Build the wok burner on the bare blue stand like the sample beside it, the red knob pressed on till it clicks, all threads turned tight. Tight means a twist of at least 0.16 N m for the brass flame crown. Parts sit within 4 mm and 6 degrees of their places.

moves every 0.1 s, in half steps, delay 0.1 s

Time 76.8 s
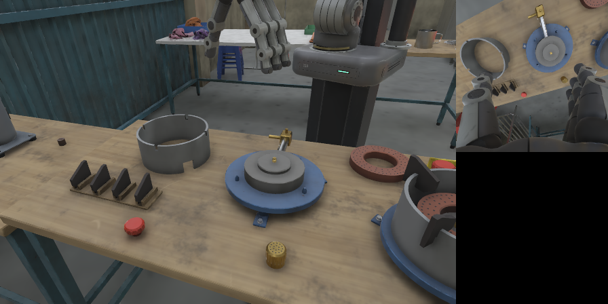C531 R506532402500600500573500431152t500408676i530590678m500590678r470590678e566430473

hold
R506502501
R516506500500502500500
R536514503500506500500
R556524504500508500500
R579534506500512500500
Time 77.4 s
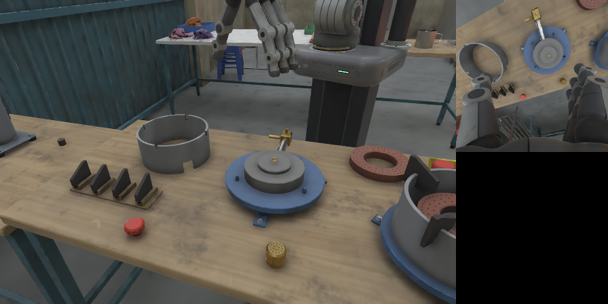C531 R511534402500600500570500429152t500408676i530590678m500590678r470590678e568430474

R599540506500518500500
R612546508500524500500
R617548508500528500500
R619550509500530500500
R619548509499532497500
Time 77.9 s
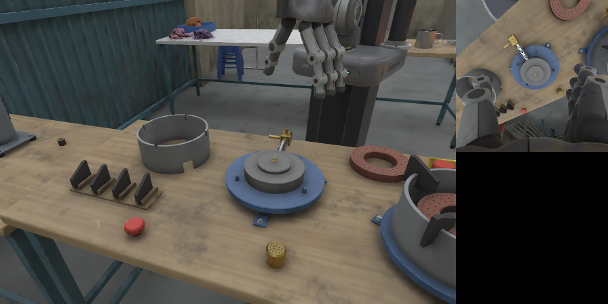C531 R540546404499600500554501416152t500408676i530590678m500590678r470590678e578427480

R619548509499532497500
R617548508500532500500
R617552508498532499500
R617554508499532497500
R611560509499530497500
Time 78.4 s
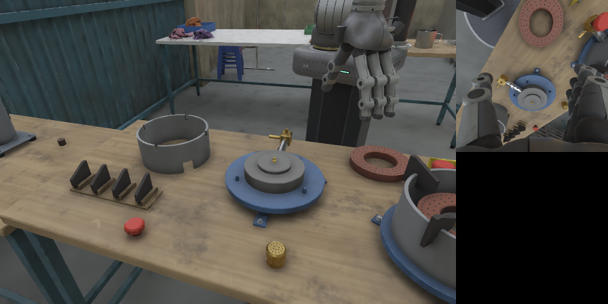C531 R573560406499600500526500403152t500408676i530590678m500590678r470590678e583427481

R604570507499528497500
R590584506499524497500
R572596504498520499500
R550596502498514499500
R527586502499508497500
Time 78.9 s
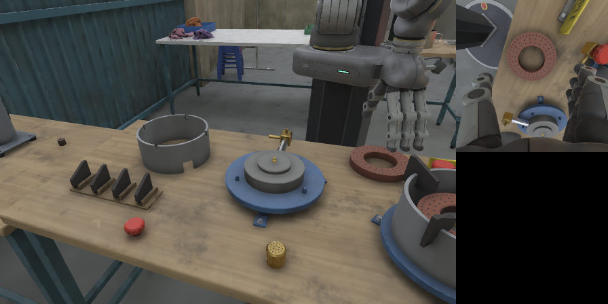C531 R597582408499600500503500400152t500408676i530590678m500590678r470590678e582431464

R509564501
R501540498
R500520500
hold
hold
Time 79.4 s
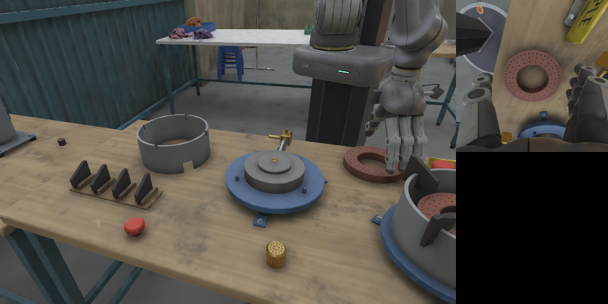C531 R600595408500600500501500400152t500408676i530590678m500590678r470590678e582437448

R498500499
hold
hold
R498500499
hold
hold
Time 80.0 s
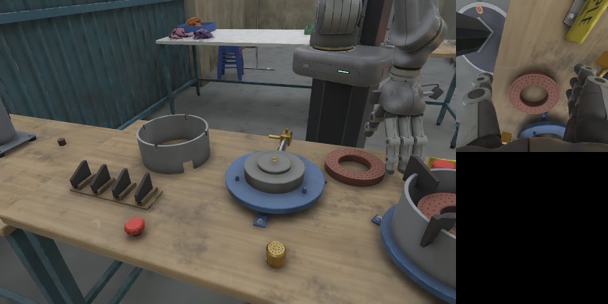C531 R600595408500600500501500400152t500408676i530590678m500590678r470590678e582437448

R500498500
R500490500
R496480500
R482468499
R465464495
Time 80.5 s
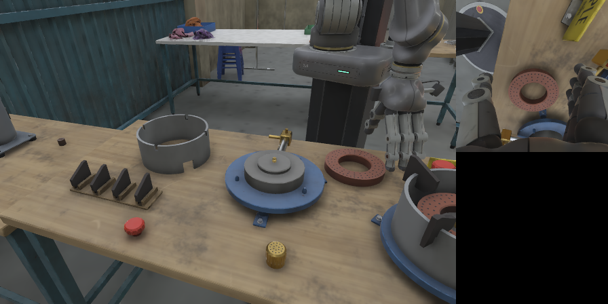C531 R599592408500600500501500400152t500408676i530590678m500590678r470590678e582436450

R440476491
R421494487
R432518489
R454536495501500503500
R478536498
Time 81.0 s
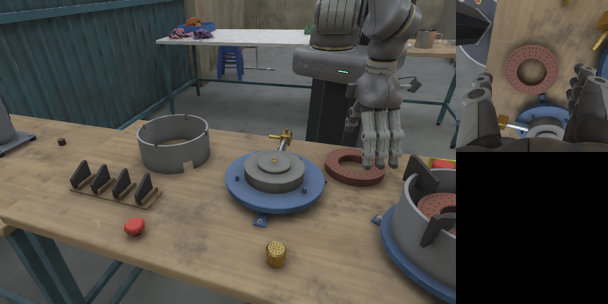C531 R583591405501600500501500400152t500408676i530590678m500590678r470590678e574435454

R494524499
R500512500
hold
hold
hold
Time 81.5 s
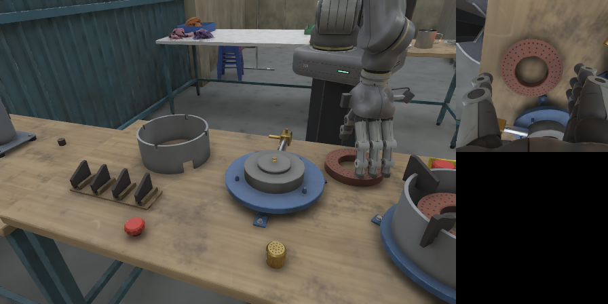C531 R581595405500600500501500400152t500408676i530590678m500590678r470590678e573438449

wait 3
R501498503
hold
R500500500
hold
hold
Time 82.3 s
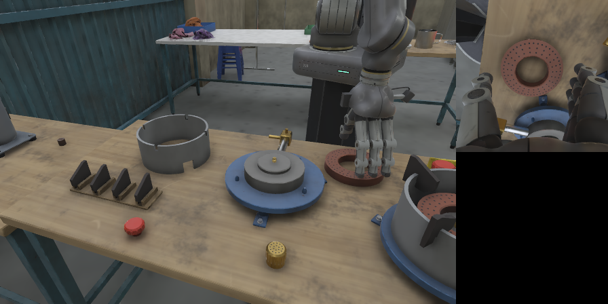C531 R581595405499600500501500400152t500408676i530590678m500590678r470590678e574438449

R500508500
R500518500
R500534500499500497500
R500544500
R498538499
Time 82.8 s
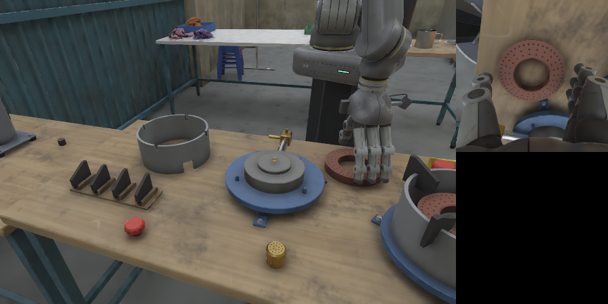C531 R581601405501600500501500400152t500408676i530590678m500590678r470590678e573440445

R501524498
R500510500
hold
hold
hold
Rt500508500i500492500m500492500r500492500
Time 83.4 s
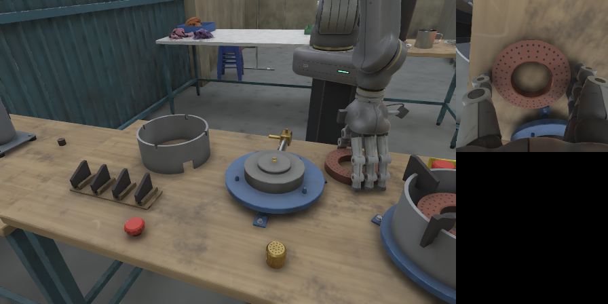C531 R581605405501600500501500400152t500408676i530590678m500590678r470590678e573444439

Rt500512500i500488500m500488500r500488500
Rt500511500i500489500m500489500r500489500
Rt500504502i500502501m500501501r500502501
Rt500518507i500497503m500492504r500497503
Rt500535508i500487505m500483506r500487505
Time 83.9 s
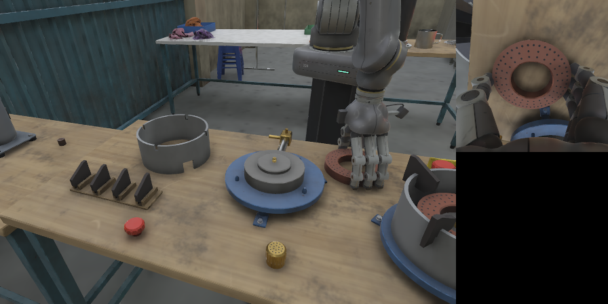C531 R581605405501600500501500400147t500414676i530582679m500584678r470582679e573444439

R501496498t500539507i500483504m500480505r500483504
R500488496t500539504i500482502m500475504r500482502
R499470497
R497444498
R488420497i500482503r500482503
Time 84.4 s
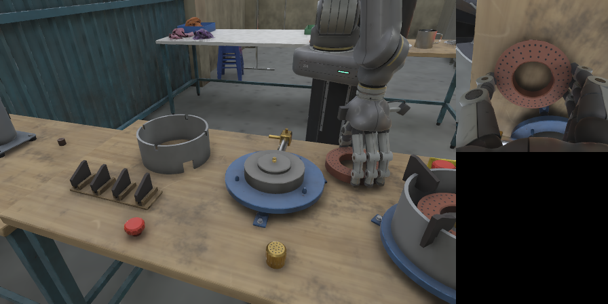C531 R581602405501600500501500400143t500418678i530579680m500584678r470579680e573442441

R474396493500498500500
R452394487500494500500
R427408481500490500500
R407432476500490500500
R393454468500488500500
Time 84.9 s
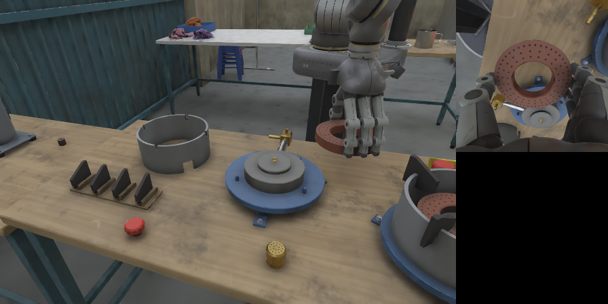C531 R568579402500600500507500400143t500418678i530579680m500584678r470579680e571432463

R386474468500488500500
R385488470500488500500
R388498469500490500500
R393504472499492502500
R409512477499494502500
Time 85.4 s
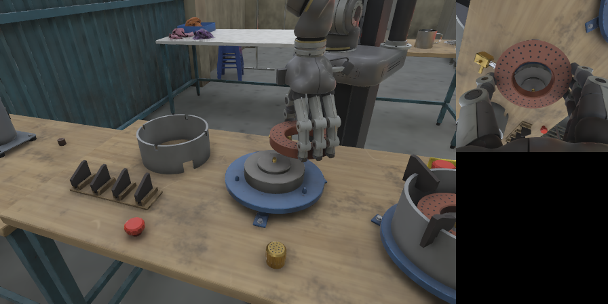C531 R537576393502600500518500402143t500418678i530579680m500584678r470579680e559436461

R433520483499496502500
R460522489499498502500t500537503i500481503m500474505r500481503
R485518493
R501510498499500502500
hold
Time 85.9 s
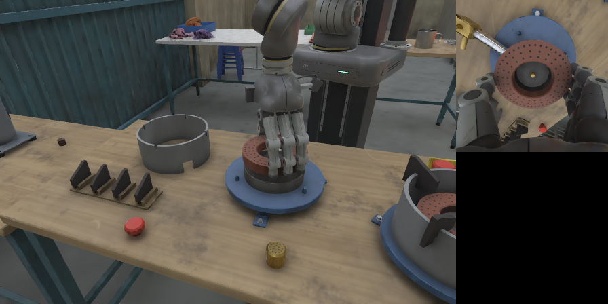C531 R524583390501600500521500402142t500418678i530579680m500584678r470579680e548443454

R502492501
hold
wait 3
R503490502
hold
hold
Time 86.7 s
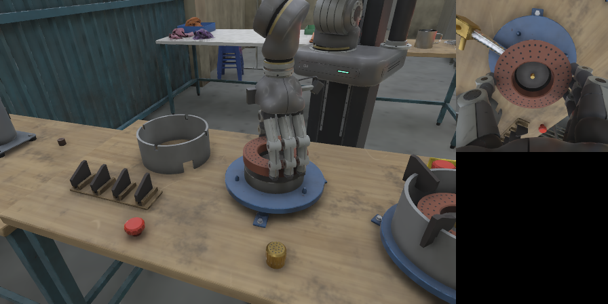C531 R525583390501600500521500402142t500418678i530579680m500584678r470579680e548443454

hold
R497498501
R497506501499500502500
R497510501
R500508500
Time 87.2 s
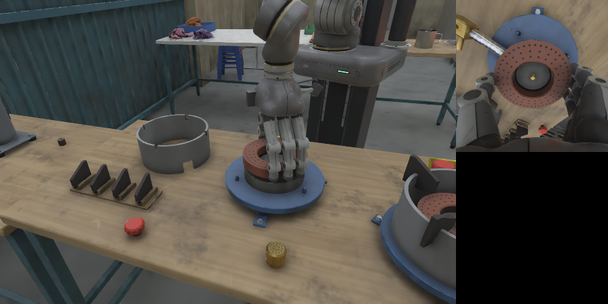C531 R524586390500600500521500402142t500418678i530579680m500584678r470579680e548443453

R501504503t500536504m500473505
R501502503
R500498500
hold
hold
R501504503t500530505i500489502m500475505r500489502
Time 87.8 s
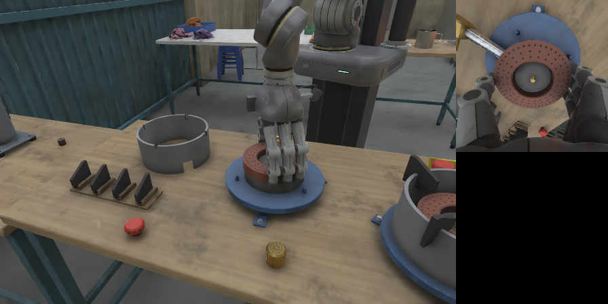C531 R524588390500600500521500402143t500418678i530579680m500584678r470579680e547445451

Rt500524505i500495501m500478505r500495501
Rt500512504i500514497m500489504r500508498
Rt500501502i500523493m500500502r500529489
Rt500491499i500534485m500504500r500540481
Rt500491498i500525486m500504500r500527486
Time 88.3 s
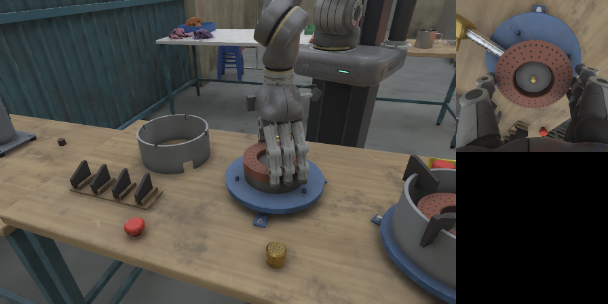C531 R524588390500600500521500402148t500417678i530597675m500588678r470598674e547445451

R500504500i500516489r500516489
Rt500496499i500512490r500509492
Rt500497499i500509492
R500498500t500503500i500506495m500495500
R502490501t500512500m500487500
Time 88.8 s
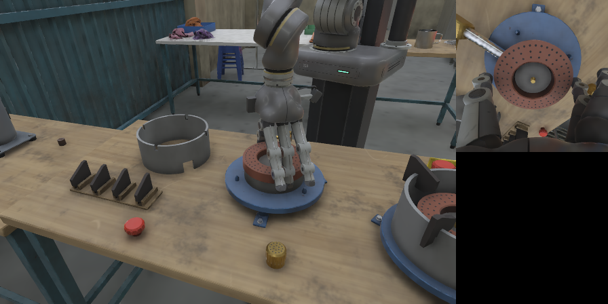C531 R524588390500600500521500402152t500408676i530623658m500591678r470621661e547445451

R500478500
R499462495500494500500t500509499m500503500
R498450485500484500500t500504502i500499501m500488504r500504496
R495454455500464500500t500510504i500494505m500474505r500502499
R492470425500444500500t500510503i500493506m500473503r500500499
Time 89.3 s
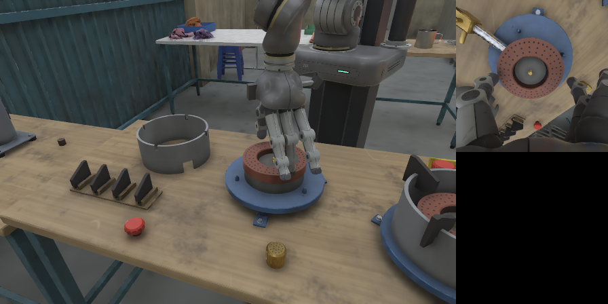C531 R524579387500600499530500404136t500420677i530624657m500579680r470619662e549442454

R491484415501434498500t500497498i500502499m500507497r500505495
R492492418500430500500t500502497m500509496
R492496425500428500500t500504497m500500497
R493498428500426500500t500510498m500493498
R493502428500428500500t500512499m500490499
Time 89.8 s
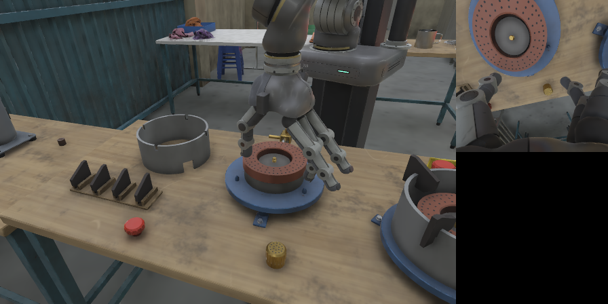C531 R522576365500600501582500442117t500427677i530624657m500568679r470624657e541451446

R493504428497428501500t500510500m500489500
R492510425497428501500m500488500
R490520424499428502500t500505500m500488500
R493536423500430500500t500506500m500488500
R493550430500438500500t500508500m500488500
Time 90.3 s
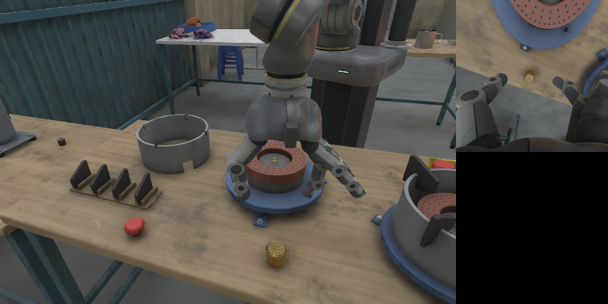C531 R519579345500600501600500508089t500439676i530624657m500551678r470624657e535466434

R494560452497460501500t500509500m500488500
R498558473497482501500t500509500m500495500
R499542490497494501500t500509500m500496500
R499526497t500511500
R499512502t500508500m500498500
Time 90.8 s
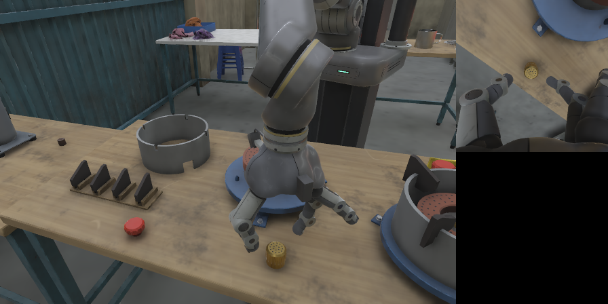C531 R518593335501600501594499534065t500451676i530624657m500539678r470624657e532482423

Rt500515497i500496503m500475493r500497503
Rt500503500i500500499m500499500r500501500
Rt500509499i500499500m500493499r500499501
Rt500499501i500503498m500512503r500501499
Ri500501499
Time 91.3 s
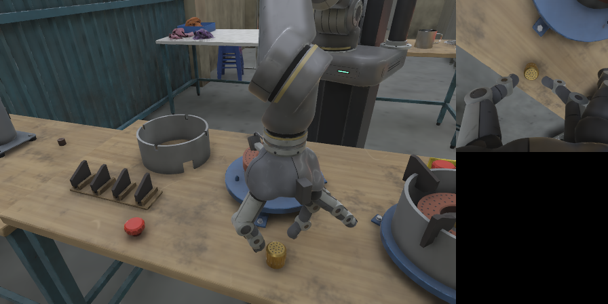C531 R518594335500600500594500533044t500463675i530623658m500529677r470624658e532482423

Ri500501500
R498500499
hold
hold
hold
R501514503t500509500m500491500
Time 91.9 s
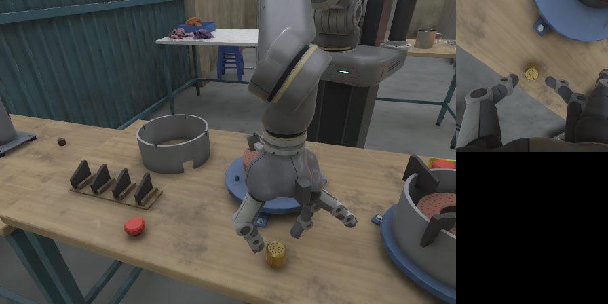C531 R518594335500600500594500533053t500461676i530625657m500537678r470624657e532482423

R501528503t500512500m500488500
R499536502t500512500m500488500
R498534499t500503499m500496499
R500524500t500507498i500497502m500491497r500496504
R502516501t500503499i500499500m500495499r500500501
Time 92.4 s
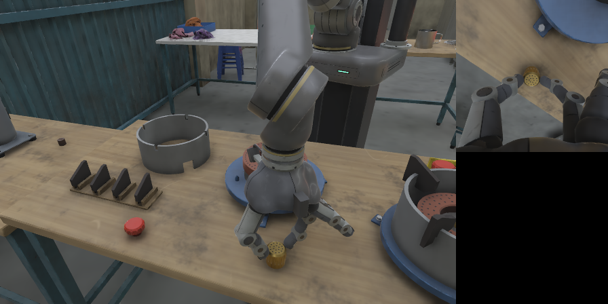C531 R518601335500600500594500533032t500471676i530625657m500526678r470624657e531486422

Rt500508498i500496503m500489497r500496503
Rt500512497i500494505m500483495r500495504
Rt500513496i500492506m500481494r500492507
Ri500492506r500494505
Ri500492505r500495504
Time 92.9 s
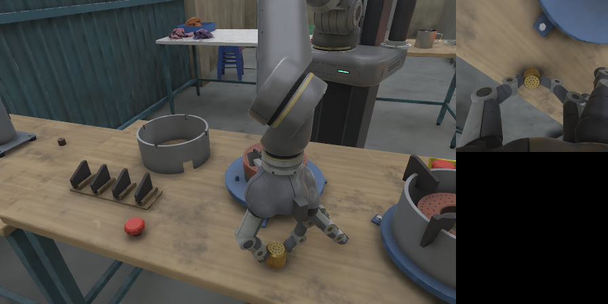C531 R518602335500600500594500533030t500472675i530617663m500525677r470615665e531486422

Rt500512497i500492505r500495503
R502496501i500492505r500497502
R502482501i500493504r500497502
R502460501i500493504r500495503
R500436504i500493504r500497502
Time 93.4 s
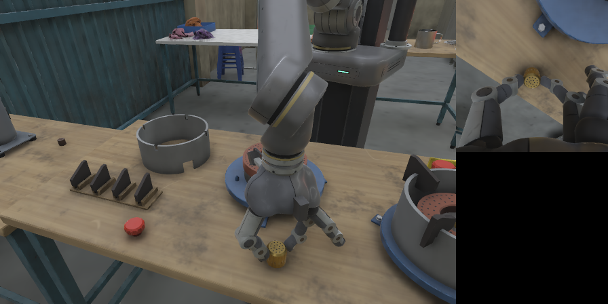C531 R518601335500600500594500533030t500472676i530605670m500526678r470609670e531486422

R501414514500494500500
R502402527502484501500i500494503r500498501
R507402551502474501500i500495503r500499500e500426558
R512414573500464500500
R510438595500456500500r500497501
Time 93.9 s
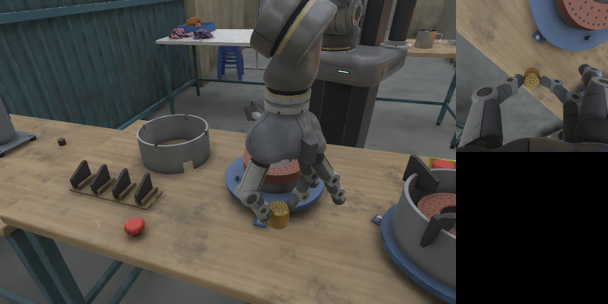C531 R519579342499600500590501544030t500472676i530596675m500526678r470604672e533470431

R513460609501452498500r500495502
R515482614503450499500r500494503
R514496616503452499500r500494503
R513506613501458498500
R514514604501464498500
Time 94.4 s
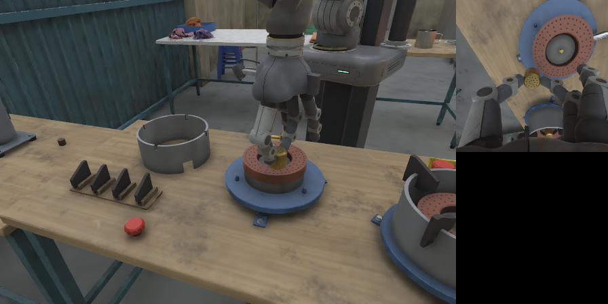C531 R522570370499600499562501578030t500472676i530595676m500526678r470598675e533451456

R511524582503474499500
R508530556503484499500
R504528528
R501522510
R500512500501500498500
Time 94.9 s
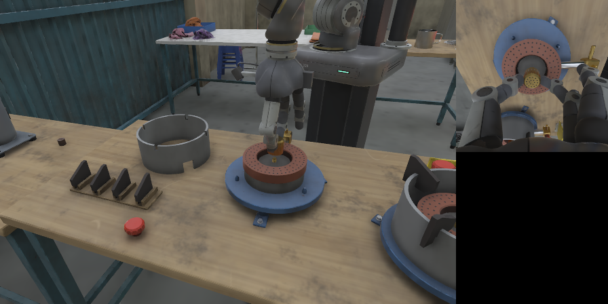C531 R525576390499600499544501590030t500472676i530595677m500526678r470596676e534445467

hold
hold
hold
hold
R500502500
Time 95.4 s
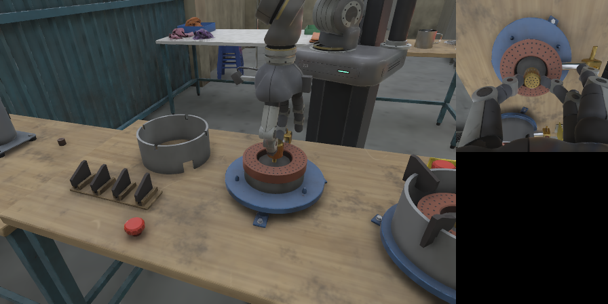C531 R525578390500600500544500590030t500472676i530595677m500526678r470596676e533446466

R497506501
R497508501
R500510500
R500510500
R500508500
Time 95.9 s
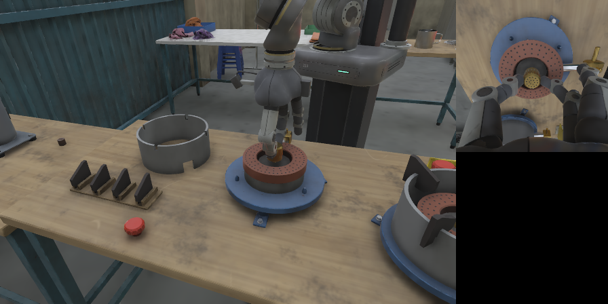C531 R524580390500600500544500590030t500472676i530595677m500526678r470596676e532447465

R500506500
hold
hold
R499500502500522500500
R499500502500548500500
R501500503500574500500
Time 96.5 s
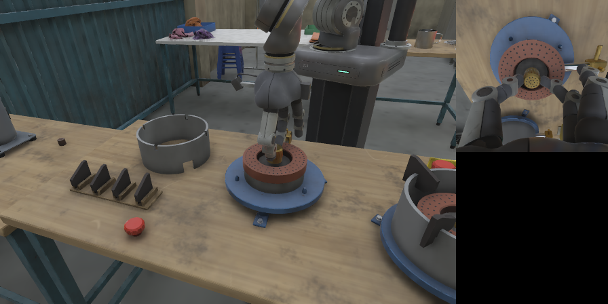C531 R524581389500600500550500587030t500472676i530595677m500525678r470596676e532448464

R499500502500594500500
R500502500500604500500
R499500502500606500500
R499500502500604500500
R499502502500604500500
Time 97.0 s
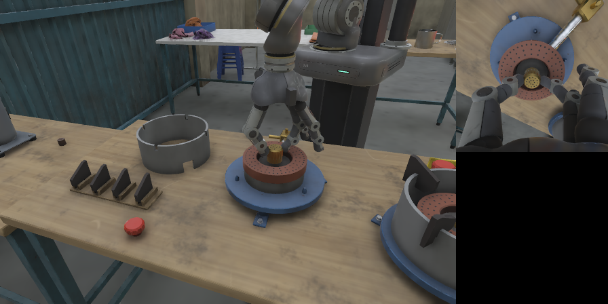C531 R524581389500600500598500519030t500472676i530595677m500525678r470596676e539445461

R499500502500604500500
R499500502500604500500
R499502502500604500500
R499500502500604500500
R499500502500604500500
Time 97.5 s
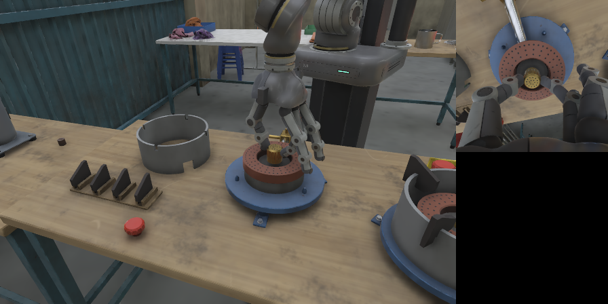C531 R525581390500600500569500428030t500473676i530595677m500526678r470596676e546442457

R499502502500604500500
R499500502500604500500
R499500502500604500500
R499502502500604500500
R499502502500604500500
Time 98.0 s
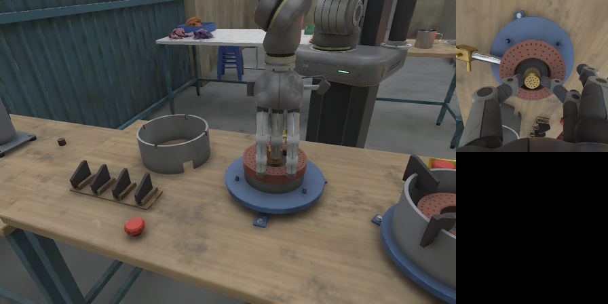C531 R525581389500600500477500403030t500473676i530595677m500526678r470596676e553441453

R499500502500604500500
R499500502500604500500
R499502502500604500500
R499502502500604500500
R498500503500604500500
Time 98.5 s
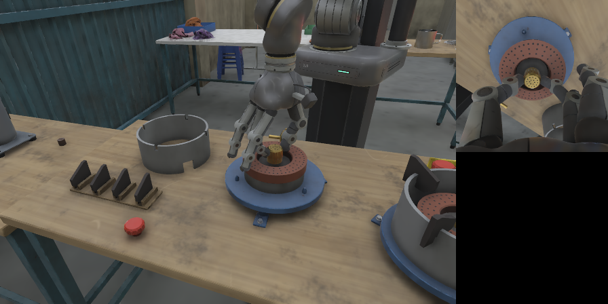C531 R525581389500600500406500466030t500473676i530595677m500526678r470596676e560441448

R498502503500604500500
R498502503500604500500
R501502503500604500500
R501502503501604498500
R501502503501604498500
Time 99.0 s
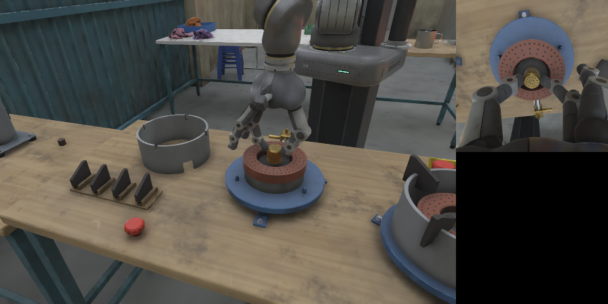C531 R524581389500600499421500561030t500472676i530595677m500525678r470596676e567441444

R501502503500604500500
R501502503502604501500
R501502503502604501500e525508482
R499502502500602500500
R499500502500592500500
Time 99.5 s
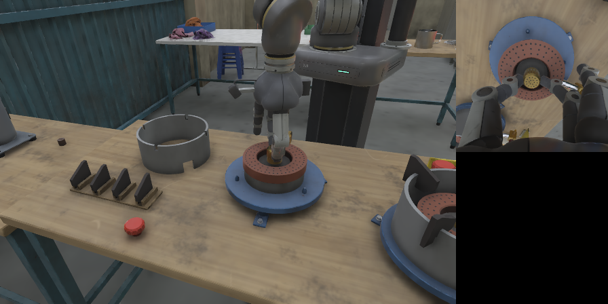C531 R524581389500600500508500600030t500472676i530595677m500525678r470596676e575443439

R499500502500582500500
R499502502500572500500
R499502502500562500500
R499500502502538501500e524510484
hold
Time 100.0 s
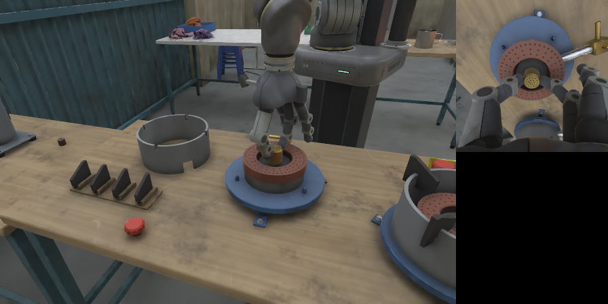C531 R524581390500600500574500567030t500472676i530595677m500525678r470596676e581445435

hold
hold
R499502502t500507498m500491498
Rt500499500m500499500e509506494
R499502502500496500500t500498500m500501500
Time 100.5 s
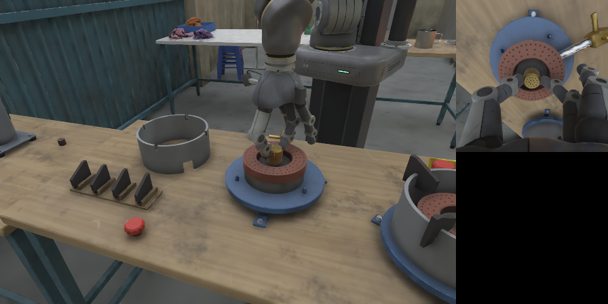C531 R524581389500600500578500562030t500472676i530595677m500525678r470596676e583446434

R499502502500492500500t500497500m500502500e509504494
R500502500500476500500t500496500m500503500
R501502498500456500500t500494500i500509496m500507500r500508496
R500500500500430500500i500517491r500517491
R500498500500410500500i500521487r500520487
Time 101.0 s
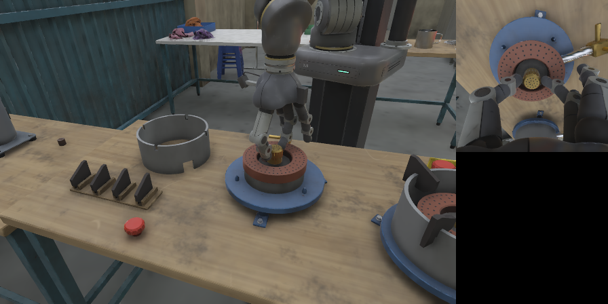C531 R524582389500600500565500576040t500467676i530597676m500530678r470597676e583446434

R500498500500400500500i500518487r500518487
R500500500500398500500i500512491
R500500500500398500500i500508493r500510491
R501500498501400498500
R503500499501400498500i500502498r500507494
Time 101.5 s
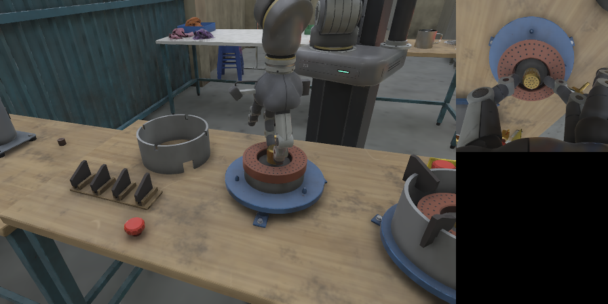C531 R524582390499600500478500598047t500464676i530623659m500534678r470618663e575443439

R500500500500398500500i500503497
R499498502498398499500i500503497r500504497
R500498500500398500500i500505496r500503497
R500500500500398500500i500503497
R500500500501400498500
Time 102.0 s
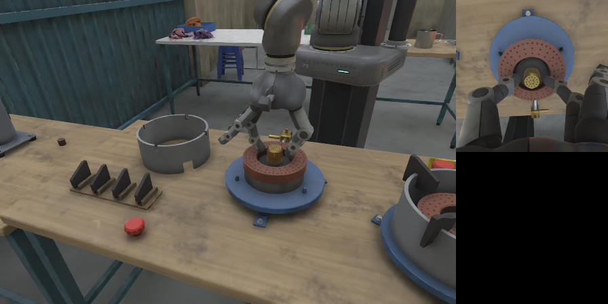C531 R524582389499600500407499537047t500464676i530619662m500534678r470623659e567441444

R499500502501400498500i500505496
R500500500500400500500i500505496
R502500501500400500500
R500500500500398500500i500503497
R499500502500398500500
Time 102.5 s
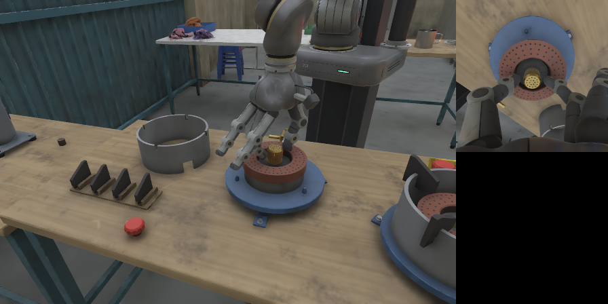C531 R525582389500600500417500444047t500464676i530623659m500534678r470625657e560441448

R500500500500398500500
R500500500501400498500i500501499
R500500500501400498500
R500500500500398500500
R500500500500398500500
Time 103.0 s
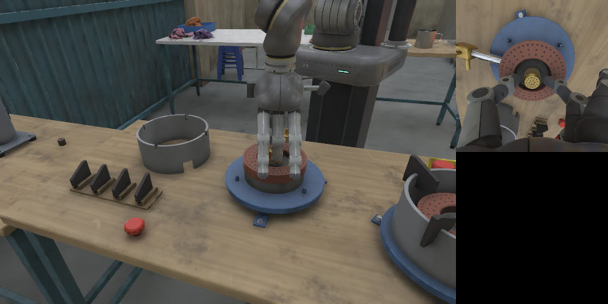C531 R525582389500600500500500400047t500464676i530624657m500534678r470625657e553441452

R500500500500400500500
R499500502500400500500
R499500502500400500500
R500500500500398500500
R500500500500398500500
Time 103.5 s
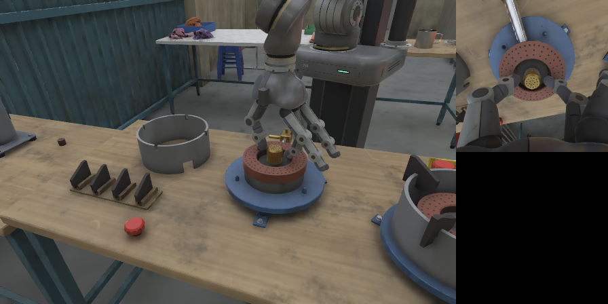C531 R525582390500600500583500444047t500464676i530625657m500534678r470625657e547442456

R500500500500400500500
R500500500500410500500
R500500500500418500500
R500500500500426500500e473510514
R500500500500438500500
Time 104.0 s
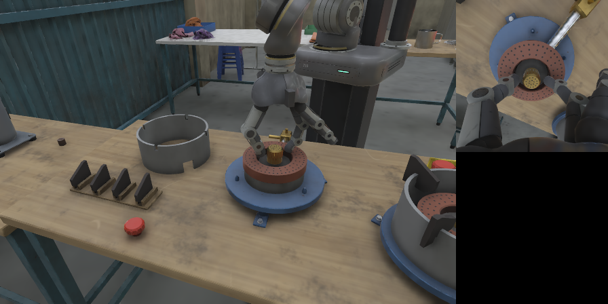C531 R525582389500600500595500530047t500464676i530625657m500534678r470625657e540444460

R498500499500464500500
hold
hold
hold
Rt500505500m500495500
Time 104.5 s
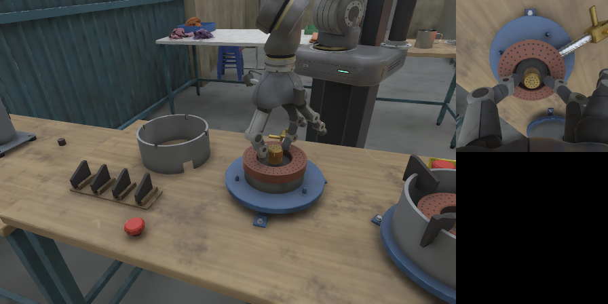C531 R525582389500600500582500557047t500464676i530625657m500534678r470625657e536446461

Rt500512500m500488500
Rt500504499i500499501m500494499r500499501
Rt500503500i500501500m500497500r500500501
Rt500503499i500500501m500495499
Rt500508498i500496504m500488497r500496504
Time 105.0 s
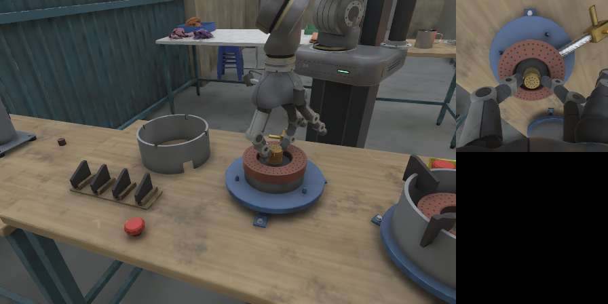C531 R525582389500600500582500557034t500470676i530625657m500528678r470625657e537446461

Rt500512496i500493506m500482494r500492506
Rt500512496i500493506m500482493r500490508
R500500500500502500500t500512497i500492506m500482494r500492506
R500498500500522500500i500492506r500492506
R500498500500546500500i500492506r500492505
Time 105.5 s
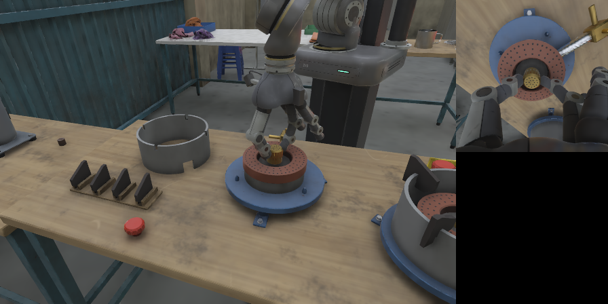C531 R525582389500600500584500554030t500472676i530615665m500525678r470614666e537446461

R500500500500572500500i500492505r500492505
R500500500500592500500t500512496i500493505r500492505
R500500500500600500500i500495503r500492505
R502500501500602500500
R502500501500602500500i500499500
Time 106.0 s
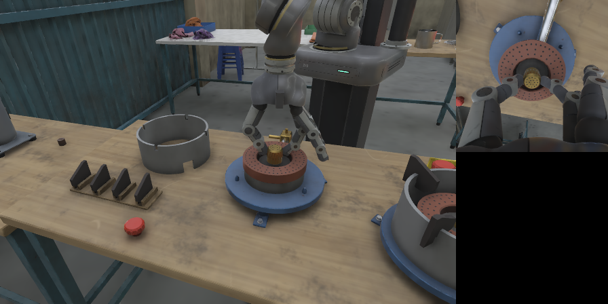C531 R525582389500600500598500479030t500472676i530605672m500526678r470602674e542444458

R502500501500602500500i500498501
R500498500500602500500i500497502
R500500500500602500500
R502500501500602500500
R502498501500602500500i500500499
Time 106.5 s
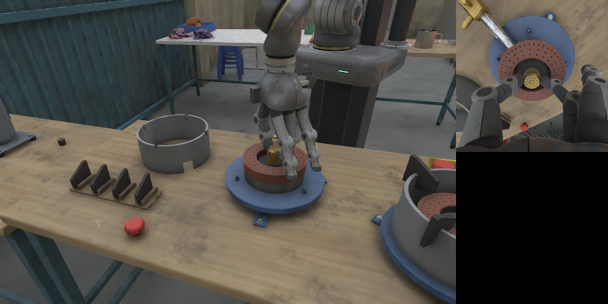C531 R524582389500600500537500407030t500472676i530602674m500526678r470600675e549442454

R502500501500602500500
R502500501500600500500i500499500
R502498501500602500500i500495502
R500500500500602500500
R500500500500602500500
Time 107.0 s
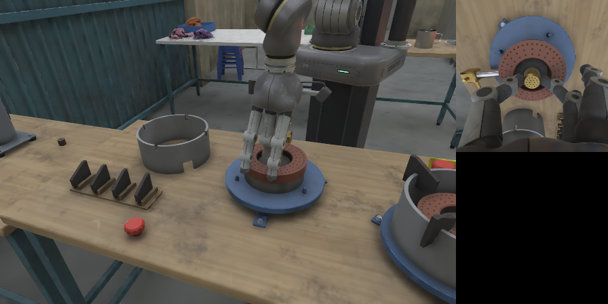C531 R525582389500600500444500417030t500472676i530598675m500526678r470600675e556441450

R502498501500602500500i500497501
R502500501500602500500
R500500500500600500500
R500500500500600500500
R500500500500602500500
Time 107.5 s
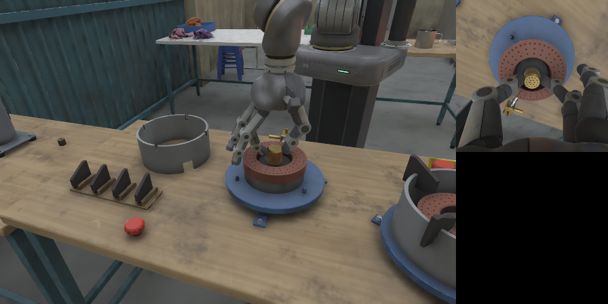C531 R525582389500600500400500499030t500472676i530595676m500526678r470599675e563441446

R502500501500602500500
R500500500500602500500
R500500500500602500500
R500500500500602500500
R500500500500600500500
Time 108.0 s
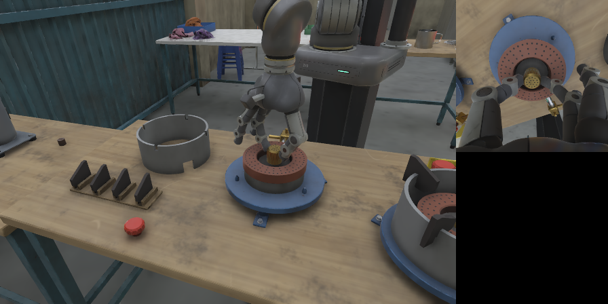C531 R525582389500600500444500583030t500472676i530594676m500526678r470599675e570442442

R500500500500600500500
R502500501500602500500e527506486
R502500501500600500500
R500500500500592500500
R500498500502582501500
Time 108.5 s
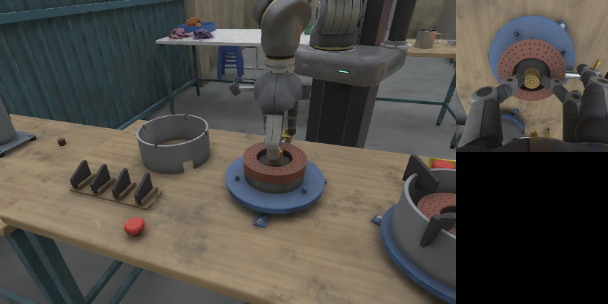C531 R525582389500600500536500593030t500472676i530594676m500526678r470599675e578444437

R500498500502574501500
R500500500499564502500
R501500503499536502500
R499498502500512500500
hold
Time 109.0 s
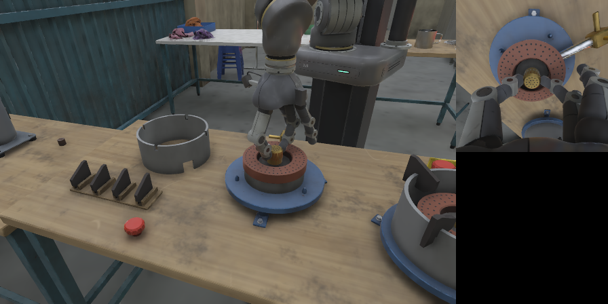C531 R525582389500600500578500562030t500472676i530594676m500526678r470599675e584447433

hold
R502498501500498500500t500506498m500491497
Rt500501500m500499500
R500500500500496500500t500499500m500502500
R500500500500492500500t500498500m500503500
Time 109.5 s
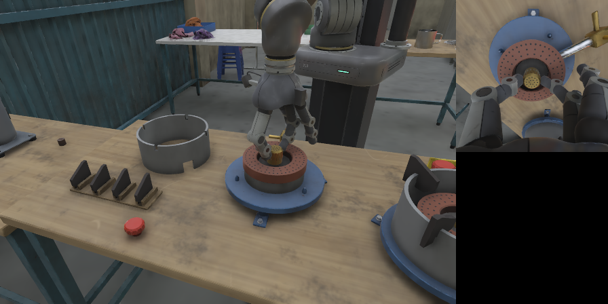C531 R525582389500600500578500562033t500471676i530594676m500527678r470599675e584447433

R500500500500478500500t500496500m500503500
R500500500500458500500t500493500i500509496m500506500r500507496
R499500502500430500500t500495500i500519490r500514491
R499500502500408500500i500520488r500519487
R499498502500400500500i500516489
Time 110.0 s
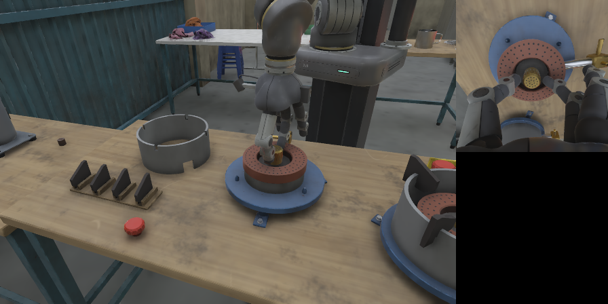C531 R525582389500600500545500589045t500465676i530608670m500533678r470609669e581446435

R500498500500400500500i500512491r500511491
R501500498500398500500i500509493r500507494
R500500500500398500500
R500500500500400500500
R500500500501400498500i500501499
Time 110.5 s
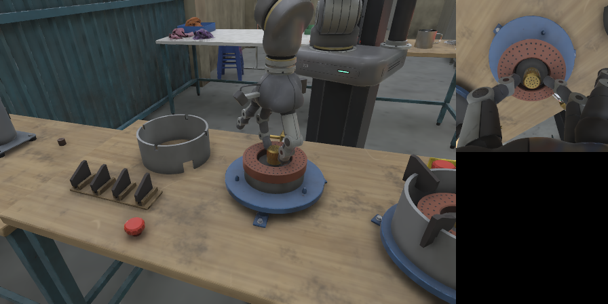C531 R525582389499600500452500587046t500464676i530623658m500534678r470624658e573443440

R500500500501398498500i500501499r500501499
R499500502498398499500
R501498503498400499500
R502498501500400500500
R500500500500400500500
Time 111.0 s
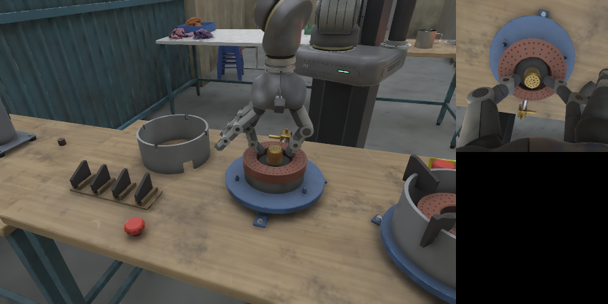C531 R525582390500600500400500509046t500464676i530624657m500534678r470625657e565441445

R498500499500398500500
R498500499500398500500
R500500500500400500500
R502500501501400498500
R499500502500398500500
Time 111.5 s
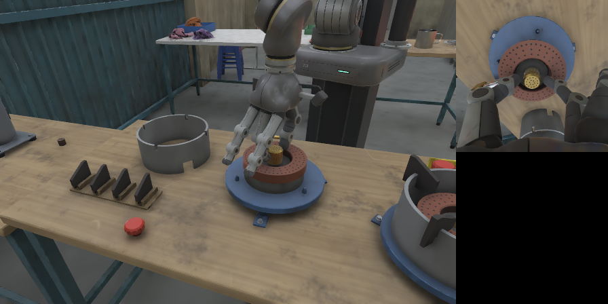C531 R525582389500600500436500423046t500464676i530625657m500534678r470625657e558441449

R499500502500398500500
R500500500502400501500
R501500498500400500500
R500500500500398500500
R499500502500398500500
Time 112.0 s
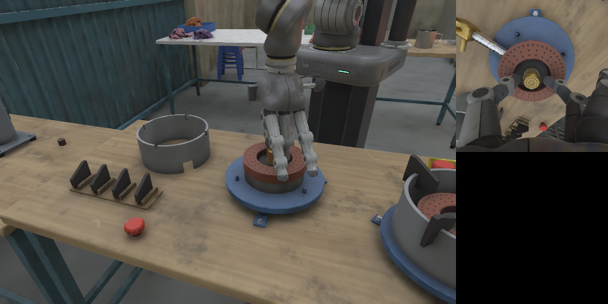C531 R525582389500600500528500404046t500464676i530625657m500534678r470625657e551442453

R500500500500400500500
R500500500500400500500
R500500500502400501500
R500500500502400501500
R500500500500400500500
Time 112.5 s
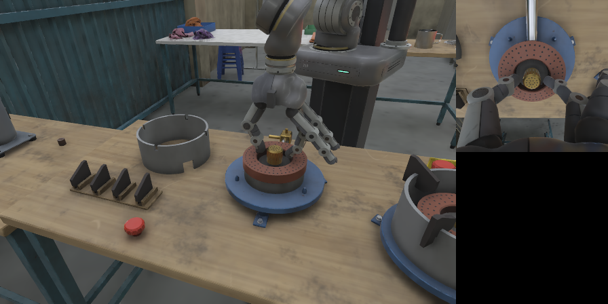C531 R525582389499600500595501469046t500464676i530625657m500534678r470625657e545443457

R500500500501408498500
R500500500501418498500
R500500500500428500500
R500500500500438500500
R500500500500464500500
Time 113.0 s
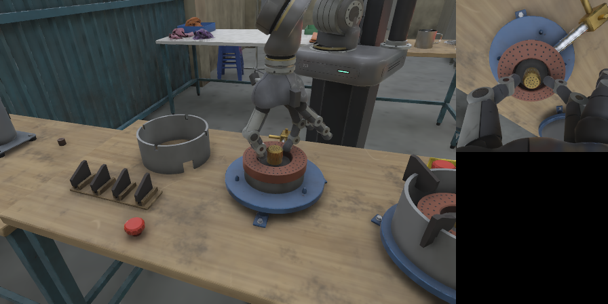C531 R525582389500600500588500547046t500464676i530625657m500534678r470625657e538445460

R500500500500488500500
hold
hold
Rt500504500m500495500
Rt500508500m500492500
Rt500505499i500498501m500493498r500498502
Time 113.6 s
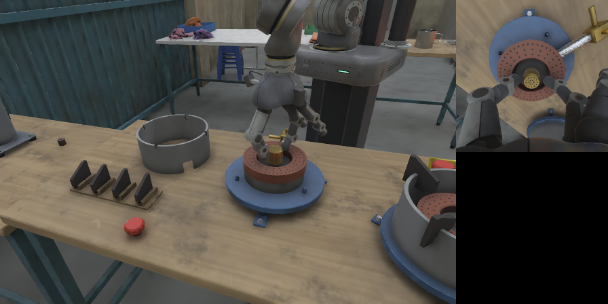C531 R525582389500600500582500557045t500465676i530625657m500533678r470625657e537446461

Rt500503500i500501500m500497500r500500501
Rt500501500i500501499m500495500
Rm500496500
Rt500502499m500498499
Rt500508498i500496504m500489497r500498501
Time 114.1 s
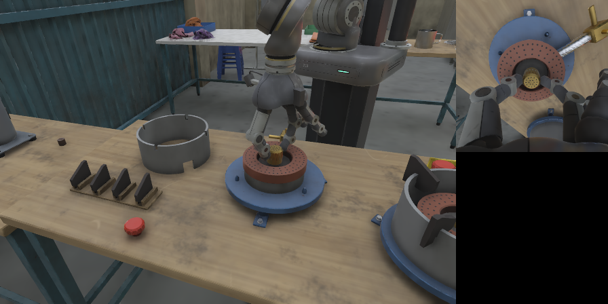C531 R525582389500600500583500556033t500469676i530625657m500526678r470624658e537446461

Rt500514496i500493506m500480493r500495504
Rt500517495i500493506m500476491r500492506
R498500499500504500500i500492506r500493505
R500500500500522500500t500517495i500492506m500476491r500496503
R500498500500546500500i500492506r500499501
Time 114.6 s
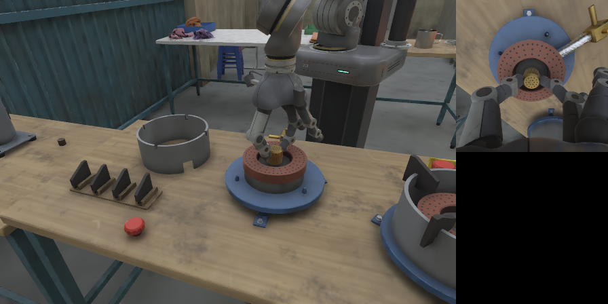C531 R525582389500600500583500555030t500472676i530617663m500525678r470610669e537446461

R500500500500572500500i500492505
R500500500500592500500i500492505
R500500500500600500500i500492505r500499500
R500500500500600500500i500492505
R499500502499600502500
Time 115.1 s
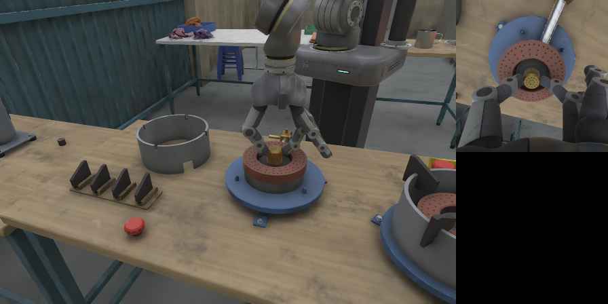C531 R525582389500600500599500488029t500472676i530605672m500525678r470608670e542444458

R499500502500602500500r500495503
R499500502500602500500r500493504
R499500502500600500500
R502500501500600500500
R502500501500602500500r500497501
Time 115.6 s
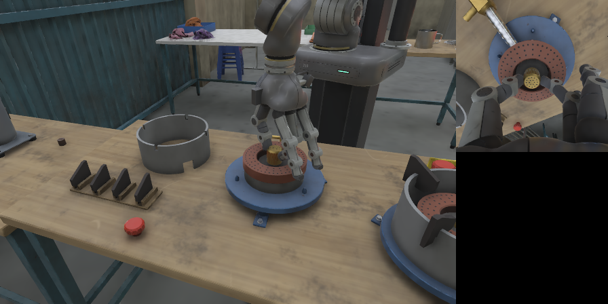C531 R525582389500600500547500412029t500472676i530599675m500525678r470601674e549442454

R502500501500602500500
R502500501500600500500r500497501
R502500501500600500500r500496501
R502500501500602500500
R502500501500600500500
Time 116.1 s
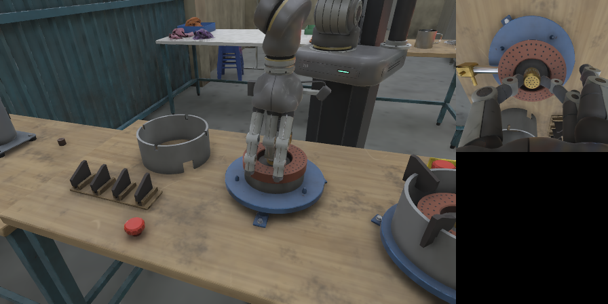C531 R524582389500600500453500412029t500472676i530599675m500525678r470596676e556441450

R502500501500600500500
R502500501500602500500
R502500501500602500500
R502500501500600500500
R502500501500600500500
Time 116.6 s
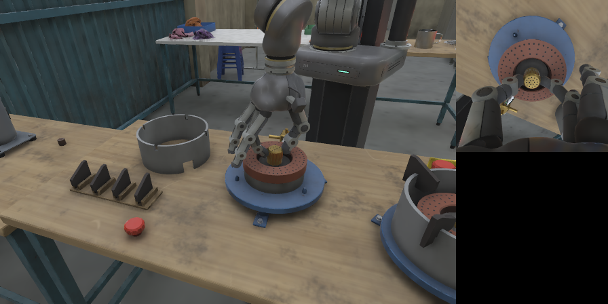C531 R524582389500600500401500489029t500472676i530599675m500525678r470594676e563441446

R502500501500600500500
R500500500500600500500
R500500500500602500500
R502500501500602500500
R502500501500600500500
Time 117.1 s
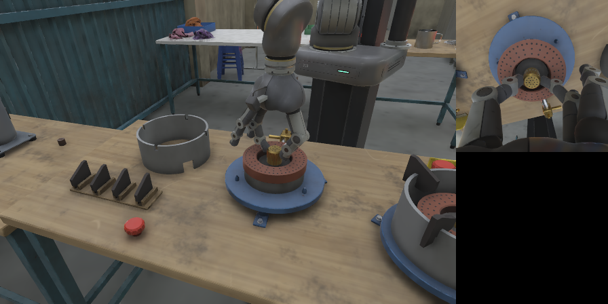C531 R524582389500600500434500575029t500472676i530599675m500525678r470594676e570442441

R500500500500600500500
R500500500500600500500
R500500500500600500500
R500500500500592500500
R500500500500582500500
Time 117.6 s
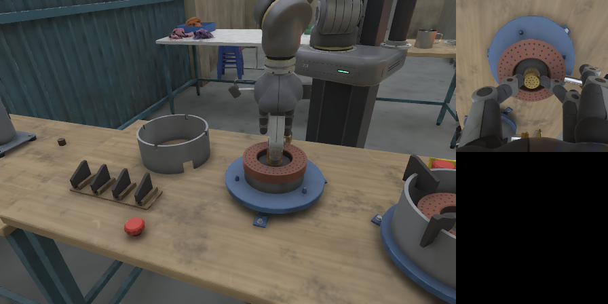C531 R525582389500600500524500597029t500472676i530599675m500525678r470594676e578445436

R500500500500574500500
R500500500499562502500
R500500500499538502500
R500500500500514500500
R499500502
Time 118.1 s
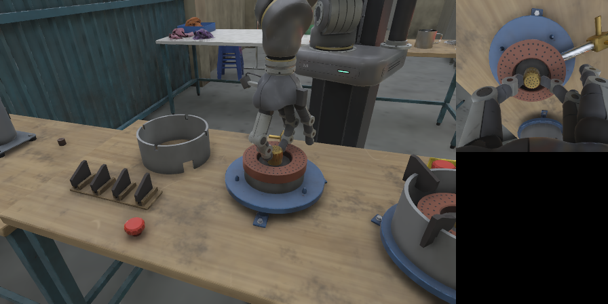C531 R525582389499600500575501566030t500472676i530599675m500525678r470594676e585447432

hold
Rt500512496m500481493
Rt500504499m500493498
Rt500499500m500501500
R499498502t500498500m500502500
R499496502t500497500m500503500
R500488500t500496500m500504500
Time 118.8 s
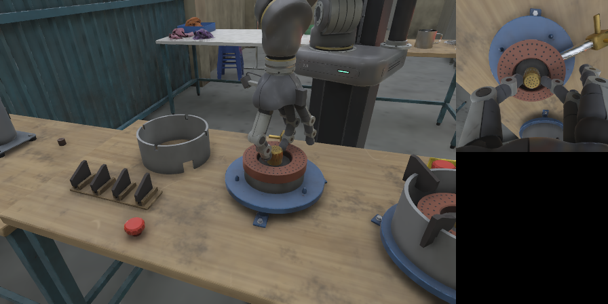C531 R525582389500600500576500565035t500470676i530599675m500528678r470594676e585447432

R500478500t500488500i500512492m500511500r500514493
R497458498i500515491m500512500r500520489
R487446494i500516490
R454450479498504499500i500514490m500504500r500514490
R419466464499508497500i500507494r500511492
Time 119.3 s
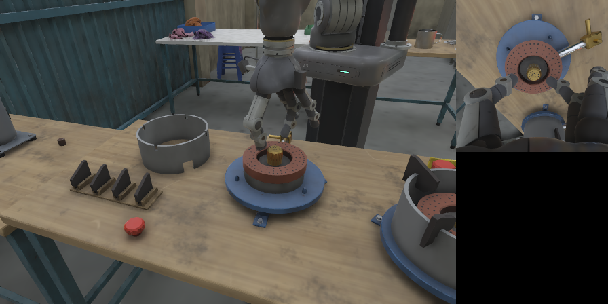C531 R522572388500600499576501565058t500458676i530616665m500540678r470613666e586444436

R394482454498510496500i500505496r500509493
R389492451495510497500i500505496r500506496
R390496454495510497500
R388498453494512499500i500504496
R386502452494514499500
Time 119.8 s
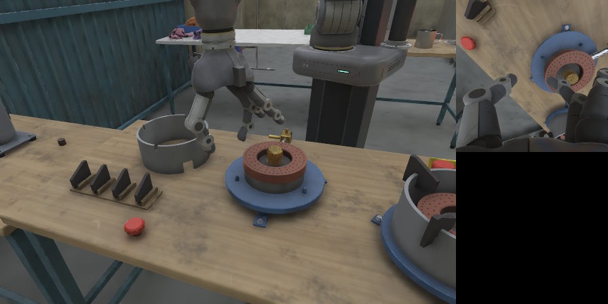C531 R494568376503600497582499557059t500458676i530623659m500540678r470624657e570455425

R388502453494514499500r500501499
R390506454494512499500
R394512454492512498500
R406524459493510500500
R417536463493508500500
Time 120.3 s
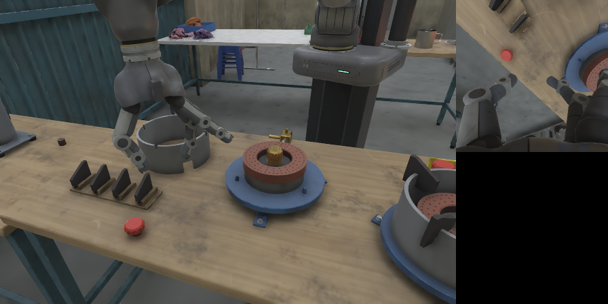C531 R464570364505600493589499546060t500458676i530624657m500540678r470623658e546476418

R429552466493508500500
R439574473496508500500
R454588479496506500500
R473584486
R488564493496500502500
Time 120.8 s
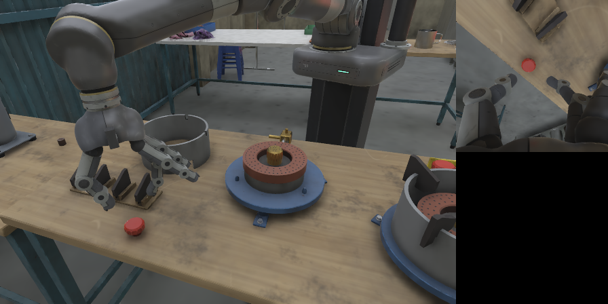C531 R448588357506599490591498541060t500458676i530624657m500540678r470623658e525504420

R498542496
R499524497
hold
R500502500
hold
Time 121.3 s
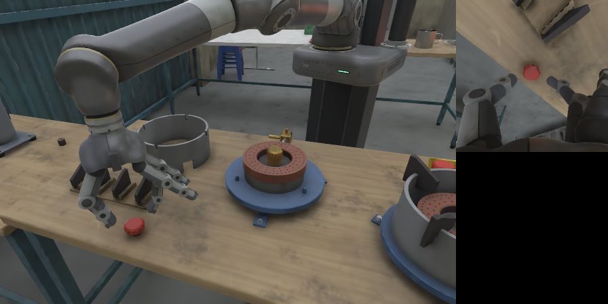C531 R447596356505599489591500541060t500458676i530624657m500540678r470623658e523510420

hold
R501512498t500507500m500493500
R499524497t500512500m500488500
R498532499t500512500m500488500
R500532500t500513500m500488500
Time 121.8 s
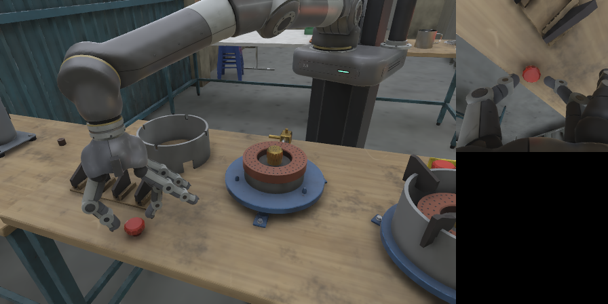C531 R447600356505599489591500541044t500465676i530624657m500532678r470623658e523512420

R500522500t500505499i500499501m500493498r500501499
R500514500t500515495i500495505m500477492r500498501
Rt500527489i500493506m500458480r500495504
Rt500534484i500493506m500449471r500493506
Ri500492506m500450472r500494505
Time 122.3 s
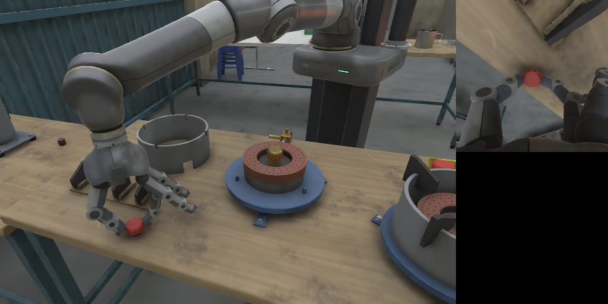C531 R447603355504599489591501541032t500472675i530619662m500527677r470616664e522515420

Ri500492506m500449472r500495503
Ri500492506r500495503
Ri500492505r500496503
R501500503i500493504r500493504
R501486503
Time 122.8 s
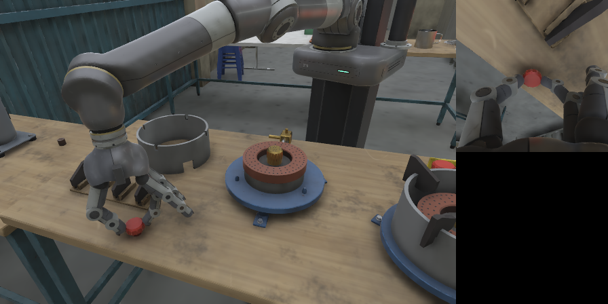C531 R447603355504599489591501541031t500472675i530607670m500527677r470609670e522514420

R503460502i500494503r500498501
R507432504500498500500i500494503r500496502
R518410513500488500500i500494503r500496502
R529402525500476500500i500495502
R547412538501466498500i500496502r500497501
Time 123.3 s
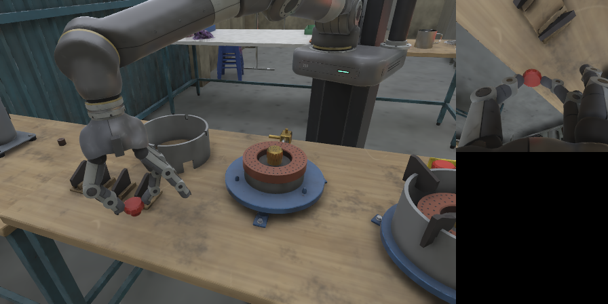C531 R450587358505599489588501547031t500472675i530599675m500527677r470600674e526503419

R560430548501460498500i500497501r500497501
R573452556503454499500r500497501
R584470565503446499500r500497501
R592484572503438499500
R594494576503432499500
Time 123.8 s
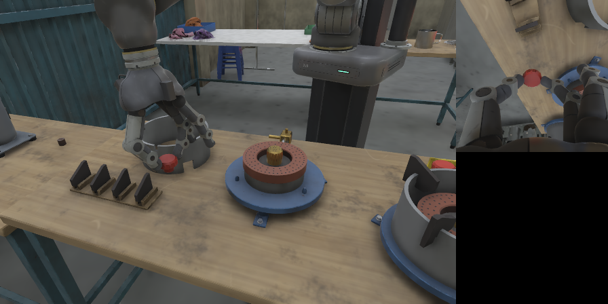C531 R468573373509599492561501580031t500472675i530595676m500527677r470596676e542473422

R599498576503428499500
R599500576502426497500e540424557
R598500578504426498500
R596500577503426499500
R600500575503426499500
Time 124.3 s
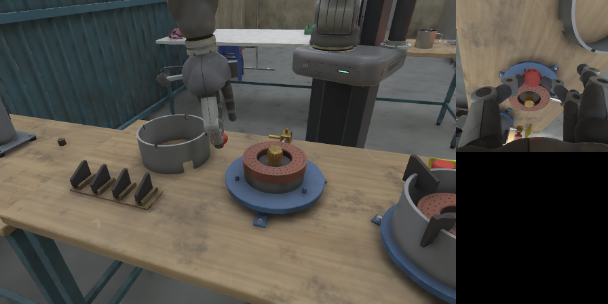C531 R495572394511599500497501600031t500472675i530595676m500527677r470595676e555451436

R599500576503428499500
R599500576501432498500
R599500576501436498500
R597504575503444499500
R593510573503452499500
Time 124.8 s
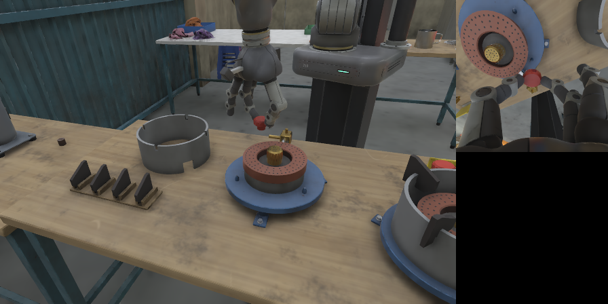C531 R522572414509599506438501578031t500472675i530595676m500527677r470595676e568436455

R581518563504460498500
R562528547503472499500
R539532528501484498500
R516528512
R502518504
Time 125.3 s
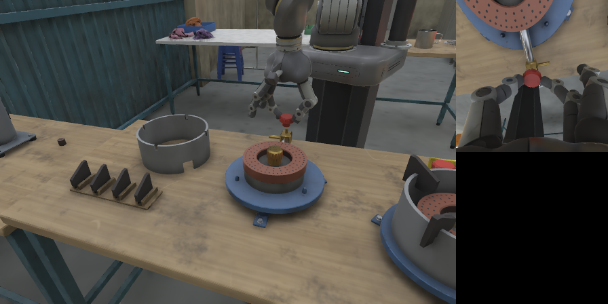C531 R539579428507599509418500558031t500472675i530595676m500527677r470595676e574431465

hold
R500502500
hold
hold
R500502500
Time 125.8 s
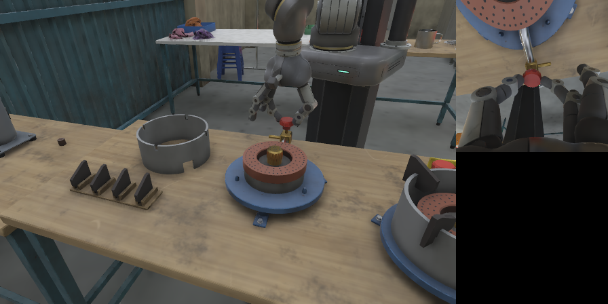C531 R539581428507599510419500558031t500472675i530595676m500527677r470595676e573432463

R501504503
R501508503499500497500
R499510502
R500512500
R500512500
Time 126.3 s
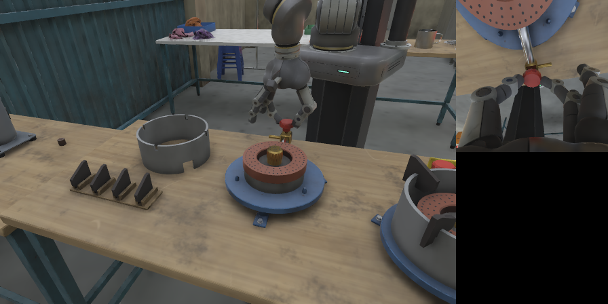C531 R539583428508599509419502558031t500472675i530595676m500527677r470595676e572432462

R500510500
R500510500
R500512500
R500516500
R500520500
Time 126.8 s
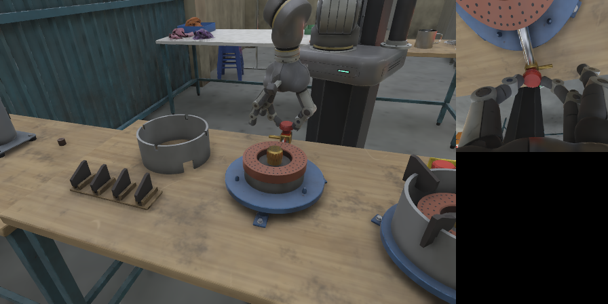C531 R539584428508599509419502558031t500472675i530595676m500527677r470595676e571433460

R499524502
R499528502
R499532502
R498500499500500500500t500533486m500450474
hold
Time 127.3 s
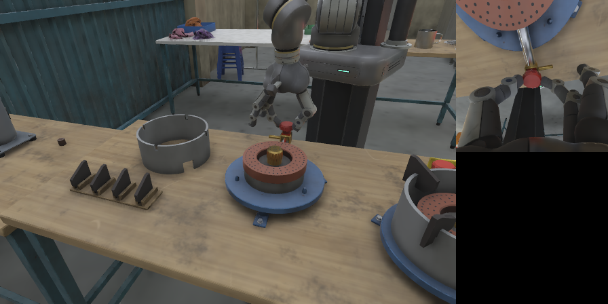C531 R539585428508599509419502558031t500472674i530595676m500526676r470595676e571433459

hold
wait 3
Rt500528490m500458481
Rt500524493i500499501m500465487r500499501
Rt500498506i500498501m500493501r500498501
Rt500465509i500497502m500529508r500497502
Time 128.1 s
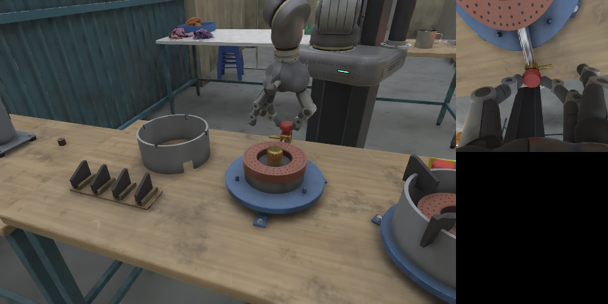C531 R539584428509599509419502558032t500471675i530595676m500527677r470595676e571433460

Rt500445503i500497501m500550504r500496501
Rt500447497i500497501m500555498r500497501
Rt500465493m500533495
Rt500481494m500519494
R500500500m500509497
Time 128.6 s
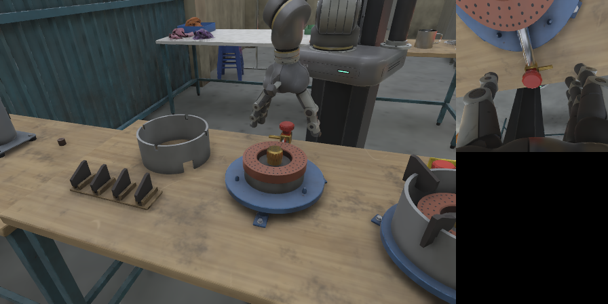C531 R539585428508599509419502558145t500415678i530590678m500583680r470590678e571433459

R502500501502500501500t500497498i500497500m500502498r500497500
R501492503t500508499i500489500m500490499r500489500
R499480502t500511499i500488500m500488500r500488500
R493462503498506499500t500510500i500489500m500489500r500489500
R484446507497516498500t500508500i500489500m500488500r500489500
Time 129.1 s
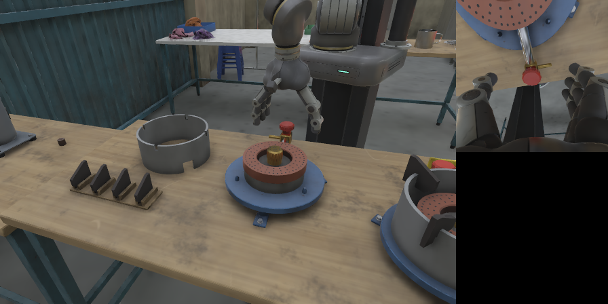C531 R538582428508599509419501559136t500419676i530578678m500578678r470579678e572432461

R455450517491538495500t500507500i500489500m500489500r500489500
R427464528485558491500t500506500i500489500m500489500r500489500
R415480532482570491500t500507499i500489500m500489500r500489500
R417490532481576493500t500507499i500489500m500488500r500489500
R425496531479576496500t500508500i500489500m500488500r500489500
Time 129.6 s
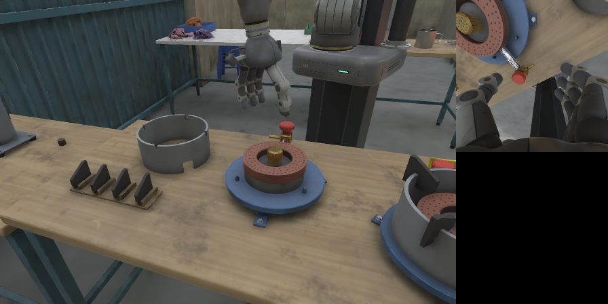C531 R522572434514599491456514588108t500429676i530561678m500560678r470562678e570430472

R427498531478576501500t500509500i500489500m500488500r500488500
R433498529478576505500t500510500i500489500m500488500r500488500
R434500528479574508500t500511500i500488500m500488500r500488500
R437502527482572510500t500511500i500488500m500488500r500488500
R436502524484568511500t500511500i500488500m500488500r500488500
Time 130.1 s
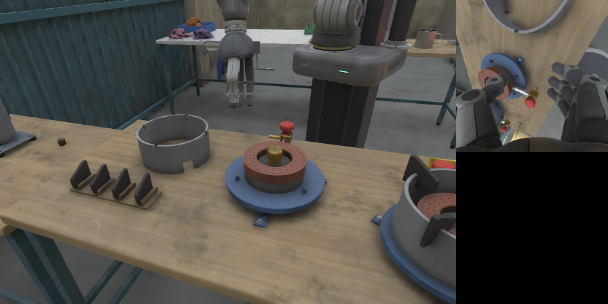C531 R503571441496594466523534591077t500442676i530544678m500542678r470544678e566429477

R443504521486560512500t500510500i500488500m500489500r500488500
R451506519490550513500t500511500i500494500m500494500r500494500
R457506516494542510500t500512500i500494500m500496500r500495500
R459506513494538510500t500512500
R458514514497534510500t500513500m500499500
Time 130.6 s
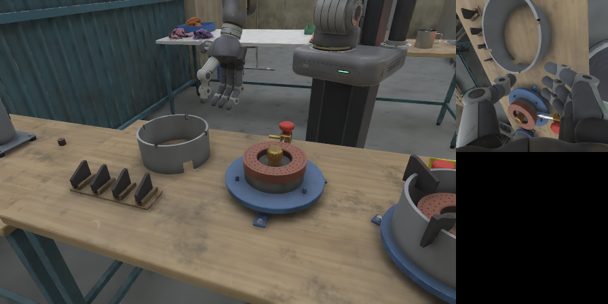C531 R487572447469588464560547565049t500457676i530531678m500530678r470531678e564430478

R458520514497530510500t500507498i500495499m500496499r500495499
R463522510498524508500t500504500i500500499m500500499r500499500e472516457
R478522505500512504500t500503500i500501500m500501500
R493520500
Rr500501500
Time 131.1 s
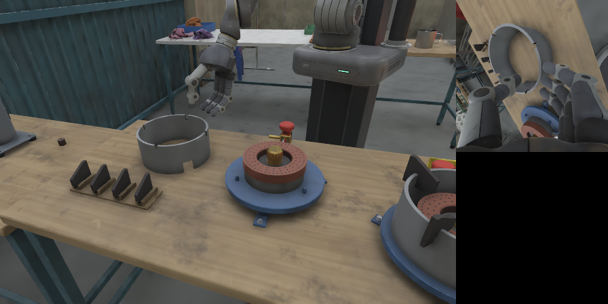C531 R478578450458586470569552550039t500467676i530529678m500529678r470529678e558433470

R500502500
hold
hold
hold
R501510498
R501522498
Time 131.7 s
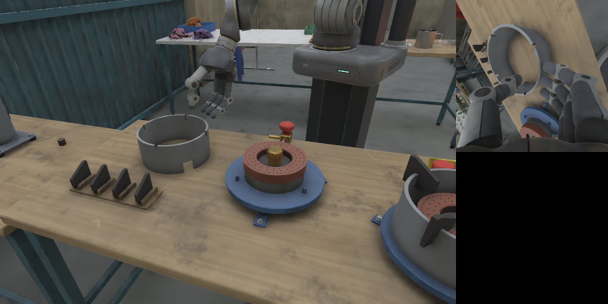C531 R478579450457585470569552551038t500468676i530529678m500529678r470529678e556434469

R500540500498502499500
R500554500
R500560500
R500558500
R499544502
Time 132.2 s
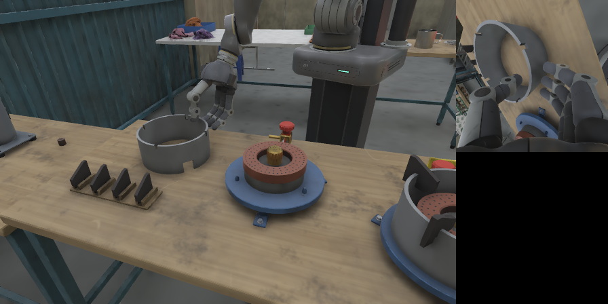C531 R478590450458585470570552550038t500468676i530529678m500530678r470529678e547442457

R499528502
R500512500
hold
hold
hold
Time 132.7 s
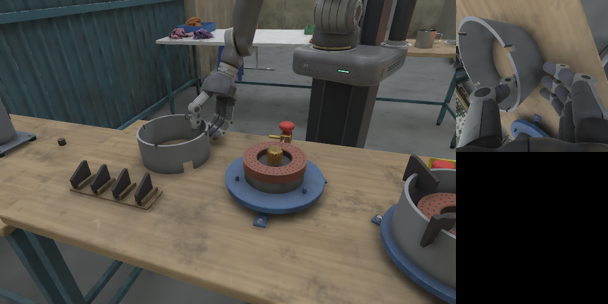C531 R478597450458585470569552550038t500468676i530529678m500530678r470529678e542448450

Rt500505500i500495500m500495500r500495500
hold
Rt500505500i500495500m500495500r500495500
Rt500505500i500495500m500495500r500495500
Rt500505500i500495500m500495500r500495500
Rt500505500i500495500m500495500r500495500
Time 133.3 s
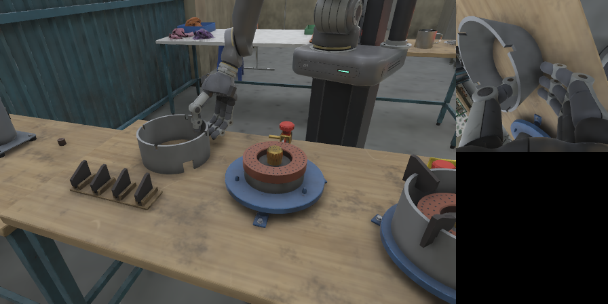C531 R478597450458585470569552550027t500474676i530524678m500524678r470523678e542448450

Rt500505500i500495500m500495500r500495500
Rt500502500i500495500m500495500r500495500
Rt500499500i500495500m500495500r500495500
Rt500499500i500494500m500495500r500495500
Ri500494500m500495500r500495500
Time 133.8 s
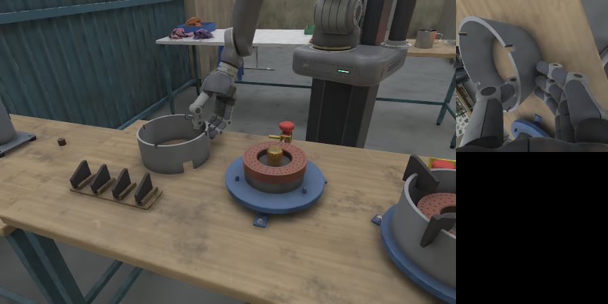C531 R478597450458585470569552550015t500478676i530516678m500516678r470516678e542448450

Ri500494500m500495500r500495500
Ri500494500m500500499r500494500
Rt500506498i500497499m500496499r500497499
Rt500520492i500492496m500489496r500492496
Rt500531485i500486492m500483493r500486492
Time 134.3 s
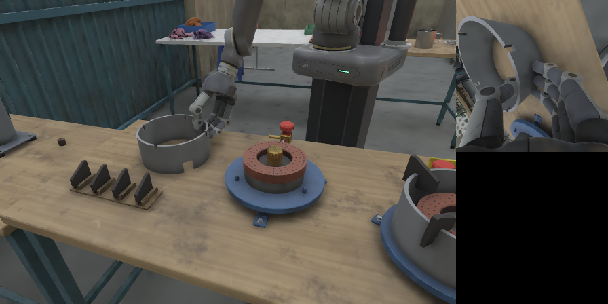C531 R478597450458585470570552550013t500477676i530509679m500514678r470509678e542448450

R500496500t500532483i500483491m500481491r500484491
R500488500i500481491m500480491r500483492
R502472501t500529485
R502450501r500482492
R503428499493500507500t500530484i500482491m500480491r500483492
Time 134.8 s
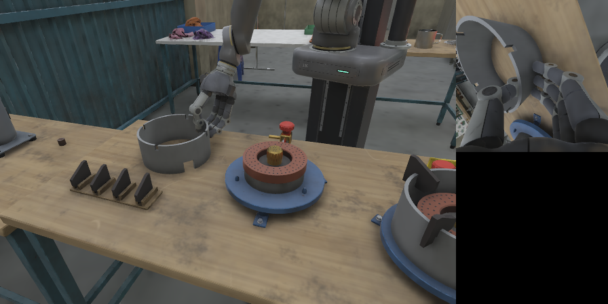C531 R478596450460587472571549551006t500483674i530509678m500513678r470509677e543446453

R505410496490496508500
R508400498490488508500
R505410503490478508500
R501426505490472508500
R498434503490470508500
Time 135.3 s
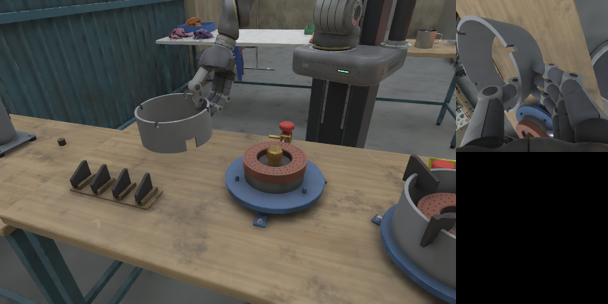C531 R480577451463588469567548557006t500484674i530510678m500513678r470509678e557433472

R500432500490466508500e524488550
R503434499489462510500e518492544
R507444497489460510500e514496532
R507454493489462507500e505502522
R506460490489462507500e498504515
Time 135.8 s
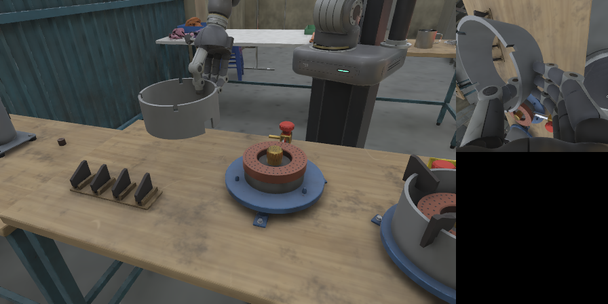C531 R480565451476588459546547575006t500484674i530510678m500513678r470510678e562429480

R505466489489462507500e489506510
R505472484487462506500e481506505
R504478482488462504500e475510499
R504480482488462504500e473512498
R504484482488464504500e472514497
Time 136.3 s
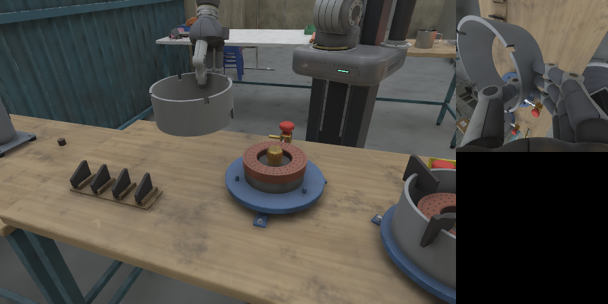C531 R481560447492588454516547587006t500484674i530510678m500513678r470510678e558431479

R504486479486464503500e466514494
R502488473487464502500e463516492
R502488473488464500500e462516493
R503488472488464500500e463518492
R503488472487464499500e463518492
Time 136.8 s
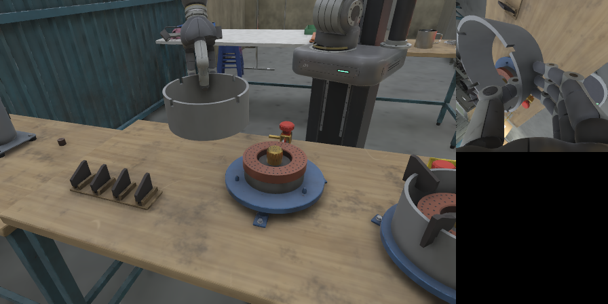C531 R482559441509588454485547587006t500484674i530510678m500513679r470510678e551434475

R505490465487462499500e462520489
R506490464488464497500e464520490
R508490460488464497500e465522488
R508488460488464497500e466522486
R510490457489464495500e466522486
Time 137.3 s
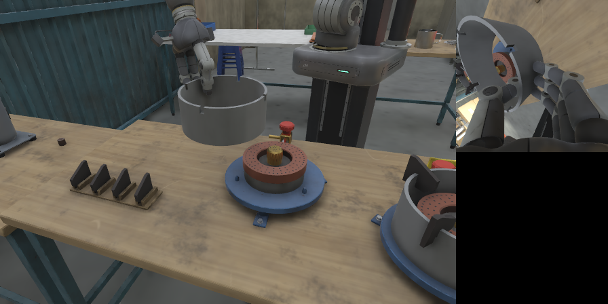C531 R483559431524589460455546576006t500484674i530510678m500514679r470510678e545438469

R512492453490464494500
R516492451490464494500
R518494448488464493500
R522498445489462491500
R525502443492462490500
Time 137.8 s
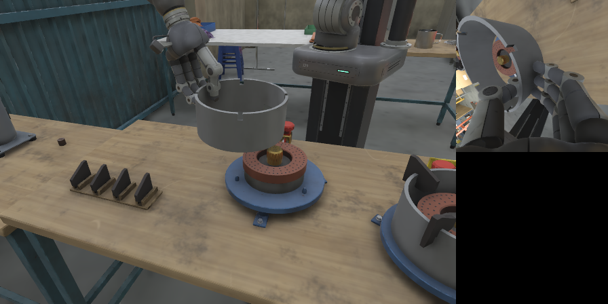C531 R487559417535589471431546556006t500484674i530510678m500513679r470510678e540443462

R530508439494464491500
R533514438492464490500
R533526443492466490500
R528538447491468488500
R522544464492480486500
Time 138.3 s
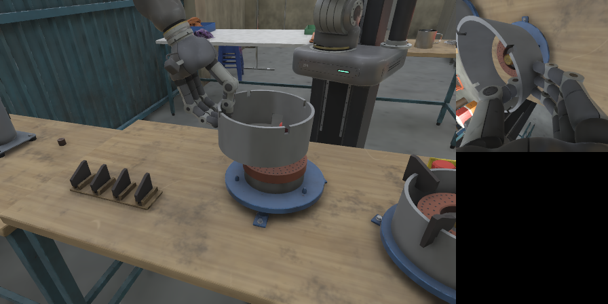C531 R495565401543589485416546529006t500484674i530510678m500513679r470510678e537450452

R514544485494492487500
R505532499
R502516504
R501504503
hold
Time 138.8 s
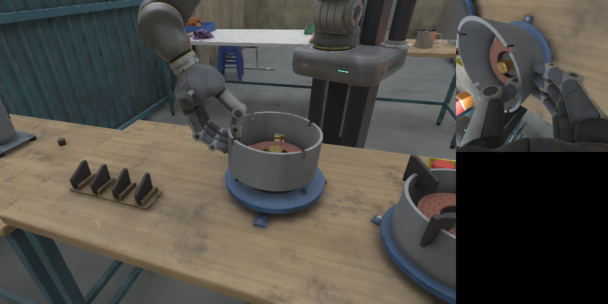C531 R498578395545588488414547519006t500484674i530510678m500514679r470510678e533456446

hold
R502496504
R503504502497500486500
R502510501
R500510500
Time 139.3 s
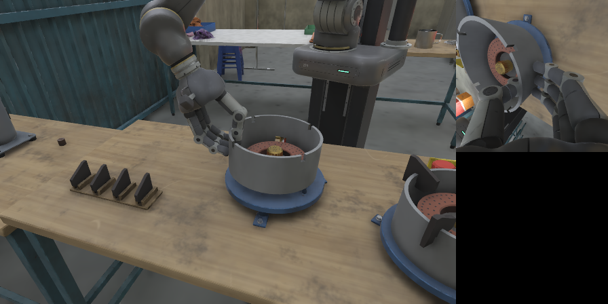C531 R498580395546588488414547520006t500484674i530510678m500514679r470510678e532457446

R501510503
R501508503
R501506503
R501502503
R501498503
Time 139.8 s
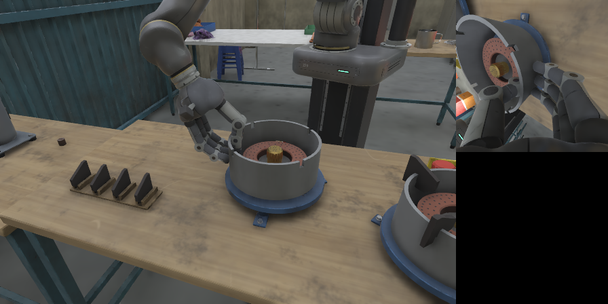C531 R498584395547587488415549520005t500485674i530510678m500514679r470510678e530460444

hold
hold
hold
R500492504498502492500
R501496505
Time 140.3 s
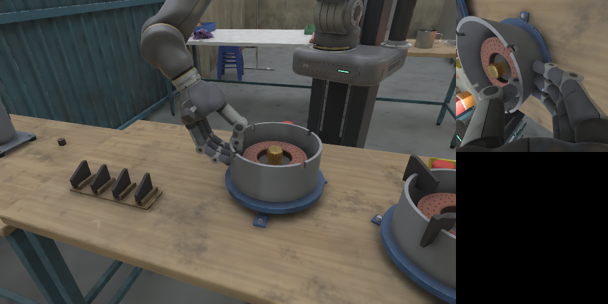C531 R499586395547587488415548519006t500485674i530510678m500514679r470510678e529461444

R501498503496502491500
R501500503
R501496503497500489500
R501496503
hold
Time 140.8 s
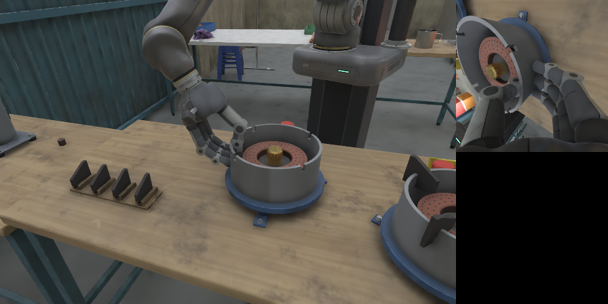C531 R499587395547587488415548520005t500485674i530510678m500513678r470510678e529461444

R499496502497500489500
hold
hold
R501502503499500495500t500522488i500486494m500484493r500486494
R501498503t500508497i500495498m500495498r500495498
R501496503t500499500i500501500m500501500r500501500
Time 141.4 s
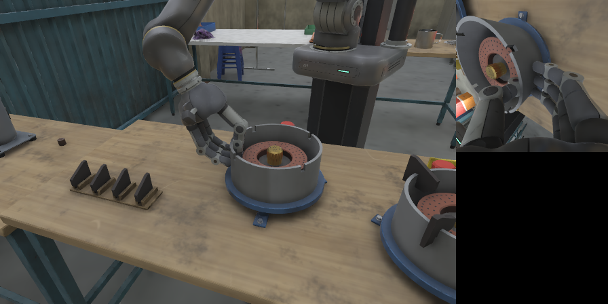C531 R499587395546588488414548520005t500484674i530509678m500513678r470510678e530461444

R501494503t500498500i500503500m500502500r500503500
Rt500497500i500504500m500503500r500504500
R500494500t500496500i500504500m500503500r500504500
R500486500t500490500i500512500m500509499r500511500
R500472500t500490500m500508499r500510500
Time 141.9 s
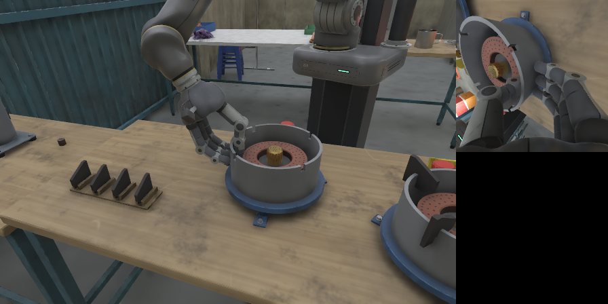C531 R499586395549586487416550520014t500480675i530513678m500518679r470514678e529461444

R500452500t500495500m500505499
R498438499t500500501m500501500
R498446499
R500464500
R500484500
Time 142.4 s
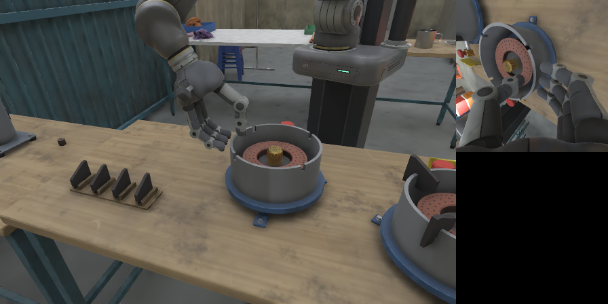C531 R499573395549586487416551520028t500473676i530524678m500524678r470523678e532456447

R498494499
hold
R500500500
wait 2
Rt500496501i500505502m500503501r500506502
Rt500480506i500523504m500519505r500523505
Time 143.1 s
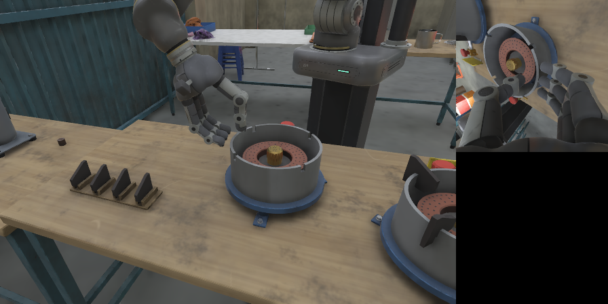C531 R499571395549586487416551520027t500474676i530524678m500524678r470523678e533455448

Rt500457506i500557502m500543505r500557503
Rt500442499i500578488m500553500r500578488
Ri500567480m500546495r500567480
Rm500527494r500538482
Rt500486495i500516489r500517488
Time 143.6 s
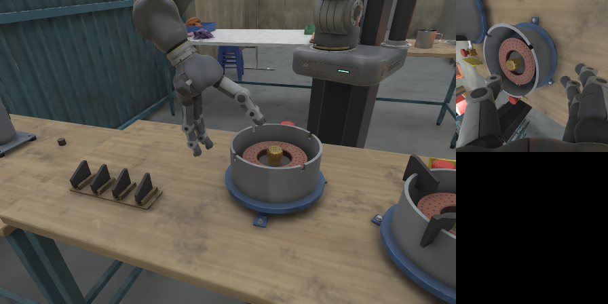C531 R499571395549586487416551520133t500422680i530602673m500579682r470602673e533455448

Rt500492497i500512491r500509493
Ri500509493r500509492
R500494500t500506499i500506495m500492500
R497484501t500512500m500488500
R483476501501500503500t500512500m500489500
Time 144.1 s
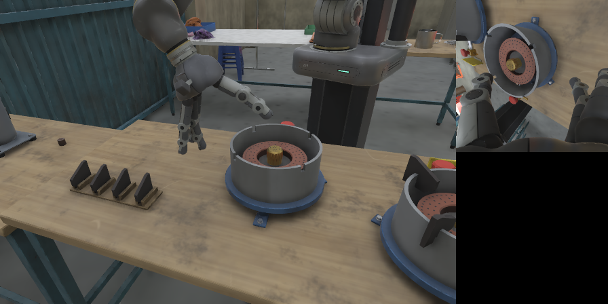C531 R499571395549586487416551520152t500410676i530624658m500588678r470621660e533455448

R458472503500500504500t500509499m500489499
R431474505499502509500t500507500m500489500
R404482507499504513500t500506500m500489500
R390488508499506518500t500506500m500488500
R383494508498506522500t500507500m500489500
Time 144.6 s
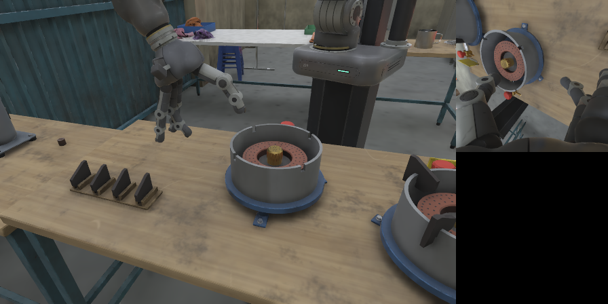C531 R484564396543589486413545521119t500425676i530624657m500568678r470619662e530457449

R380496509498508527500t500508500m500489500
R378498508497508528500t500508499m500488500
R381500507498508529500t500509500m500488500
R378502508497508531500t500509500m500488500
R378500508497508531500t500509500m500488500
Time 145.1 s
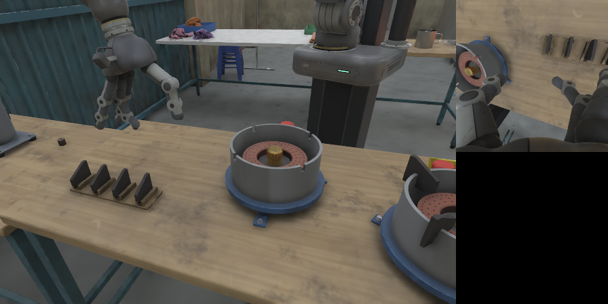C531 R451564398520596483407524527091t500436676i530625657m500550678r470619662e522465449

R377502509498508529500t500509500m500488500
R378510508499508528500t500509500m500488500
R382524505498508527500t500509500m500488500
R394544505497506524500t500511500m500488500
R410566506499506521500t500512500m500494500
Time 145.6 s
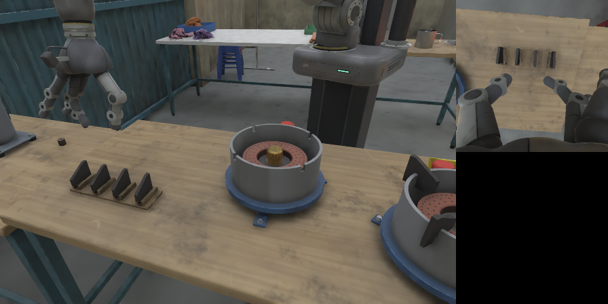C531 R417566400495598482406501533060t500448676i530625657m500532678r470619662e511479449

R435578503500504516500t500512500m500494500
R462578500t500513500
R484562500t500513500
R494542499t500513500
R499522497t500504499i500499501m500493498r500505496
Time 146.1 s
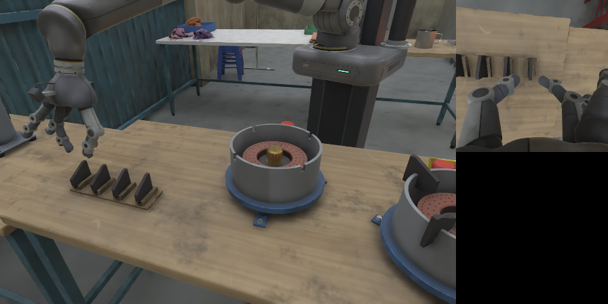C531 R402584402484597482407492535034t500466676i530625657m500523678r470619662e503497449

Rt500513495i500495505m500477491r500502498
R502502501t500505499i500500501m500495499r500505496
Rt500514496i500496503m500488495r500501499
Rt500499502i500502498m500514505r500505496
R501506498499502502500t500501502m500503504
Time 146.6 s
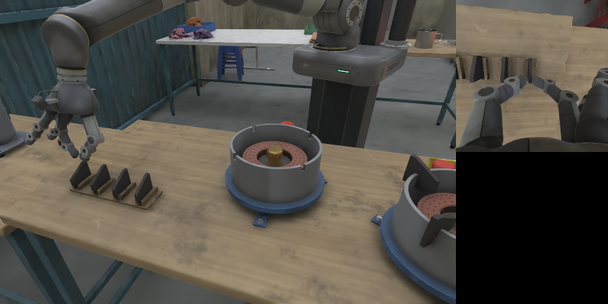C531 R402587402484597481407491535008t500479674i530622660m500510674r470620661e503498449

R501520498497502501500t500500502r500504496
R503530499m500497501
R500534500t500504501m500495500
R500528500t500504501m500494500
R500516500t500504500m500494500
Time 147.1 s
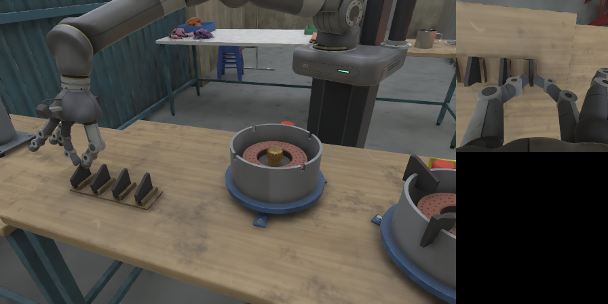C531 R402593401483597481407491536008t500481676i530622660m500512678r470624657e503499449

R500508500t500506498m500491496r500499501
Rt500518491i500499500m500472484r500495505
Rt500529484i500496503m500457470r500493506
Rt500533481i500493506m500453465r500493506
R502502501i500494504m500452465r500492506
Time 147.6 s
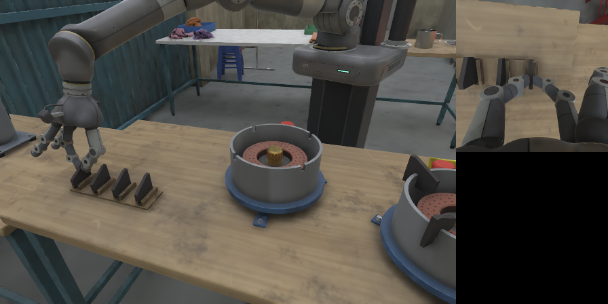C531 R402595401483597480407491536001t500485675i530617663m500509678r470621661e502501449

Ri500496503r500492506
R502496501i500496503r500492506
R500486500i500494504r500492505
R501466498i500497502r500493504
R501442498
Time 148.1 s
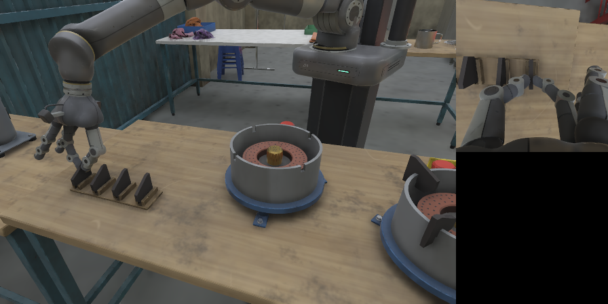C531 R402594402483597481407491536001t500485675i530609670m500509678r470609669e502500449

R507420500499502502500i500499500r500494503
R515404502500504500500r500494503
R532392501500506500500i500497501r500494503
R551394501500510500500i500495503r500495502
R573408500501512498500i500494503r500495502
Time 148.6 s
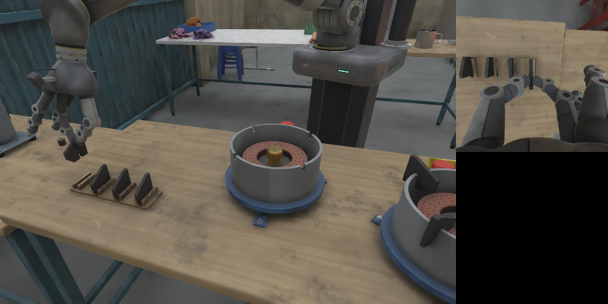C531 R406573401482596480408491539000t500485675i530605671m500509678r470599674e509484449

R592430500501514498500
R606454499501516498500
R616474498501516498500i500496502
R622490499501518498500
R625498499501520498500
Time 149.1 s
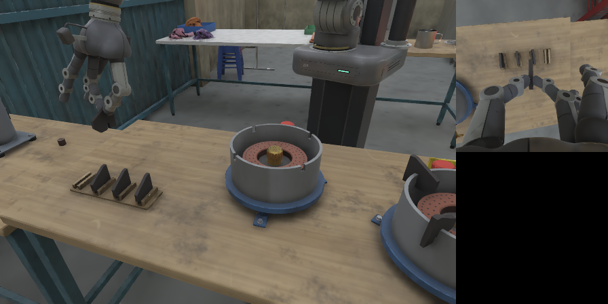C531 R431556401479596483415491551000t500485675i530599675m500509678r470595676e531456448

R625500499503520499500
R624500496503520499500
R624502496502520497500
R623502498502522497500
R623500498501522498500
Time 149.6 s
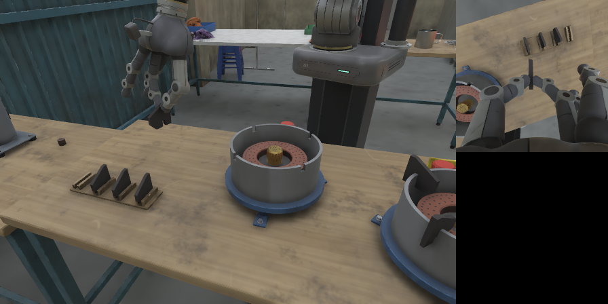C531 R464555401477596487426491566000t500485675i530596676m500509678r470595676e556440451

R624500496501522498500
R623502498501520498500
R623502498503520499500
R623500498503520499500
R623500498501520498500
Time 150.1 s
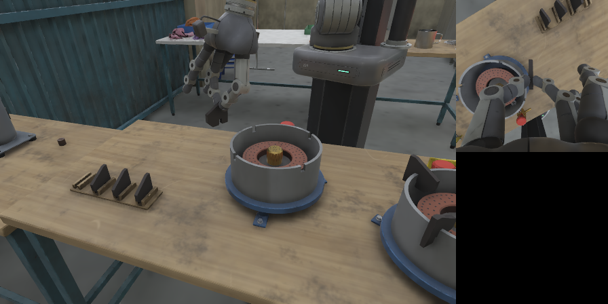C531 R498556400475596492440491580000t500485675i530596676m500509678r470595676e576432459

R621502497501518498500
R621502497501516498500
R621504497501516498500
R616510498501514498500
R602518499500510500500
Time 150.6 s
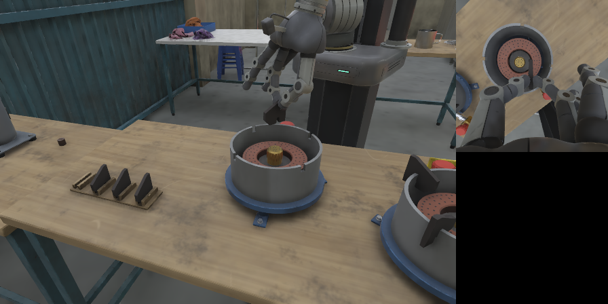C531 R531556400474597496455492589000t500485675i530596676m500509678r470595676e586428471

R578526498500506500500
R549530500501504498500
R522528499
R504520500
hold
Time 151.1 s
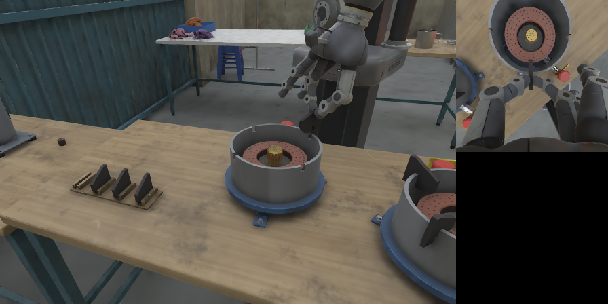C531 R549563399474596498460491591000t500485675i530596676m500509678r470595676e590429469

hold
hold
hold
R499502502
R500504504499500502500
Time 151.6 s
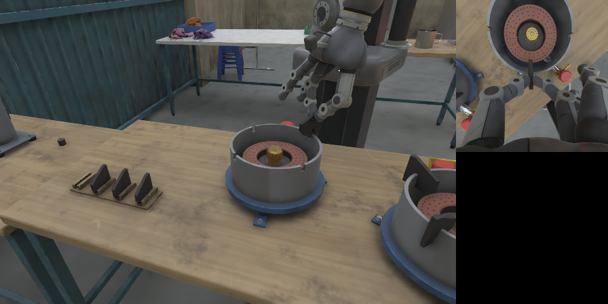C531 R549564399474597498460491591000t500485675i530596676m500509678r470595676e590429469

R500506507498500503500
R502506508495500504500
R501508505
R501510503
R500510500
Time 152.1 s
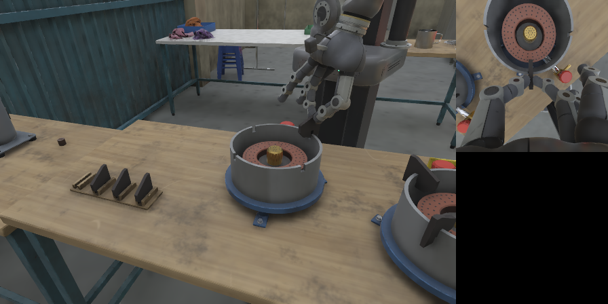C531 R549566401472596496461493592000t500485675i530596676m500509678r470595676e590429469

R500510500
R500510500
R500510500
R500510500
R500510500
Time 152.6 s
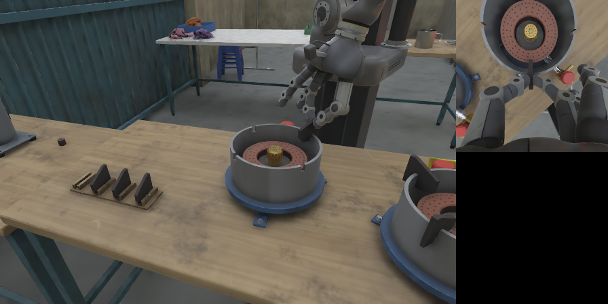C531 R549570401472596496461492592000t500485675i530596676m500509678r470595676e591430466

R500512500
R500512500
R502510501
R501506503
R500498500
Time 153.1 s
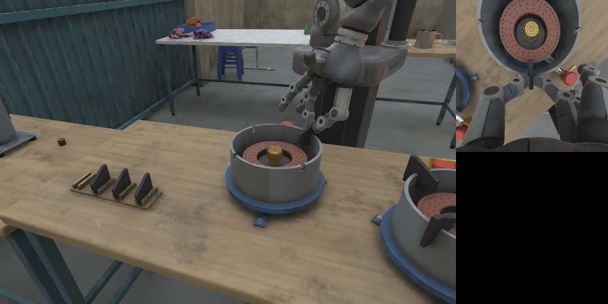C531 R550572401472596496460493592000t500485675i530596676m500509678r470595676e592431463

R500498500
hold
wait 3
R499500502t500529484i500499500m500454466
R499504502t500515494m500475487
R500506504t500499500i500501500m500499500
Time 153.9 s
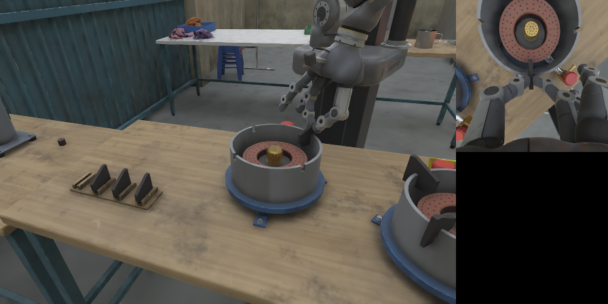C531 R550572401472596496460492592000t500485675i530596676m500509678r470595676e592431463

Rt500498500i500501500m500501500
R499504502t500497500m500502500
Rt500497500m500503500
R500496500t500492500i500509495m500511499r500510495
R499486502t500491501i500516491m500510500r500519489
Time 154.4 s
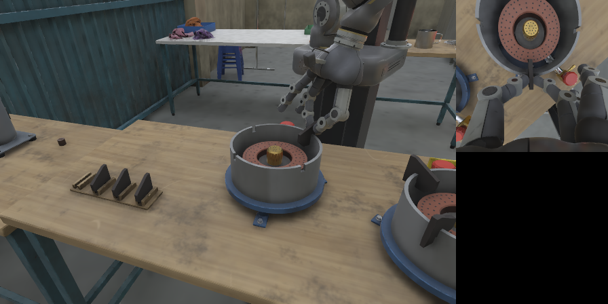C531 R550573401472596496460492592007t500482675i530596676m500512678r470595676e592431463

R497476501t500493501i500520487r500520488
R493458500t500499500i500515490r500518488
R479444499501498498500t500501500i500512490r500511492
R441450497502492497500i500508493r500507494
R402466496502488497500i500504496r500504496
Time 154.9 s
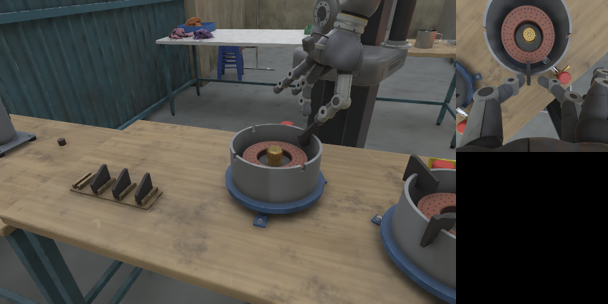C531 R548564401473596496460493591024t500475676i530620661m500522678r470620661e589428471

R379482494503486495500i500503497
R375492494503482495500
R375498494503480495500i500503497r500501499
R377500495505478496500i500506494
R376500497505476496500i500507494
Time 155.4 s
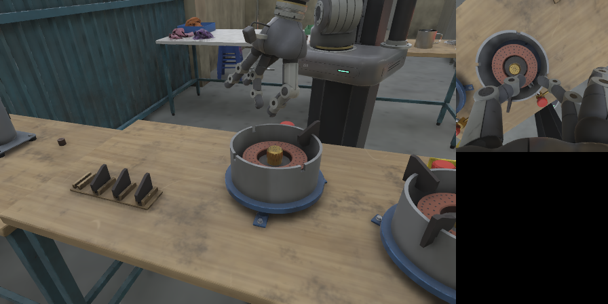C531 R517559400478598495446493584023t500475676i530618663m500522678r470624657e581431463

R374500496503476495500
R372500495505476496500i500504497
R372500495505474496500i500503497
R373500493505474496500
R372498495505474496500
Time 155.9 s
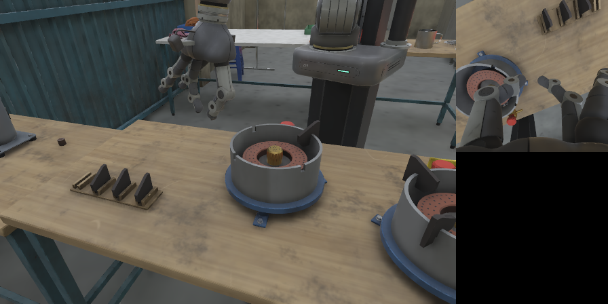C531 R482559398485599496428492569023t500475676i530623659m500522678r470624657e563440448

R374500496507474497500
R375500494507476497500
R378502493507478497500
R381506495505480499500
R395516495503482499500
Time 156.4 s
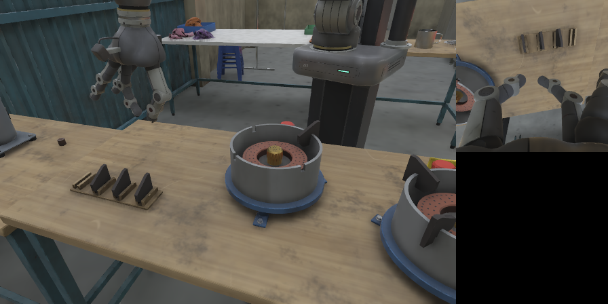C531 R447559397490600500414492550023t500475676i530625657m500522678r470624657e537458439

R407528495503484499500
R416540496503486499500
R426566495503488502500
R438588495503490502500
R461588495502494501500
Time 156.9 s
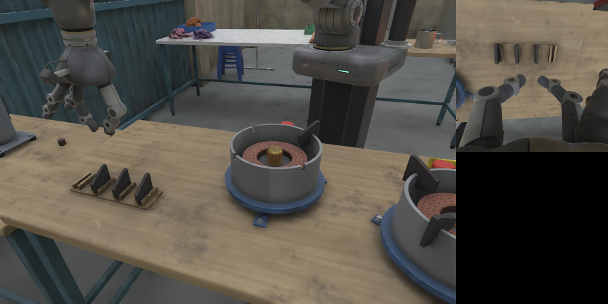C531 R422569396492600503407492537023t500475676i530625657m500522678r470624657e515485438

R482576496499498502500
R495550497
R499530497
R499514497
hold
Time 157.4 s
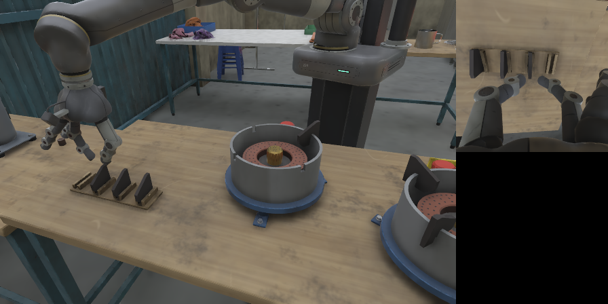C531 R417587396492600503406492534023t500475676i530625657m500522678r470624657e509501438

hold
hold
R504510498t500504500m500495500
R505522496499502502500
R502530497t500504500m500495500
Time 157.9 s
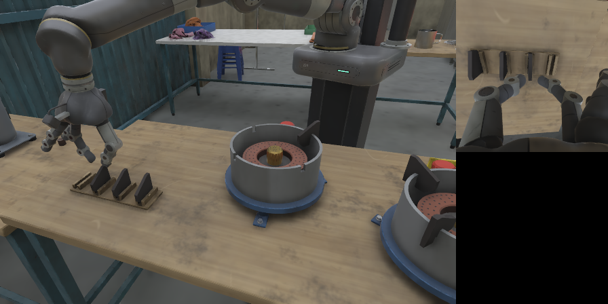C531 R417588396492600503406491534022t500476676i530625657m500521678r470624657e509501438

R500530500t500504500m500495500
R500524500t500504500m500495500
R500512500t500504500m500495500
R500504500t500504500m500495500
R500502500t500504500m500495500
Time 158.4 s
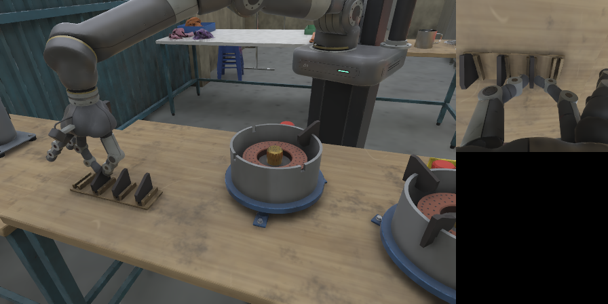C531 R417595395491600503407491535008t500482676i530625657m500513678r470624657e509503437

Rt500499500m500498499
Rt500511495i500497503m500480490r500498502
Rt500524488i500493506m500463477r500495504
R500498500t500533481i500493506m500453466r500493506
R500488500i500492506r500492506
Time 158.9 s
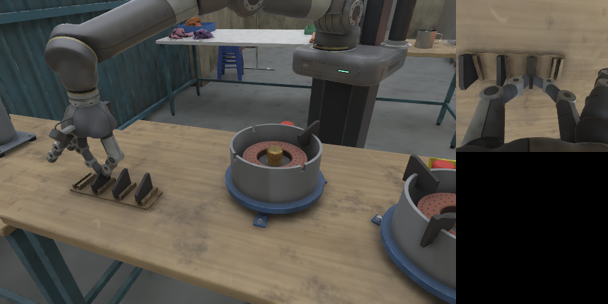C531 R417595395491600503407491535002t500485675i530622659m500510677r470622658e509503437

R500476500i500492506r500492506
R500456500i500492506m500453466r500492506
R503436499500498500500i500492505r500492505
R510412499500490500500i500492505r500492505
R517398499500480500500i500492505r500492505
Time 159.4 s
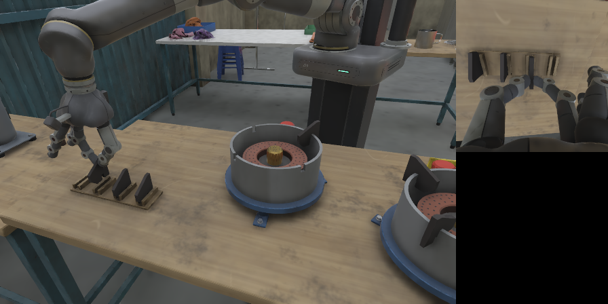C531 R417586395491600503407491534001t500486674i530610669m500510677r470610668e510498437

R534394497501460498500i500492505r500492504
R551400496501442498500i500494503r500492504
R566418491500432500500i500497501r500493504
R577440489500428500500
R583466487503426499500i500497501r500496502
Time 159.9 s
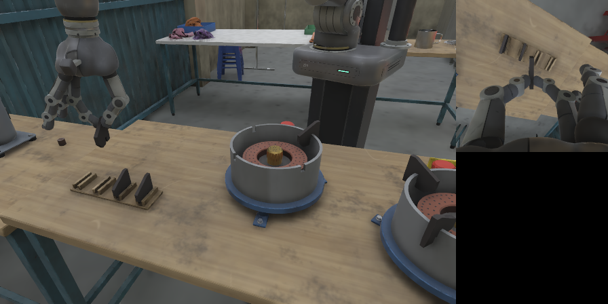C531 R428560394490600498401490493000t500486674i530599675m500510677r470599674e520473441

R584482485503426499500
R582492484501426498500i500496502
R579496485501426498500
R580500483500428500500
R584500481500428500500
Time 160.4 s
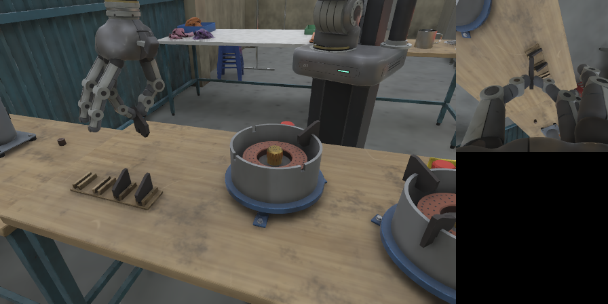C531 R451555390493600493430490429000t500486674i530595676m500510677r470594676e532455448

R586498482501426498500
R586498482501426498500
R592500479501428498500
R601502477501428498500
R603506476500432500500
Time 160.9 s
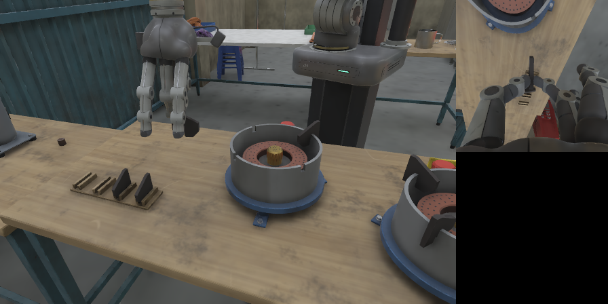C531 R475555384499600490492490401000t500486674i530595677m500510677r470594676e540446454

R600514479500442500500
R582522484501458498500
R558528489501472498500
R529528494
R510524499499498497500
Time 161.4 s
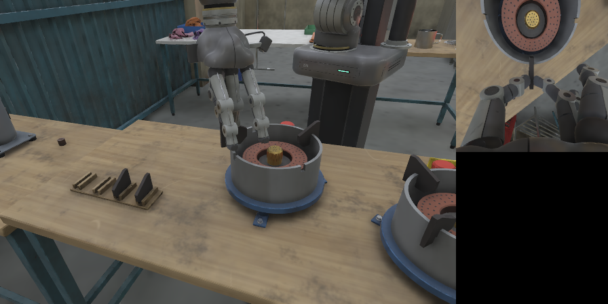C531 R499560379503600491540491409000t500486674i530595677m500510677r470594676e546443456

R500512500
hold
R500498500500500500500
hold
hold
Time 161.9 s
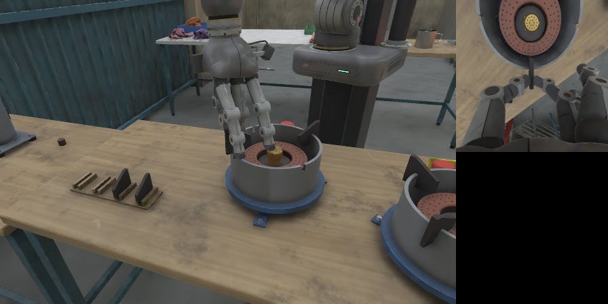C531 R500564379504600491541490409000t500486674i530595677m500510677r470594676e545443455

R498504499
R499508497503500499500
R498510496
R499510497
R500510500
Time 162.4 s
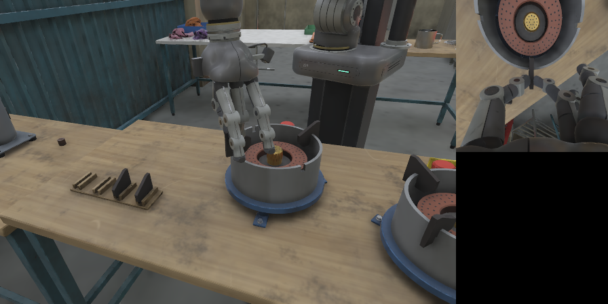C531 R500565378504600492541491409000t500486674i530595677m500510677r470594676e544445454

R502508501
R500510500
R500510500
R500510500
R500510500
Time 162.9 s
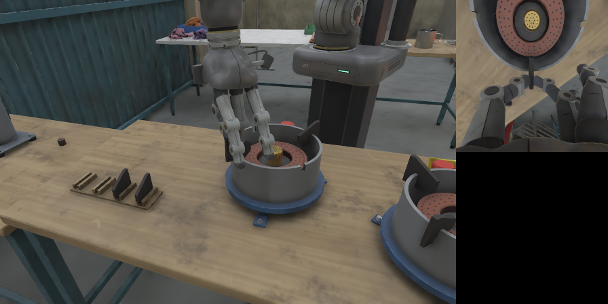C531 R500568378504600492541491409000t500486674i530595677m500510677r470594676e543446453

R500510500
R500510500
R500510500
R500510500
R499508502
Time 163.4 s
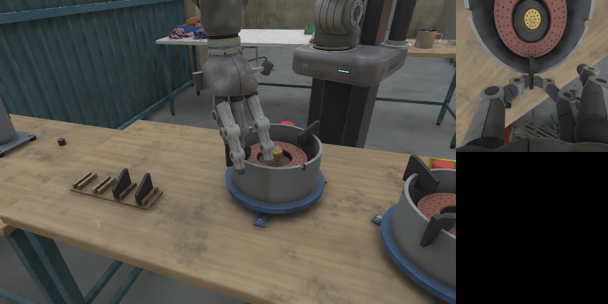C531 R500571378504600492541491409000t500486674i530595677m500510677r470594676e542447452

hold
hold
hold
R500500500500498500500t500525487m500460475
R500502500t500510496m500483493
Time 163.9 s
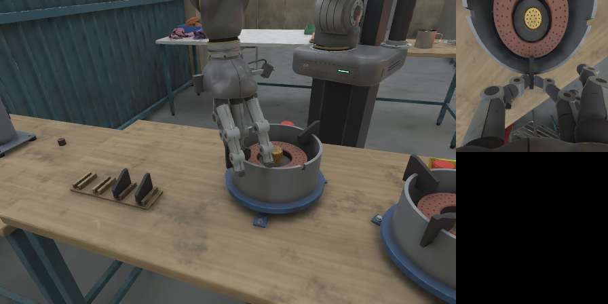C531 R500572378504600492541491409000t500486674i530595677m500510677r470594676e542447451

R500500500t500499500m500501500
Rt500498500m500501500
R500500500t500497500m500502500
R500498500t500496500m500503500
R500488500t500491500i500514493m500510499r500514493
R500478500t500493501i500517491m500509500r500520489
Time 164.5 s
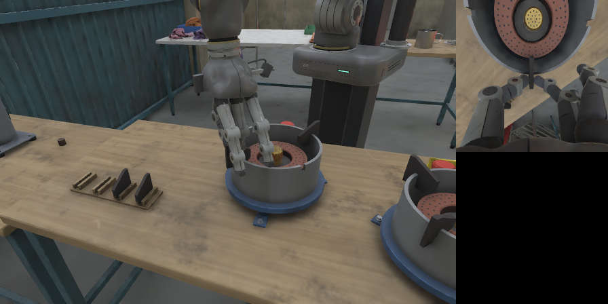C531 R500572378504600492542491410008t500482675i530595677m500514678r470594676e542447452

R496458500t500496501i500521487m500506500r500520488
R486446501500496500500i500517488r500515489
R453450509501486498500i500510492r500511491
R413464515501478498500i500505495
R388482518500472500500i500505496r500504497
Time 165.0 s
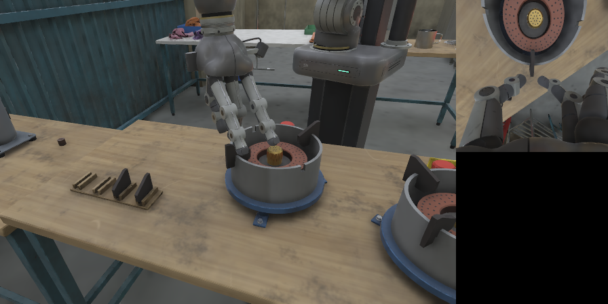C531 R495561379504600493546491412022t500476676i530620662m500522678r470620661e542445455

R383492520500466500500i500503497r500502498
R384496521500460500500r500501499
R380500520499458502500i500505496
R380508520499458502500
R384516518499460502500
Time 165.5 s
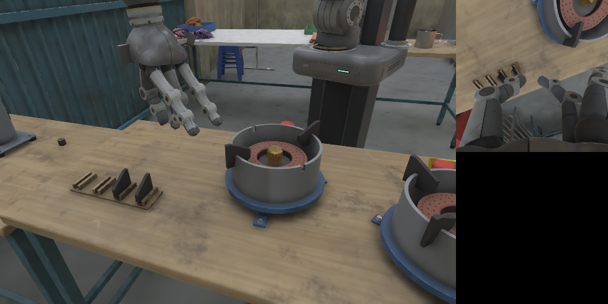C531 R464558384507600494573491432022t500476676i530619662m500522678r470624657e525458455

R391536518499462502500i500505496
R401556517499466502500
R422578513499472502500i500502498
R446590507501480503500
R470584503501490503500
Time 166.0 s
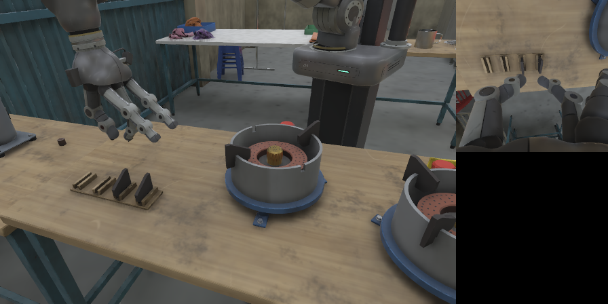C531 R436570389510599496591490460022t500476676i530625657m500522678r470624657e507484450

R487568499
R496546500
R498528499499500502500
hold
R501502498
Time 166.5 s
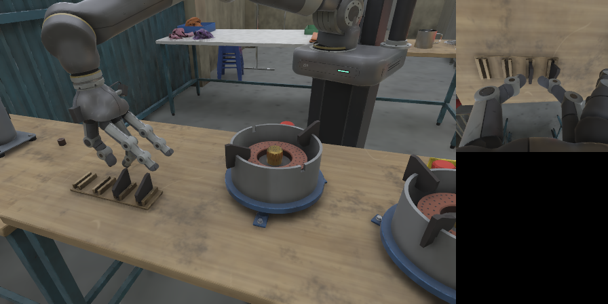C531 R432587390509600497593491465022t500476676i530625657m500522678r470624657e504496449

hold
hold
R500512500t500504500m500497500
R500526500t500505500m500496500
R500534500t500505500m500496500
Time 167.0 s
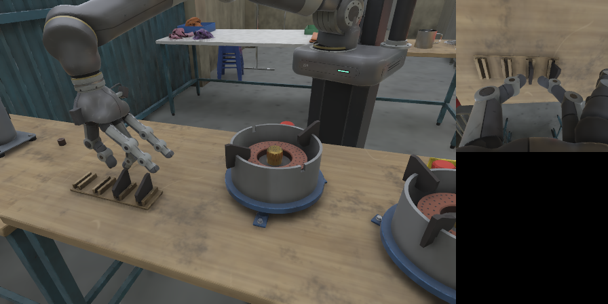C531 R432588390509600497593491465021t500477676i530625657m500521678r470624657e503496449

R500532500t500505500m500496500
R500522500t500505500m500496500
R500512500t500505500m500496500
R500506500t500505500m500496500
Rt500505500m500496500
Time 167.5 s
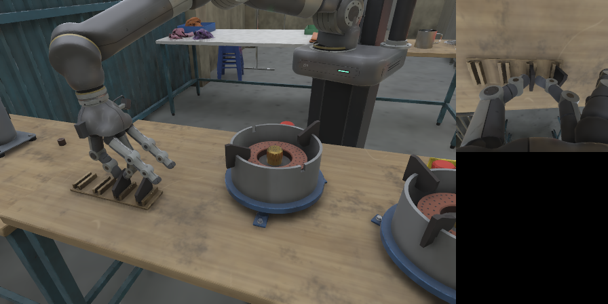C531 R432595390509600497593491465008t500484676i530625657m500515678r470624657e503500448

Rt500505498i500499501m500492497r500500501
Rt500517491i500494505m500472485r500496504
Rt500528483i500493506m500457471r500493506
R501498498t500531481i500493506m500453467r500493506
R501488498i500492506r500492506
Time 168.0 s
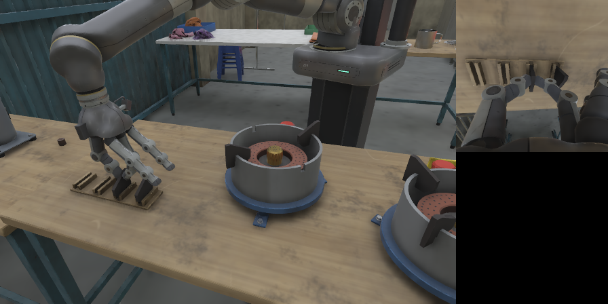C531 R432595390509600497593491465001t500488675i530620661m500513677r470621660e503500448

R500474500i500492506m500453468r500492506
R501450503i500492506r500492506
R503428502499498502500i500492505r500492505
R511404505499494502500i500492505r500492505
R525388508500490500500r500493504
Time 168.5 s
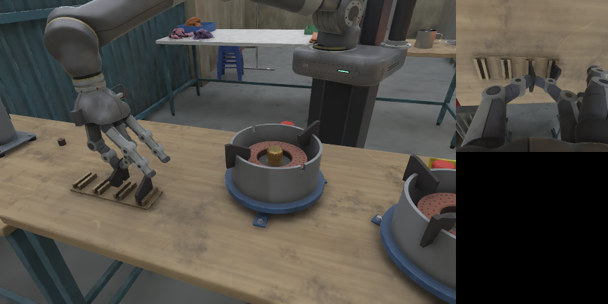C531 R432586390508600497593491465001t500489674i530609669m500513677r470609669e504494449

R546388514501484498500i500494503r500493504
R565400521501478498500
R584426528501472498500i500496502r500496502
R598450532501470498500i500496502r500497501
R610472532501468498500
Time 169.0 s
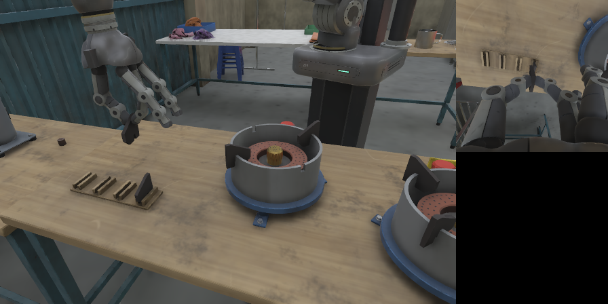C531 R446559394508600498598492482001t500489674i530600674m500512677r470600674e514468457

R616488533501466498500i500497501r500497501
R619496535501464498500
R619498535501464498500i500498501r500497501
R619500535502466497500
R620502533502468497500
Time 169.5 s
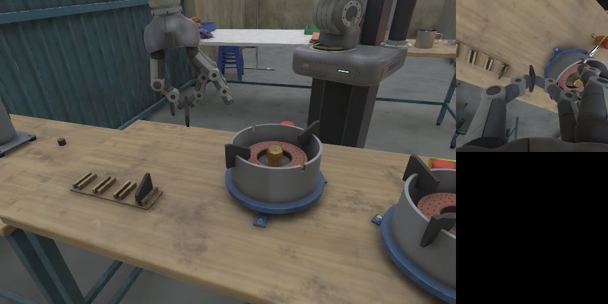C531 R477555403508600501599492514001t500489674i530596676m500512677r470596676e532445469

R618506532501472498500
R614510532501476498500
R596518528501480498500
R571528522499486497500
R540532511500494496500
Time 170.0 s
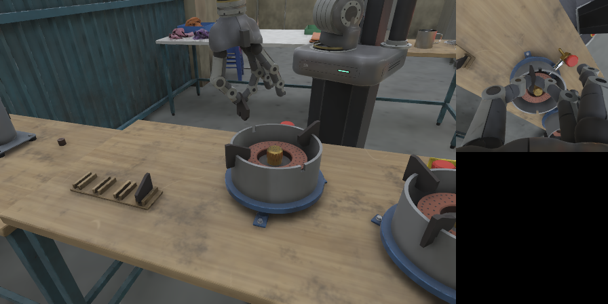C531 R508558412507600503592492538001t500489674i530595676m500512677r470594676e551434476

R514526504
R503516499
hold
hold
hold
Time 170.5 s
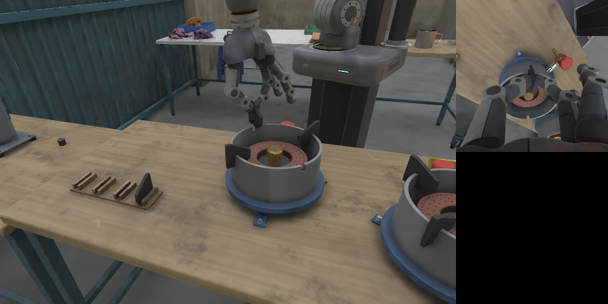C531 R513564414509600504591491541001t500489674i530595676m500512677r470594676e550434476

R497500501
R497502501
R497506501499498497500
R497510498
R497512498
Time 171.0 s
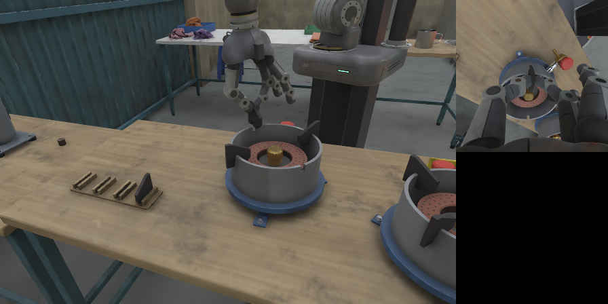C531 R513565414510599504591490541001t500489674i530595676m500512677r470594676e549435476

R500510500
R502510501
R500510500
R498510499
R500510500
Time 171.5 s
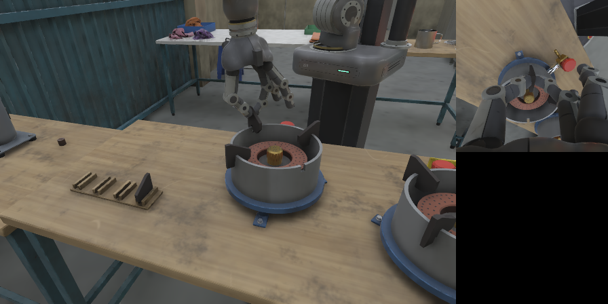C531 R512568414510599504590489541001t500489674i530595676m500513677r470594676e547436475

R499510502
R501512503
R500498500
hold
Rt500529484m500452467
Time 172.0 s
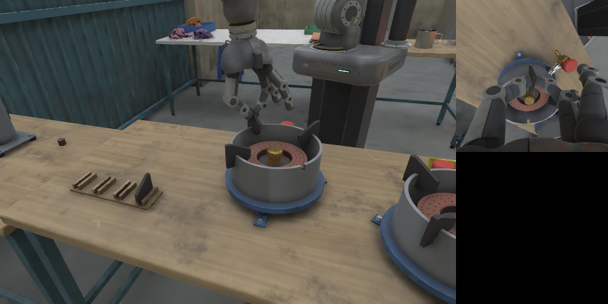C531 R512569414510599503590490541000t500489674i530595676m500513677r470594676e546436475

hold
hold
hold
R500498500501500498500
R502496501503502495500
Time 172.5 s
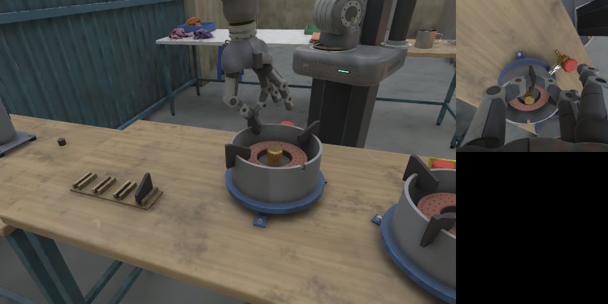C531 R512569414510599504590489541000t500489674i530595676m500513677r470594676e546436475

R502496501504502493500
hold
R500500500
R500504500
R500510500
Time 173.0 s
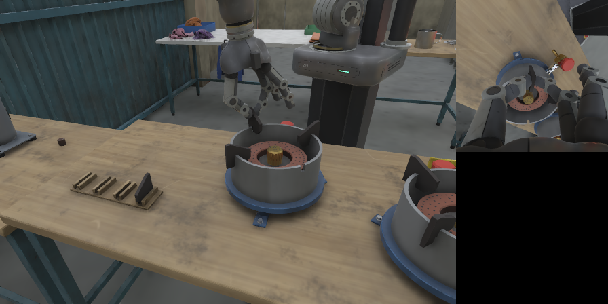C531 R513568414514599506590485540000t500489674i530595676m500513677r470594676e545437474

R500512500
R500510500
R500510500
R501510503
R501510503
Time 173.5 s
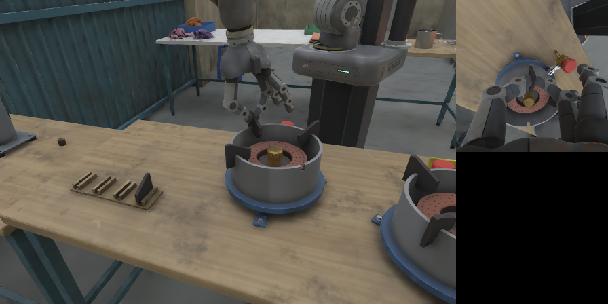C531 R513571414513599505590485540000t500489674i530595676m500513677r470594676e543438473

R500508500
hold
hold
R500500500
hold
hold
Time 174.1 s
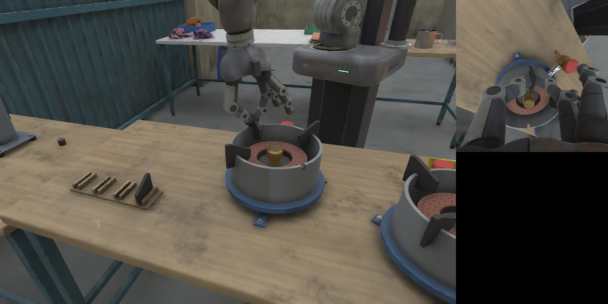C531 R513573414514599505590485540000t500489674i530595676m500513677r470594676e542439473

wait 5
Rt500525486m500458473
R499502502t500511495m500480491
Rt500499500m500500501
Rt500498500m500501500
R500500500t500497500m500502500
R500498500t500496500m500503499
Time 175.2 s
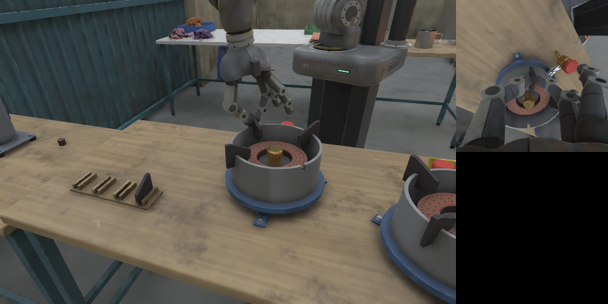C531 R513573414514599505590485540005t500487675i530595676m500515678r470594676e542439473

R500490500t500490501i500512493m500507500r500513494
R500478500i500517491m500507500r500517491
R497458498500502500500i500523486m500504501r500517490
R485444493500504500500i500516489r500516489
R451450477500512500500i500510492r500514490
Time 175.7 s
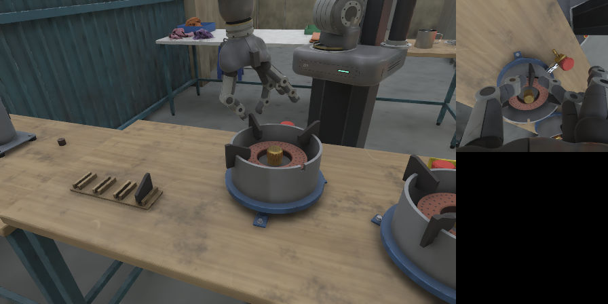C531 R512566413513599505591486540022t500477676i530615665m500522678r470612667e545437474

R415466462502522501500t500499500i500506494r500510492
R395484453501530503500i500504496
R389494451501536503500i500503497r500502498
R389498451499540502500r500503497
R387502450498542503500
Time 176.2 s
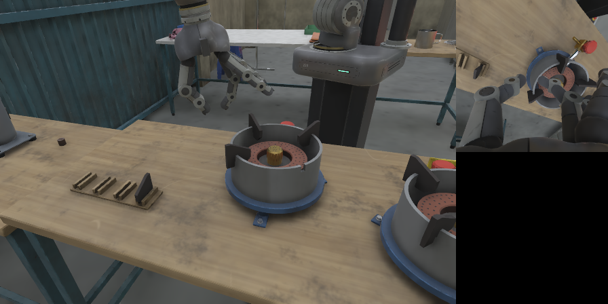C531 R487559402513599503598486515023t500476676i530624657m500522678r470622659e535443470

R387506450500542504500
R389514451501540505500
R394532452500538504500
R400554456500536504500
R423576465500530504500
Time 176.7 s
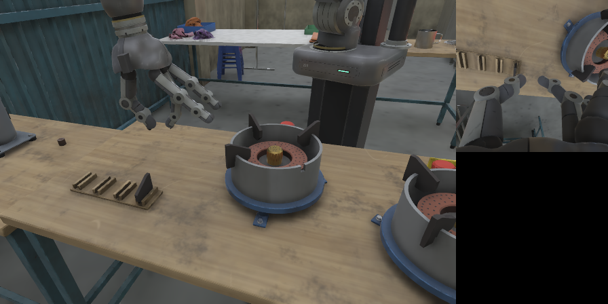C531 R458564389512599498597488477023t500476676i530624657m500522678r470622659e519462457

R446592474500522504500
R469588486
R485574493
R495550497498500503500
R498530499
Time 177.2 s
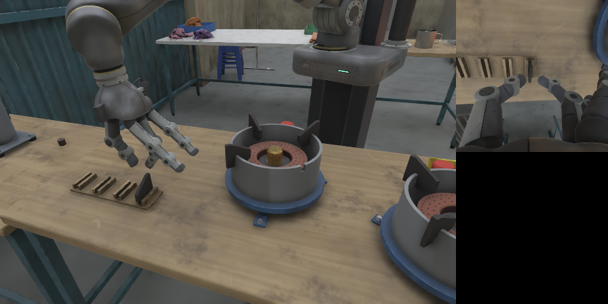C531 R447585384510599498593490465023t500476676i530624657m500522678r470622659e510482448

R500514500
R502506501
hold
hold
R501510498t500504500m500495500r500503497
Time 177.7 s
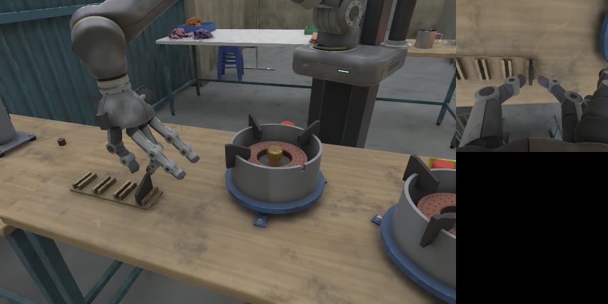C531 R447588384509600497593491465023t500476676i530624657m500522678r470622659e509483448

R502522497t500505500m500494500
R502530497m500494500
R501528498499500502500t500505500m500494499r500503497
R500522500t500505500m500494499
R500514500t500505500m500495500
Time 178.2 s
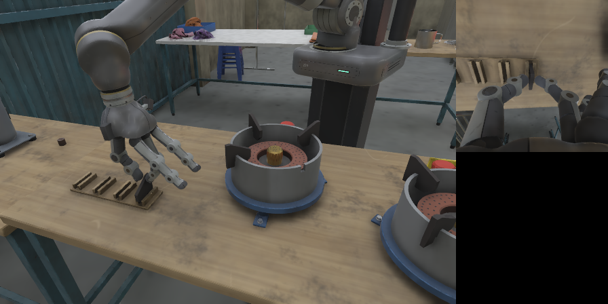C531 R447594384508600497593491465010t500482676i530624657m500515678r470621660e508486448

Rt500505500m500495500
Rt500505498i500500501m500492497r500503497
Rt500517492i500496504m500472485r500500499
Rt500528484i500493506m500457471r500497503
R500500500t500531481i500493506m500453466r500494504
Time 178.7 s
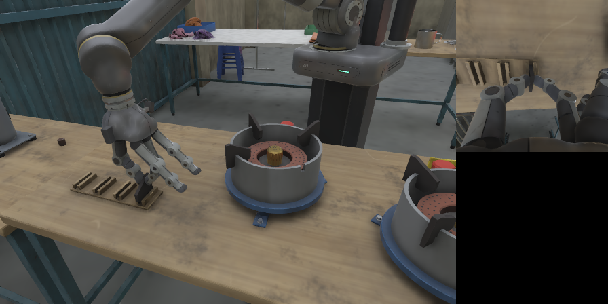C531 R447595384508600497593491465002t500486675i530622659m500511678r470618663e508487448

R500498500t500532481i500492506m500453466r500494504
R500488500t500531482i500492506r500493505
R500474500i500492506r500492505
R500454500i500492505r500492505
R502434501i500492505r500493504
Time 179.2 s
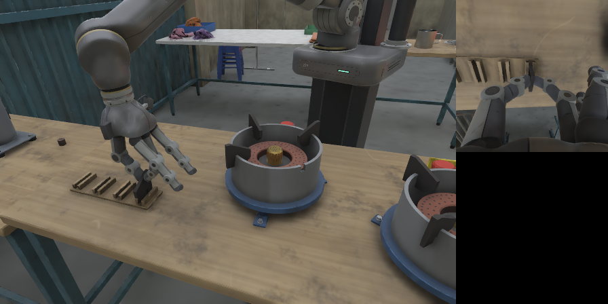C531 R447592384508600497593491465001t500487674i530610668m500511677r470608670e508485448

R509410501500508500500i500494504r500493504
R520394498501520498500i500493504r500494503
R539388493501538498500i500496502r500495502
R556394489500554500500
R576410487500566500500i500498501r500496501
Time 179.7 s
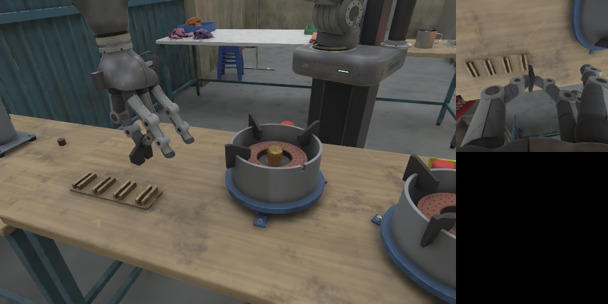C531 R453566383507600495583491446000t500487674i530600674m500511677r470598675e516471451

R589430484499574497500
R596454481501576498500
R600474479501576498500
R600488479501576498500
R597494479501576498500
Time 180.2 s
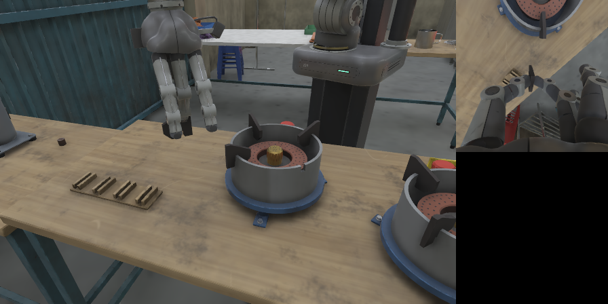C531 R478552378502600491529491405000t500487674i530599675m500511677r470595676e536450453

R592498479500574500500
R591500478500572500500
R591498478499572497500
R590498480499572497500
R591500478500572500500
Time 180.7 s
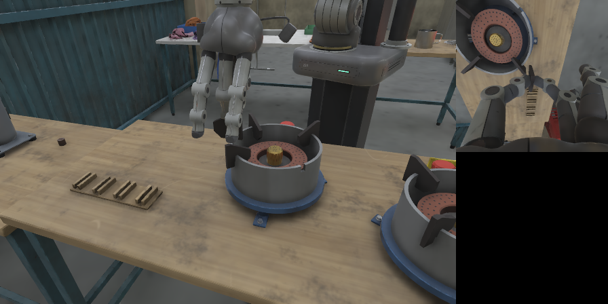C531 R503551372496600491460490409000t500487674i530599675m500511677r470595676e554441452

R596504477500570500500
R598510478500566500500
R600518479501562498500
R585530484501548498500
R561544488500532500500
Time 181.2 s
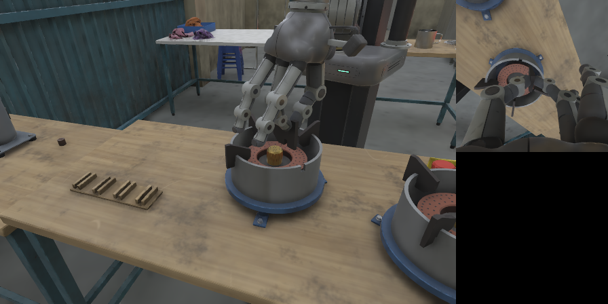C531 R530555366492600495414491449000t500487674i530599675m500511677r470595676e569438449

R532544494500518500500
R513532498
R502518501
hold
hold
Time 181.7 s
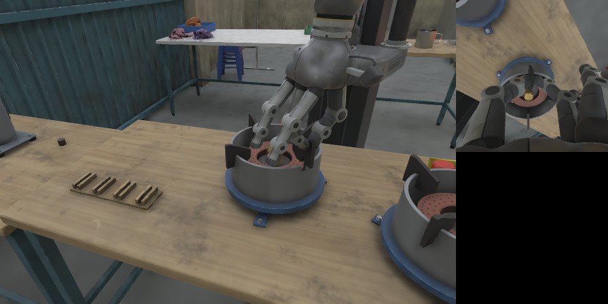C531 R536564365491600496409491459000t500487674i530599675m500511677r470595676e572440444

Rt500530483i500499500m500452465
R500502500
R500506500501500503500
R500510500i500497501
R500510500501500503500
R499510502
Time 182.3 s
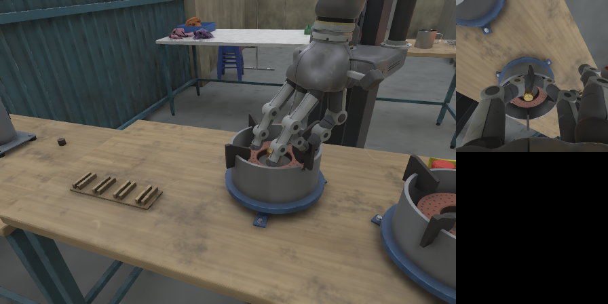C531 R536565365490599496409490459000t500487675i530597675m500511677r470595676e572441443

R499510502
R499510502
R499510502
R500510500
R500510500
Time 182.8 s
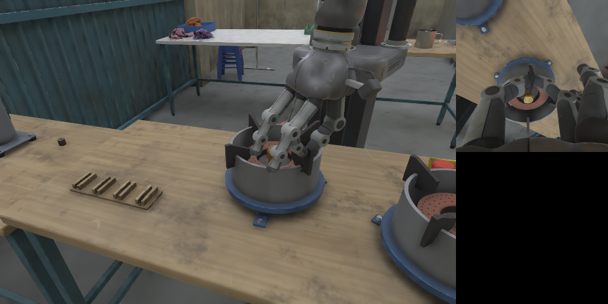C531 R536568365490599496409489459000t500487675i530595676m500511677r470595676e572441442

R500510500
R500510500
R500510500
R500510500
R500510500
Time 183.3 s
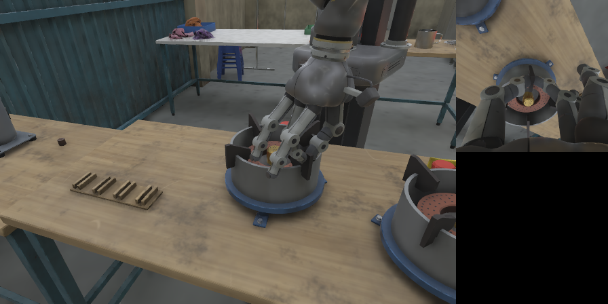C531 R536571365490599497409489459000t500487675i530595676m500511677r470595676e571443440

hold
hold
hold
R501500498t500522489m500464478
Rt500507497m500488495
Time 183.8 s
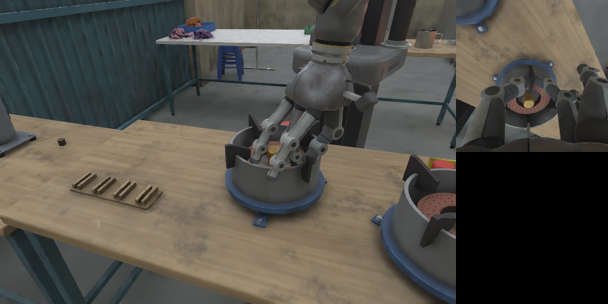C531 R536572365490599497409489459001t500487675i530595676m500511677r470595676e571443440

Rt500499500m500501500
R500498500t500498500m500502500
Rt500497500m500502500
R499496502t500496500i500502499m500504500r500502499
R499488502t500485500i500515492m500514499r500514493
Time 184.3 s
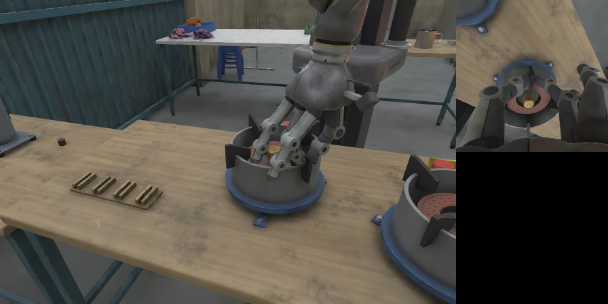C531 R536572365490599496409489459007t500483675i530595676m500514678r470595676e571443440

R500478500t500478501i500520489m500521500r500517491
R500460500t500473500i500519488m500526500r500520488
R500440504t500474500i500515489m500525500r500517488
R499420521501498498500t500483500i500510492m500517500
R499408539501498494500i500507494r500507494
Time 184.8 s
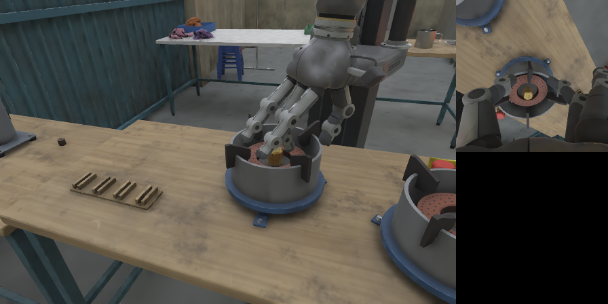C531 R536561365490599496409489459068t500453676i530620661m500545678r470619661e573440444

R499408560502500492500
R497416578505500491500
R496426587505500491500
R496436587503500490500
R496450575504500493500
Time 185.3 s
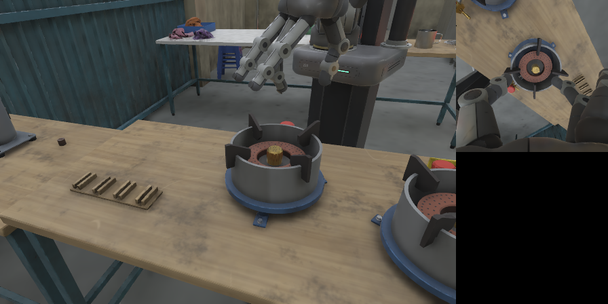C531 R535538384496600498409496458079t500448676i530624657m500550678r470624657e576430466

R499464560503500495500
R498478541
R499486525504500498500
R500494512
hold
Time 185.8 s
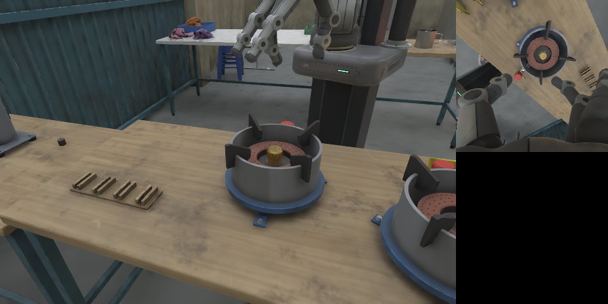C531 R535531397500600499409500458079t500448676i530624657m500550678r470624657e579427479

hold
hold
hold
hold
hold
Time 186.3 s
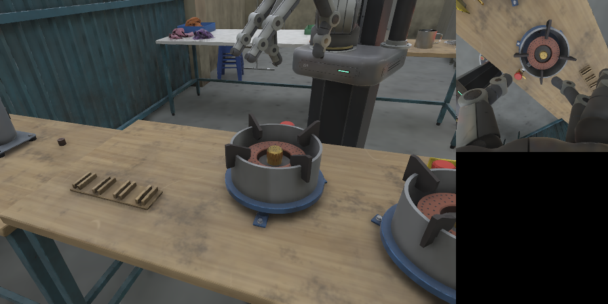C531 R535531397500600500409500458079t500448676i530624657m500550678r470624657e579427479

hold
hold
hold
hold
hold
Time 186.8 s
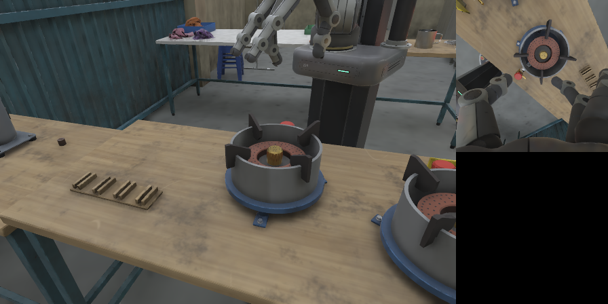C531 R535531397500600500409500458079t500448676i530624657m500550678r470624657e579427479

done
